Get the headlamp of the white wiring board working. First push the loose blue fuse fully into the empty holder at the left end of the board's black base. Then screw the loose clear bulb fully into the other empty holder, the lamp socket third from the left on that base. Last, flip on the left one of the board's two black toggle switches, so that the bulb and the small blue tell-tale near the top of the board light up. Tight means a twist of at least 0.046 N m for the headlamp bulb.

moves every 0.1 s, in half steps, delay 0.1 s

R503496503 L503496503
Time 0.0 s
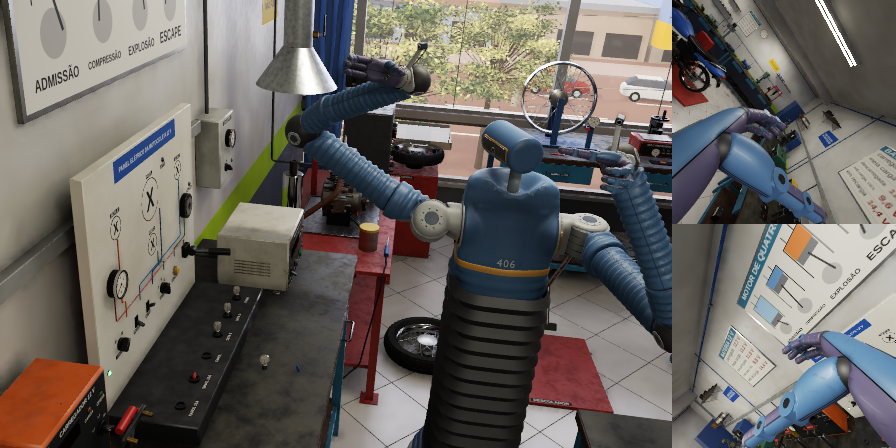C524 R534573683482483403403488520116t515473639i523611642m506611642r489611637e486648794 L638596578409483461462494592116t515527639i523389642m506389642r489389637e734712609

Ri499500500m500498500
Ri497500500m499475498r500488501
Ri495500500m499442479r499450491
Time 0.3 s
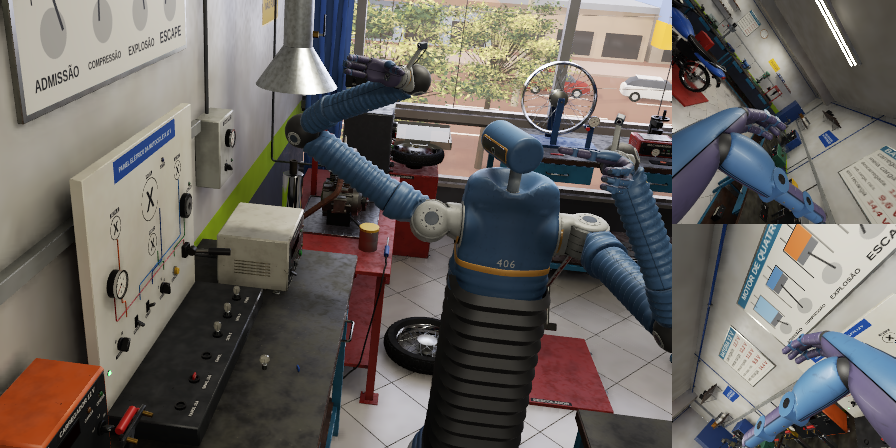C524 R534573683482483403403488520116t515473639i522611642m506609642r489611638e486648794 L638596578409483461462494592116t515527639i523389642m506389642r489389637e734712609

Ri494500500m500434453r500428464
Ri495500500m501456450r502441437
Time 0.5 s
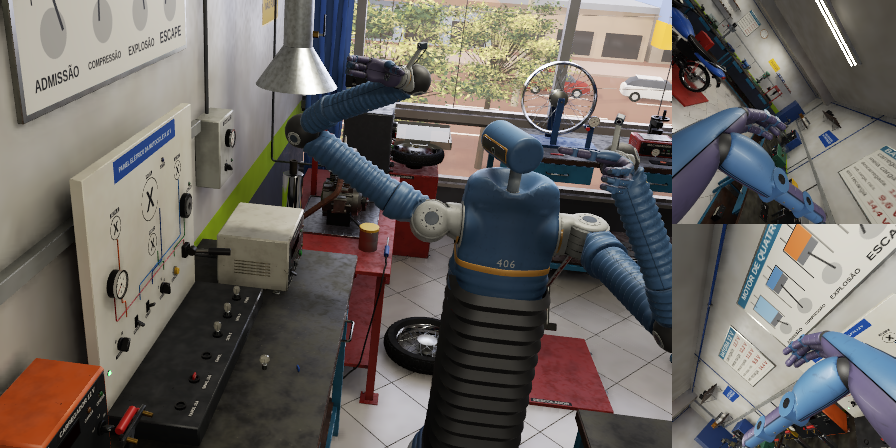C524 R534573683482483403403488520099t515473639i519611642m505563629r489573633e486648794 L638596578409483461462494592116t515527639i523389642m506389642r489389637e734712609

Rm502483464r502474447
Rm501496485
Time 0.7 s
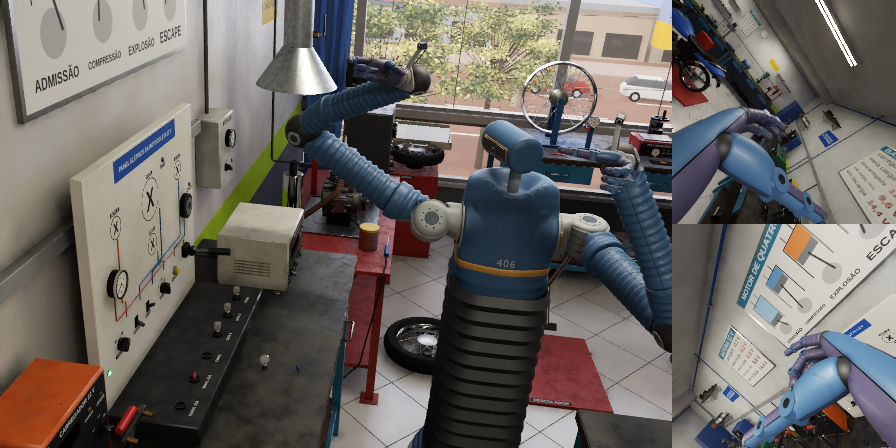C524 R534573683482483403403488520085t515473639i515611642m506536592r490532586e486648794 L638596578409483461462494592116t515527639i523389642m506389642r489389637e734712609

Rm500499493r501500492
Rt500501500
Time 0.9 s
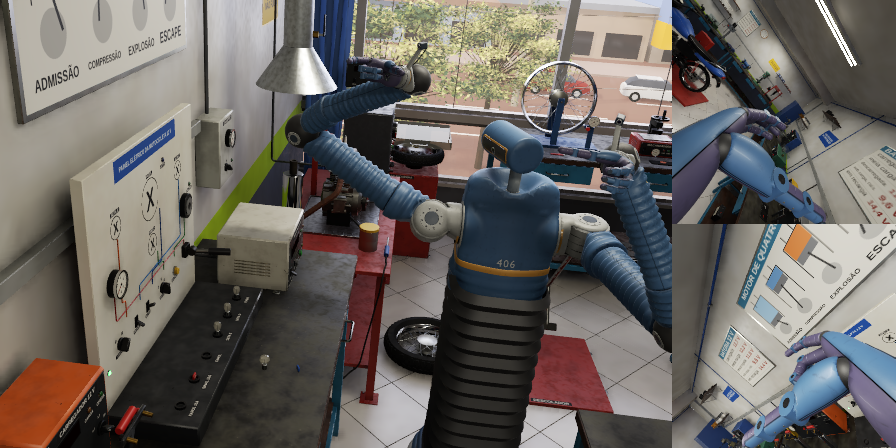C524 R534573683482483403403488520085t515473639i515611642m507534583r491531572e486648794 L638596578409483461462494592116t515527639i523389642m506389642r489389637e734712609

R503502495502500500500t500504502i500496500
R501512480506502501500t500507503i500493500
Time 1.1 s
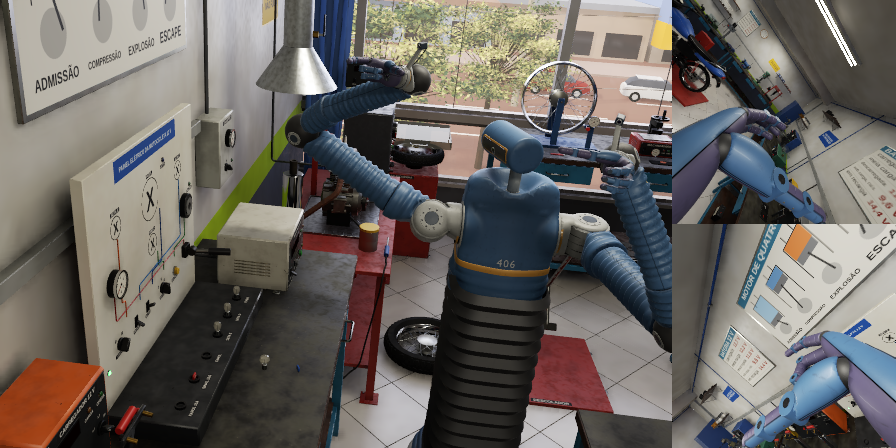C524 R534573683482483403403488520084t515473639i515611642m506534581r491531570e486648794 L638596578409483461462494592116t515527639i523389642m506389642r489389637e734712609

R498524458510504502500t500509502i500490500
R494536441513506505500t500510501i500490500
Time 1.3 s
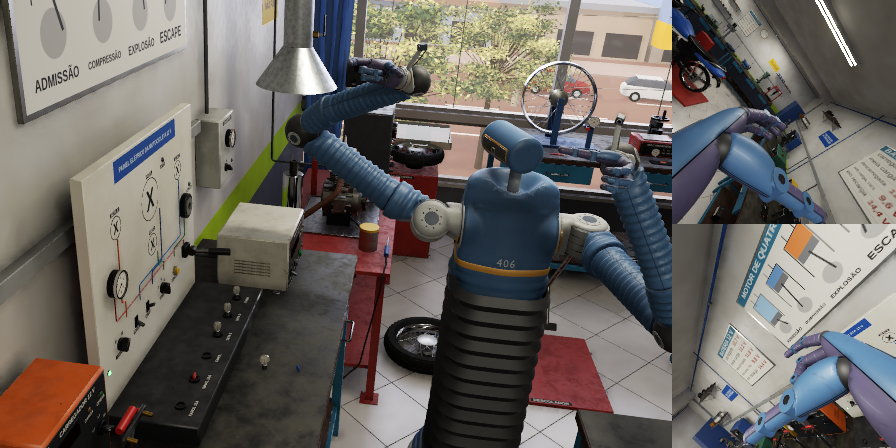C524 R533576680481486403403487521076t515479641i515605642m506534581r491531570e486647793 L638596578409483461462494592116t515527639i523389642m506389642r489389637e734712609

R493546428519508507500t500508502i500490500
R492554424521508505500t500510500i500490500
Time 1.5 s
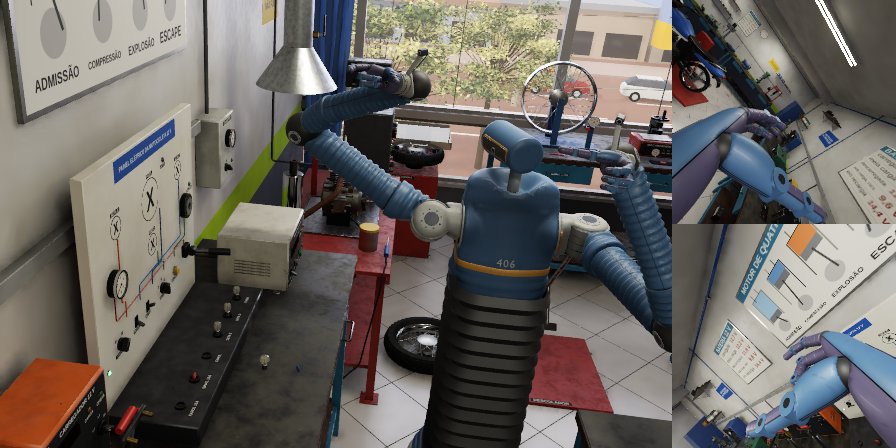C524 R532581672479491403404484522065t515486642i515598642m506534581r491531570e487644791 L638596578409483461462494592116t515527639i523389642m506389642r489389637e734712609

R490560423521508505500t500509500i500490500e502478467
R487564427521508507500t500509500i500489500e501482463
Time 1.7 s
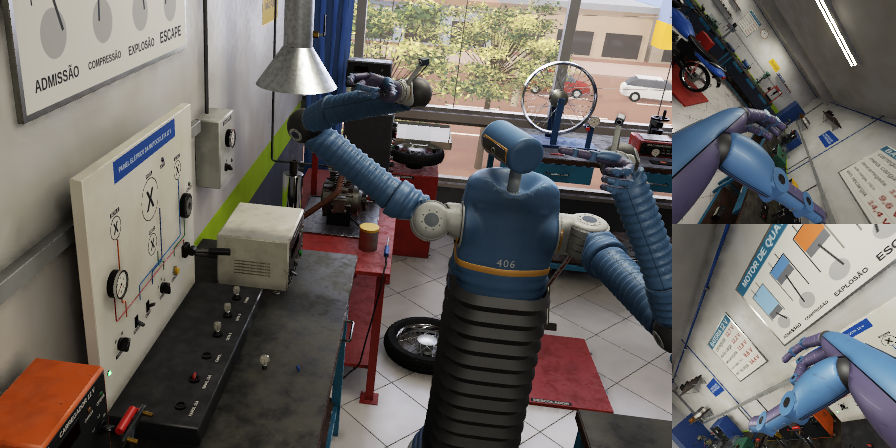C524 R531588664476498403405480524056t515492643i515591642m506534581r491531570e488641788 L638596578409483461462494592116t515527639i523389642m506389642r489389637e734712609

R487568429521508507500t500506500i500489500e502480466
R488570433521508505500i500489500e504478466
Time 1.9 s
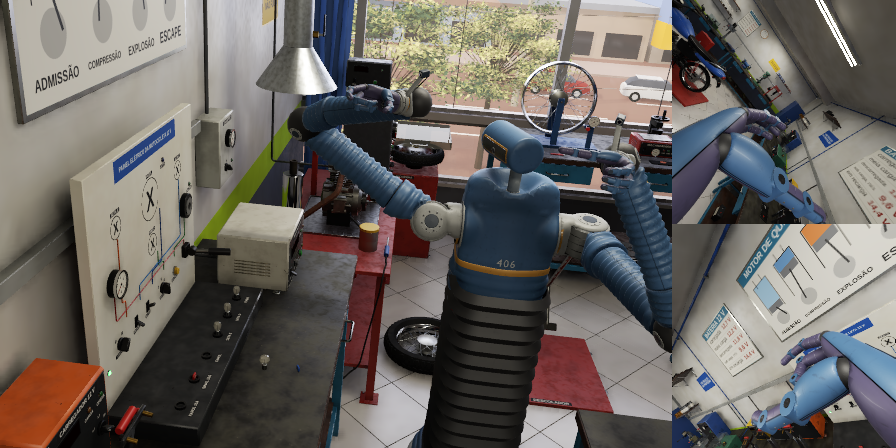C524 R529595655473505404406475525050t515494645i515584642m506534581r491531570e489639784 L638596578409483461462494592116t515527639i523389642m506389642r489389637e734712609

R489572436523506506500t500507499i500490500
R490574440523506508500t500506501i500490500
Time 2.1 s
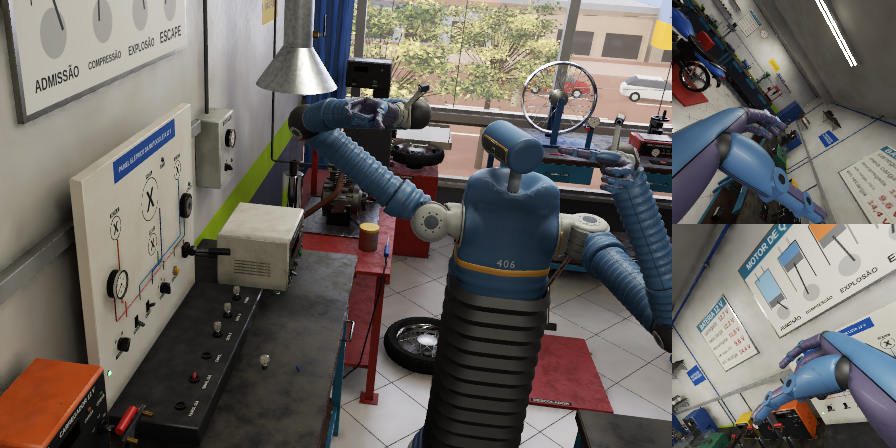C524 R527604648470513405408471526041t515499643i515577642m506534581r491531570e490636781 L638596578409483461462494592116t515527639i523389642m506389642r489389637e734712609

R489576444523506508500t499507501i500490500
R487580445523506508500t499509501i500495500
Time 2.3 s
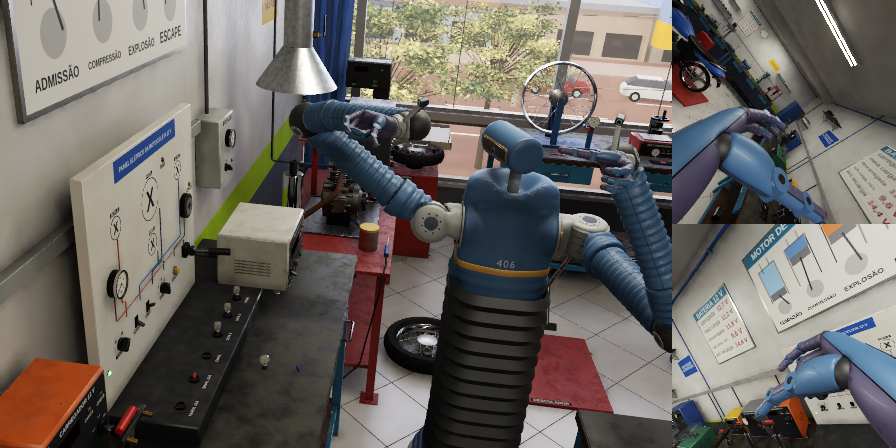C524 R525613641467520408409466525035t515502643i515570642m506534580r491531570e491633777 L638596578409483461462494592116t515527639i523389642m506389642r489389637e734712609

R488584448523504508500t499511501i500496500e500486457
R487586452523504508500t500512501e499488454
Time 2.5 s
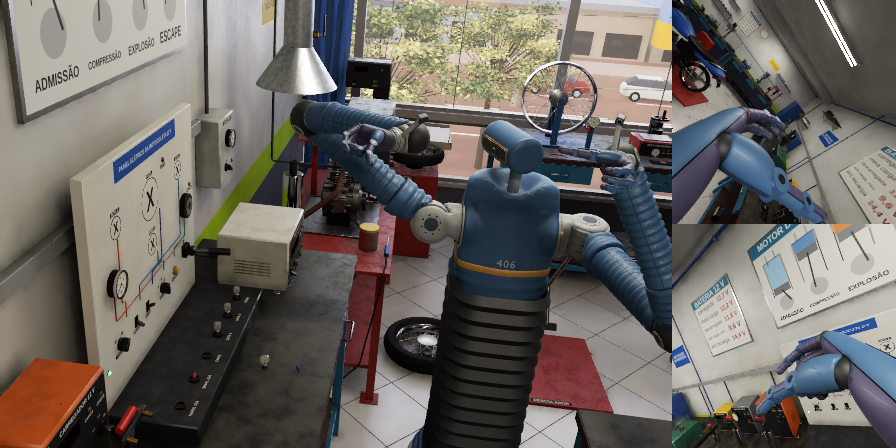C524 R523623635465527410411462524028t515507644i515567642m506535580r491531570e491631773 L638596578409483461462494592116t515527639i523389642m506389642r489389637e734712609

R486588457523504508500t500502500i500496499e501488455
R487588462523504508500t499502501i500495499m501499497r500501497e503488455
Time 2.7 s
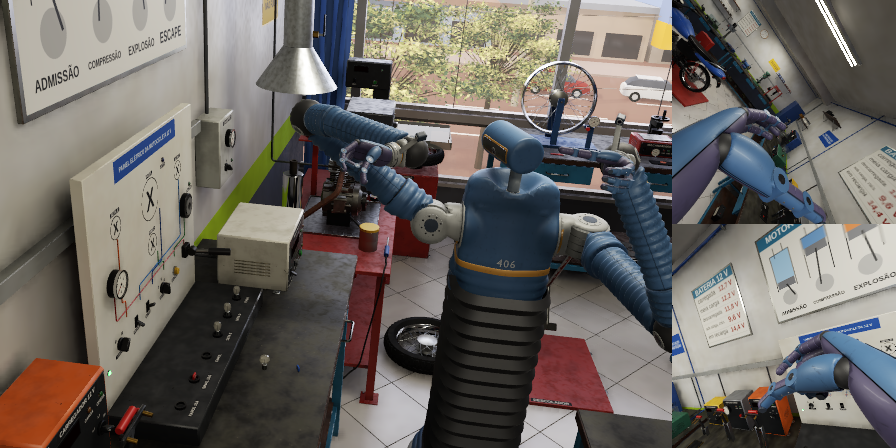C524 R521633630462533413412457522022t516513644i515565642m506535580r491531570e491630769 L638596578409483461462494592116t515527639i523389642m506389642r489389637e734712609

R486590466523504508500t499502500i500500501m500499500r500500501e503490455
R487590470523504508500t499504500i500502501m500499501r500500501e503490453
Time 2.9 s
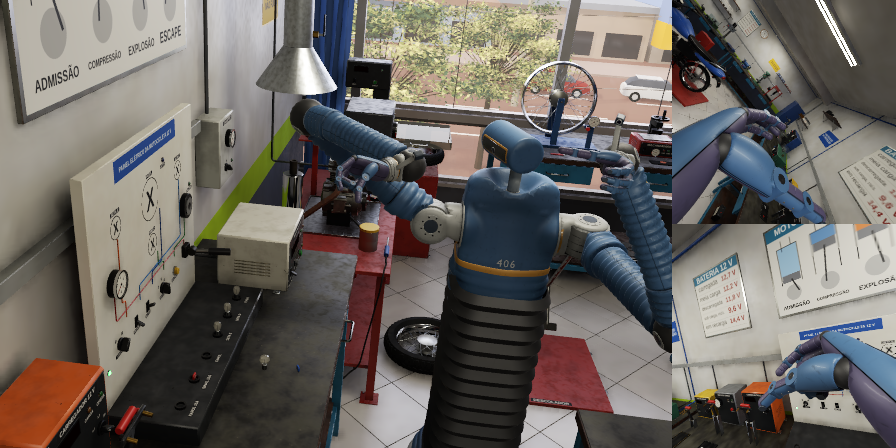C524 R519643626460539417414453519021t516512645i515562642m506535579r491532569e492628764 L638596578409483461462494592116t515527639i523389642m506389642r489389637e734712609

R488592474523504508500e503492453
R487594476523502508500t499504500
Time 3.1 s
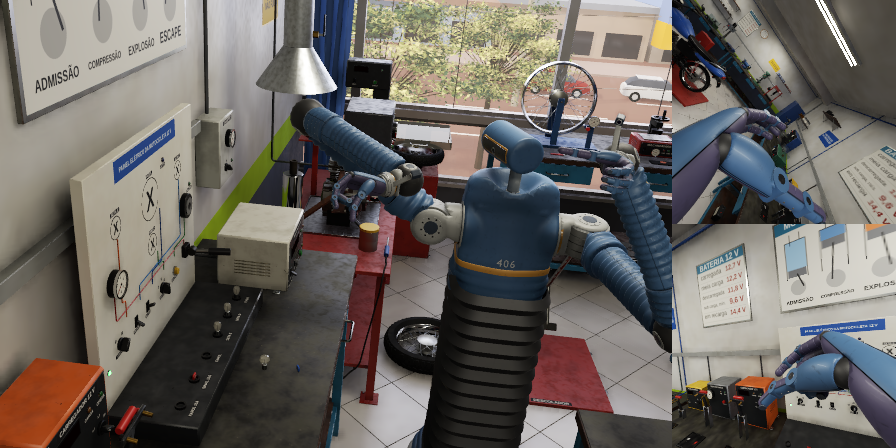C524 R517654622458545421416449516021t516514645i515564643m506535580r491532571e492627760 L638596578409483461462494592116t515527639i523389642m506389642r489389637e734711609

R486596482523502506500t499501500i500499499 L503498503
R485594486525502506500t499503500i500495498m501499498r500500498
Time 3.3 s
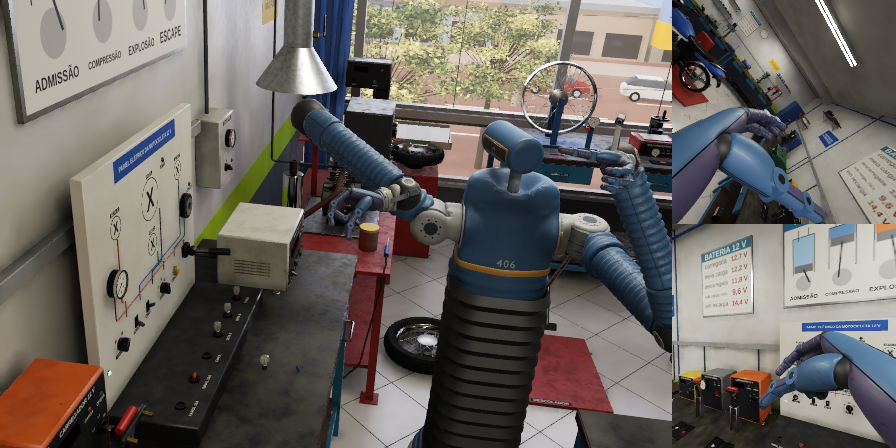C524 R515666620456550426417445512020t516515645i515565643m506535580r491532571e492627755 L638596578409483461462494592116t515527639i523389642m506389642r489389637e734712609

R483596492525502508500t499501500i499500500m500499500r499500500
R484598496525502508500t499500500i500501501r500500501e496506451
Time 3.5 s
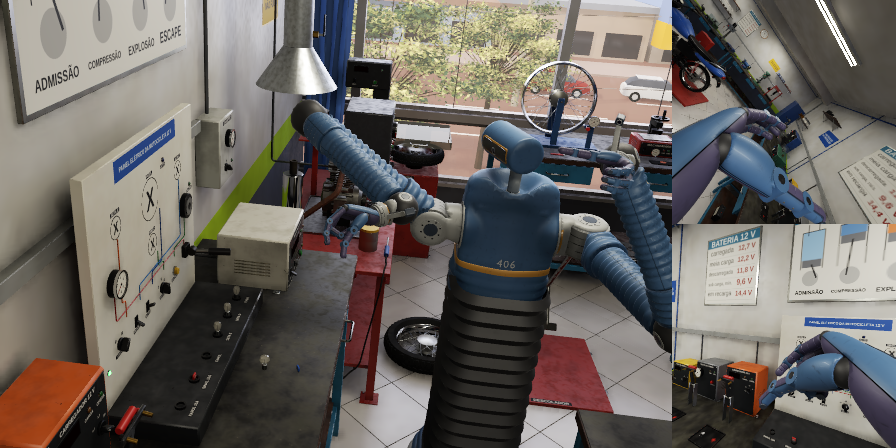C524 R513677618454556431419442508019t516515645i515562641m506536580r491532569e493626751 L638596578409483461462494592116t515527639i523389642m506389642r489389637e734712609

R485598501525500506500t499504500i501498500m500499499r500500499
R484596504525500506500i501497499m501499496r500500496
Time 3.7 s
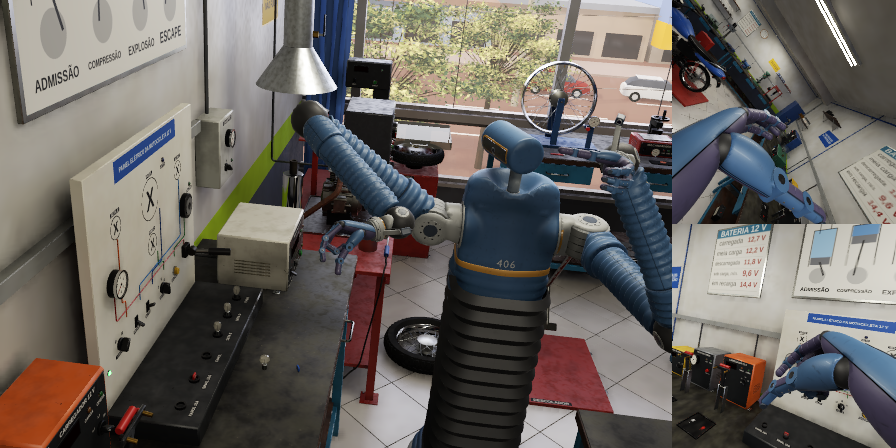C524 R511688618451561437421439503020t516514645i515564642m506535580r491532570e492627746 L638596578409483461462494592116t515527639i523389642m506389642r489389637e734712609

R483596510525500506500i500497499m501500496
R484596515524500504500t498502500i499503501m500499501r500500502
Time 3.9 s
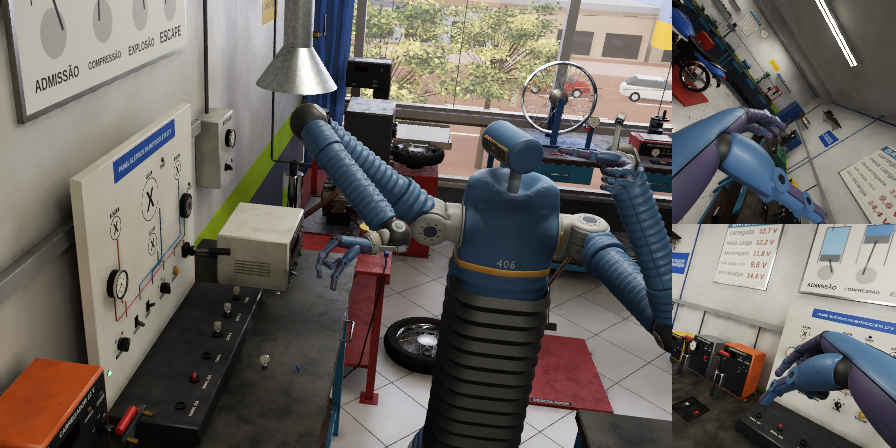C524 R509699619450565443422437497016t516517645i516561641m506536578r491532567e492628742 L638596578409483461462494592116t515527639i523389642m506389642r489389637e734712609

R485594521524500504500t498501500
R484592525526500504500
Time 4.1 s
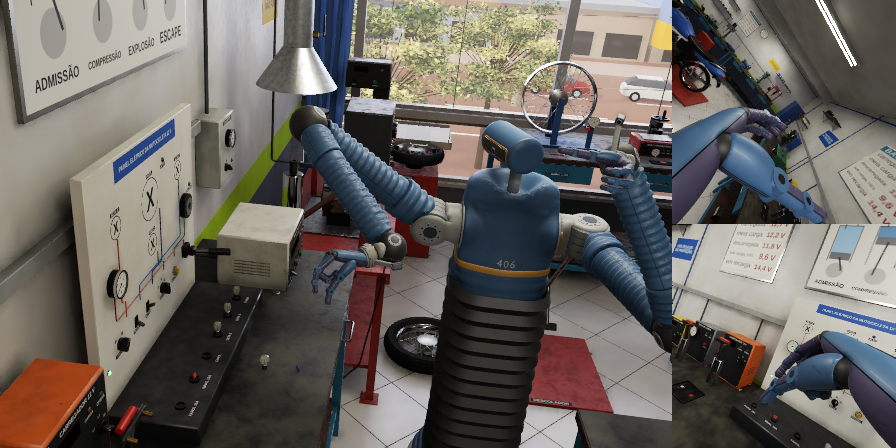C524 R507711621449569449423437491017t516517645i515563642m506536579r491531569e492629738 L638596578409483461462494592116t515527639i523389642m506389642r489389637e734712609

R482592531526500504500i500501500
R481592534526500504500e490522465
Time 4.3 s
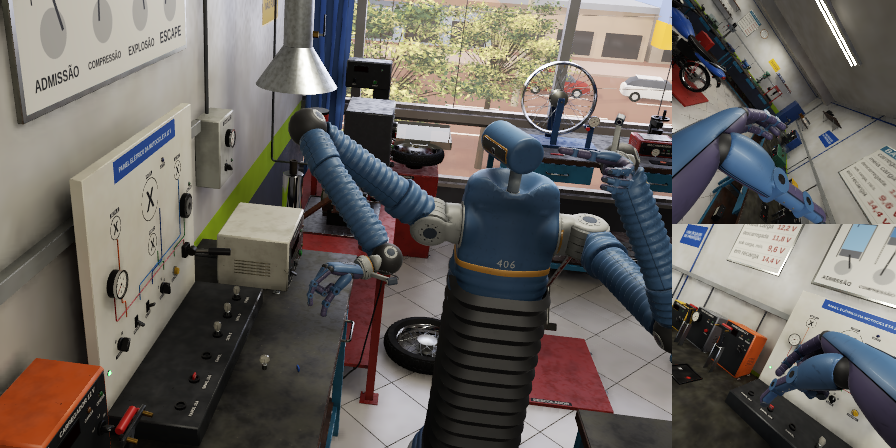C524 R504721624448573456424436485018t516517645i515564643m506536579r491532570e492630735 L638596578409483461462494592116t515527639i523389642m506389642r489389637e734712609

R482588539526500502500
R481586543527500500500
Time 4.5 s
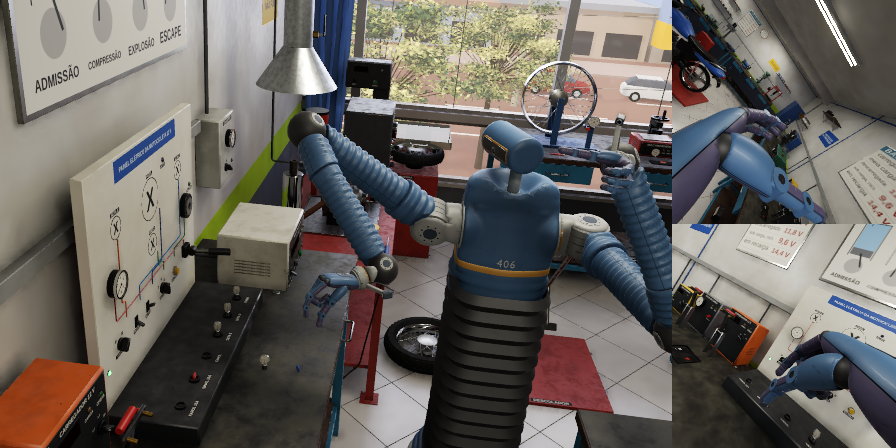C524 R502732628447576463425437478018t516517645i515564642m506536579r491532570e491632732 L638596578409483461462494592116t515527639i523389642m506389642r489389637e734712609

R480584549525500500500
R480582555525500500500
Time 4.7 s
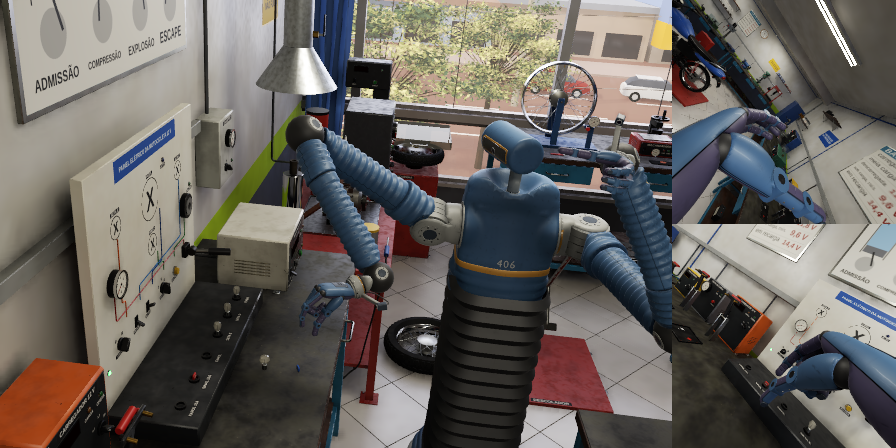C524 R500742633447579470425439472018t516517645i515564642m506536579r491532570e490634730 L638596578409483461462494592116t515527639i523389642m506389642r489389637e734712609

R481576561525502498500
R480574565524502494500
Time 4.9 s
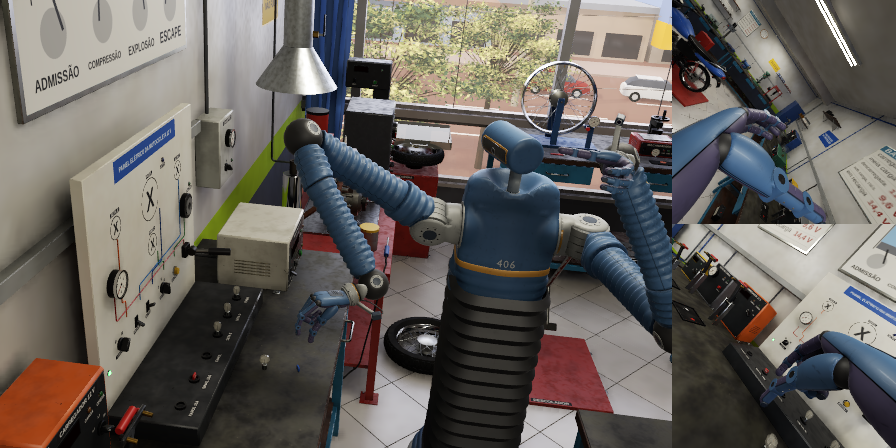C524 R497751640447582478425442467018t516517645i515564642m506536579r491532570e488636729 L638596578409483461462494592116t515527639i523389642m506389642r489389637e734712609

R479570569523504489500
R480566573522506487500
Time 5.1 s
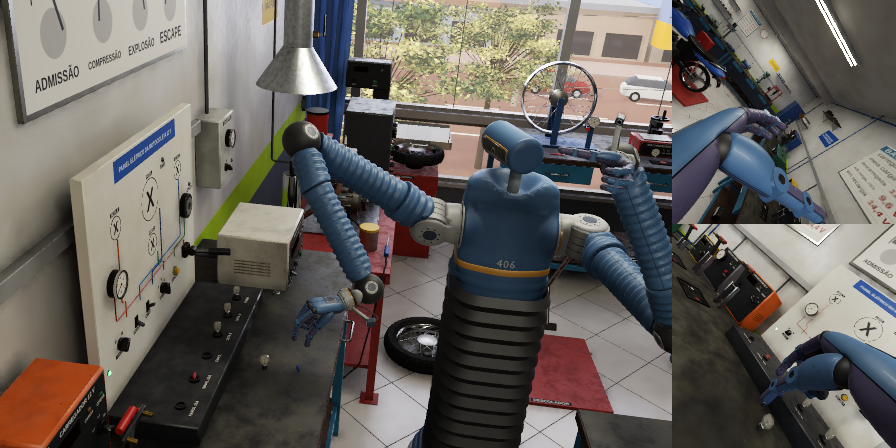C524 R495760647449585486423448463018t516517645i515564642m506536579r491532570e487639731 L638596578409483461462494592116t515527639i523389642m506389642r489389637e734712609

R486554566517506482500
R494542558509508473500
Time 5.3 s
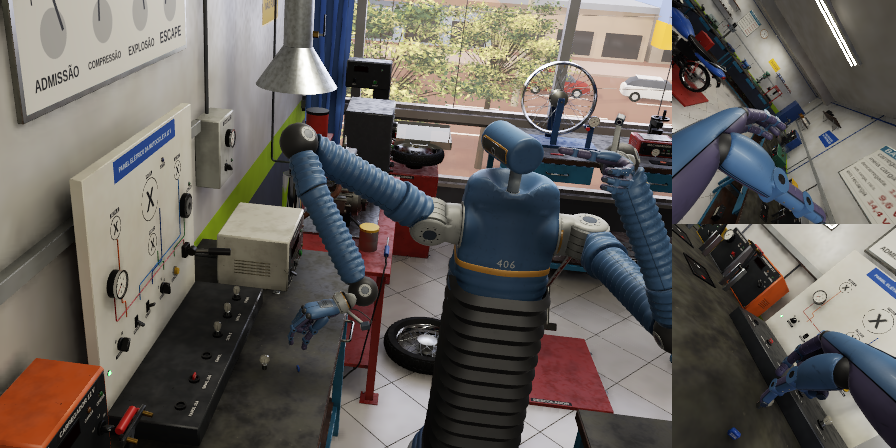C524 R493768655454588493420455461018t516517645i515564642m506536579r491532570e485640735 L638596578409483461462494592116t515527639i523389642m506389642r489389637e734712609

R502524540501510469500
R510506517495508470500
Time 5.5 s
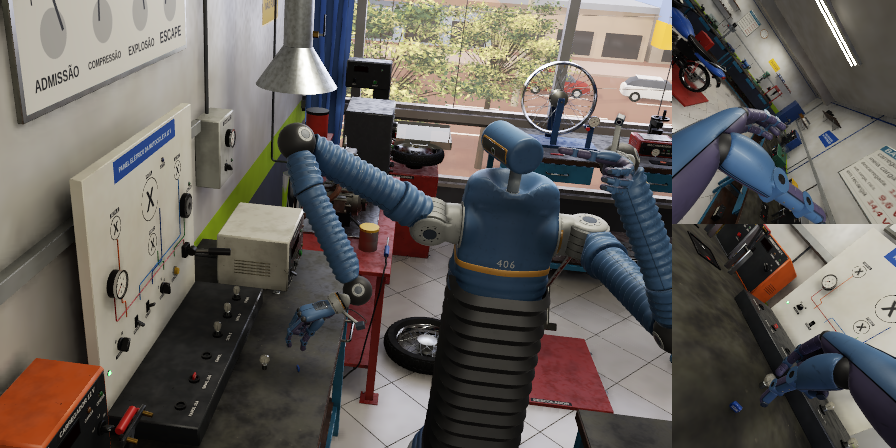C524 R493772661463593497414465462018t516517645i515564642m506536579r491532570e483641742 L638596578409483461462494592116t515527639i523389642m506389642r489389637e734712609

R515494499491506477500
R514490493492504484500
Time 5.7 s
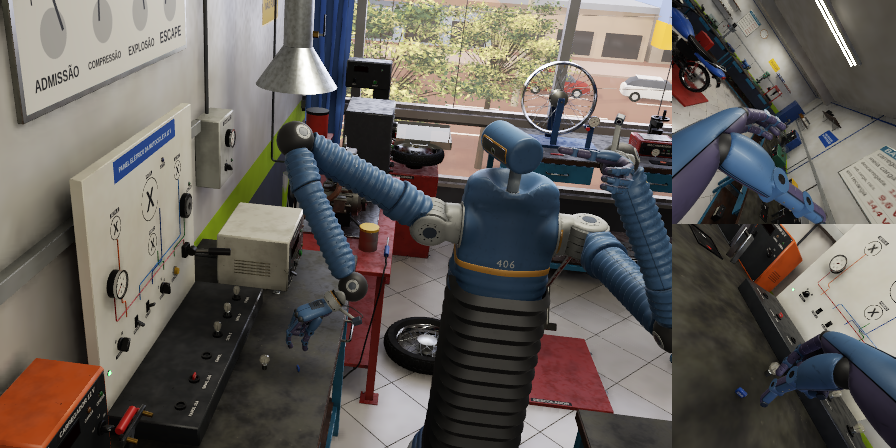C524 R494773662473596495410473466018t516517645i515564642m506536579r491532570e483641747 L638596578409483461462494592116t515527639i523389642m506389642r489389637e734712609

R509492496496502491500
hold
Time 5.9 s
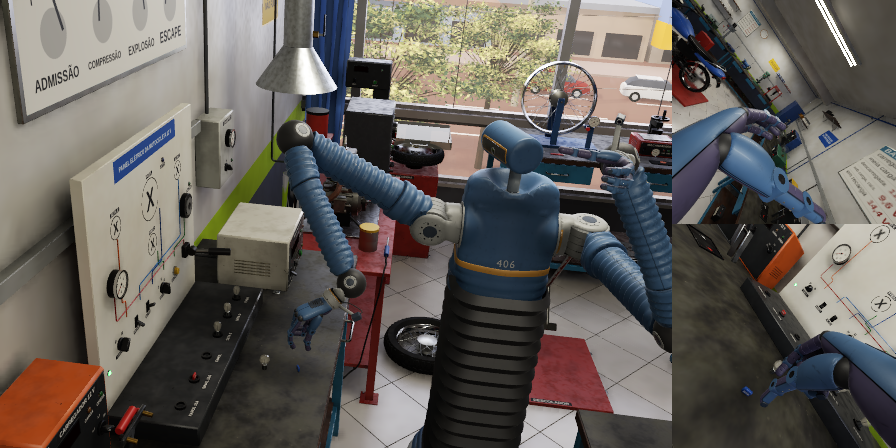C524 R496772661478597493408477467018t516517645i515564642m506536579r491532570e483642749 L638596578409483461462494592116t515527639i523389642m506389642r489389637e734712609

hold
hold
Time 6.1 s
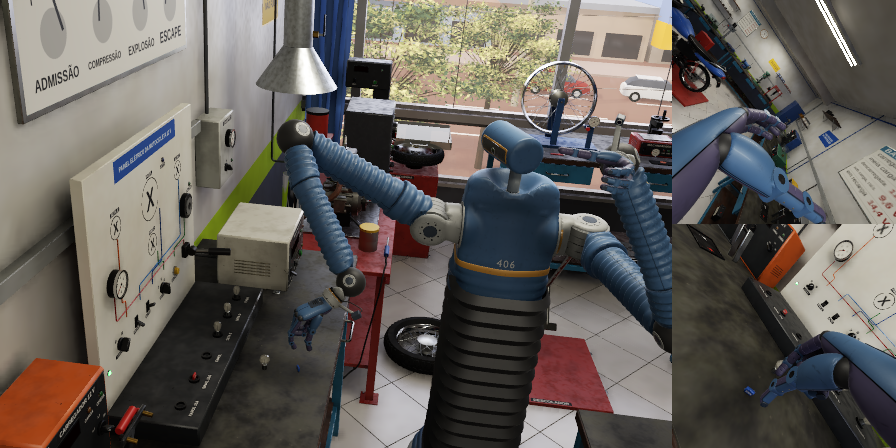C524 R496772661479597493408477468018t516517645i515564642m506536579r491532570e483641750 L638596578409483461462494592116t515527639i523389642m506389642r489389637e734712609

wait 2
R503494503
R503492503
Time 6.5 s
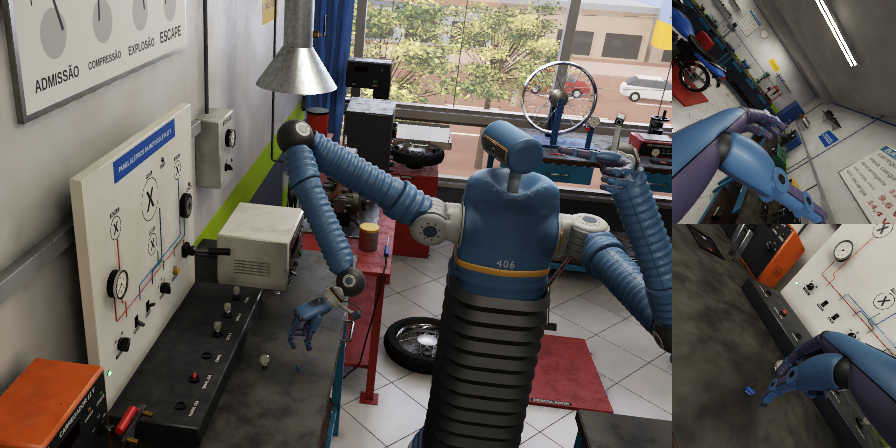C524 R496772661479597493408477467018t516517645i515564642m506536579r491532570e483641750 L638596578409483461462494592116t515527639i523389642m506389642r489389637e734712609

hold
hold
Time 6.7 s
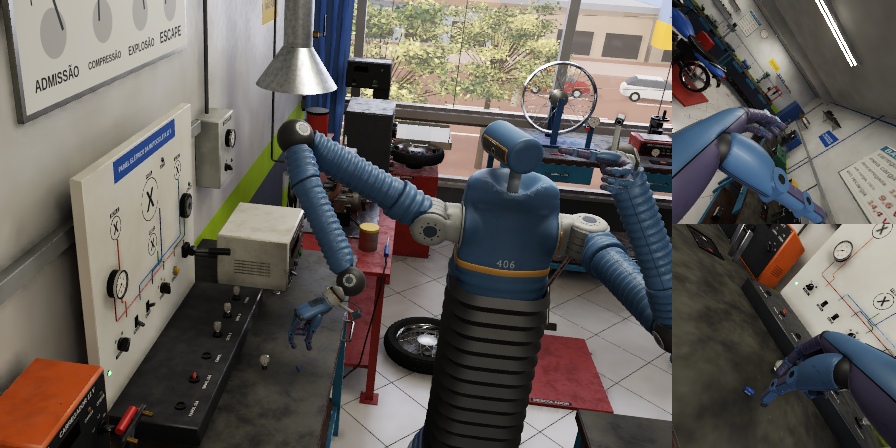C524 R496772661479597493408477467018t516517645i515564642m506536579r491532570e483641750 L638596578409483461462494592116t515527639i523389642m506389642r489389637e734712609

hold
R500510498t499502500i500497500
R500524494t499504500i500494500
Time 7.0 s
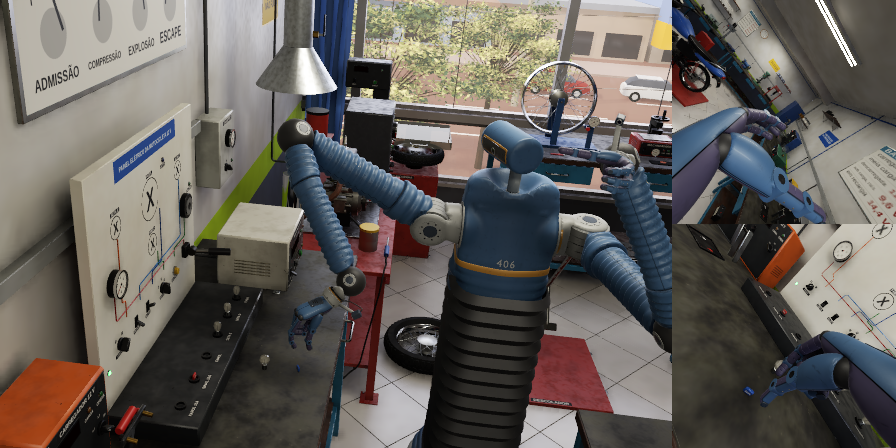C524 R496772661479597493408477467018t516517645i515564642m506536579r491532570e482642749 L638596578409483461462494592116t515527639i523389642m506389642r489389637e734712609

R496540491
R494546490t499504500e474554473
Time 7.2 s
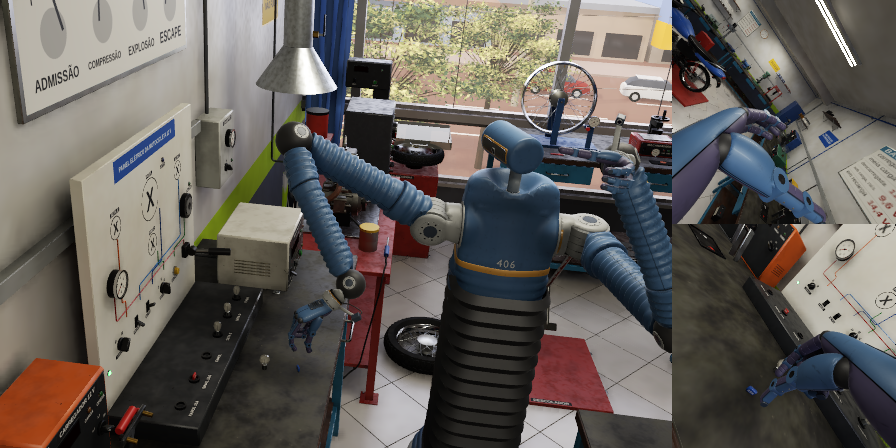C524 R496776660479597493408477467015t516518645i515560643m506536579r491532570e480647747 L638596578409483461462494592116t515527639i523389642m506389642r489389637e734712609

R499542496t499504500e477550476
R502534499t499504500e480542483
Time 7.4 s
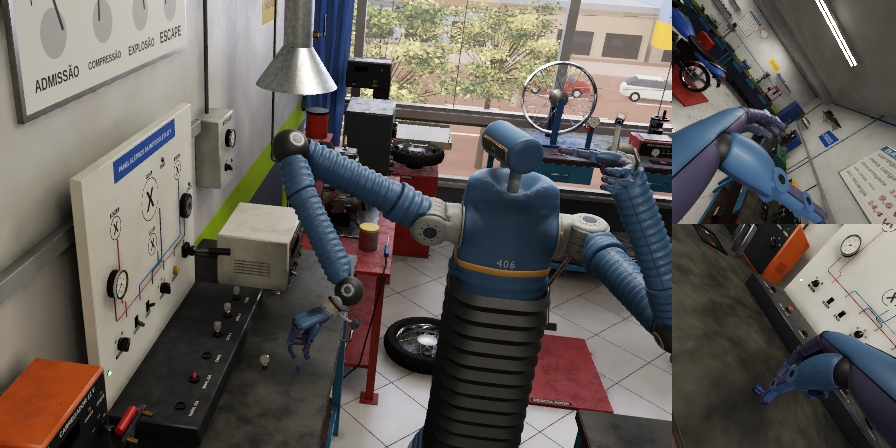C524 R495782658479597493408477467013t516519645i515559643m506536579r491532570e478652744 L638596578409483461462494592116t515527639i523389642m506389642r489389637e734712609

R502526500t499504500m500498501
R501522502t499504500
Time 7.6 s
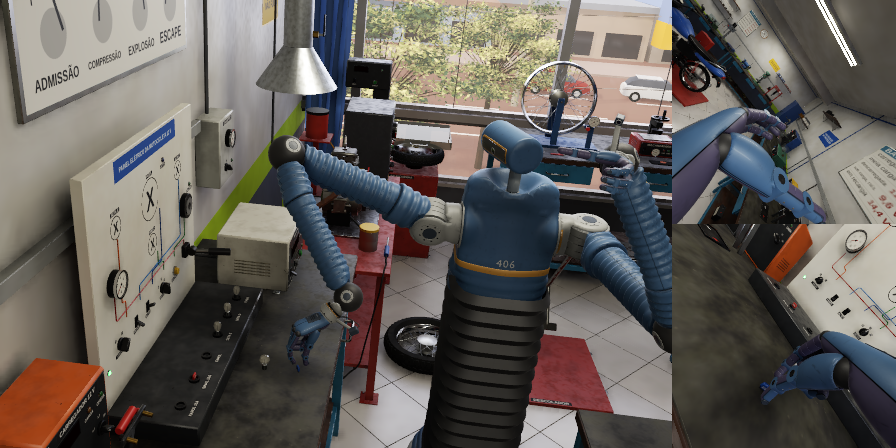C524 R495785658479597493408477467012t516521645i515559643m506536579r491532570e476655743 L638596578409483461462494592116t515527639i523389642m506389642r489389637e734712609

R503512503t498501500i500497499
Rt498503500i500495498m501499498r500500497
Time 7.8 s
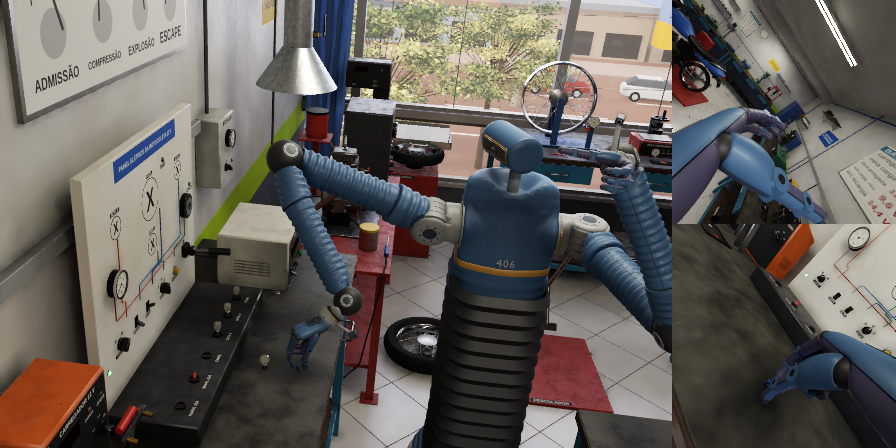C524 R495788658479597493408477468010t516522645i515559642m506535580r491532570e475657743 L638596578409483461462494592116t515527639i523389642m506389642r489389637e734712609

Rt499502500i499500500m500499501r500500501
Rt499501500i500499500m500499501r500500501
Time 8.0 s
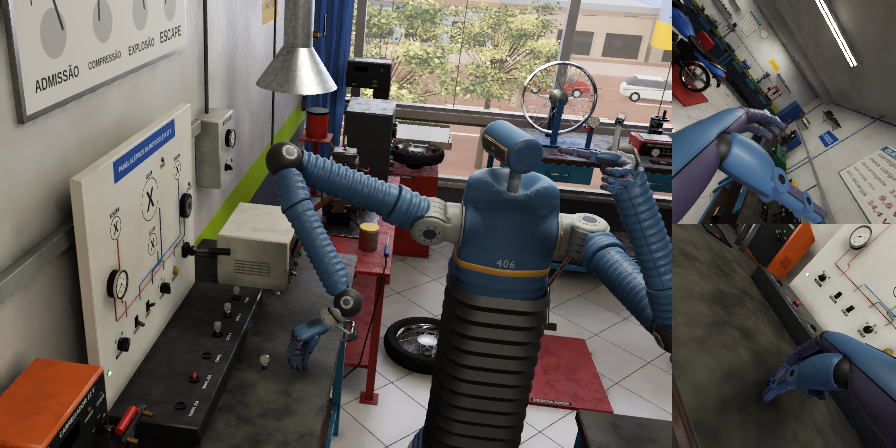C524 R495788658479597493408477468008t516522645i515556641m506535579r491532569e475657743 L638596578409483461462494592116t515527639i523389642m506389642r489389637e734712609

Ri500501501
Rt499503499i500496500
Ri500496500
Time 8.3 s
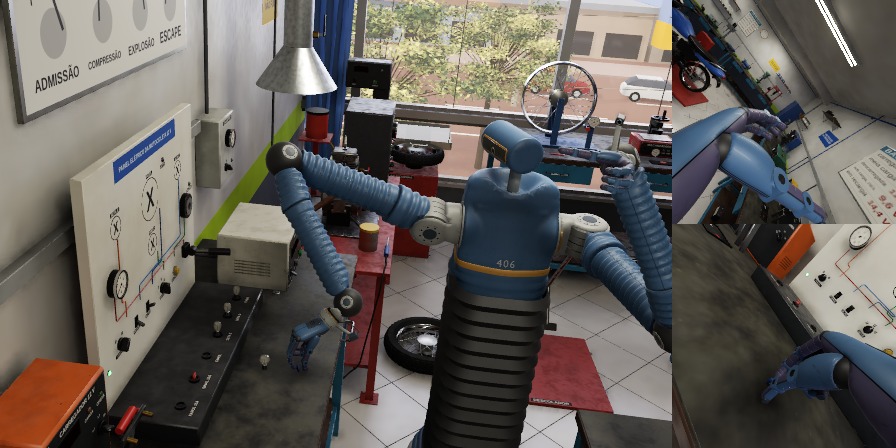C524 R495788658479597493408477467009t516522645i515557642m506535580r491532570e475657743 L638596578409483461462494592116t515527639i523389642m506389642r489389637e734712609

Rt499504499i500495500
Rt499505499i500495500m500499501
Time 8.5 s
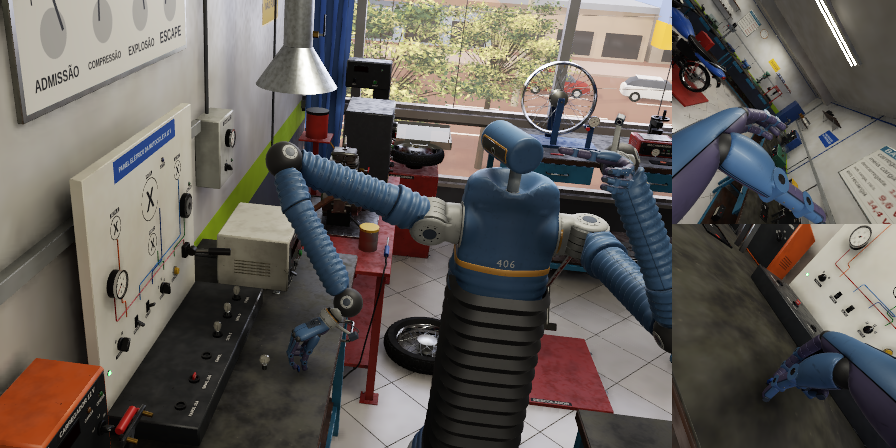C524 R495788658479597493408477467004t516525644i515553642m506535580r491532570e475657743 L638596578409483461462494592116t515527639i523389642m506389642r489389637e734712609

Rt499505499i500495500
Rt499505499i500495500
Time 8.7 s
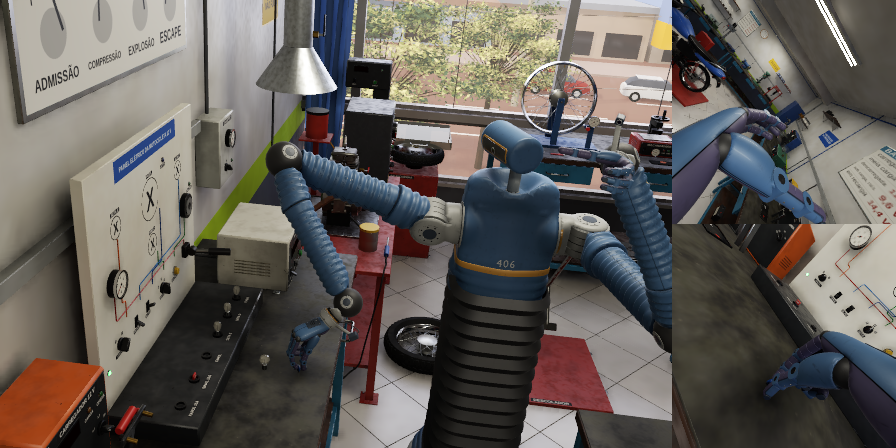C524 R495788658479597493408477467000t517529644i515551643m506535580r491532570e475657743 L638596578409483461462494592116t515527639i523389642m506389642r489389637e734712609

Rt499500499i500499499
Rt499505500i501494497m500500499r500500499
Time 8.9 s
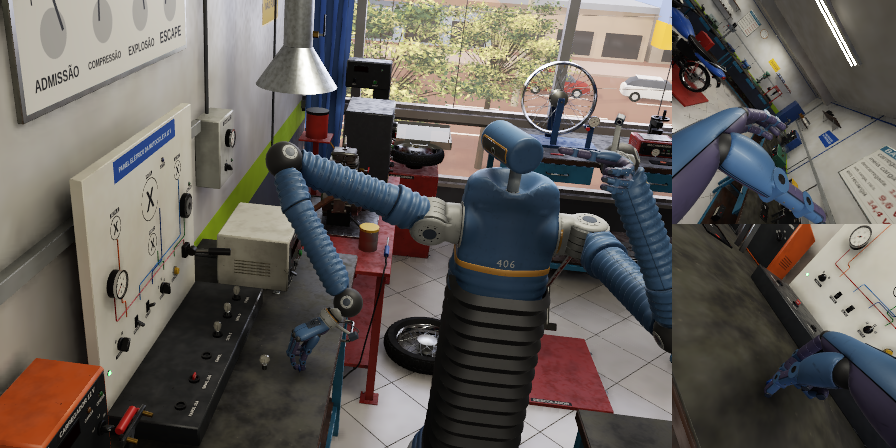C524 R495788658479597493408477467000t517530644i515550643m506535580r491532570e475657743 L638596578409483461462494592116t515527639i523389642m506389642r489389637e734712609

Rt499511499i502488494m501500496r500500496
Rt499515499i502485493
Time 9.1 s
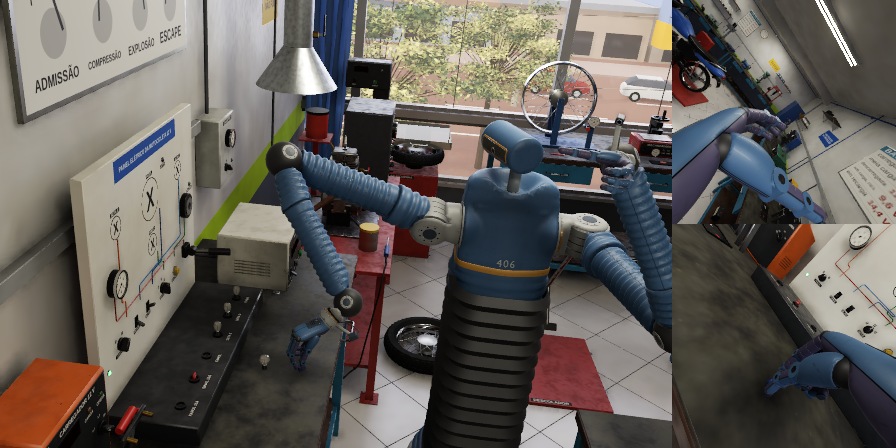C524 R495788658479597493408477467000t517531644i516549642m506536579r491532569e475657743 L638596578409483461462494592116t515527639i523389642m506389642r489389637e734712609

Rm500500496r500500496
Rt499515499m500500496r500501496
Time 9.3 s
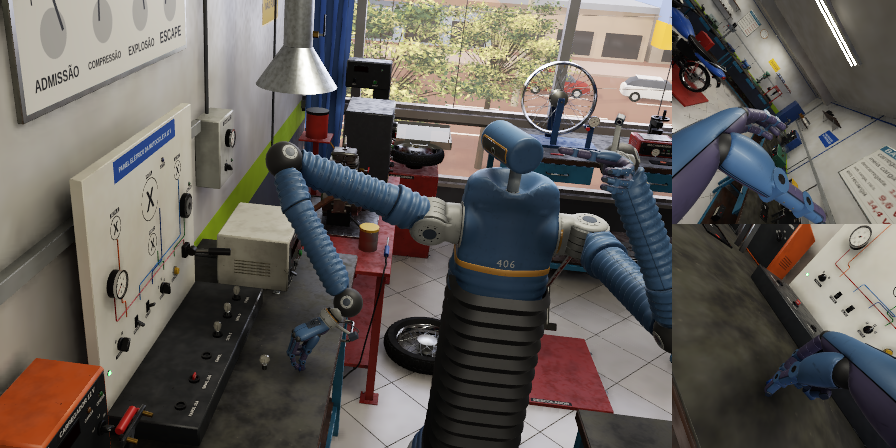C524 R495788658479597493408477467000t517531644i515549642m507536578r491532566e475657743 L638596578409483461462494592116t515527639i523389642m506389642r489389637e734712609

hold
Ri502485494m500500496r500501497
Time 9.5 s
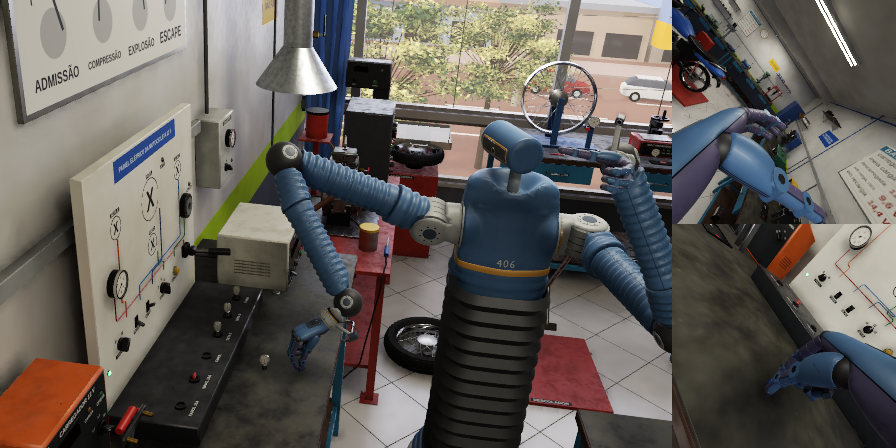C524 R495788658479597493408477467000t516532644i515549642m506536577r491533563e475657743 L638596578409483461462494592116t515527639i523389642m506389642r489389637e734712609

R501494502t500519498i503482491r500501497
R501480502t501533494i505471483m500500496r500501497
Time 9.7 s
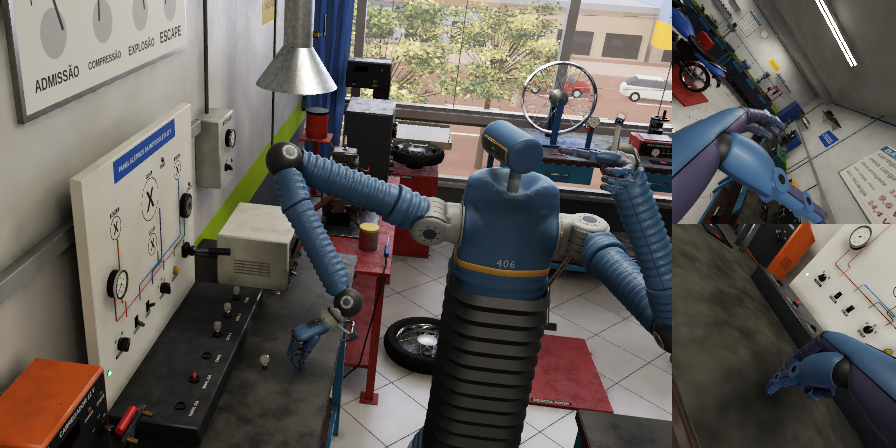C524 R495788658479597493408477467000t516532644i515549642m506536576r491533562e475657743 L638596578409483461462494592116t515527639i523389642m506389642r489389637e734712609

R502462500t502543490i507464476r500501497
R497436497m500500496r500502498
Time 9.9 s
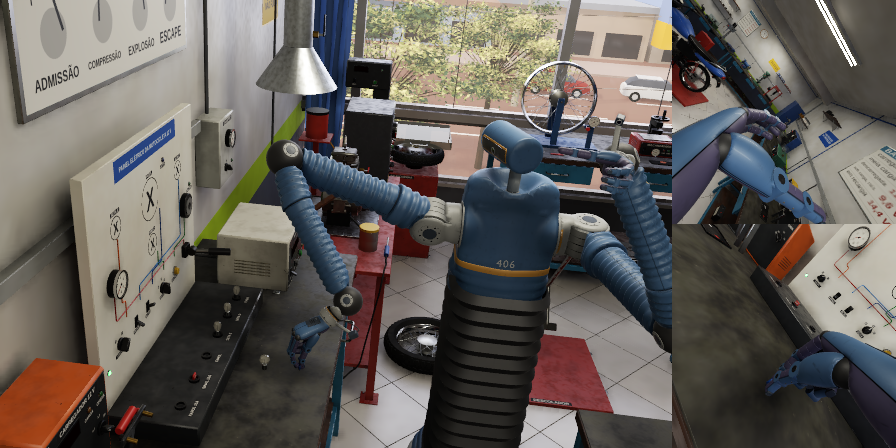C524 R495785658479597493408477467000t516533644i516549642m506537576r491534560e477654744 L638596578409483461462494592116t515527639i523389642m506389642r489389637e734712609

R490418491500502500500t503543490i507462475r500502498
R475420477500506500500
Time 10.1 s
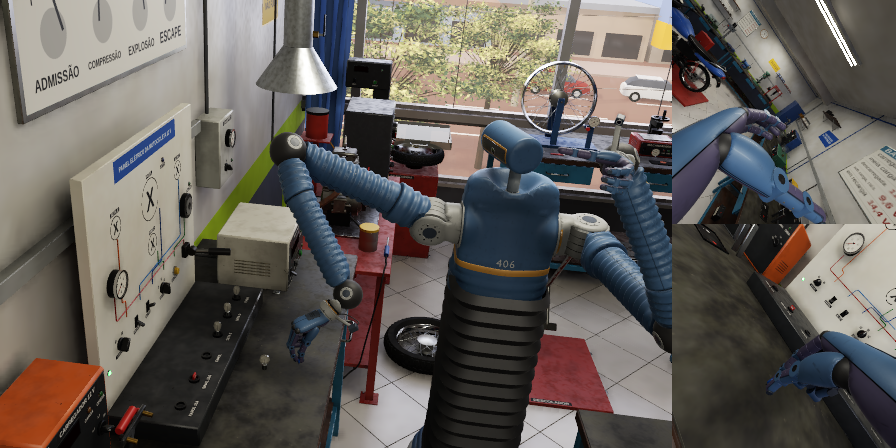C524 R494776657479597492408477468000t516534644i515549642m506537575r491535558e480646747 L638596578409483461462494592116t515527639i523389642m506389642r489389637e734712609

R460438463500508500500m501500496e520464503
R439460446500508500500e508488485
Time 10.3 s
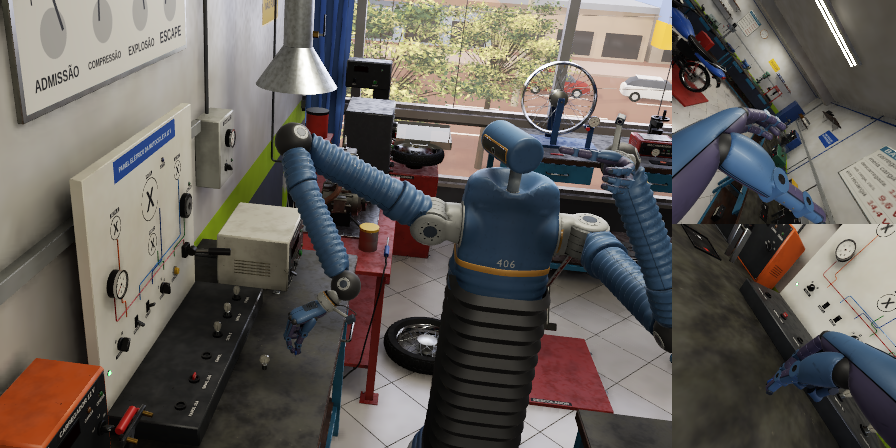C524 R489770653479597493407478471000t516534644i515549642m506537575r491536558e483642748 L639596578409483461462494592116t515527639i523389642m506389642r489389637e734712609

R426476432500510500500e495510470
R419486428500512500500e489522460
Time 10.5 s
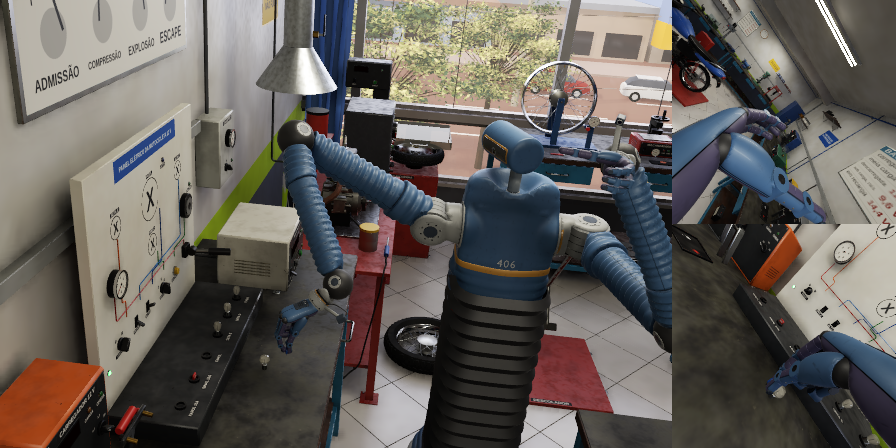C524 R481767646479598494406478474000t516534644i515549642m507537575r491536558e482642745 L638596578409483461462494592116t515527639i523389642m506389642r489389637e734712609

R419490428500512502500e491526452
R421490429498512501500e492526449
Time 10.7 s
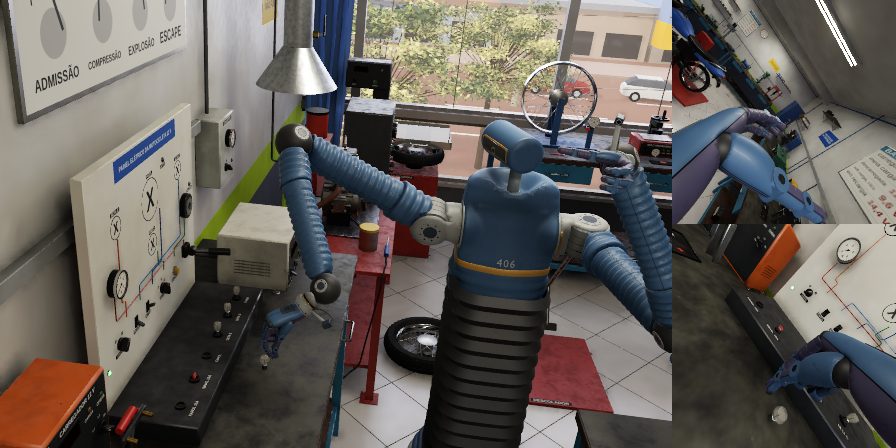C524 R472767638478598496405478478000t516534644i515549642m507537575r491536558e482644741 L638596578409483461462494592116t515527639i523389642m506389642r489389637e734712609

R421488427498512501500
R421486427498512501500
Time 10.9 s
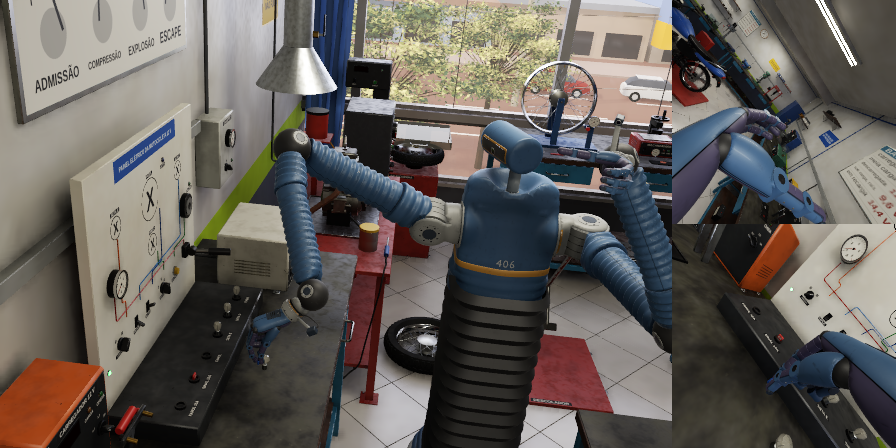C524 R463766630478598496404478483000t516534644i515549642m507537575r491536558e481646735 L638596578409483461462494592116t515527639i523389642m506389642r489389637e734712609

R421490429500512502500
R419490428500512502500
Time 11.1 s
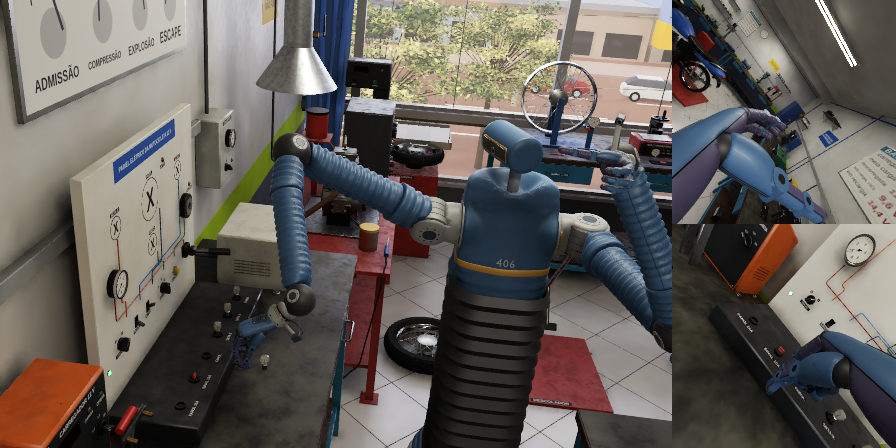C524 R454765622478598498403478487000t516534644i515549642m507537575r491536558e482648729 L638596578409483461462494592116t515527639i523389642m506389642r489389637e734712609

R419490426498512501500
R419492426498512501500
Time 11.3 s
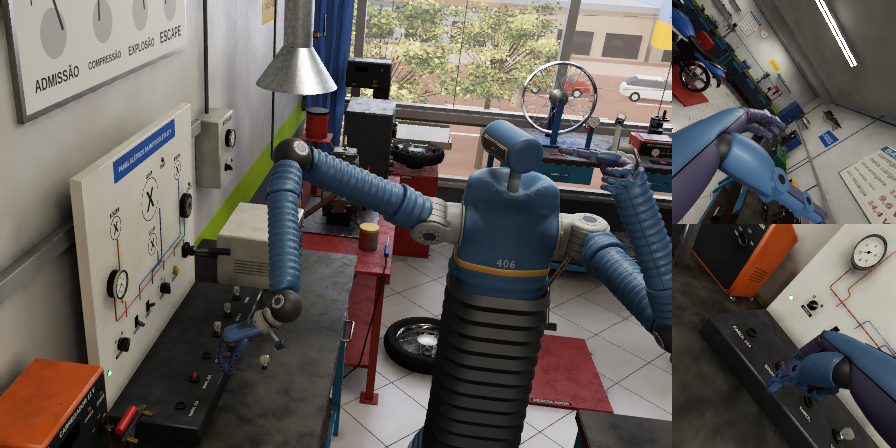C524 R445765614478598499403478492000t516534644i515549642m507537575r491536558e483650721 L638596578409483461462494592116t515527639i523389642m506389642r489389637e734712609

R421496429498510501500
R424502432500508502500
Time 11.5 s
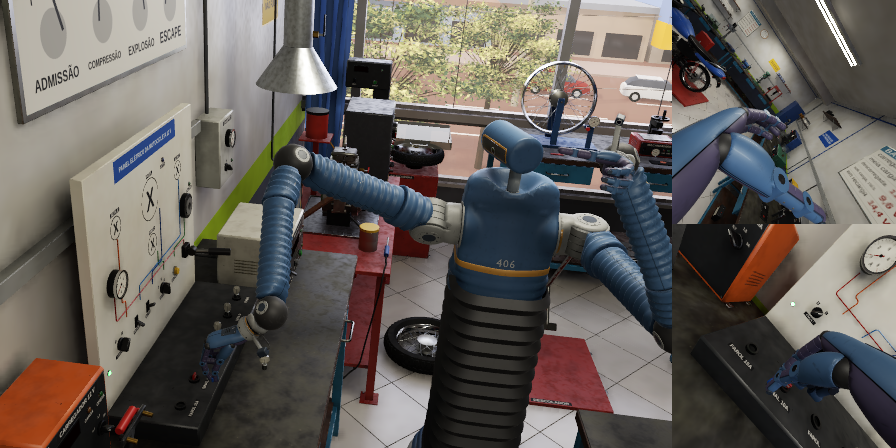C524 R436765606478598499403478496000t516534644i515549642m507537575r491536558e484652713 L638596578409483461462494592116t515527639i523389642m506389642r489389637e734712609

R431508438
R449510454498502501500
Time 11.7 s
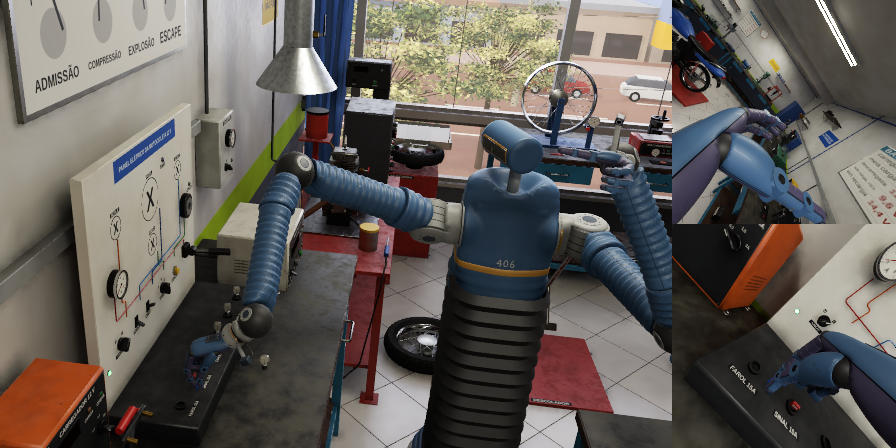C524 R428766598478598501403478498000t516534644i515549642m507537575r491536558e486656704 L638596578409483461462494592116t515527639i523389642m506389642r489389637e734712609

R470506472
R488500491
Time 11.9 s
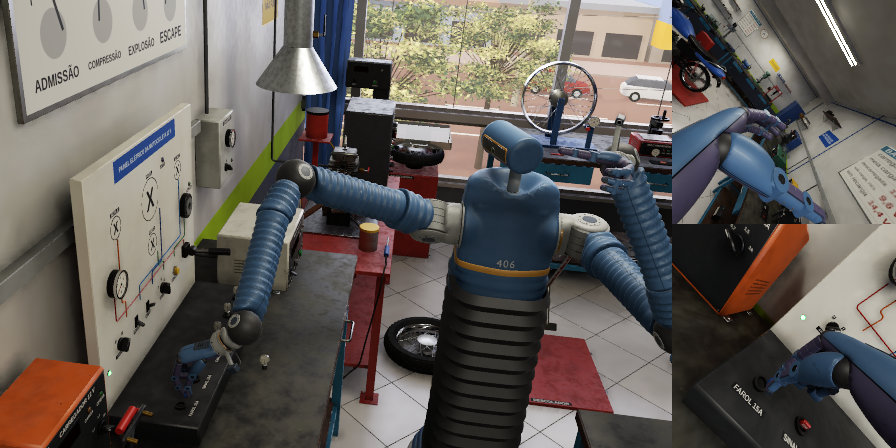C524 R424768595478598500402478499000t516534644i515549642m507537575r491536558e486658701 L638596578409483461462494592116t515527639i523389642m506389642r489389637e734712609

R498496500
hold
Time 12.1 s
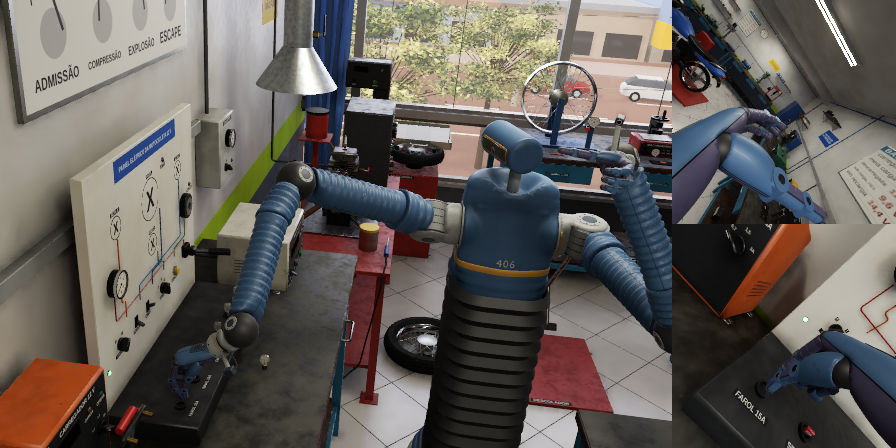C524 R423768594478597499403478499000t516534644i515549642m507537575r491536558e486658700 L638596578409483461462494592116t515527639i523389642m506389642r489389637e734711609

hold
R500506502
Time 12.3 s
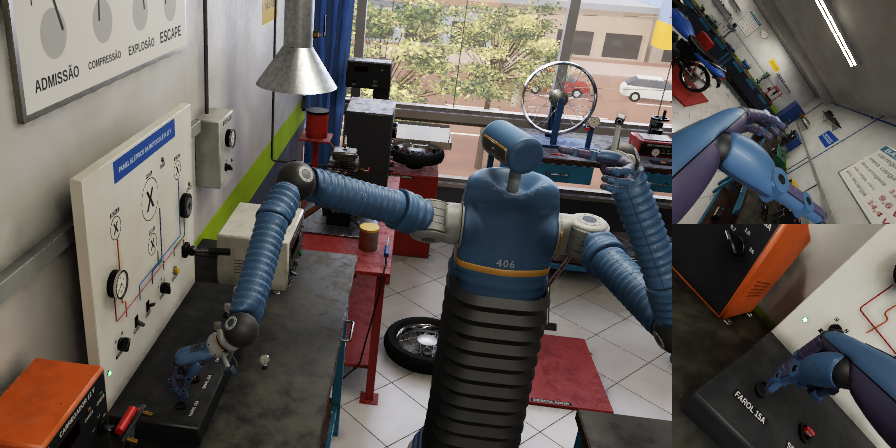C524 R423768594477597499403477499000t516534644i515549642m507537575r491536558e486658700 L638596578409483461462494592116t515527639i523389642m506389642r489389637e734712609

R493514502
R493516502
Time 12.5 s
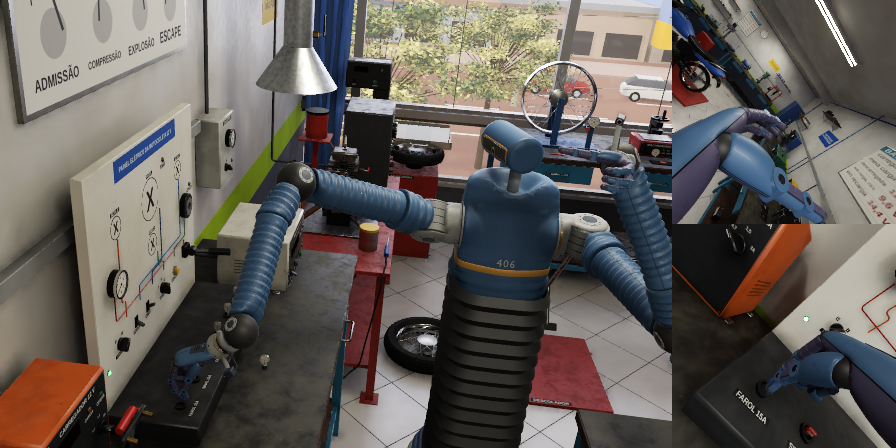C524 R423770594477597499403477499000t516534644i515549642m507537575r491536558e486660699 L638596578409483461462494592116t515527639i523389642m506389642r489389637e734712609

R498512501
R503510503
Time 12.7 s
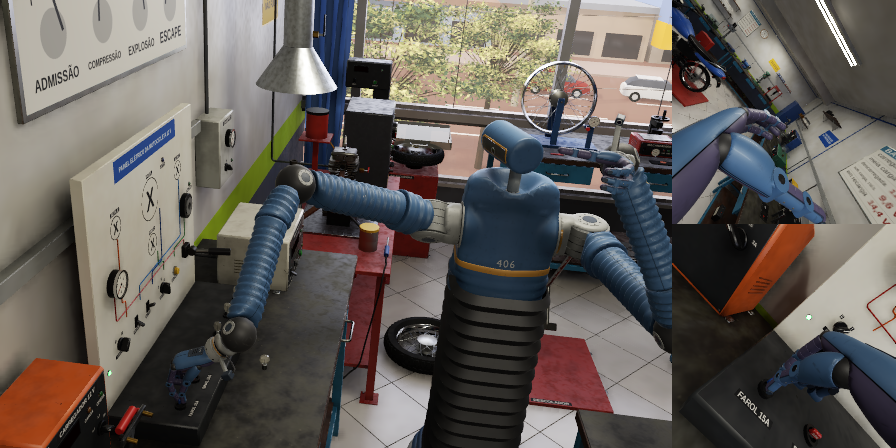C524 R422772594477597499403477499000t516534644i515549642m507537575r491536558e486661699 L638596578409483461462494592116t515527639i523389642m506389642r489389637e734712609

R505510503
R503510503
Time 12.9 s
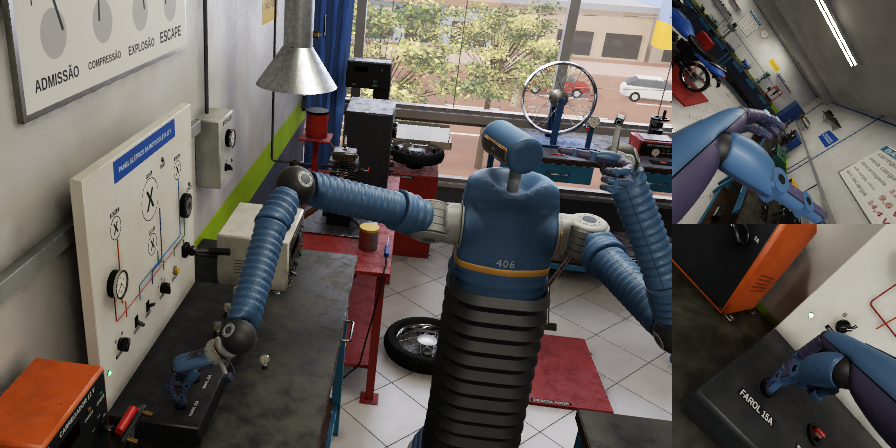C524 R422773594477597499403477499000t516534644i515549642m507537575r491536558e486661698 L638596578409483461462494592116t515527639i523389642m506389642r489389637e734712609

R503514503
R503518503
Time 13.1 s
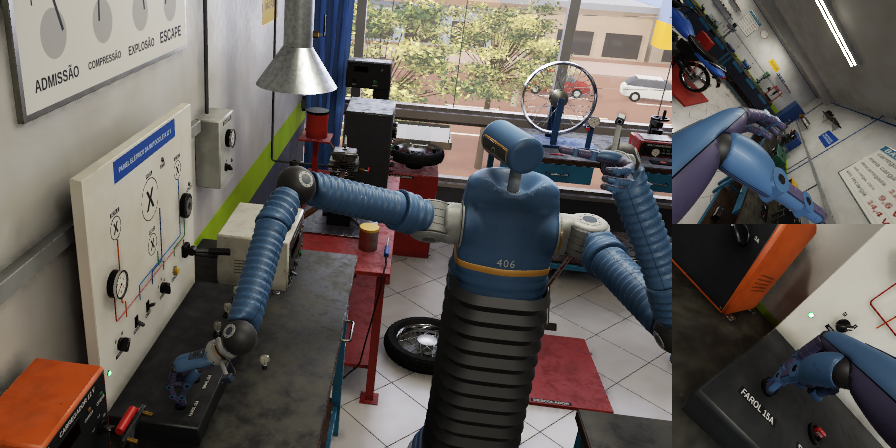C524 R422773594477597499403477499000t516535644i515550642m507537574r491536558e486661698 L639596578409483461462494592116t515527639i523389642m506389642r489389637e734712609

R503522503
Re497524489
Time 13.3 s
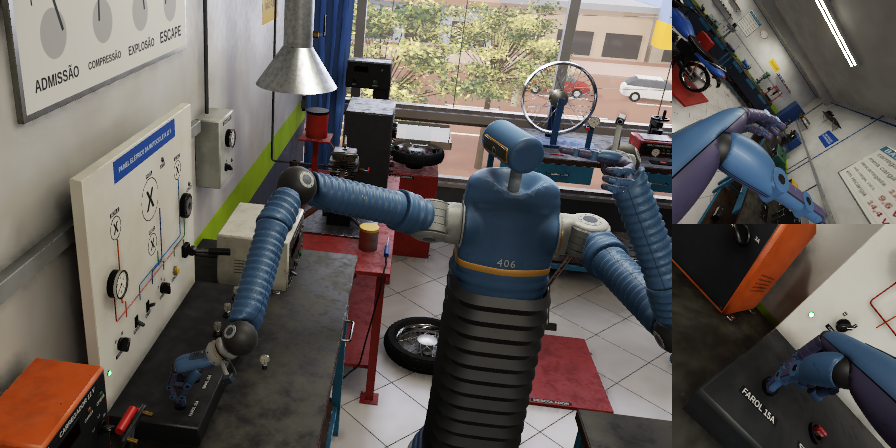C524 R422774594477597499403477499000t516536644i515551643m507537574r491536558e487662697 L639596578409483461462494592116t515527639i523389642m506389642r489389637e734712609

hold
hold
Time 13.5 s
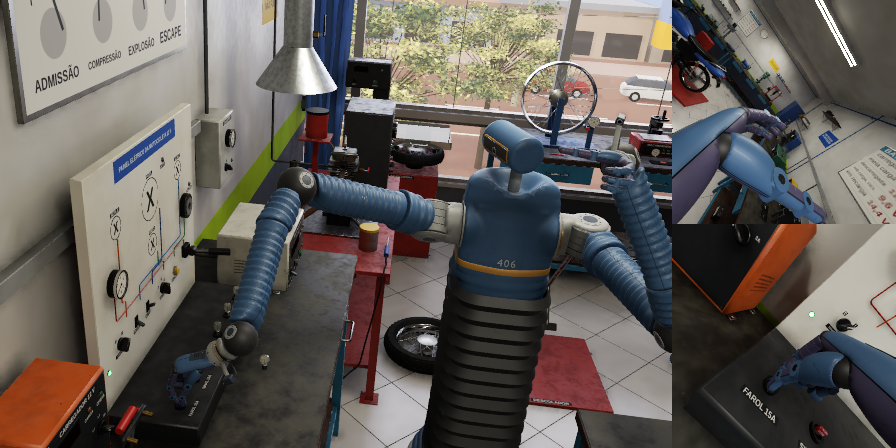C524 R423774594477597499403477499000t516537644i515552643m507537574r491536558e486663698 L638596578409483461462494592116t515527639i523389642m506389642r489389637e733712609

R501518504
R501516504
R501504504
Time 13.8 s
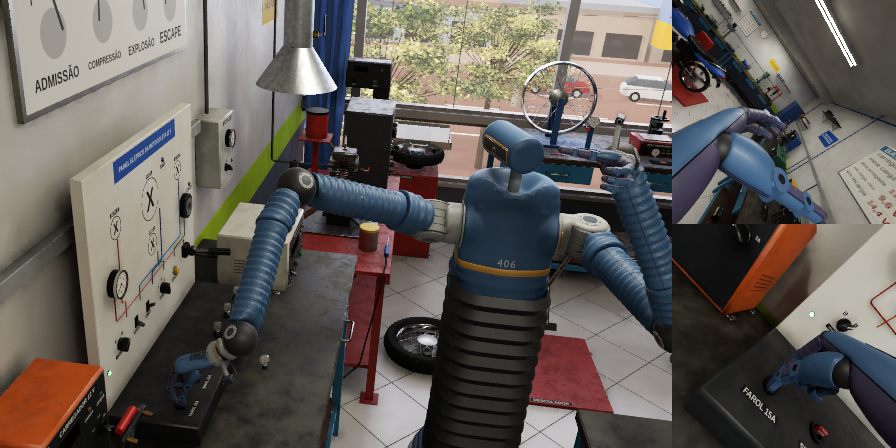C524 R422774594477597499403477499000t516537644i515552643m507537574r491536558e486663698 L638596578409483461462494592116t515527639i523389642m506389642r489389637e733712609

R501494502t502530494i506468483m500500497
R501492502t501510499i502488496m500500499
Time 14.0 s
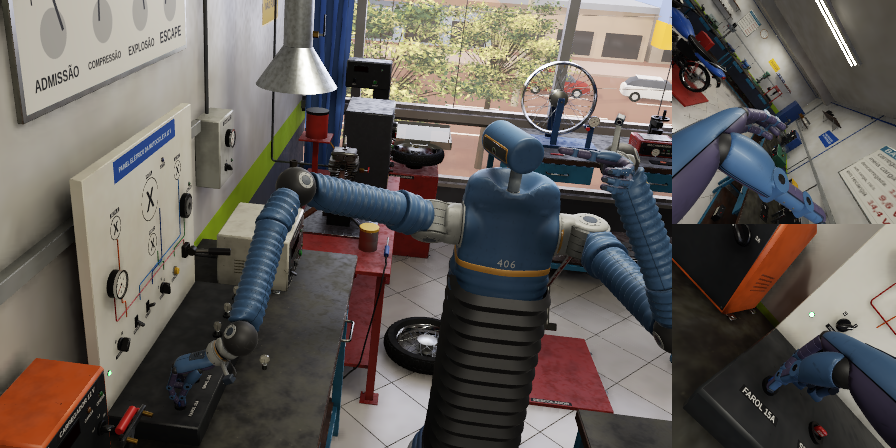C524 R422774594477597499403477499000t516536644i515551643m506537574r491536558e486662698 L638596578409483461462494592116t515527639i523389642m506389642r489389637e734712609

Rt500501500i500501500m500500499
Rt500501500m500500499
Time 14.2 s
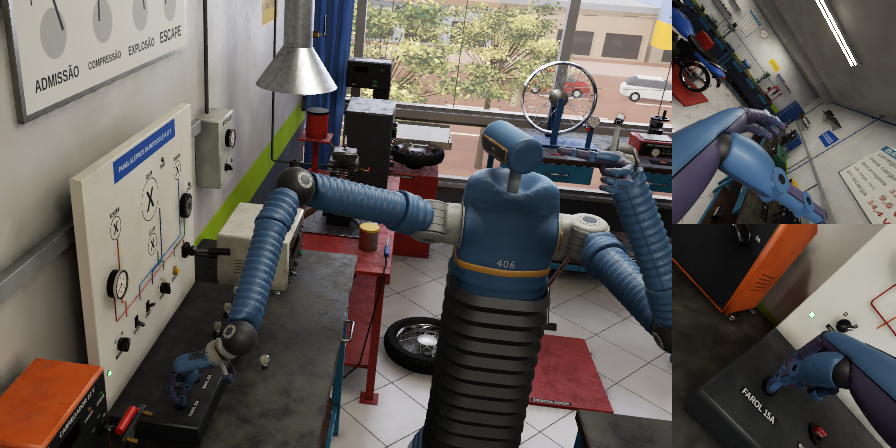C524 R422773594477597499403477499000t516534644i515552643m506537575r491536558e486662698 L638596578409483461462494592116t515527639i523389642m506389642r489389637e734712609

Rt500501500i500501499m500500499
Rt499500500i500501499
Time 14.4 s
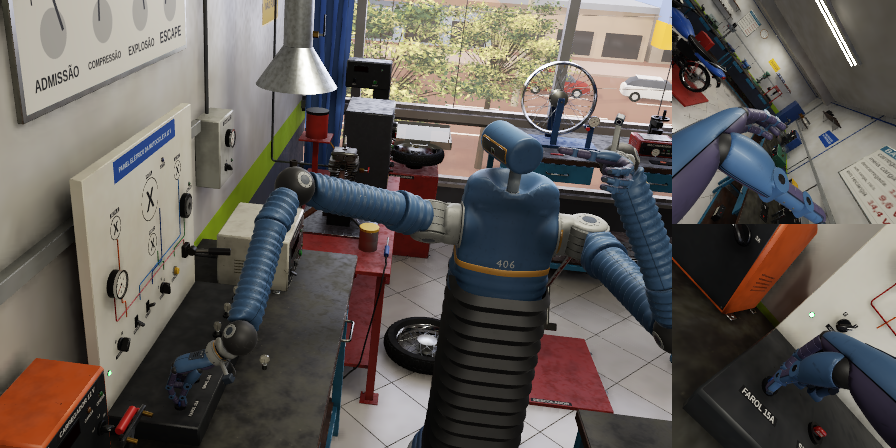C524 R422773594477597499403477499000t517534644i515554643m506537575r491536558e486662698 L638596578409483461462494592116t515527639i523389642m506389642r489389637e734712609

Rt499498501i500503500
Rt499493501i500506500m500499501r500498504
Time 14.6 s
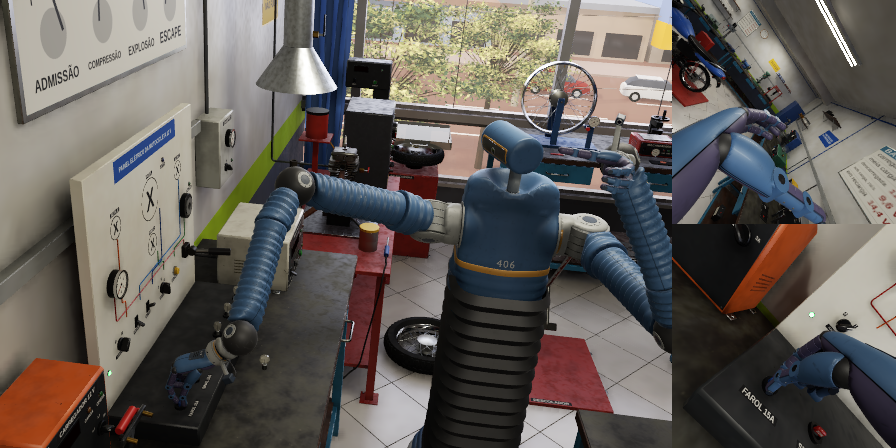C524 R422773594477597499403477499000t517533644i515555643m506537575r491536558e486662698 L638596578409483461462494592116t515527639i523389642m506389642r489389637e734712609

Rt498492501i500504500m500498503r500498506
Rt498493500i500501500m500498504r500498507
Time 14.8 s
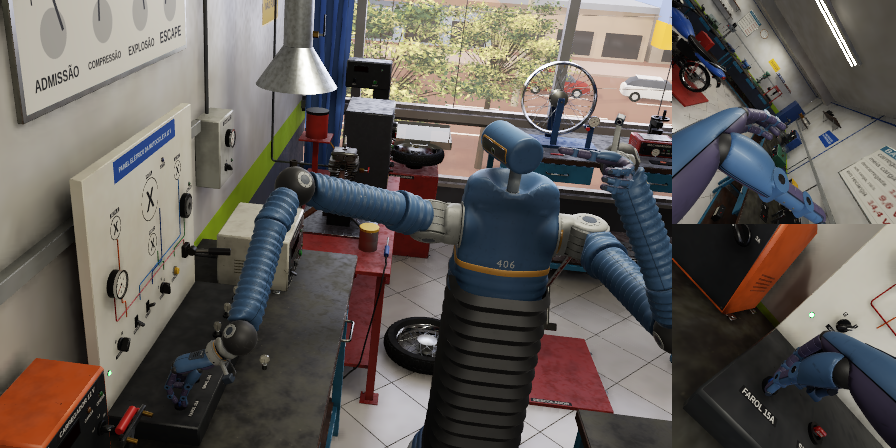C524 R422773594477597499403477499003t517529645i515559643m506535577r491534562e486662699 L638596578409483461462494592116t515527639i523389642m506389642r489389637e734712609

R503494503t498497500i500498500m500500502r500499507
Rt499499499m500500503r500498506
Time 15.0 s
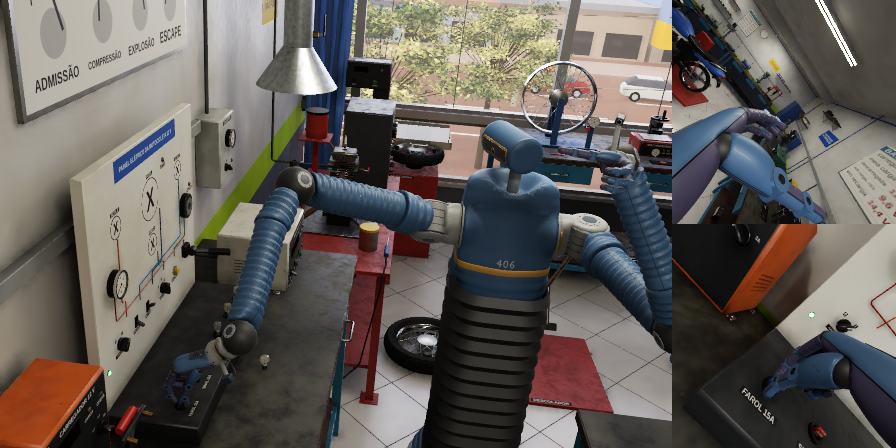C524 R422773594477597499403477499005t516526645i515558643m506534578r491533566e486662699 L638596578409483461462494592116t515527639i523389642m506389642r489389637e734712609

Rt499500499
Rr500499502
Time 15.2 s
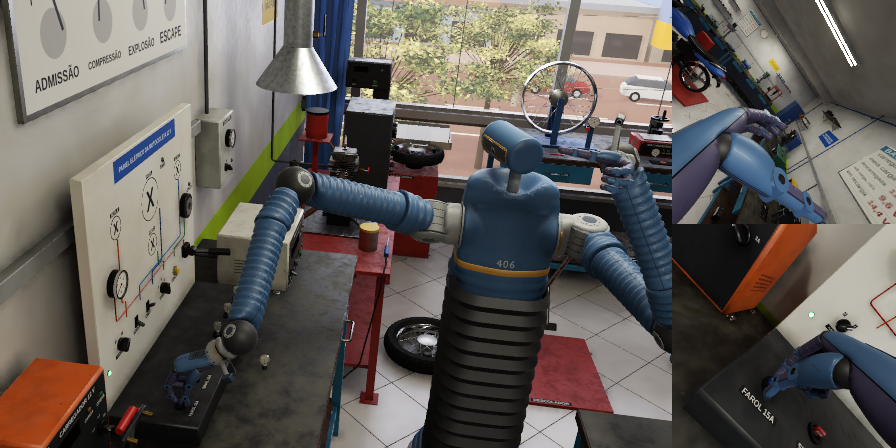C524 R422773594477597499403477499004t516527644i515558643m506534579r491532570e486662699 L638596578409483461462494592116t515527639i523389642m506389642r489389637e734712609

Rm500500502
R501492502t499499499
R501480502m500500502
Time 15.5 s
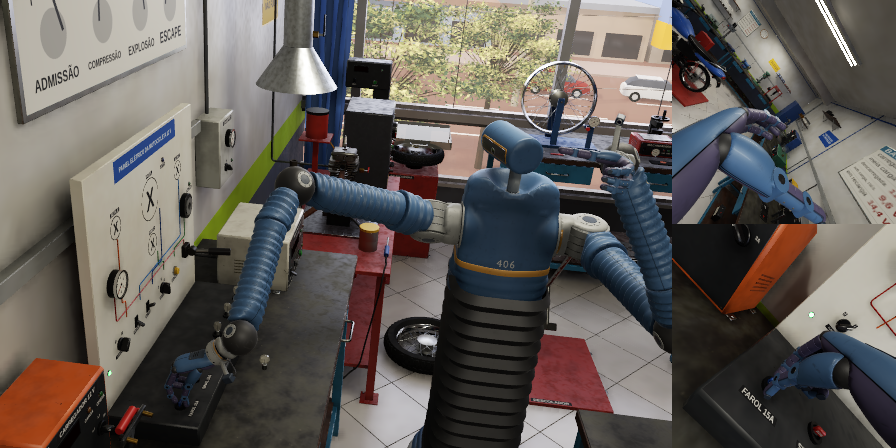C524 R422773594477597499403477499003t516528644i515557643m506534580r491531570e486662699 L638596578409483461462494592116t515527639i523389642m506389642r489389637e734712609

R503466503
R506450508500498500500
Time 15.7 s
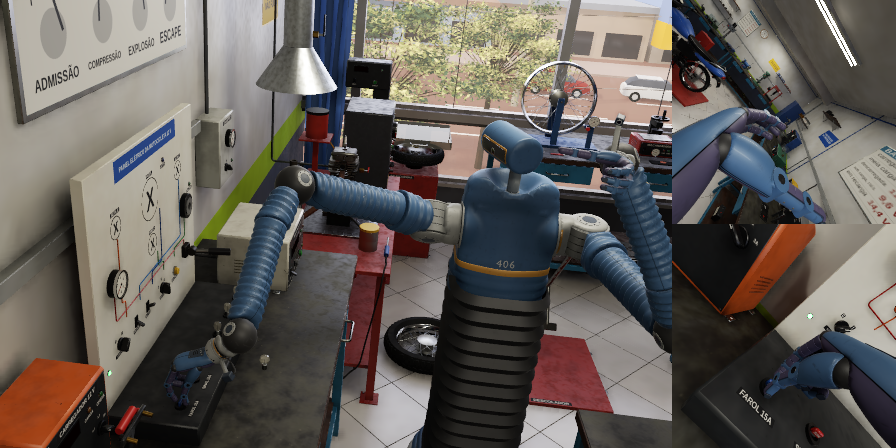C524 R422770594477597499403477499002t517529644i515557643m506534580r491531570e486660700 L638596578409483461462494592116t515527639i523389642m506389642r489389637e734712609

R511442515500494498500m500500502
R521452530503488497500
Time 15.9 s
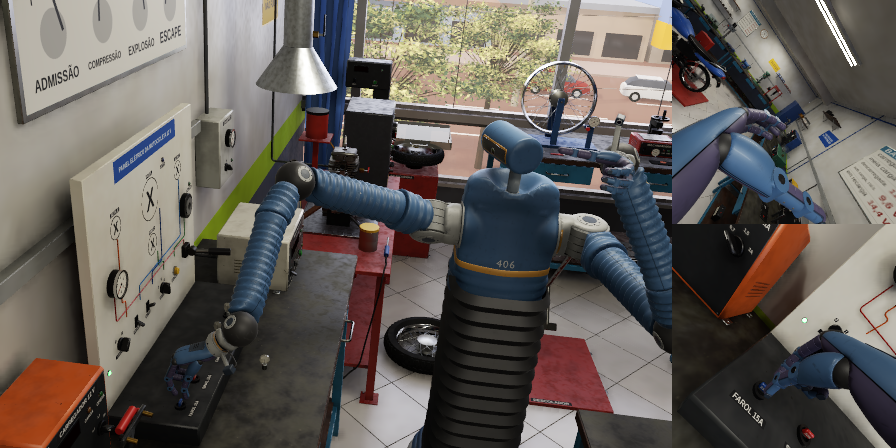C524 R423764595478598499403478497002t517529644i515557643m506534580r491531570e486657704 L638596578409483461462494592116t515527639i523389642m506389642r489389637e734712609

R533472549503482497500t499497499
R545490569503476495500t499493499i500503500
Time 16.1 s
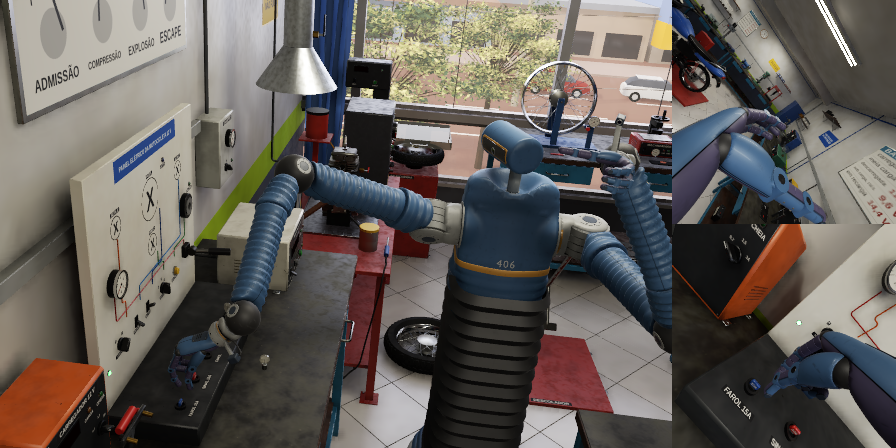C524 R427762600479598498403479490002t517529644i515557643m506534580r491531570e484654711 L638596578409483461462494592116t515527639i523389642m506389642r489389637e734712609

R552500581504472493500t499490499i500506500e465504607
R558502582504468493500t499486499i500509500e474498603
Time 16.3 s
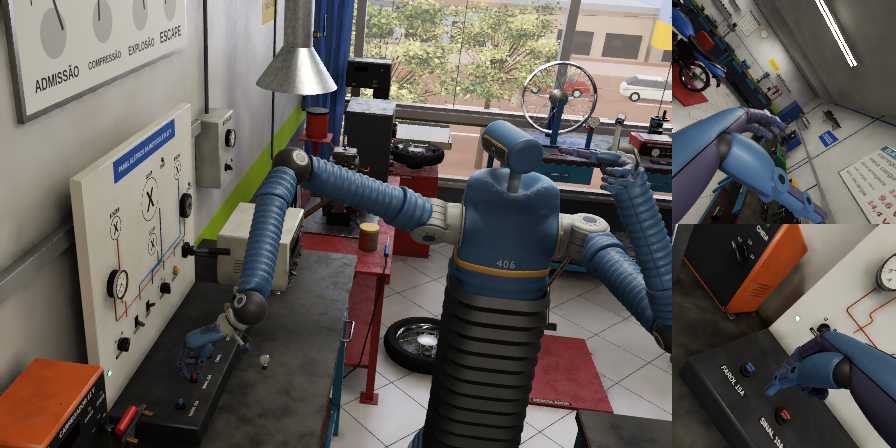C524 R432762609482598498404482479006t517526644i515560643m506534581r491531570e480654724 L638596578409483461462494592116t515527639i523389642m506389642r489389637e734712609

R560502583504468493500t499485498i500510499e502462575
R560502583504468491500t499484498i500511500e512450567
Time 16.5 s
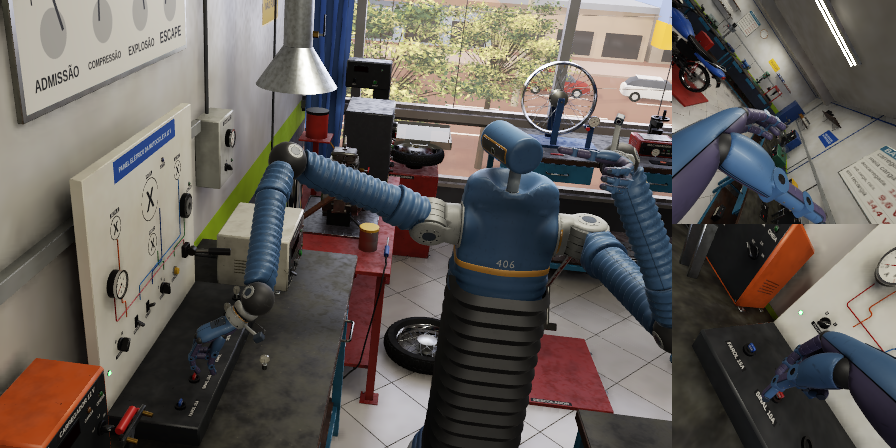C524 R438763617485599497407484467015t517520644i515567642m506534581r491531570e480650734 L638596578409483461462494592116t515527639i523389642m506389642r489389637e734712609

R561500585506468491500i500508500e508466576
R560504589506468491500e504480581
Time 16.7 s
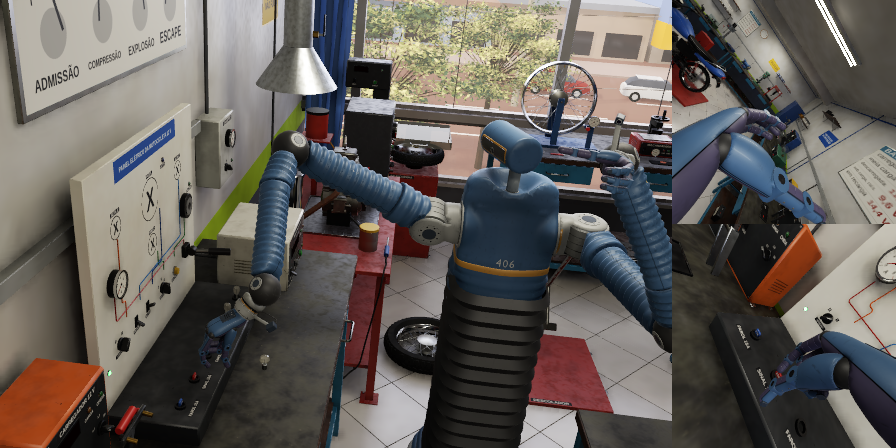C524 R445763626488599497411488456025t517514644i515574643m506534582r491531570e481645743 L638596578409483461462494592116t515527639i523389642m506389642r489389637e734712609

R560504591504466491500e514470578
R560502591504466491500
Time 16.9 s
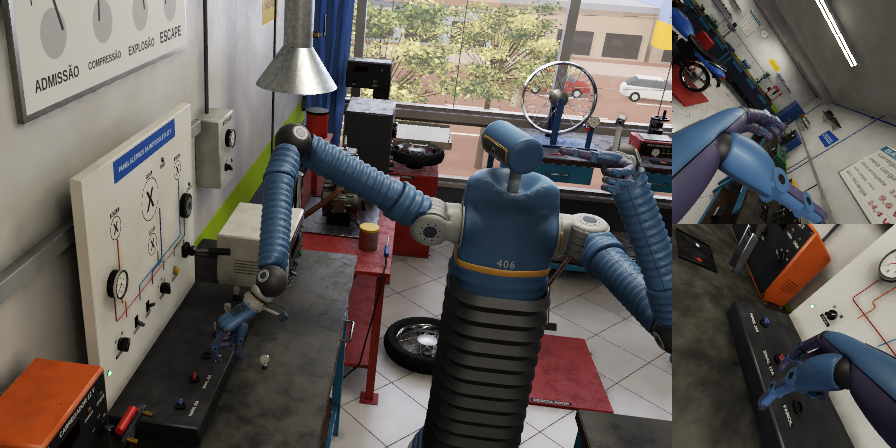C524 R452764636491600497417491445027t517512644i515575642m506534582r491531570e482642753 L638596578409483461462494592116t515527639i523389642m506389642r489389637e734712609

R560502591506466491500
R561504587506466491500
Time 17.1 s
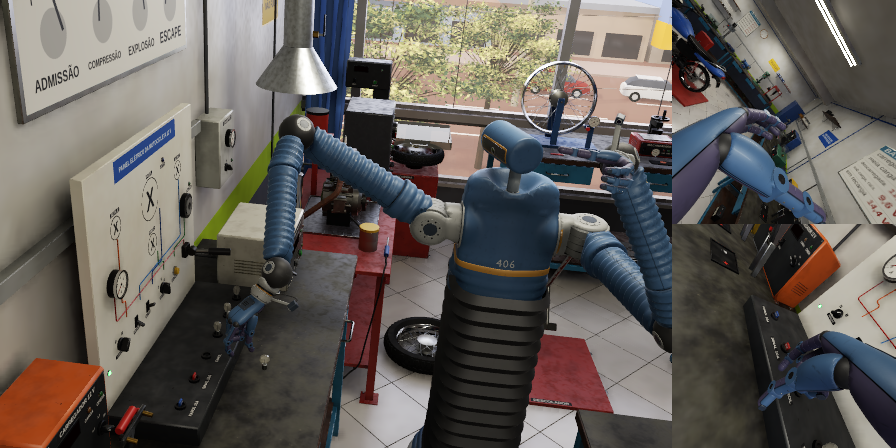C524 R458765646495600498425494434027t517512644i515575642m506534582r491531570e485637761 L638596578409483461462494592116t515527639i523389642m506389642r489389637e734712609

R558504582504468493500t498495499m500500499
R547502567503474495500m501500499
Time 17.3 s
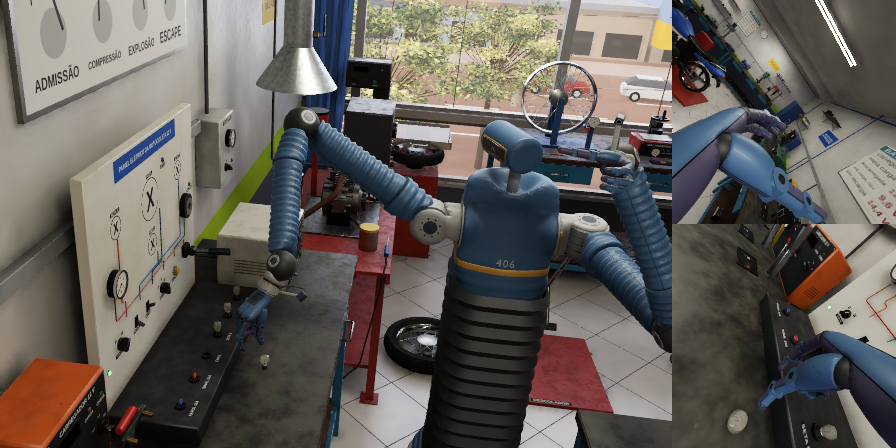C524 R465766655497600498433497426028t517512644i515575642m506534582r491531570e488633768 L638596578409483461462494592116t515527639i523389642m506389642r489389637e734712609

R532500545503482495500
R517498525t499497500
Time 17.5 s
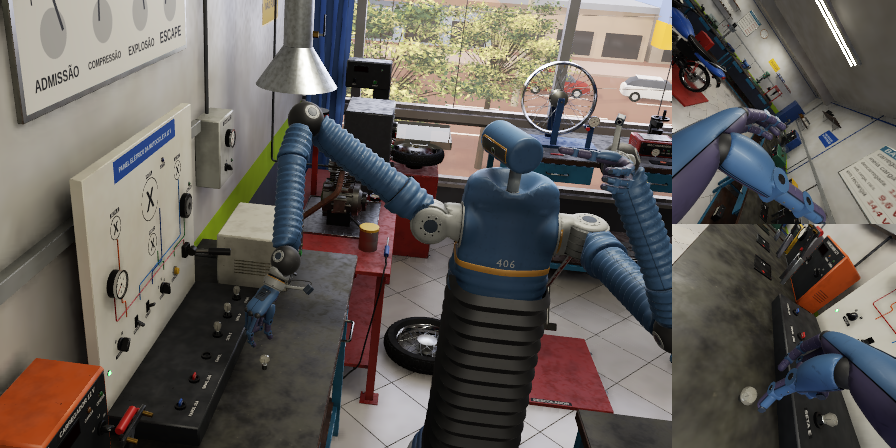C524 R469766660499600499439499421030t516510644i515575642m506534581r491531570e491631771 L638596578409483461462494592116t515527639i523389642m506389642r489389637e734712609

R506498510502498499500
hold
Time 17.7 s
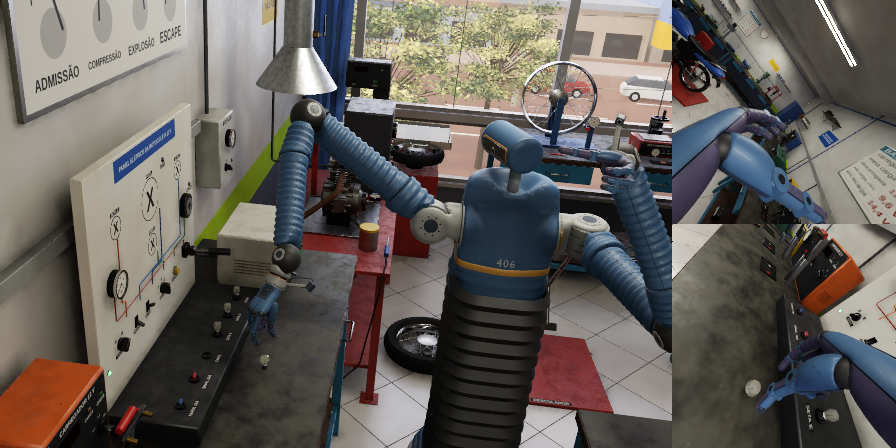C524 R469767661500600500440500420031t516508644i515575642m507534581r491531570e491630771 L638596578409483461462494592116t515527639i523389642m506389642r489389637e734712609

hold
R503496503i500499500
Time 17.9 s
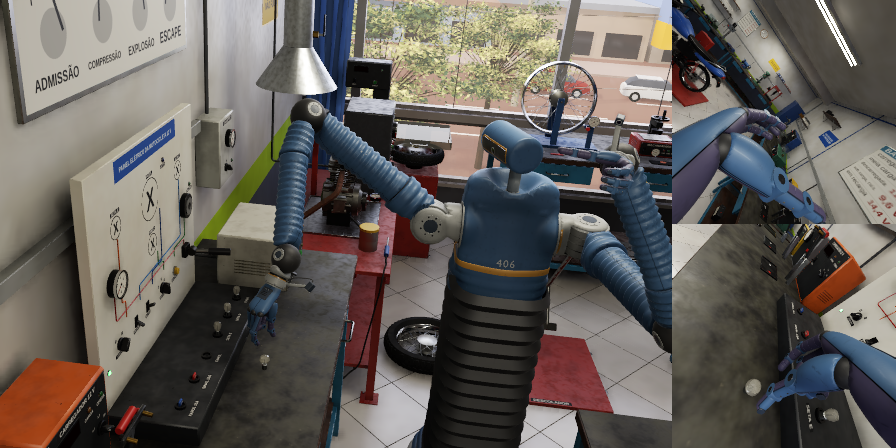C524 R469767661500600500440500420031t516508644i515575642m507534581r491531570e492629770 L638596578409483461462494592116t515527639i523389642m506389642r489389637e734712609

R502510500t499503500i500497500
R501526496i500495499m500500498r500500499e474534489
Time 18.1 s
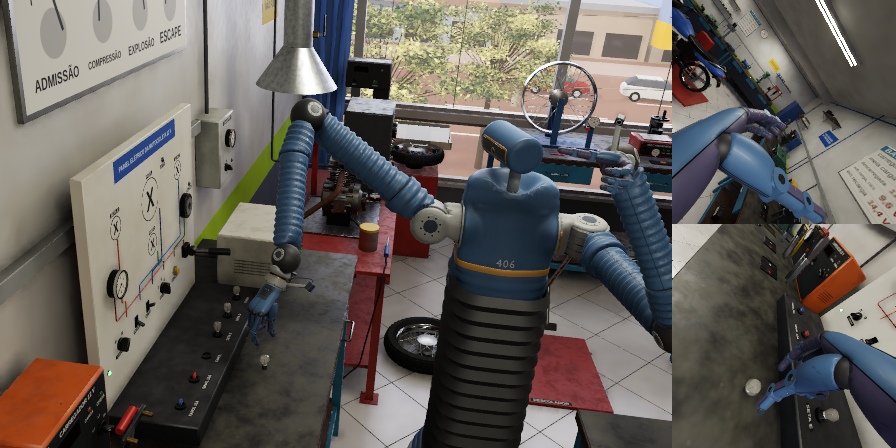C524 R469768661500600500440500420030t516509644i515574642m507534581r491531570e491631770 L638596578409483461462494592116t515527639i523389642m506389642r489389637e734712609

R501540494t499500500i500498500m500500499r500500501
R504548493t498500500i500499500
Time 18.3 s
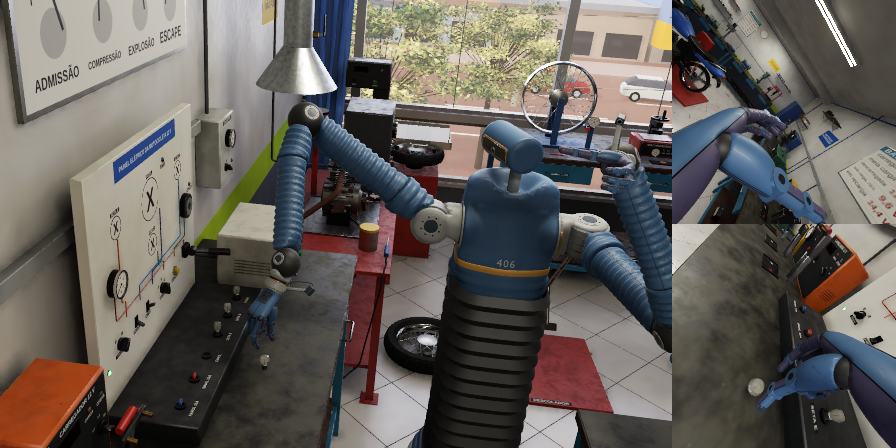C524 R469772660500600500440500420027t517510644i515571642m506534581r491531570e488635770 L638596578409483461462494592116t515527639i523389642m506389642r489389637e734712609

R503548497i500501500r500500501
R502544500
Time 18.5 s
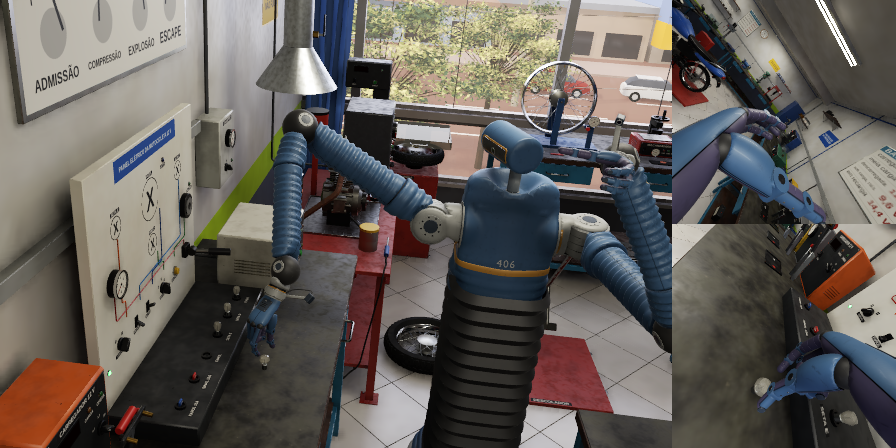C524 R469778659500600500440500420028t516510644i515571642m506534581r491531571e484641770 L638596578409483461462494592116t515527639i523389642m506389642r489389637e734712609

R501538502
R503530503
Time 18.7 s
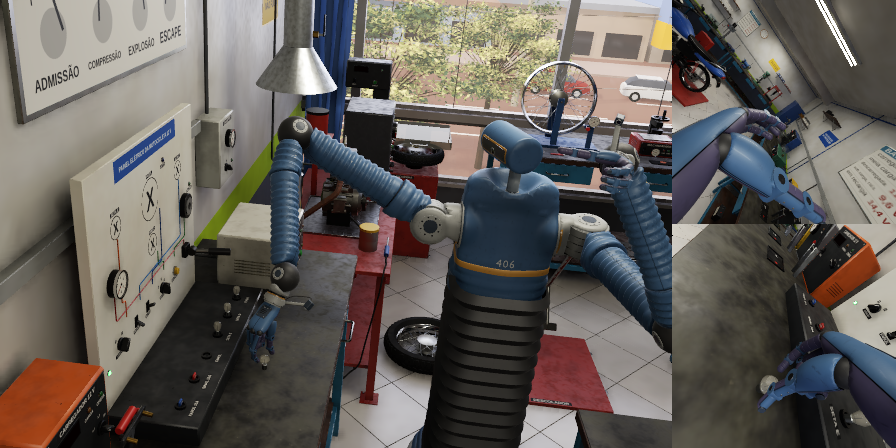C524 R469783659500600500440500420028t516510644i515572642m506534581r491531571e481646770 L638596578409483461462494592116t515527639i523389642m506389642r489389637e734712609

R503514503
hold
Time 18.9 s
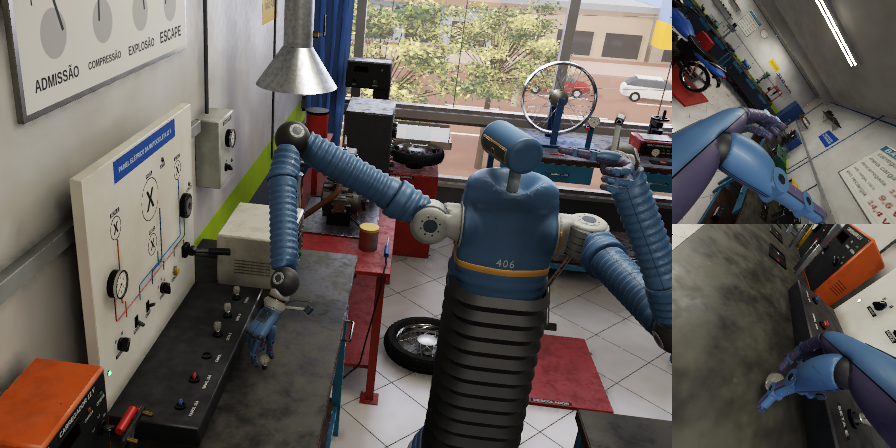C524 R469785659500600500440500420028t516510644i515572642m506534581r491531571e480649770 L638596578409483461462494592116t515527639i523389642m506389642r489389637e734712609

hold
Rt499501500i500499500
Rt499504500i500496500
Rt499504500i500496500
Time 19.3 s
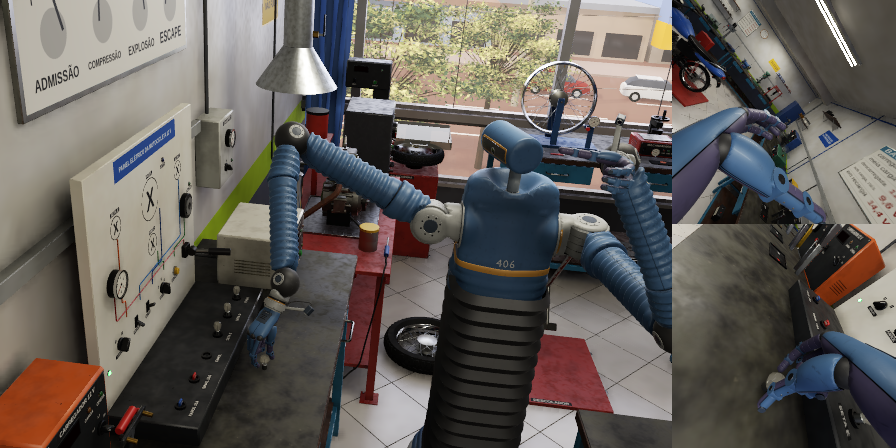C524 R469785659500600500440500420027t516511644i515571642m506534581r491531571e480649770 L638596578409483461462494592116t515527639i523389642m506389642r489389637e734712609

Rt499504500i500496500
Rt499505500i500496500
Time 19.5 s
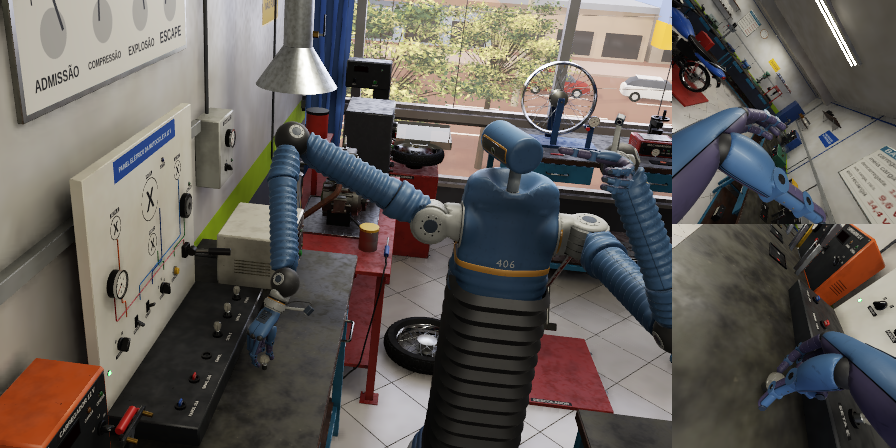C524 R469785659500600500440500420023t516513644i515568642m506534581r491531571e480649770 L638596578409483461462494592116t515527639i523389642m506389642r489389637e734712609

Ri500496500
Rt499505500i500496500
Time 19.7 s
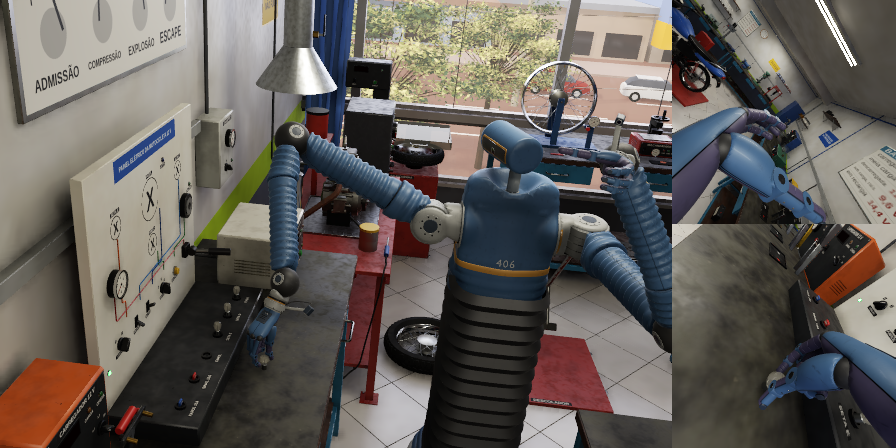C524 R469785659500600500440500420020t516515644i515565642m506535581r491531571e480649770 L638596578409483461462494592116t515527639i523389642m506389642r489389637e734712609

Rt498505500i500496500
Rt498505500i500495500
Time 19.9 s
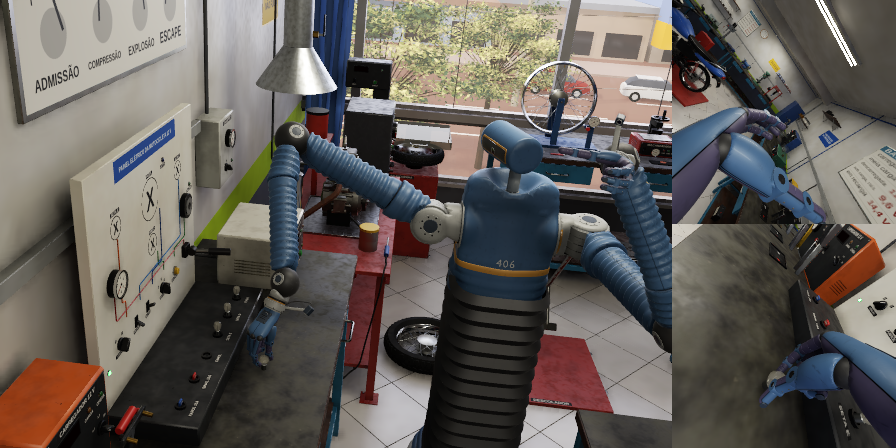C524 R469785659500600500440500420018t517517644i515564642m506535581r491531571e480649770 L638596578409483461462494592116t515527639i523389642m506389642r489389637e734712609

Rt498503500i500497499r500500499
Rt499507501i500493498m500499497r500501497
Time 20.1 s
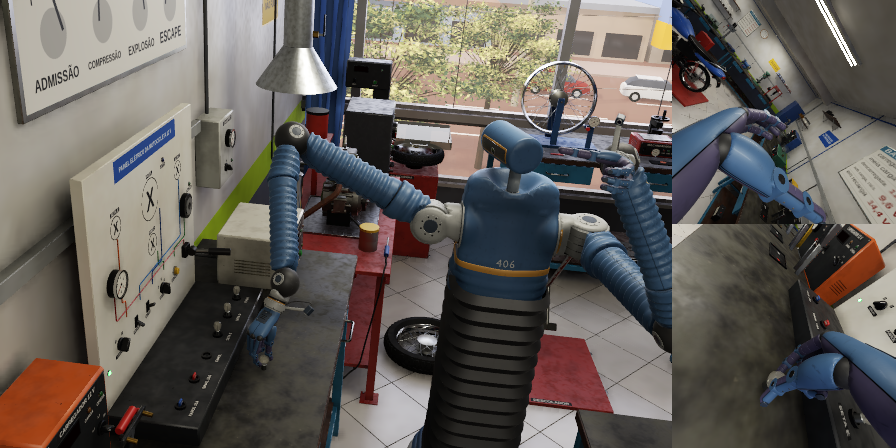C524 R469785659500600500440500420017t516517644i515563643m506535581r491531571e480649770 L638596578409483461462494592116t515527639i523389642m506389642r489389637e734712609

Rt499511501i501490496m500500496r500500496
Ri501491497m500500496r500500496
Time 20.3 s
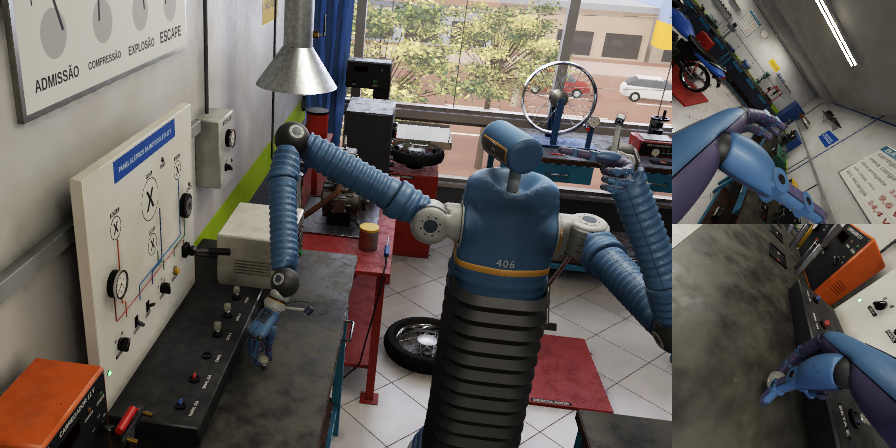C524 R469785659500600500440500420015t516519645i515562642m506535579r491532568e480649770 L638596578409483461462494592116t515527639i523389642m506389642r489389637e734712609

R502482500t499511500i501490497m500500496r500501496
R502464500m501500496r500501496
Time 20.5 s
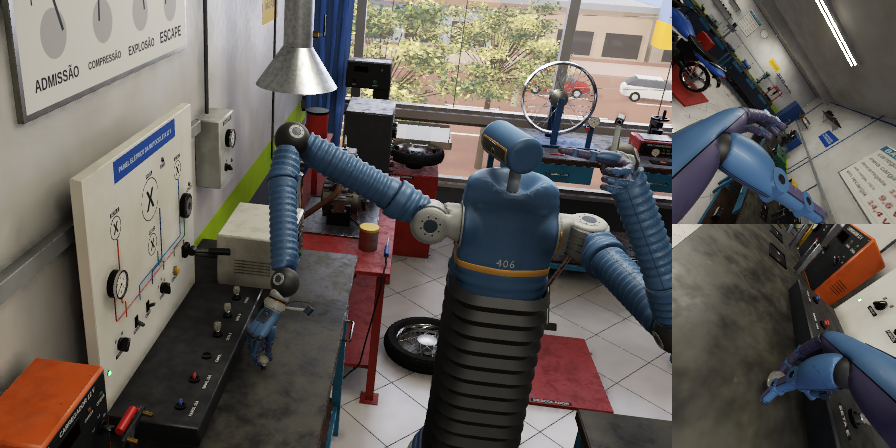C524 R469784659500600500440500420015t516519645i515562642m506536578r491532565e480648770 L638596578409483461462494592116t515527639i523389642m506389642r489389637e734712609

R498434501500496500500m501500496r500501497
R489414501500492500500m500500496r500501497
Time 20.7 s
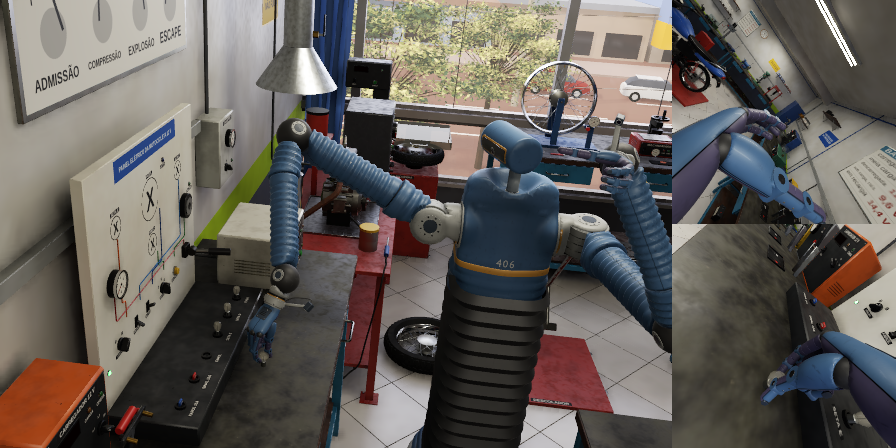C524 R469778659500600500441500420015t516519645i515562642m506536577r491533563e484642770 L638596578409483461462494592116t515527639i523389642m506389642r489389637e734712609

R472414497500486500500m500500496r500501497e559402461
R457430491500480500500e562404431
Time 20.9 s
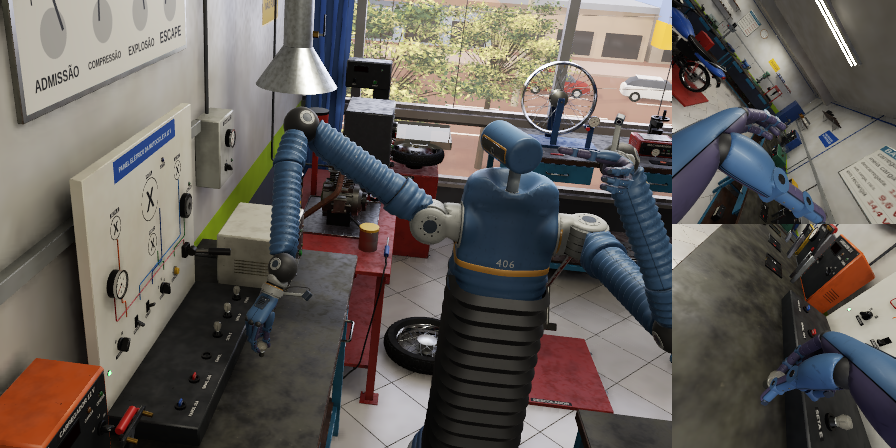C524 R466769659500600500444500417015t516519645i515562642m506536575r491534561e490631767 L638596578409483461462494592116t515527639i523389642m506389642r489389637e734712609

R441452487500474500500m501500496r500501497e557418403
R434470486498472500500
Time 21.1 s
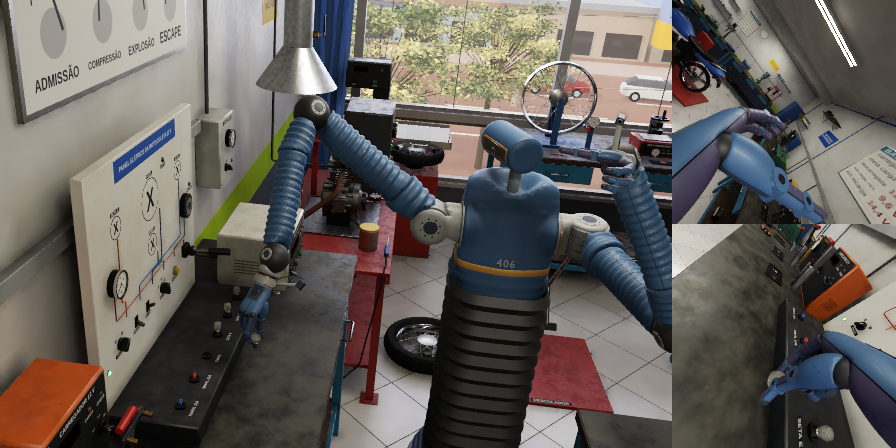C524 R460764657500600501453500412015t516519645i515562642m506536574r491534560e497621758 L639596578409483461462494592116t515527639i523389642m506389642r489389637e734712609

R423478485498470500500e544460365
R415484485500466500500m500500496r500501499e528488369
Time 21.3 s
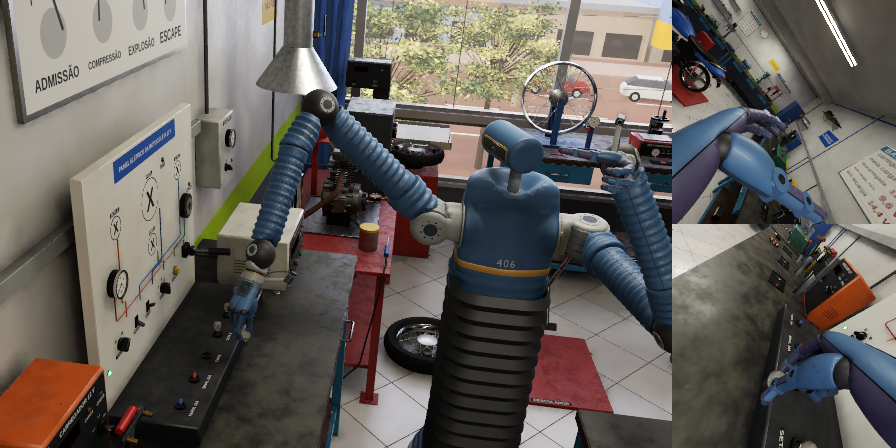C524 R451762655500600500463500407015t516519645i515562642m507536573r491535558e503615744 L638596578409483461462494592116t515527639i523389642m506389642r489389637e734712609

R412490482500470500500e501518397
R409500484498480500500e478542424
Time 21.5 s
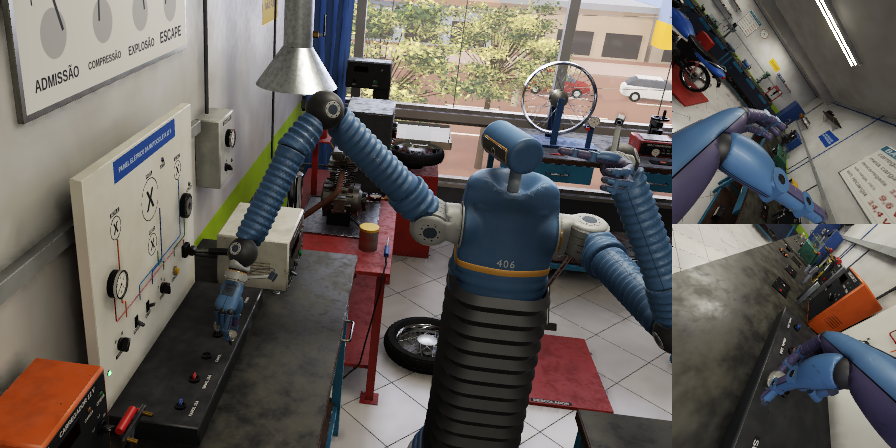C524 R441761653500600500474500403015t516519645i515562642m506537572r491535558e504616732 L638596577409483461462494592116t515527639i523389642m506389642r489389637e734712609

R425508488498488500500m500500496e469546449
R450508494
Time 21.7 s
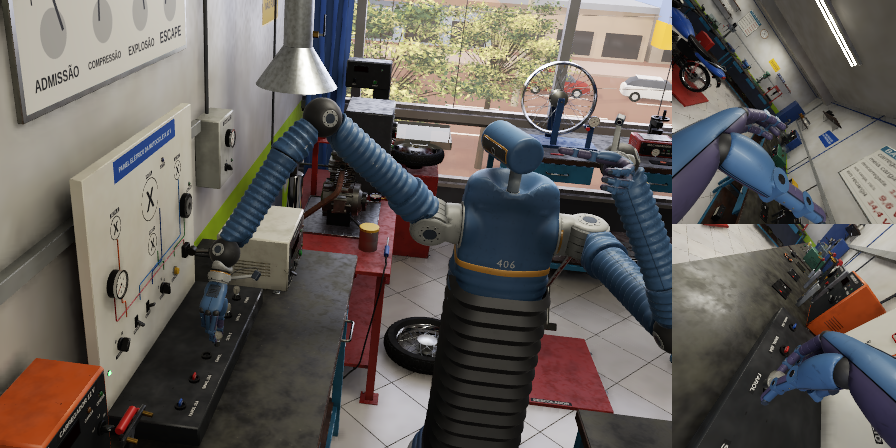C524 R432763652501600500479500402015t516519645i515562642m506537571r491536558e501621726 L638596578409483461462494592116t515527639i523389642m506389642r489389637e734712609

R476500496
Rm501500497
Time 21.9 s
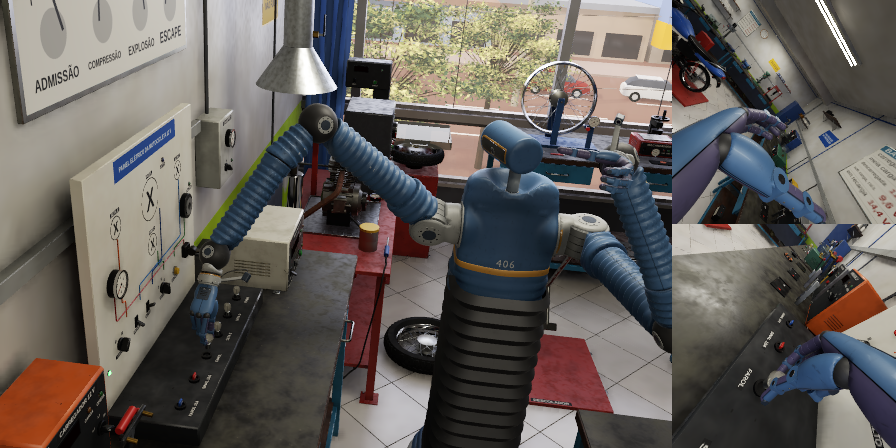C524 R429764651501600500479500402015t516519645i515562642m506537569r491536558e500622725 L638596578409483461462494592116t515527639i523389642m506389642r489389637e734712609

R504494501
hold
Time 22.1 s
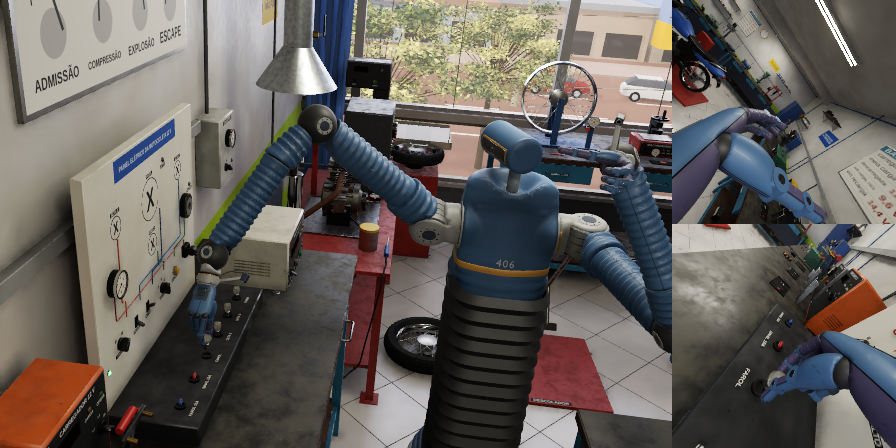C524 R429763651500600500479500402015t516519645i515562642m507537569r491536558e500622725 L638596578409483461462494592116t515527639i523389642m506389642r489389637e734712609

R501498502
R500504502
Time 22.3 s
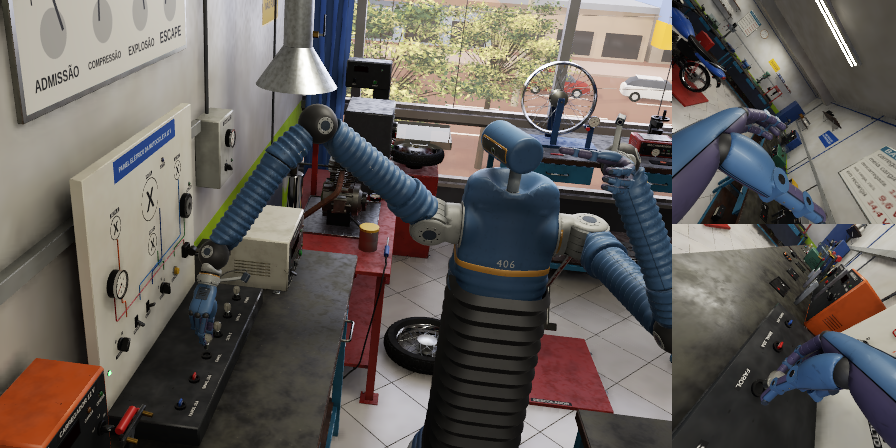C524 R429763651500600500479500402015t516519645i515562642m507537569r491536558e500623725 L639596578409483461462494592116t515527639i523389642m506389642r489389637e734712609

R501510502
R503514503
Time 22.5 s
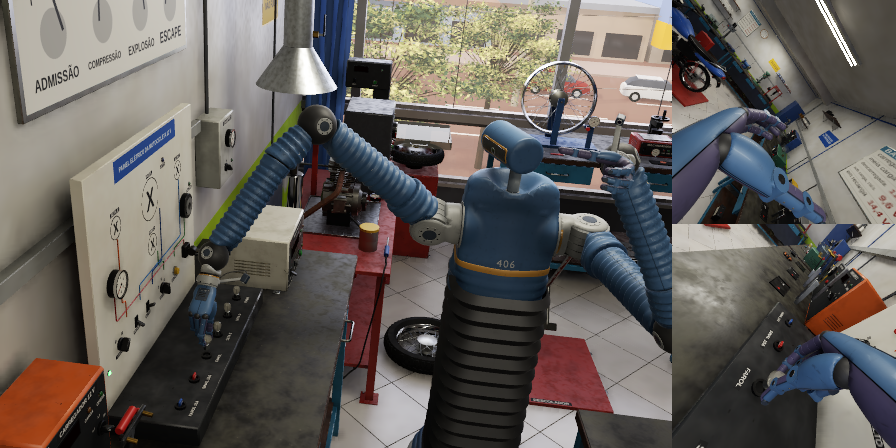C524 R428765651500600500479500402015t516519645i515562642m507537569r491536558e499624726 L638596578409483461462494592116t515527639i523389642m506389642r489389637e734712609

R503514503
R503512503
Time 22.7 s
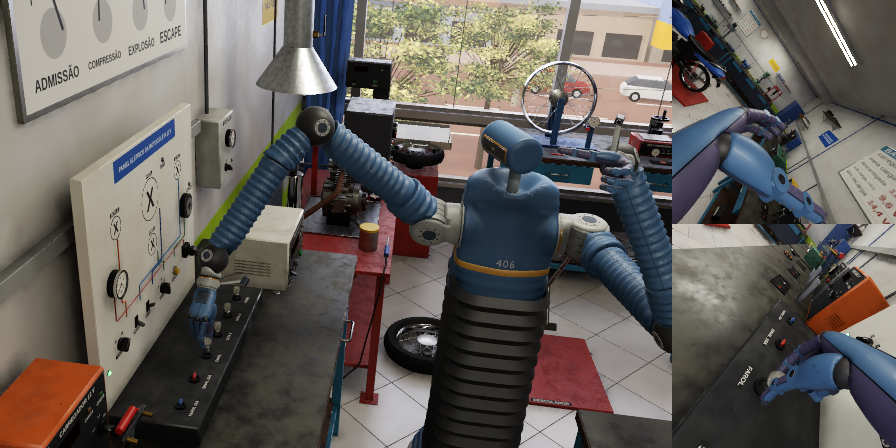C524 R428767651500600500479500402015t516519645i515562642m507537569r491536558e498625726 L638596578409483461462494592116t515527639i523389642m506389642r489389637e734712609

R504512501
R502508500
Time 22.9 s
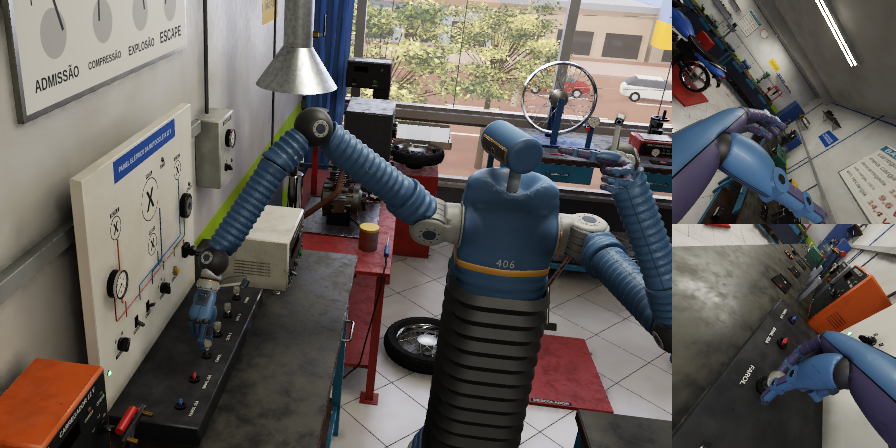C524 R429769651500600500479500402015t516519645i515562642m507537569r491536558e496626727 L638596578409483461462494592116t515527639i523389642m506389642r489389637e734712609

R501506502
hold
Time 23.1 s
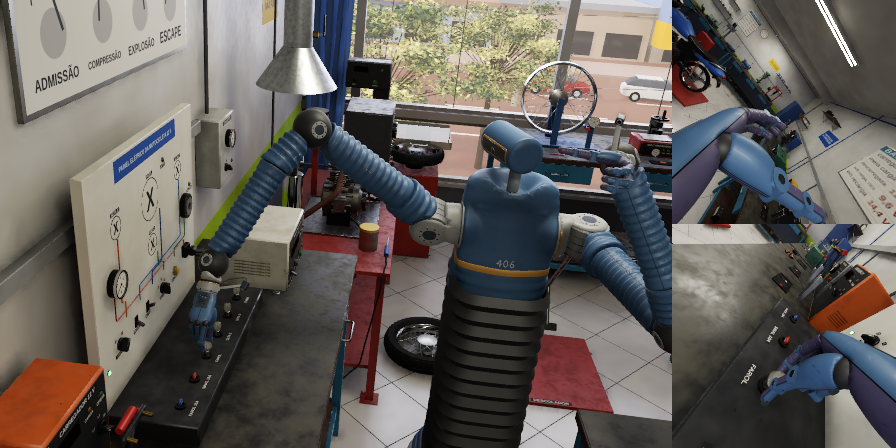C524 R428770651500600500479500402015t516520645i515562642m507537569r491536558e496627727 L638596578409483461462494592116t515527639i523389642m506389642r489389637e734712609

hold
R503500503500510500500t500511500i502488496m500500497
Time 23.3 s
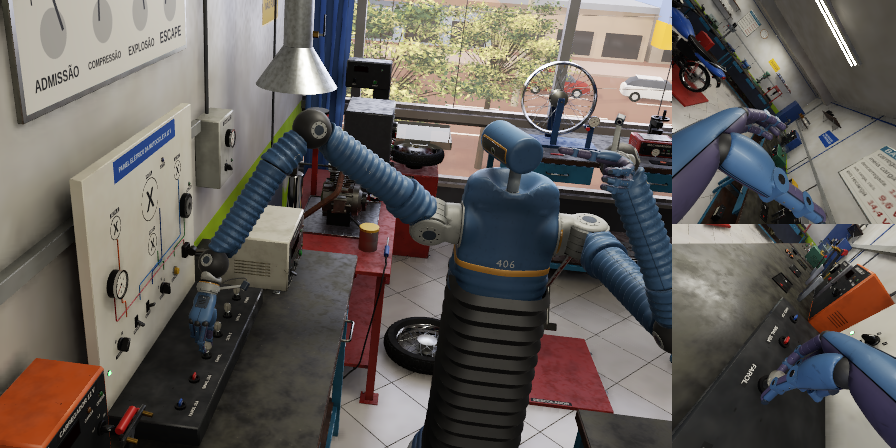C524 R429770651500600500479500402015t516520645i515562642m507537569r491536558e496627727 L638596578409483461462494592116t515527639i523389642m506389642r489389637e734712609

R504500501500522500500t500513500i502486495
R504498501500530502500
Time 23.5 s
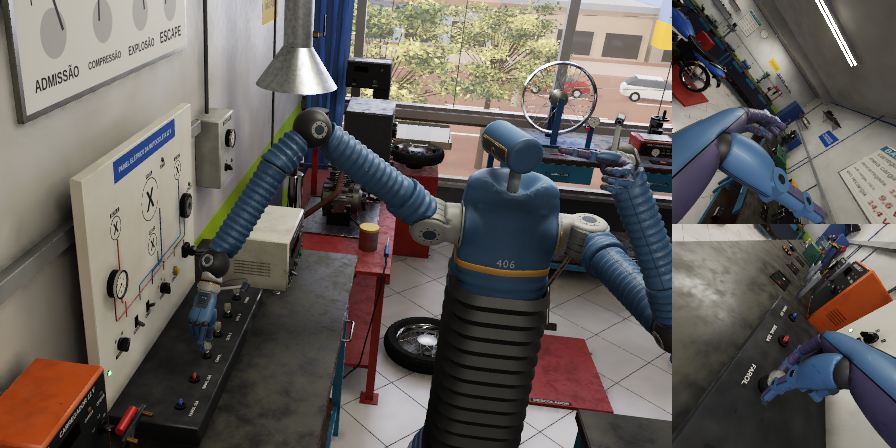C524 R429770651500600500472500404015t516520645i515562642m506537568r491536558e496626727 L638596578409483461462494592116t515527639i523389642m506389642r489389637e734712609

R504498501500536502500
R503500503500538500500
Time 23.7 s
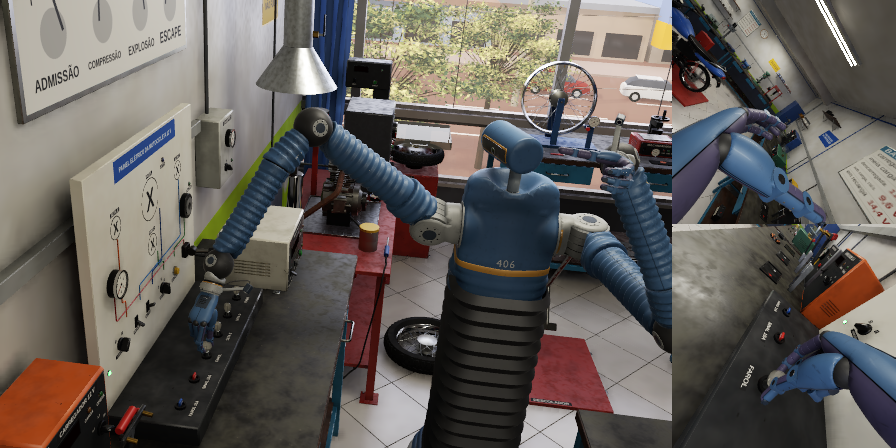C524 R429770651500600500460500409015t516520645i515562642m506537568r491536558e497625728 L638596578409483461462494592116t515527639i523389642m506389642r489389637e734712609

R503498503500540500500
R504498501500540500500
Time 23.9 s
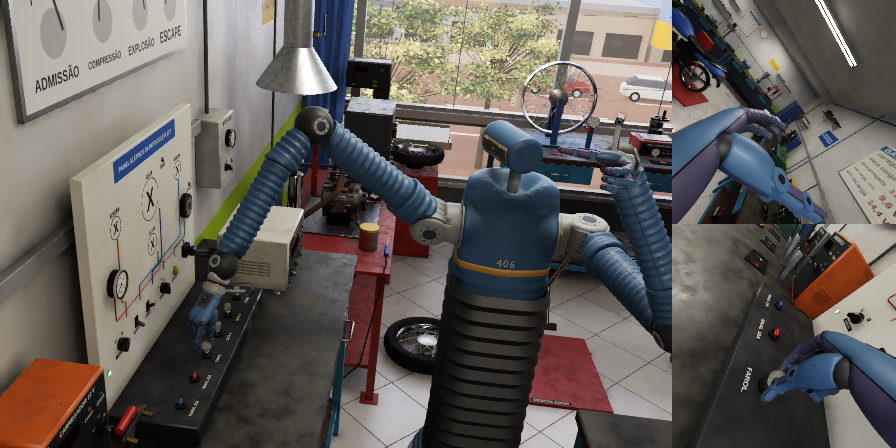C524 R429770651500600500447500415015t516520645i515562642m506537567r491536558e497625729 L638596578409483461462494592116t515527639i523389642m506389642r489389637e734712609

R504498501500538500500
R504498501500538502500
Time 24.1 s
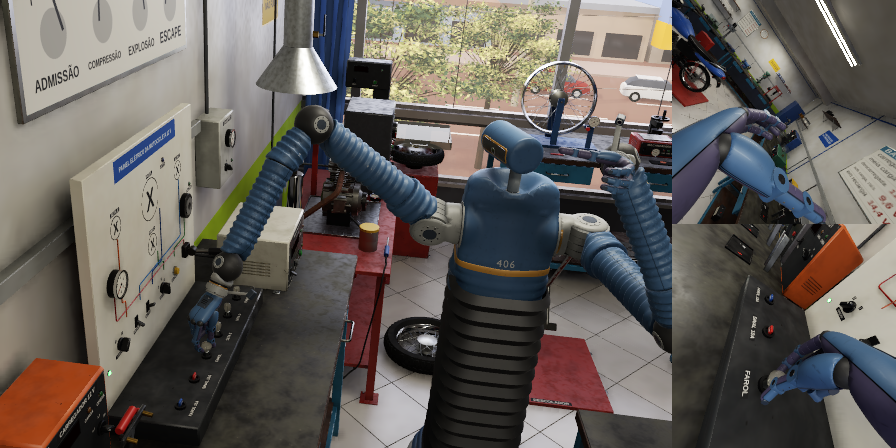C524 R429770651501600500435500424015t516520645i515562642m506537567r491536558e497625731 L638596578409483461462494592116t515527639i523389642m506389642r489389637e734712609

R504500501500540502500
R503498503500540500500
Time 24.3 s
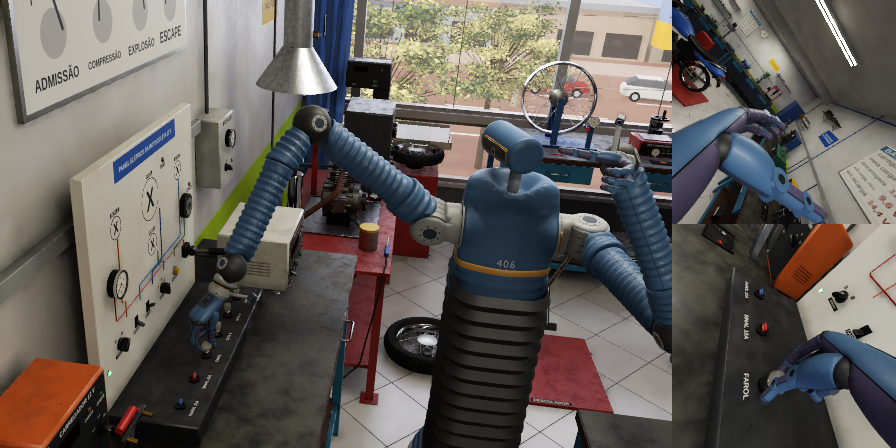C524 R429770651500600500425500434015t516520645i515562642m506537567r491536558e494627736 L638596578409483461462494592116t515527639i523389642m506389642r489389637e734712609

R504498501500538500500
R504500499500538500500e490514489
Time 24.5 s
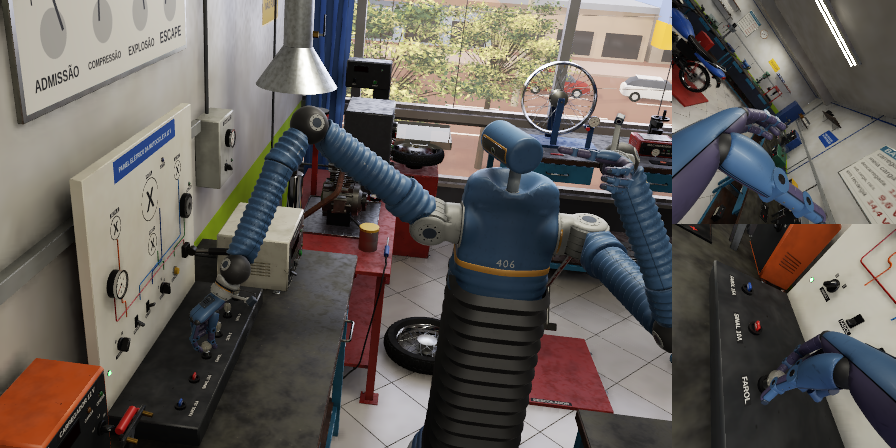C524 R429770651500600500416500445015t516520645i515562642m506537567r491536558e493628737 L638596578409483461462494592116t515527639i523389642m506389642r489389637e734712609

R504498501500540502500
R502498500500540502500
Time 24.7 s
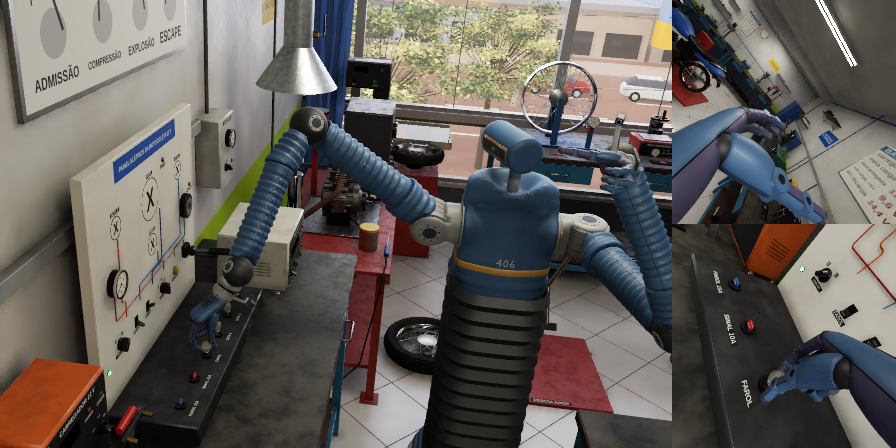C524 R429770650500600500409500458015t516520645i515562642m506537567r491536558e493628736 L638596578409483461462494592116t515527639i523389642m506389642r489389637e734712609

R502500500500538500500e500508465
R502498500500538500500
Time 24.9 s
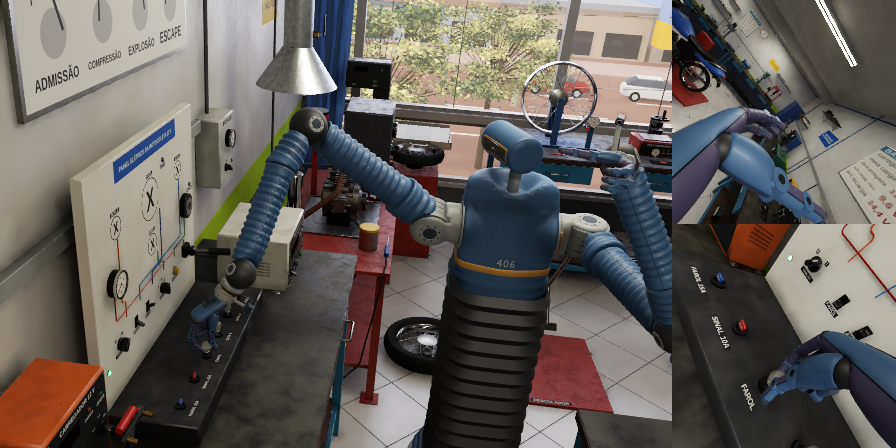C524 R429770650500600500404500472015t516520645i515562642m506537567r491536558e493628734 L638596578409483461462494592116t515527639i523389642m506389642r489389637e734712609

R502498500500538500500
R502500500500538500500
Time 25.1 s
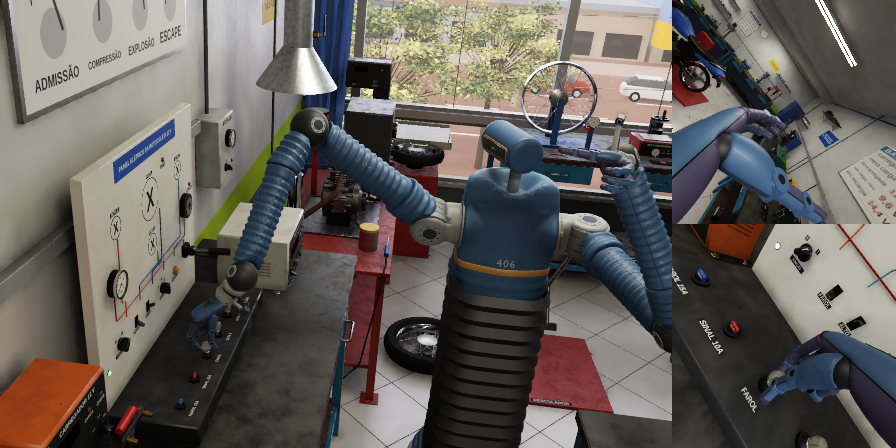C524 R429770650501600499401500486015t516520645i515562642m506537567r491536558e494628731 L638596578409483461462494592116t515527639i523389642m506389642r489389637e734712609

R502500500501540502500
R502498500501540502500e483528485
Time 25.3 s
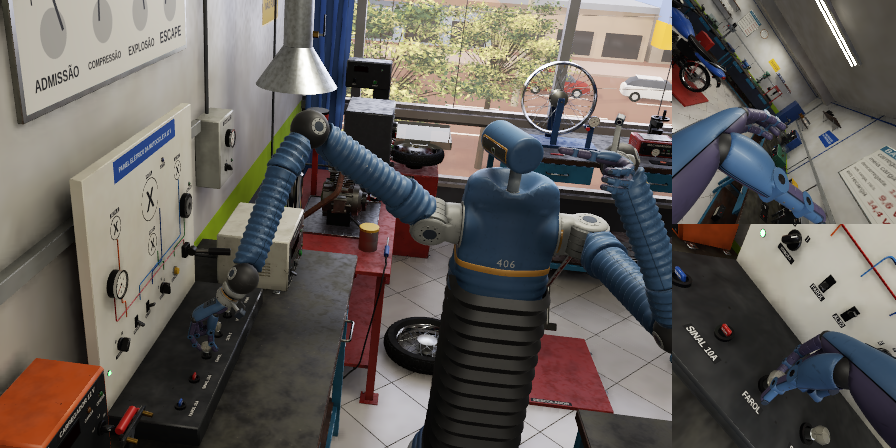C524 R429770650500600500400500500015t516520645i515562642m506537567r491536558e494628728 L638596578409483461462494592116t515527639i523389642m506389642r489389637e734712609

R502498500500538500500e474536498
R501500502500538500500
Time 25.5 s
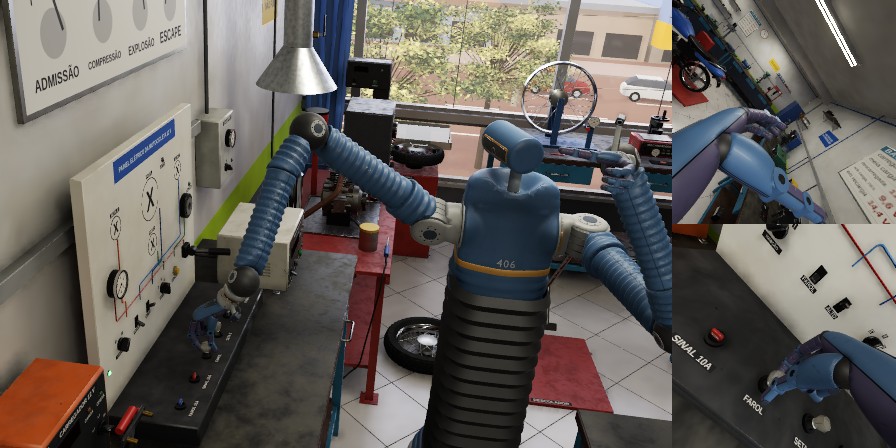C524 R429770650500600500401500514015t516520645i516562642m506537567r491536558e492631729 L638596578409483461462494592116t515527639i523389642m506389642r489389637e734712609

R502498500500540500500
R502498499500540500500t502514501
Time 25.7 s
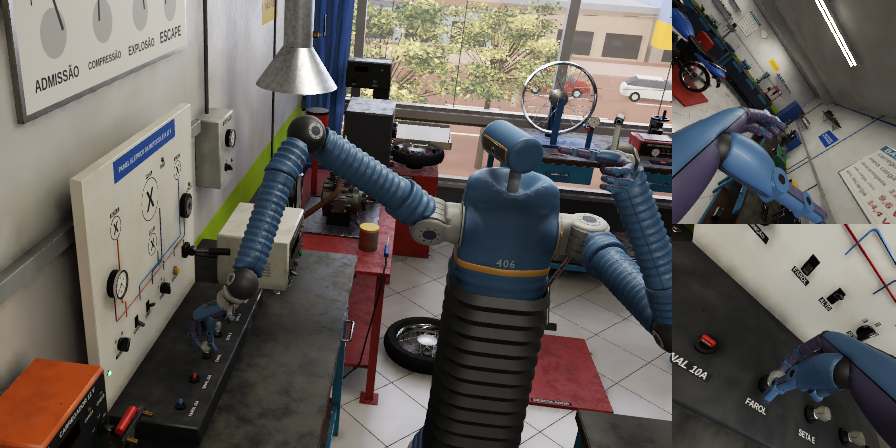C524 R429770650500600500404500529015t515520644i516562642m506537567r491536558e492632726 L638596578409483461462494592116t515527639i523389642m506389642r489389637e734712609

R502500500500538500500
R502498500500534500500
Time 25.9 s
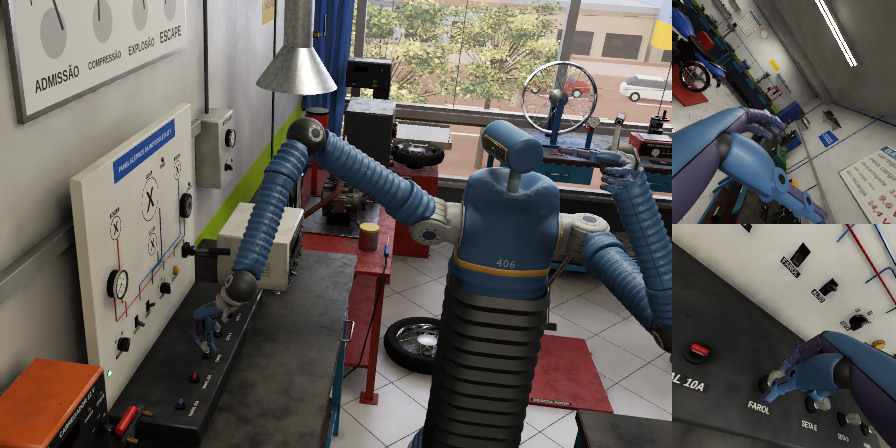C524 R429770650500600499409501542015t514520645i516562642m506537567r491536558e492633724 L638596578409483461462494592116t515527639i523389642m506389642r489389637e734712609

R501498502502528500500
R501498502502516500500
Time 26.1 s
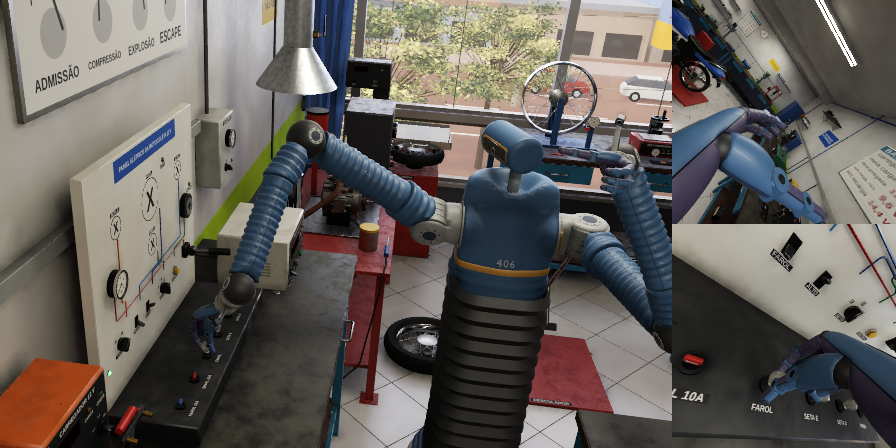C524 R429770649500600500414500551014t515520645i516562642m506537567r491536558e492634721 L638596578409483461462494592116t515527639i523389642m506389642r489389637e734712609

R503498503
hold
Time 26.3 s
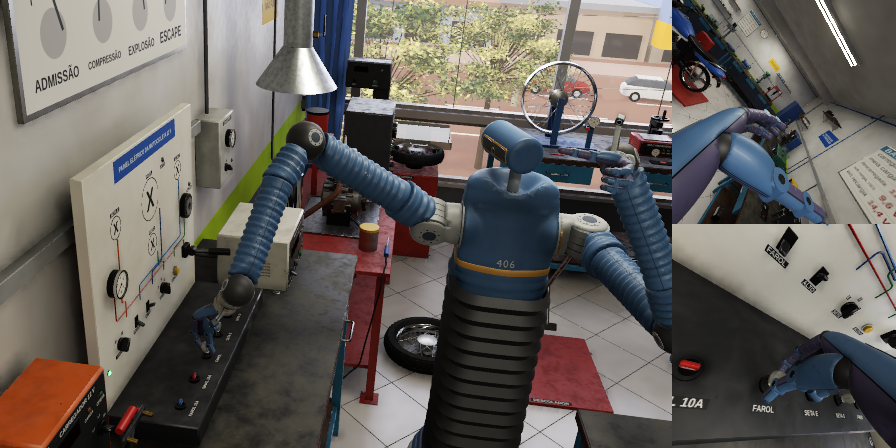C524 R429771649500600500415500553014t515520645i516562642m506537567r491536558e492634721 L638596578409483461462494592116t515527639i523389642m506389642r489389637e734712609

hold
Rt503510500i500490497
Rt501503500i500497499m500500499
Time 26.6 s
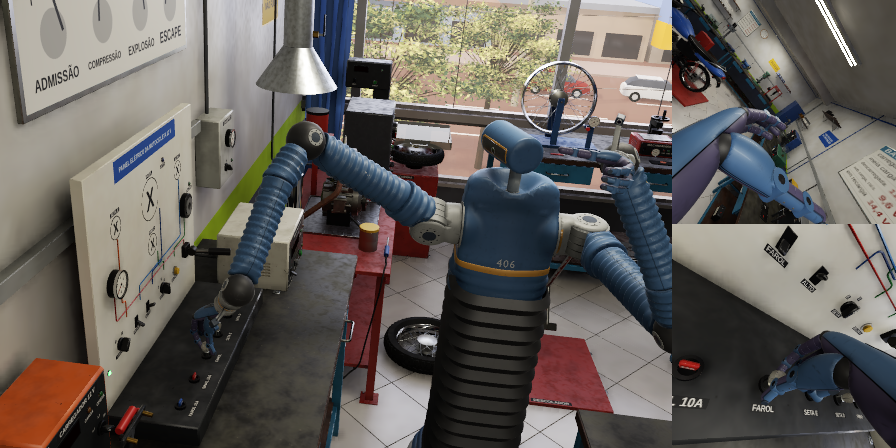C524 R429771650500600500415500553016t516519645i516563642m506537567r491536558e492634721 L638596578409483461462494592116t515527639i523389642m506389642r489389637e734712609

Rt499500500i500501500m500500499
Rt499500500m500500499
Rt499499500i500501500m501500500
Rt500499500m501500500
Rt500497500i501503500m500500499
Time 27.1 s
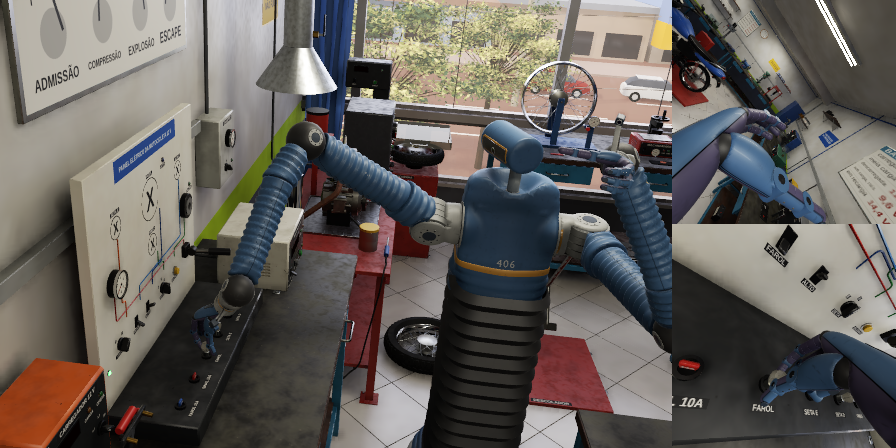C524 R429771650500600500415500553018t516518645i516564642m507537567r491536558e492635721 L638596578409483461462494592116t515527639i523389642m506389642r489389637e734712609

Rt499494500i500506500m500500502r500498504
Rt498493500m500496505r500498506
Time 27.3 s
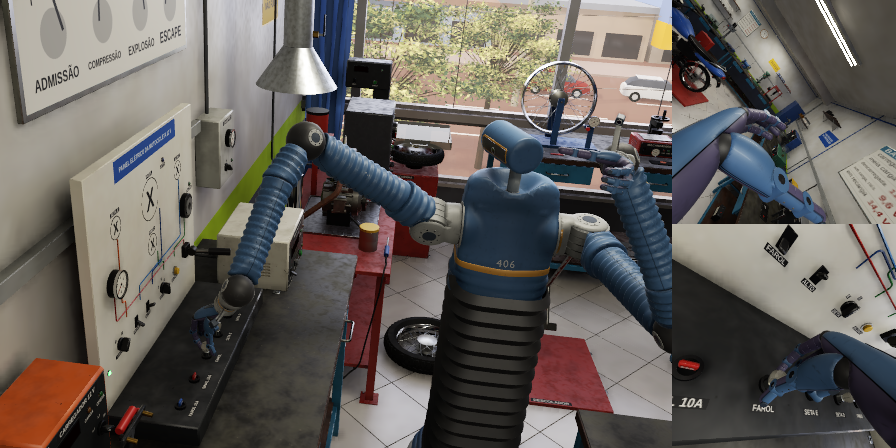C524 R429771650500600500415500553022t516515645i516567642m506537567r491535559e492635720 L638596578409483461462494592116t515527639i523389642m506389642r489389637e734712609

Rt499495499i499503500m500498505r500498507
Rt499500499i499501500m500497506r500499507
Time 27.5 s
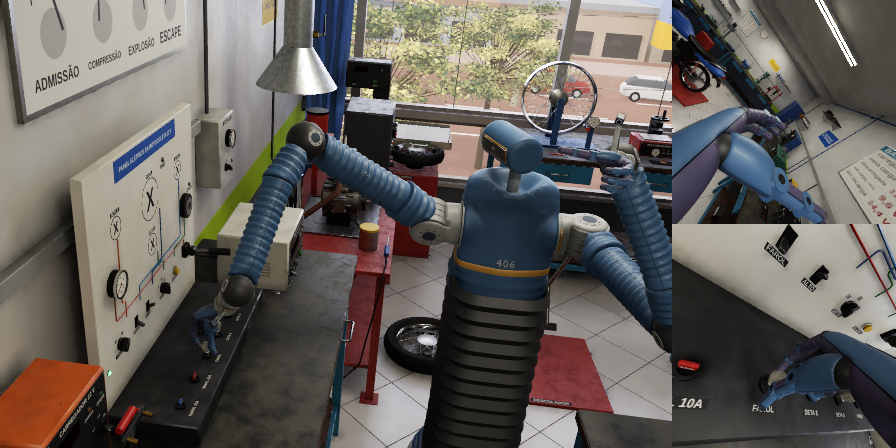C524 R429771650500600500415500553027t516510645i516570642m506535571r491533564e492635720 L638596578409483461462494592116t515527639i523389642m506389642r489389637e734712609

Rm501497506r500498506
Rm501498505r500499504
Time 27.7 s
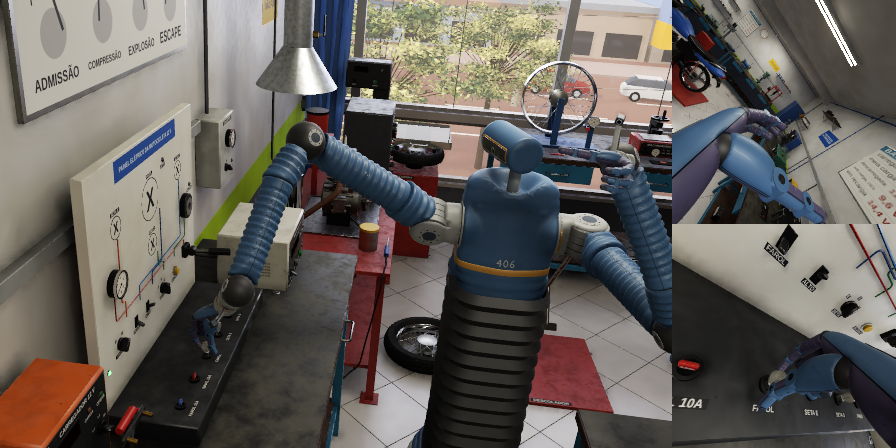C524 R429771650500600500415500553026t516511644i515570642m506534573r491532568e492634720 L638596578409483461462494592116t515527639i523389642m506389642r489389637e734712609

Rm500499505r500499502
Rm500500503r500500501
R501492502m500500503
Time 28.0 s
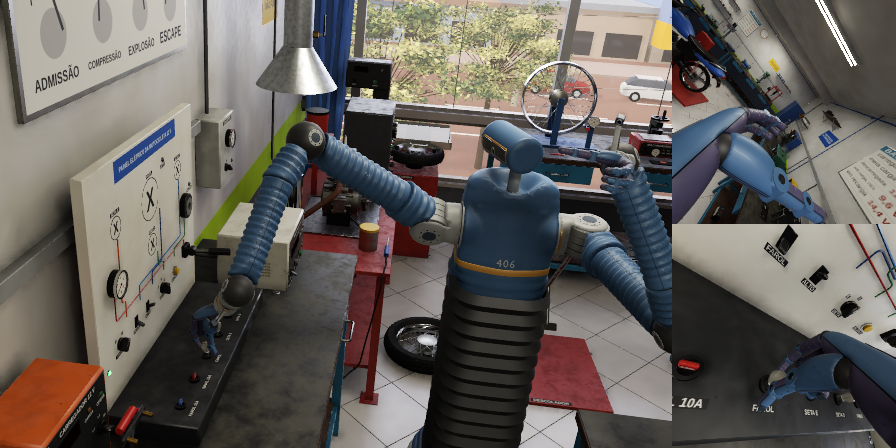C524 R429771650500600500415500553025t516512644i515570642m506534575r491531570e492634720 L638596578409483461462494592116t515527639i523389642m506389642r489389637e734712609

R501480502m500500503
R501464502
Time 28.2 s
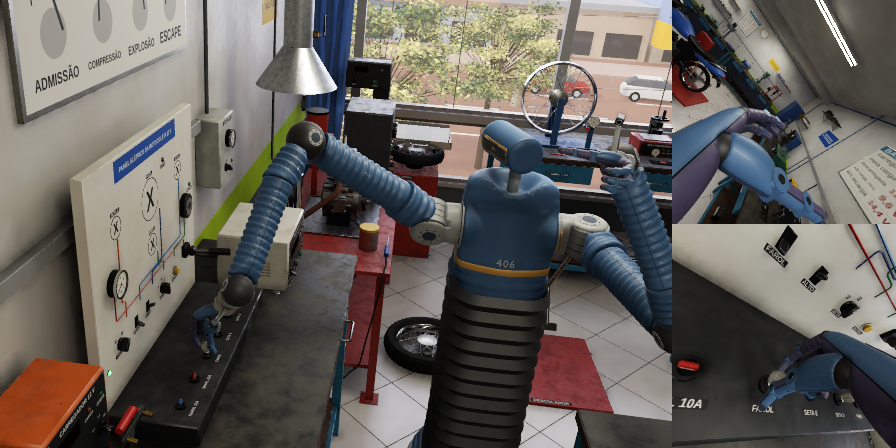C524 R429770650500600500415500553025t516512644i515570642m506534575r491532570e492634721 L638596578409483461462494592116t515527639i523389642m506389642r489389637e734712609

R504442501500500502500
R504430501m501500503
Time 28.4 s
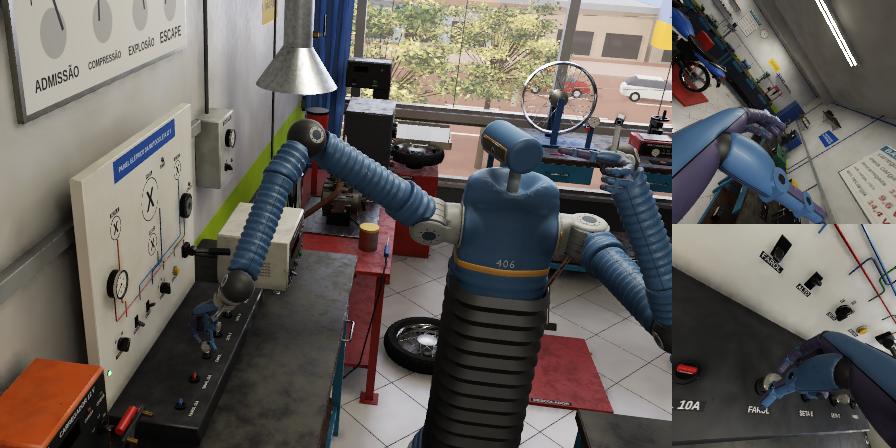C524 R429764650500600500415500553025t516512644i515570642m506534576r491532570e494631723 L638596578409483461462494592116t515527639i523389642m506389642r489389637e734712609

R500442498502496507500
R497464495503490513500e505496497
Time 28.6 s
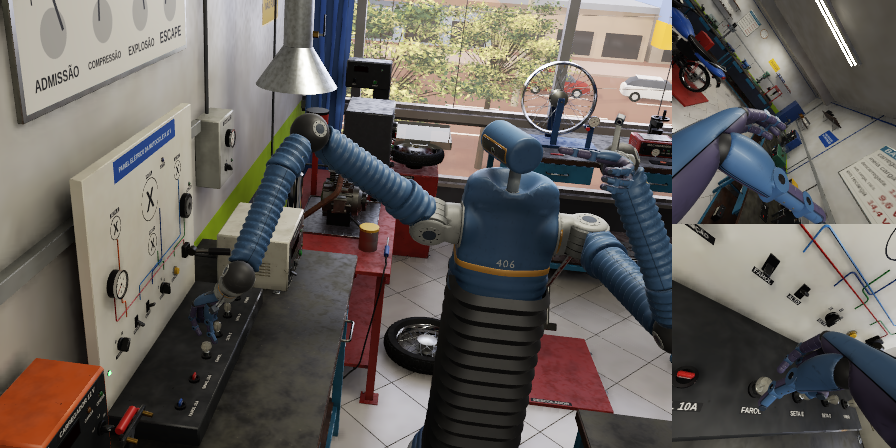C524 R429758649498600500414498552025t517512644i515570642m507535577r491532570e496628724 L638596578409483461462494592116t515527639i523389642m506389642r489389637e734712609

R492482490505486520500m500500503e495510495
R488492489508482527500e490518491
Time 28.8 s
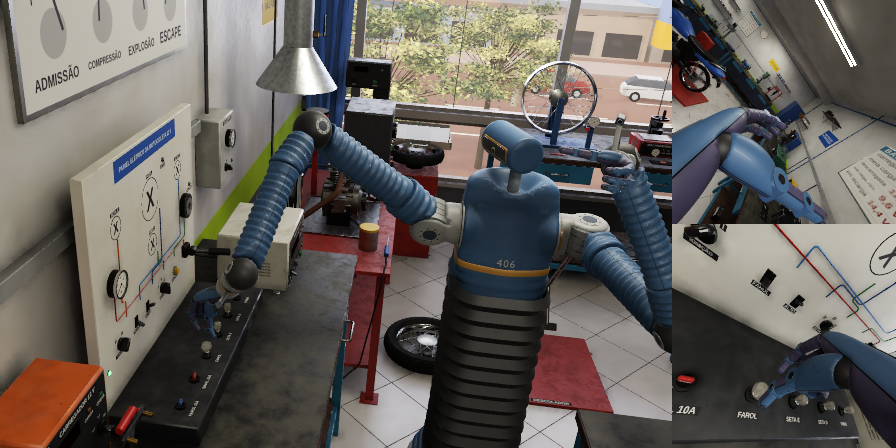C524 R428756648491600502412491547025t517512644i515570642m507535577r491532570e496628725 L639596578409483461462494592116t515527639i523389642m506389642r489389637e734712609

R489494487509480529500e491518485
R491494487509478531500e487520486
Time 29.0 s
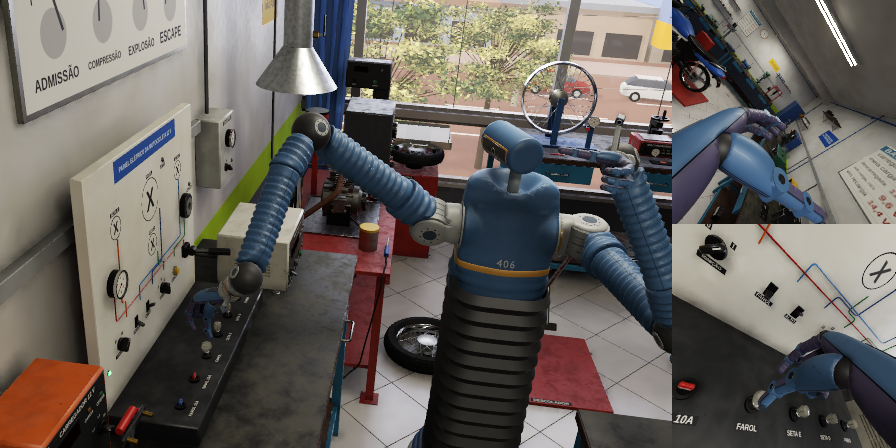C524 R425756647480598504411480540025t517513644i515570642m506535577r491532570e495629724 L638596578409483461462494592116t515527639i523389642m506389642r489389637e734712609

R491494487507478531500e487522486
R491494487507478531500e493518478
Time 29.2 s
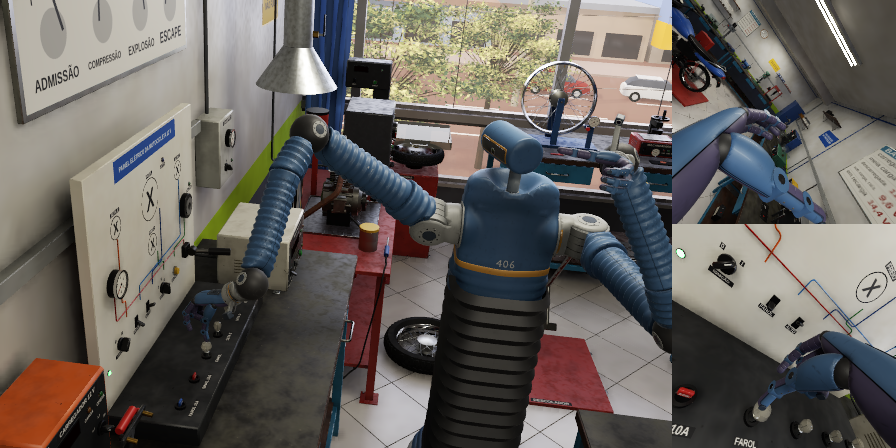C524 R423755645469595505410469532025t517513644i515570642m506535577r491532570e494630724 L638596578409483461462494592116t515527639i523389642m506389642r489389637e734712609

R488496489509478531500e485528484
R489496487508478533500e483528484
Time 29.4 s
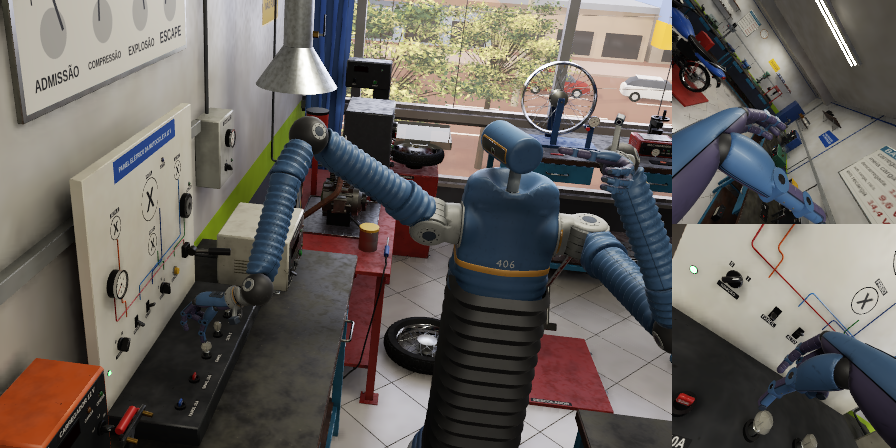C524 R421755644457590505412457523025t517513644i515570642m506535577r491532570e493632722 L638596578409483461462494592116t515527639i523389642m506389642r489389637e734712609

R486498488506478532500
R488496489507478531500
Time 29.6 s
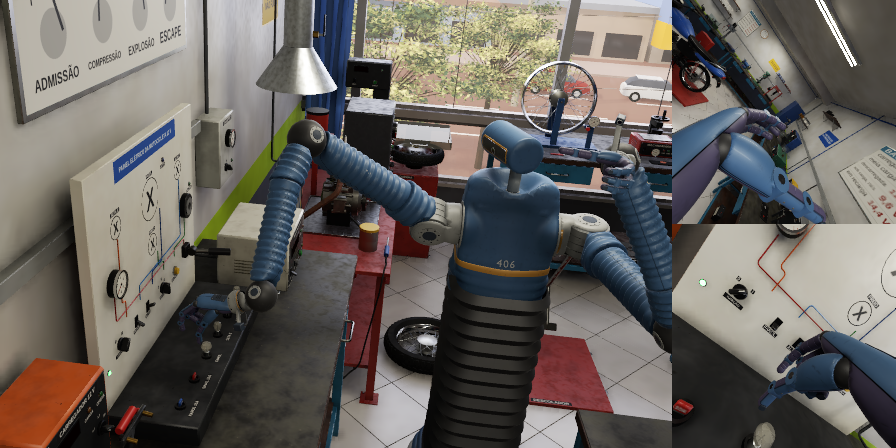C524 R419755642447584504417447514025t517513644i515570642m506535577r491532570e493634720 L638596578409483461462494592116t515527639i523389642m506389642r489389637e734712609

R490496489507480529500
R490496491505482528500
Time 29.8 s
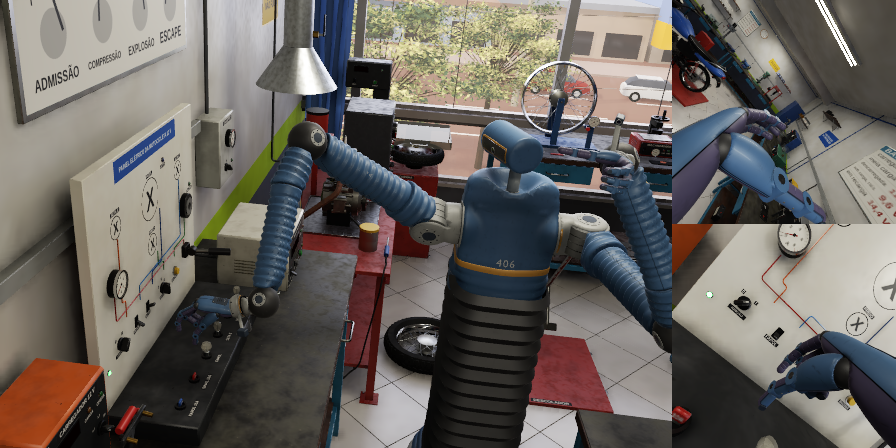C524 R417754640438578502422438506025t517513644i515570642m506535577r491532570e494634716 L638596578409483461462494592116t515527639i523389642m506389642r489389637e734712609

R493496494505486522500
R497496497503490513500
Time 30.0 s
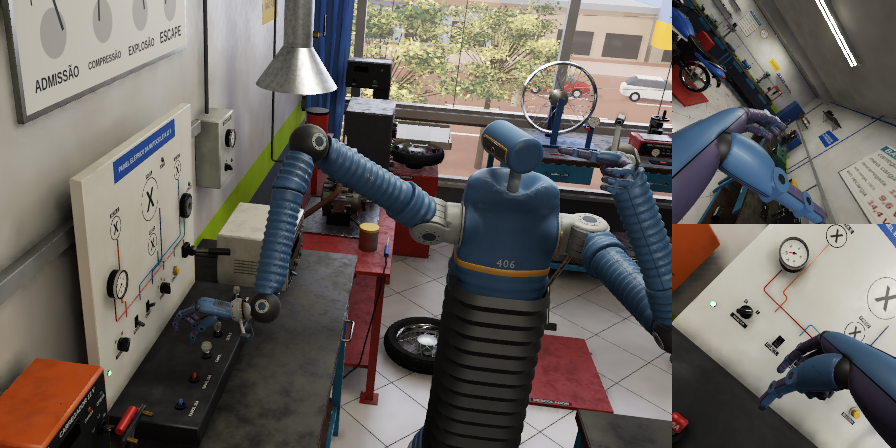C524 R416754639431572500428431501025t517513644i515570642m506535577r491532570e494635712 L638596578409483461462494592116t515527639i523389642m506389642r489389637e734712609

hold
hold
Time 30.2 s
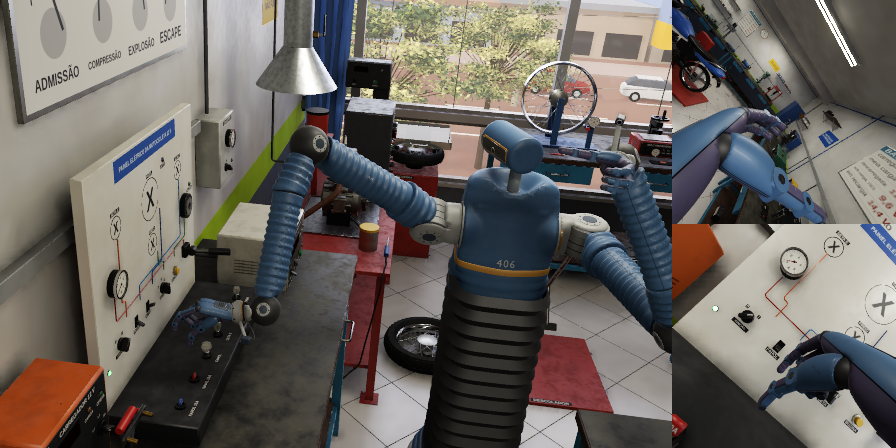C524 R415754639430571498429430499025t517513644i515570642m506535577r491532570e495635712 L638596578409483461462494592116t515527639i523389642m506389642r489389637e734712609

hold
hold
Ri500501500
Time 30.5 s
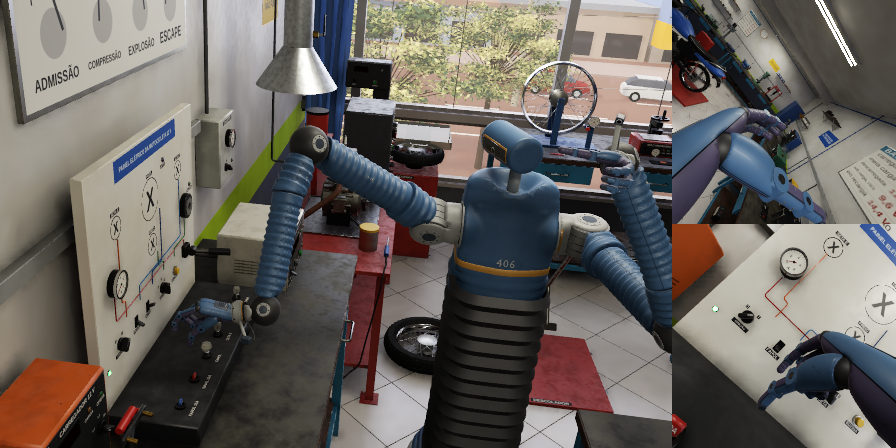C524 R415754639430571498429430499025t517513644i515570642m506535577r491532570e495635712 L638596578409483461462494592116t515527639i523389642m506389642r489389637e734712609

Rt512507501i500514502m500499506r500499502
Rt546531493i502545498m498513544r500498520
Rt561559474i508572481m497567568r496530561
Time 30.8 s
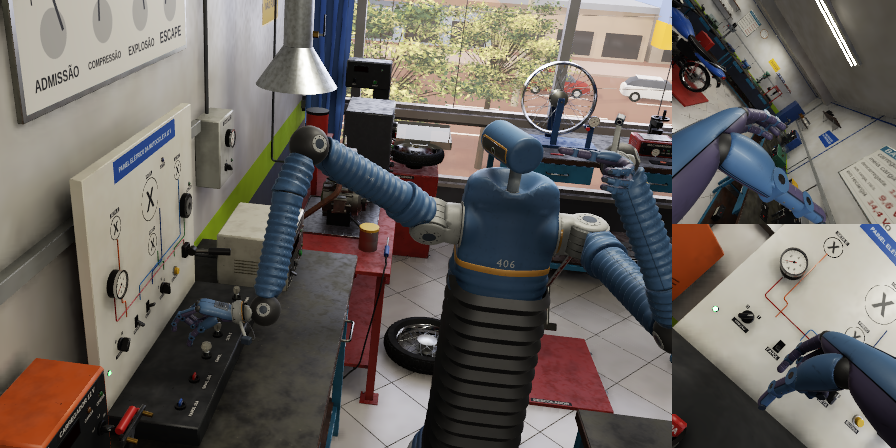C524 R415754639430571498429430499025t525517645i515580644m506534583r491531572e494635712 L638596578409483461462494592116t515527639i523389642m506389642r489389637e734712609

Rt543577454i511566471m498625537r492596560
Rt500574448i509542472m500618490r492622520
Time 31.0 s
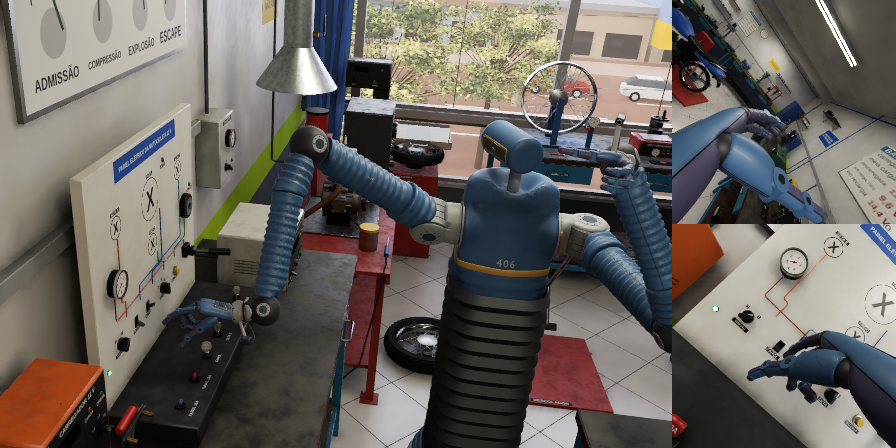C524 R415754639430571498429430499032t576558628i520633633m503577644r489544620e494635712 L638596578409483461462494592116t515527639i523389642m506389642r489389637e734712609

Rt485545467m501565470r495590482
Rt490516488m501513490r499535479
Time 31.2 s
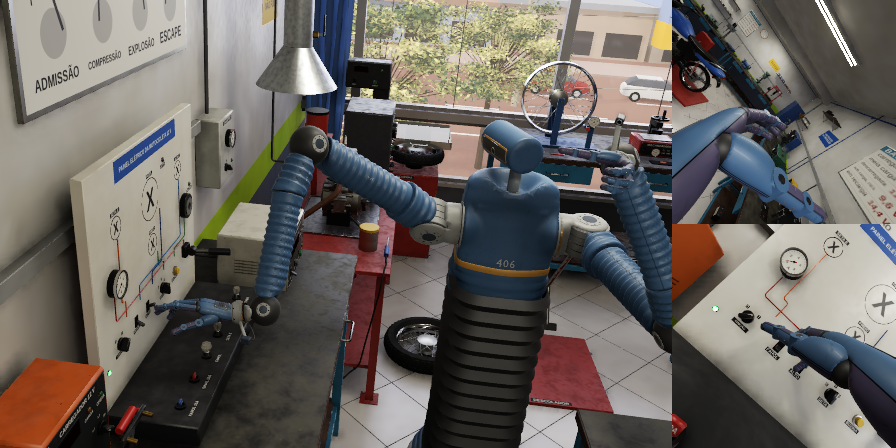C524 R415754639430571498429430499037t576608590i526658614m504662627r483639631e494635712 L638596578409483461462494592116t515527639i523389642m506389642r489389637e734712609

Rt498500502i501495505m500486511r499511490
Rt495491512i502485515m500433528r501472517
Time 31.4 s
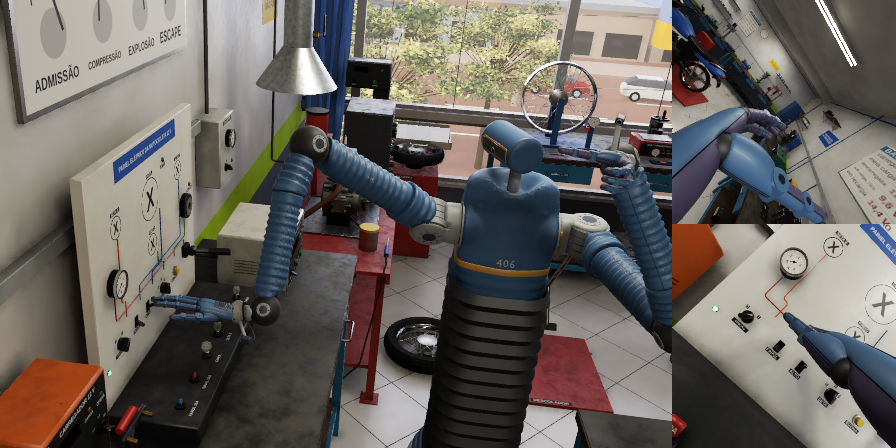C524 R415754639430571498429430499033t570616586i527661612m504667623r482656619e494635712 L638596578409483461462494592116t515527639i523389642m506389642r489389637e734712609

Rt484484518i503468525m501379495r506402516
Rt473480516i502468522m501388440r509374465
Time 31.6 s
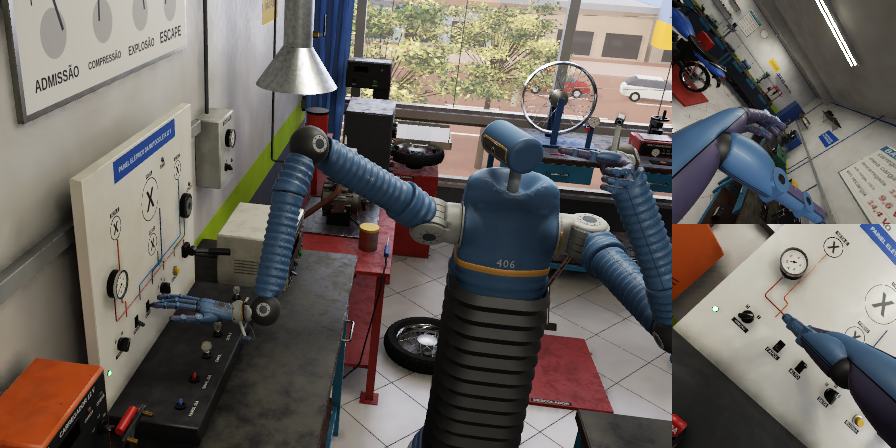C524 R415754639430571498429430499009t566610594i528649623m504619647r483637632e494635712 L638596578409483461462494592116t515527639i523389642m506389642r489389637e734712609

Rt474484509m500439426r507415422
Rt483493500i500488505
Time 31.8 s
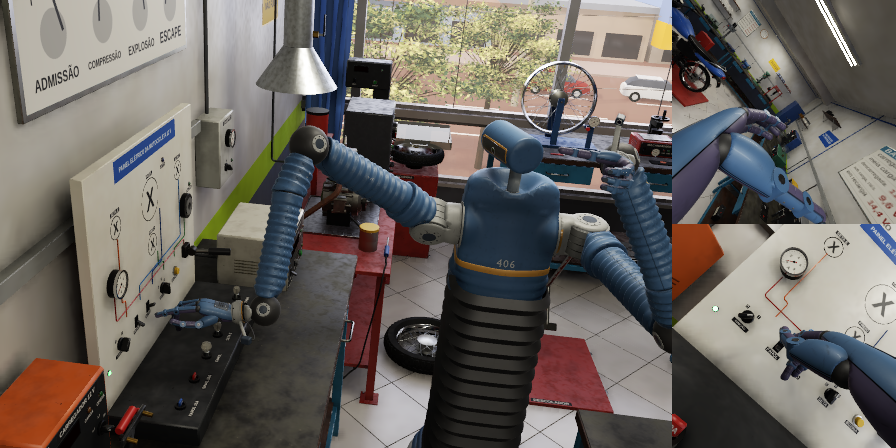C524 R415754639430571499429430499000t547597606i530626639m505532597r490534608e494635712 L638596578409483461462494592116t515527639i523389642m506389642r489389637e734712609

Rt493495501
Rt497498500i500497501m501501493r500502494
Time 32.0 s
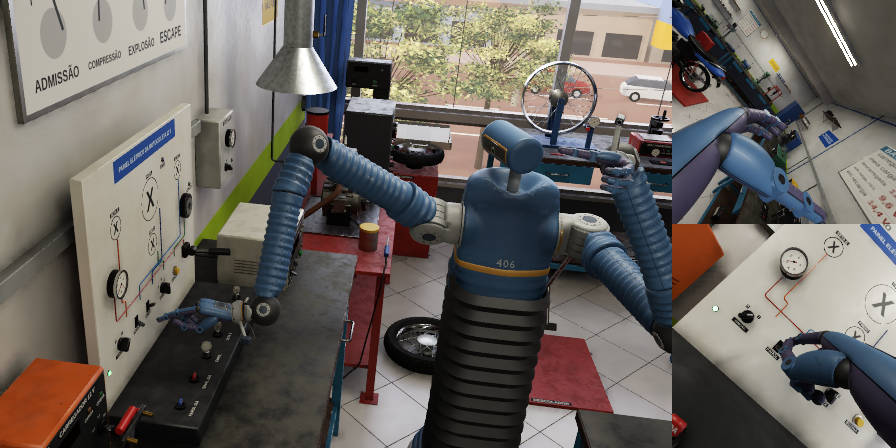C524 R415754639430571498429430499000t536593605i530619641m505529574r491528564e494635712 L638596578409483461462494592116t515527639i523389642m506389642r489389637e734712609

R501496502m501502494r500501498
R495504503t499499500
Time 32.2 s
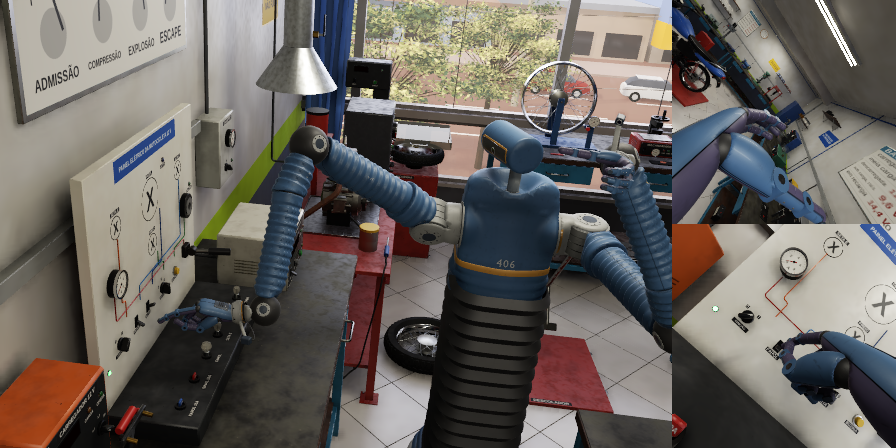C524 R415754639430571498429430499000t535590606i530618642m506530570r491529562e494635712 L638596578409483461462494592116t515527639i523389642m506389642r489389637e734712609

R487516503
R474532504
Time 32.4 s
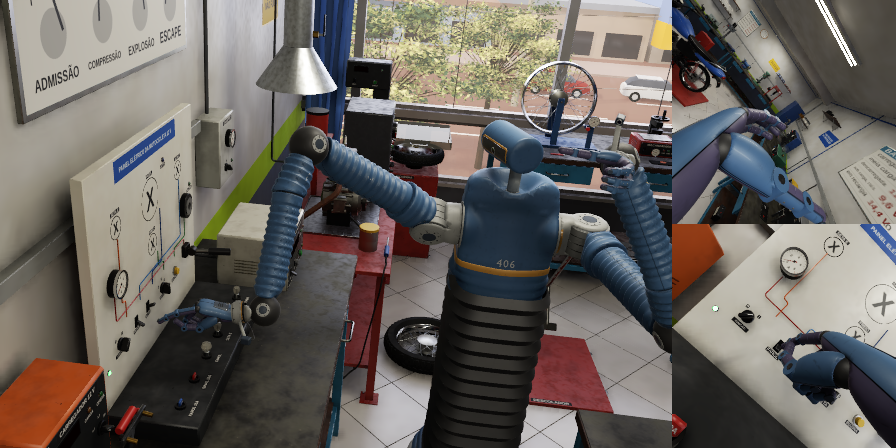C524 R414756639430571499429430499000t534590606i530618642m506531568r491529561e493637711 L638596578409483461462494592116t515527639i523389642m506389642r489389637e734712609

R464540505
R461536507
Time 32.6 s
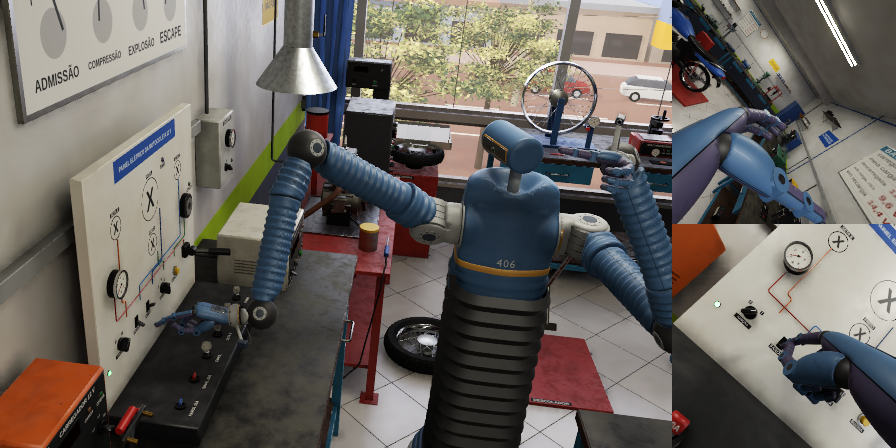C524 R411760639430571499429430499000t534590606i530618642m506531567r491529561e491641710 L638596578409483461462494592116t515527639i523389642m506389642r489389637e734712609

R463520507500500502500
R471500507
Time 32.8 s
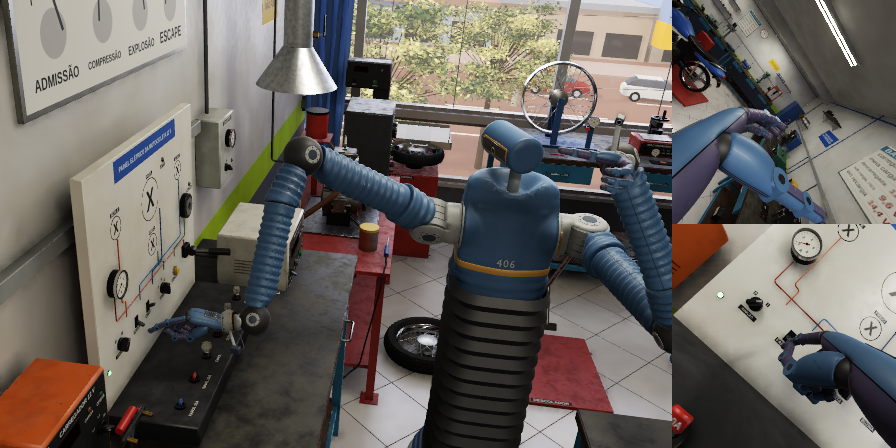C524 R406764640430571499429430499000t534590606i530618642m506531567r491529561e489645710 L638596578409483461462494592116t515527639i523389642m506389642r489389637e734712609

R480486505
R491474502
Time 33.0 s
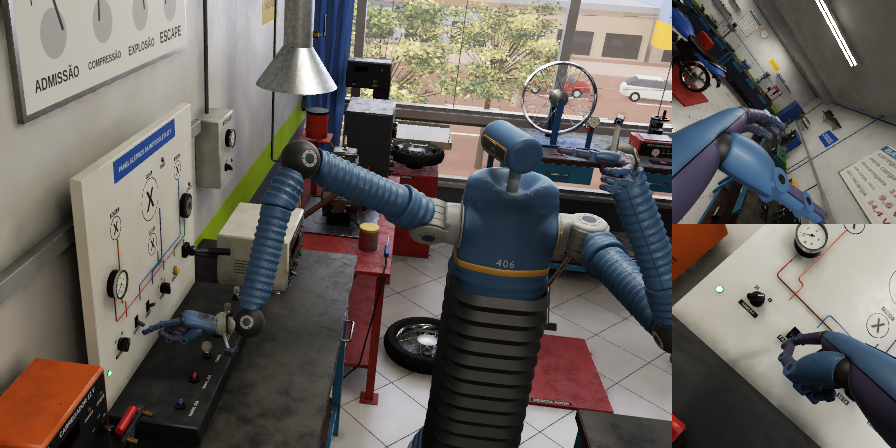C524 R403764641429571499429429499000t534590606i530618642m506531567r491529561e489645710 L638596578409483461462494592116t515527639i523389642m506389642r489389637e734712609

R500472502
R501470502
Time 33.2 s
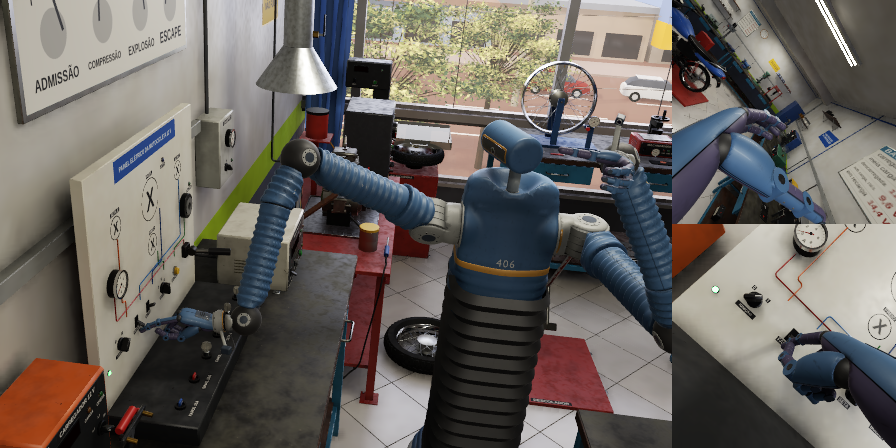C524 R402762640429571499429429499000t534590606i529615643m506531567r491529561e489643711 L638596578409483461462494592116t515527639i523389642m506389642r489389637e734712609

R501470502
R501470502i500507498
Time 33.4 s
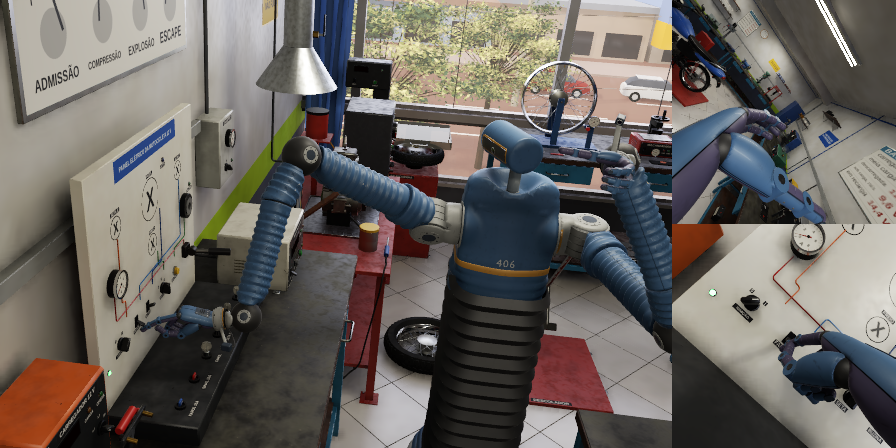C524 R402760640430571499429430499000t534590606i529608645m506531567r491529561e490642712 L638596578409483461462494592116t515527639i523389642m506389642r489389637e734712609

R501470502
Ri500512496
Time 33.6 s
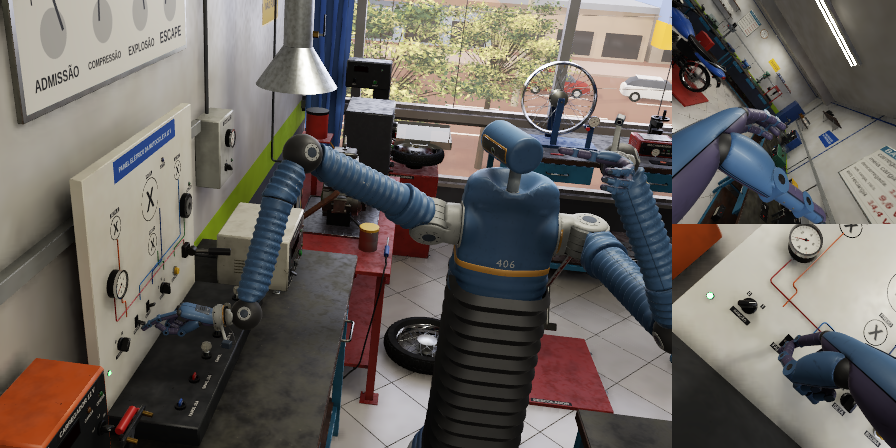C524 R402757640429571499429429499000t534590606i529610645m506531567r491529561e491640713 L638596578409483461462494592116t515527639i523389642m506389642r489389637e734712609

Ri500508497
hold
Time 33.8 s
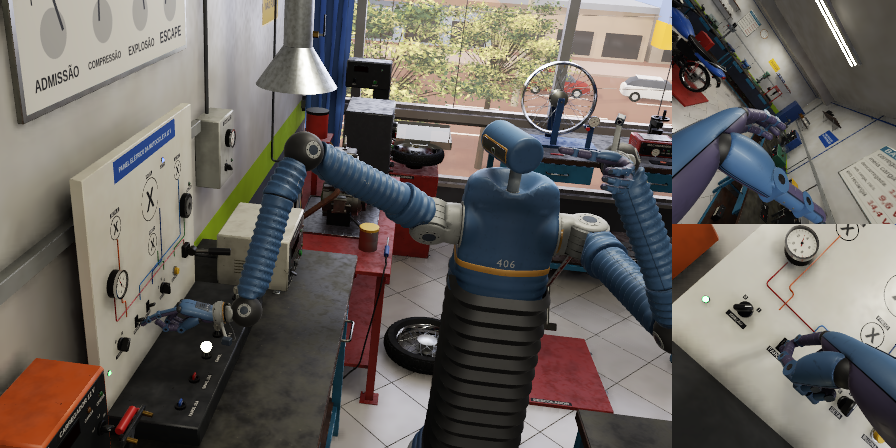C524 R402756641429571499429429499000t534590606i529612644m506531567r491529561e491640713 L638596578409483461462494592116t515527639i523389642m506389642r489389637e734712609

Ri500511496
Ri500511496
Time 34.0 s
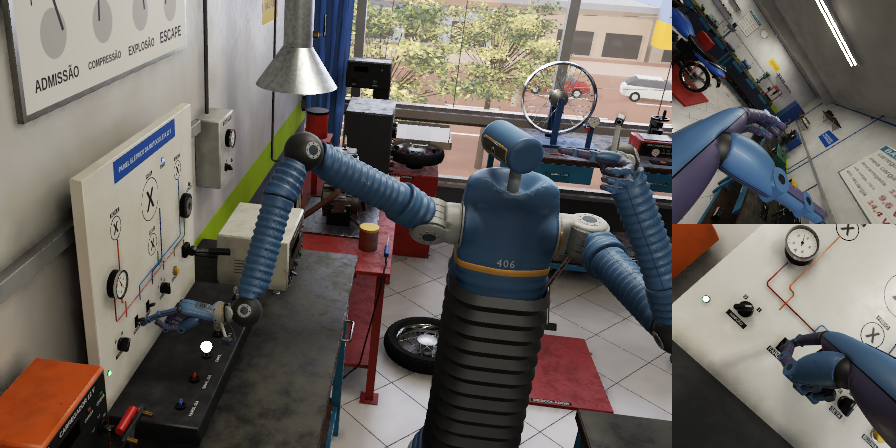C524 R402756640429570499430429499000t534590606i529612644m506531567r491529561e491640713 L638596578409483461462494592116t515527639i523389642m506389642r489389637e734712609

Ri500512495
R503492503i500512495
R515492499i500513494
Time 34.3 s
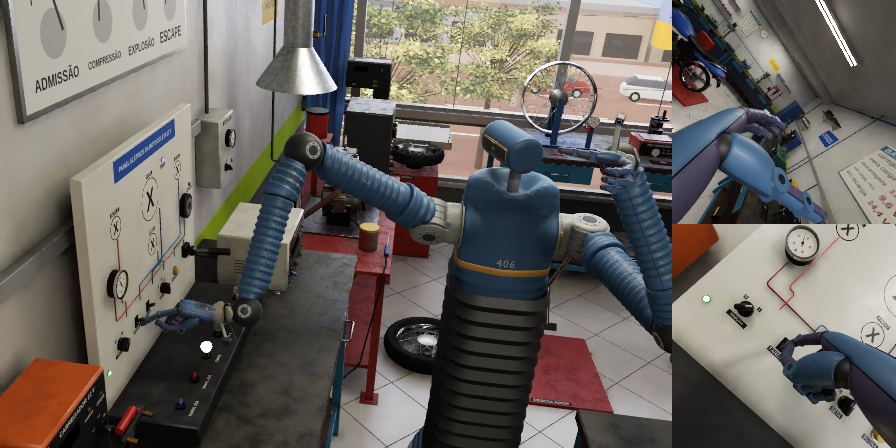C524 R402757641429571499429429499000t534590606i529613644m506531567r491529561e491640713 L638596578409483461462494592116t515527639i523389642m506389642r489389637e734712609

R533492498i500515494
R563486495499500498500i501513494
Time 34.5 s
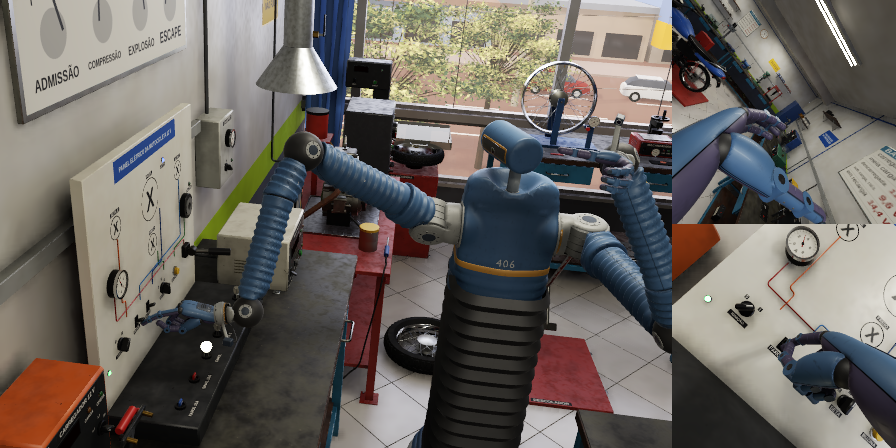C524 R405757640429571499429429499000t534590606i529619641m506531567r491529561e491639713 L638596578409483461462494592116t515527639i523389642m506389642r489389637e734712609

R587480491499500496500
R599470490500500494500i500498501e511478513
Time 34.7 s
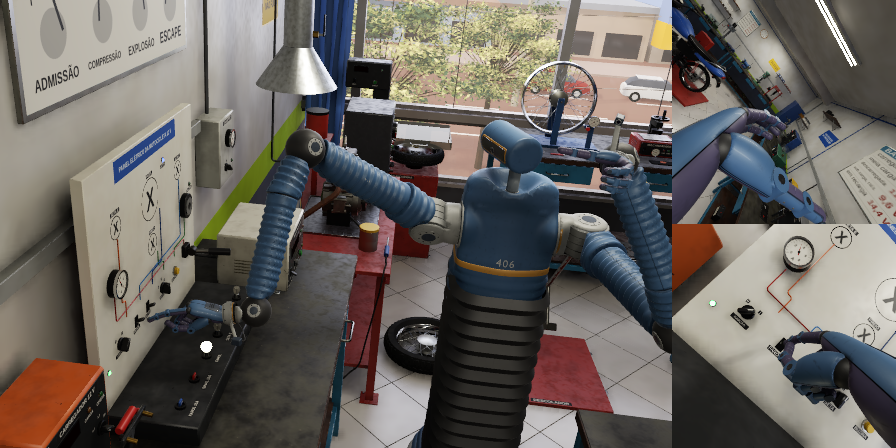C524 R414755639431572498428431499000t534590606i530628637m506531567r491529561e494636713 L638596578409483461462494592116t515527639i523389642m506389642r489389637e734712609

R601458492500500490500i500492504e501482537
R599450492501500488500i500491504e502478542
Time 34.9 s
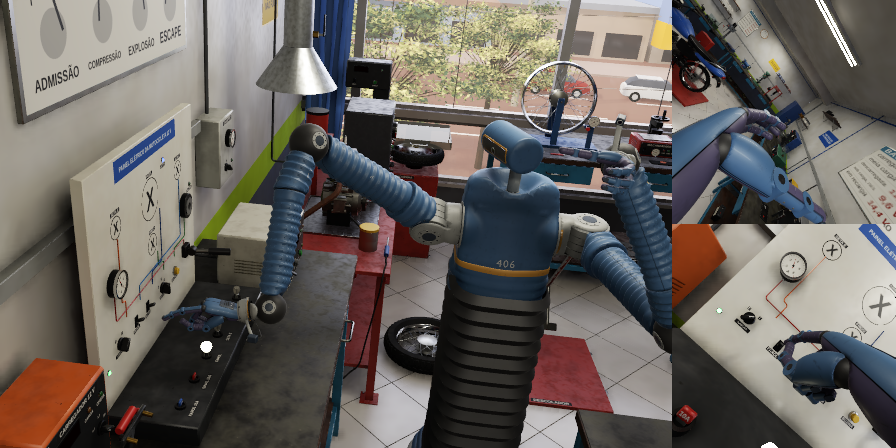C524 R425751638433574498426433499000t534590606i530624639m506531567r491529561e494633717 L639596578409483461462494592116t515527639i523389642m506389642r489389637e734712609

R595448493501502486500e492488549
R593450490501500486500e493490544
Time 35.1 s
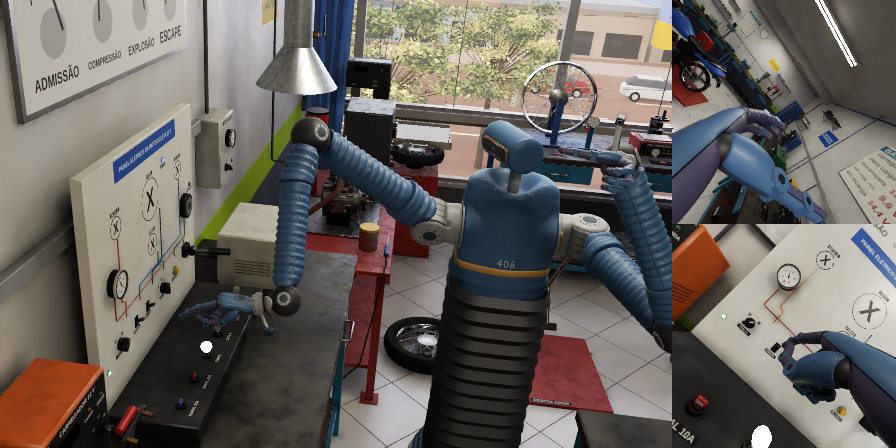C524 R436746637436577499423436499000t534590606i530619641m506531567r491529561e494630723 L638596578409483461462494592116t515527639i523389642m506389642r489389637e734712609

R586454493501500488500i500499501
R565464494500500490500
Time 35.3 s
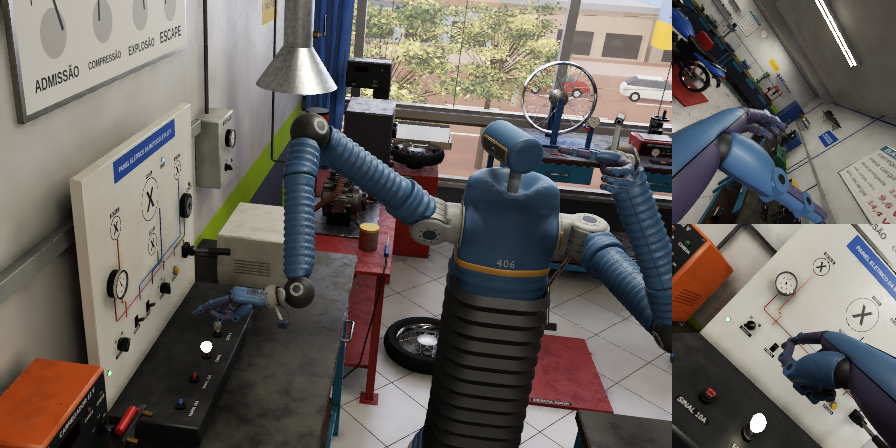C524 R445741636440580499420440499000t534590606i530619642m506531567r491529561e495628727 L638596578409483461462494592116t515527639i523389642m506389642r489389637e734712609

R542476496e492506515
R521486499e484516513
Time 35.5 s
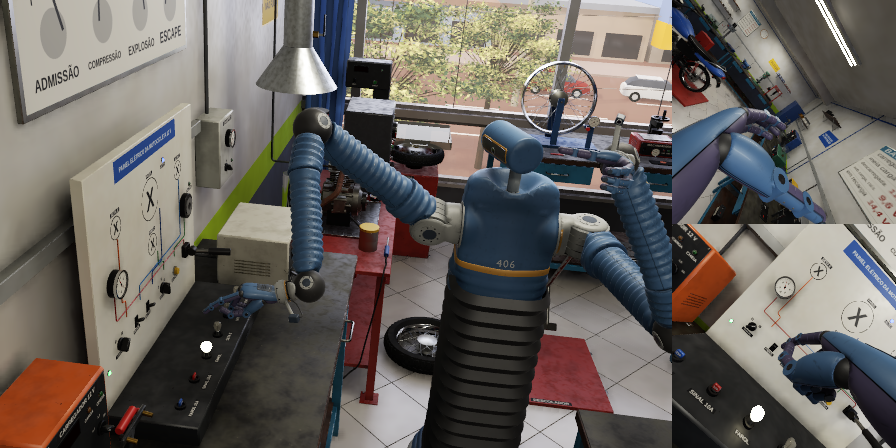C524 R450739635442581499419442499000t534590606i530618642m506531567r491529561e495627729 L639596578409483461462494592116t515527639i523389642m506389642r489389637e734712609

R505494503500500498500
hold
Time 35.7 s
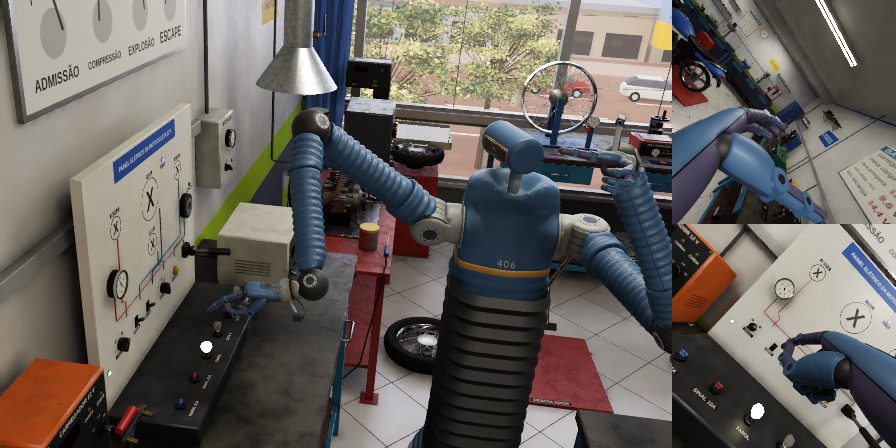C524 R451739635442582499418442498000t534590606i530618642m506531567r491529561e494628730 L638596578409483461462494592116t515527639i523389642m506389642r489389637e734712609

hold
R504494501t500500501
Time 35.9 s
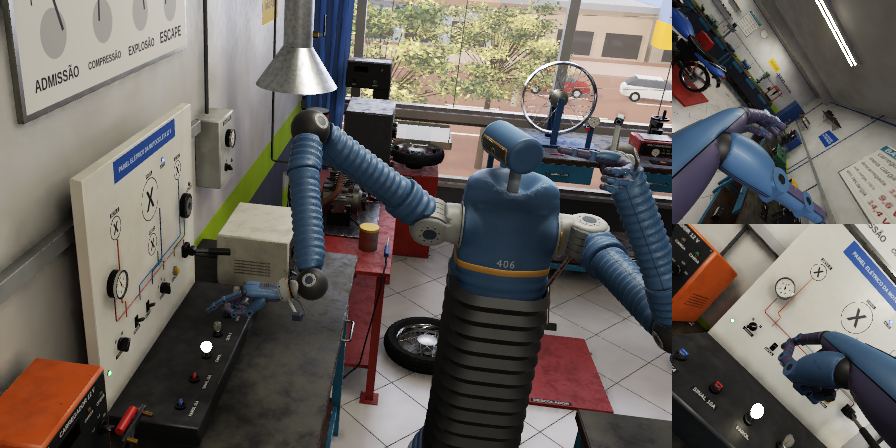C524 R450739635443582499418443498000t534590606i530618642m506531567r491529561e494628730 L638596578409483461462494592116t515527639i523389642m506389642r489389637e734712609

Rt500492511i499499500m499499505r500500501
Rt497465530i497497500m499500526r500495514
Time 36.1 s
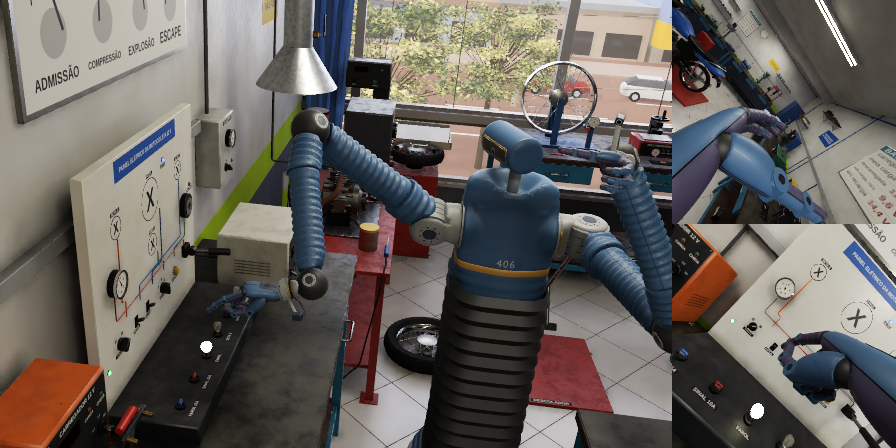C524 R450739635443582499418443498000t535588610i529618642m506530569r491529561e494628730 L638596578409483461462494592116t515527639i523389642m506389642r489389637e734712609

Rt489420537i495495500m499532563r499512553
Rt484410523i495495500m500566565r498550571
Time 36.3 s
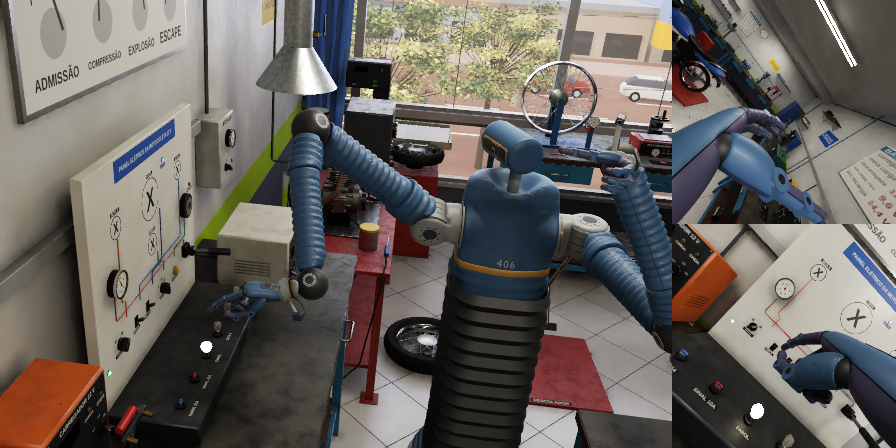C524 R451739635443582499418443498008t531551639i526614642m505533602r490524584e494628730 L638596578409483461462494592116t515527639i523389642m506389642r489389637e734712609

Rt485429503m501575540r499578554
Rt491458492m501547510r500560521
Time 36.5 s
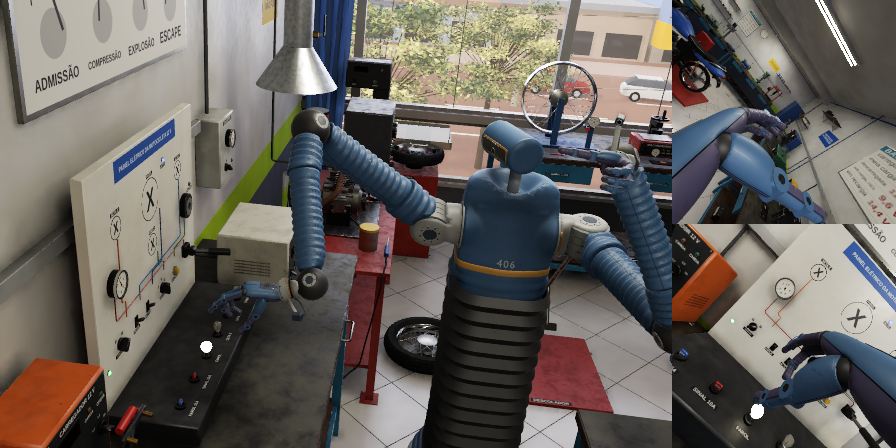C524 R450739635443582499418443498093t519493645i524612642m505590642r490574636e494628730 L638596578409483461462494592116t515527639i523389642m506389642r489389637e734712609

Ri499499500m501521500
Rr500516498
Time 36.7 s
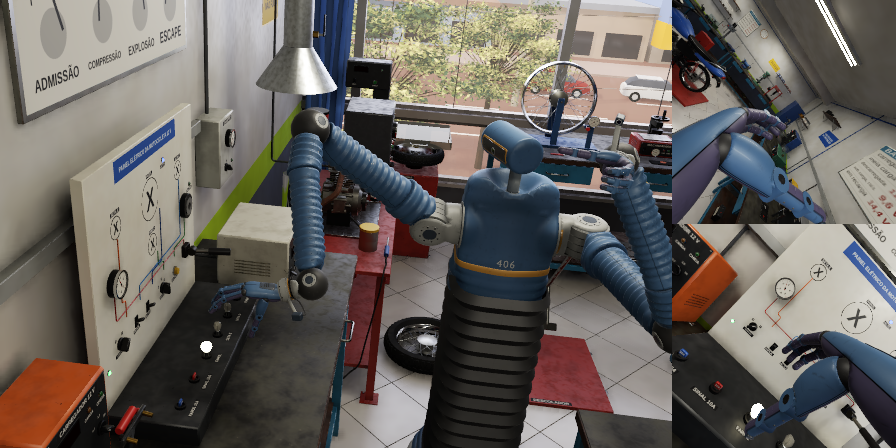C524 R450739635443582499418443498116t516476640i523611642m506608642r490600639e494628730 L638596578409483461462494592116t515527639i523389642m506389642r489389637e734712609

hold
hold
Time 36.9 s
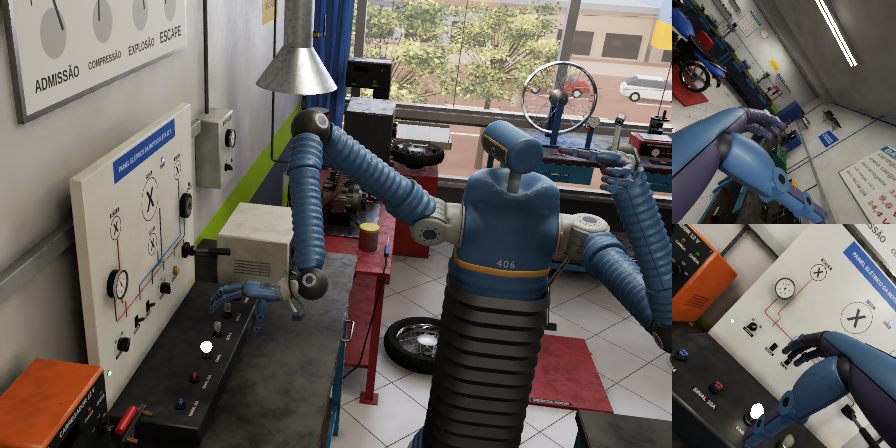C524 R450739635443582499418443498116t516474639i523611642m506611642r490610637e494628730 L638596578409483461462494592116t515527639i523389642m506389642r489389637e734712609

Rr500502500
hold
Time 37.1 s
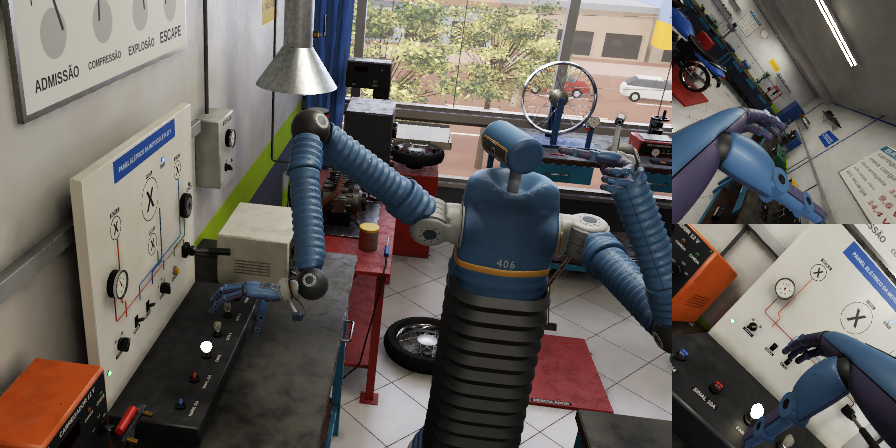C524 R450739635443582499418443498116t516473639i523611642m506611642r490612637e494628730 L638596578409483461462494592116t515527639i523389642m506389642r489389637e734712609

hold
hold
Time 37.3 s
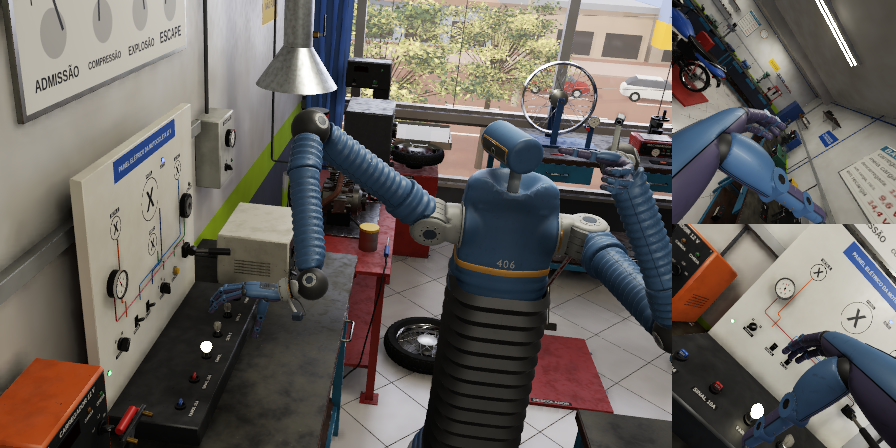C524 R450739635443582499418443498116t516473639i523611642m506611642r490612637e494628730 L638596578409483461462494592116t515527639i523389642m506389642r489389637e734712609

hold
hold
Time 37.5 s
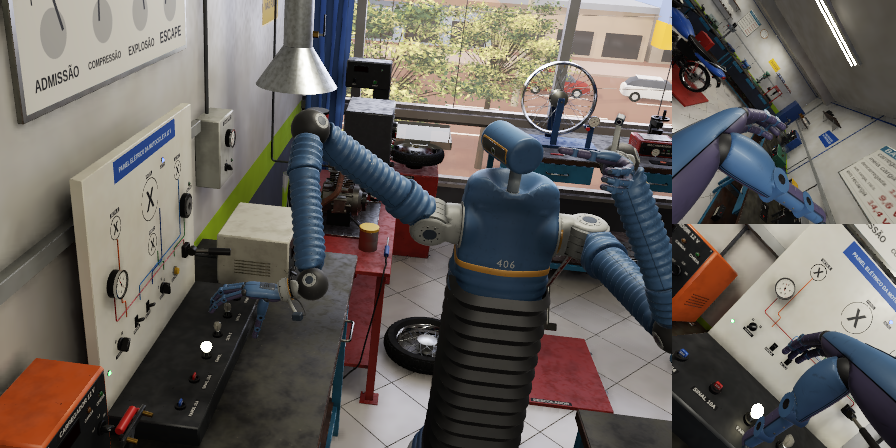C524 R450739635443582499418443498116t516473639i523611642m506611642r490612637e494628730 L638596578409483461462494592116t515527639i523389642m506389642r489389637e734712609

hold
hold
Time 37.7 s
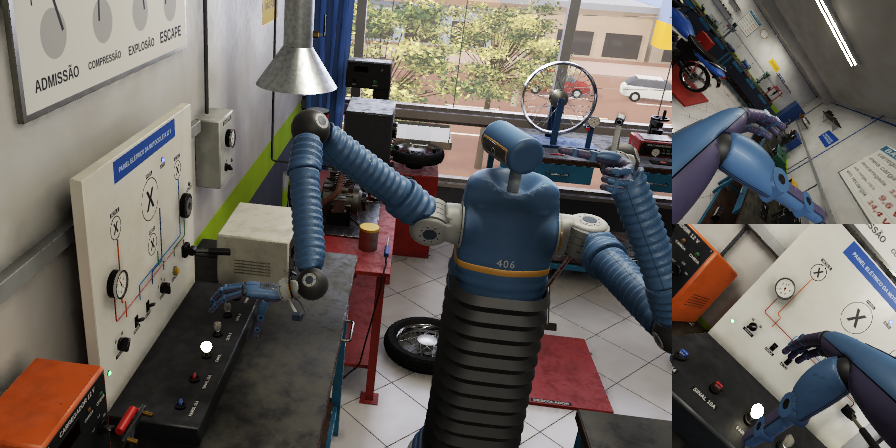C524 R450739635443582499418443498116t516473639i523611642m506611642r490612637e494628730 L638596578409483461462494592116t515527639i523389642m506389642r489389637e734712609

done
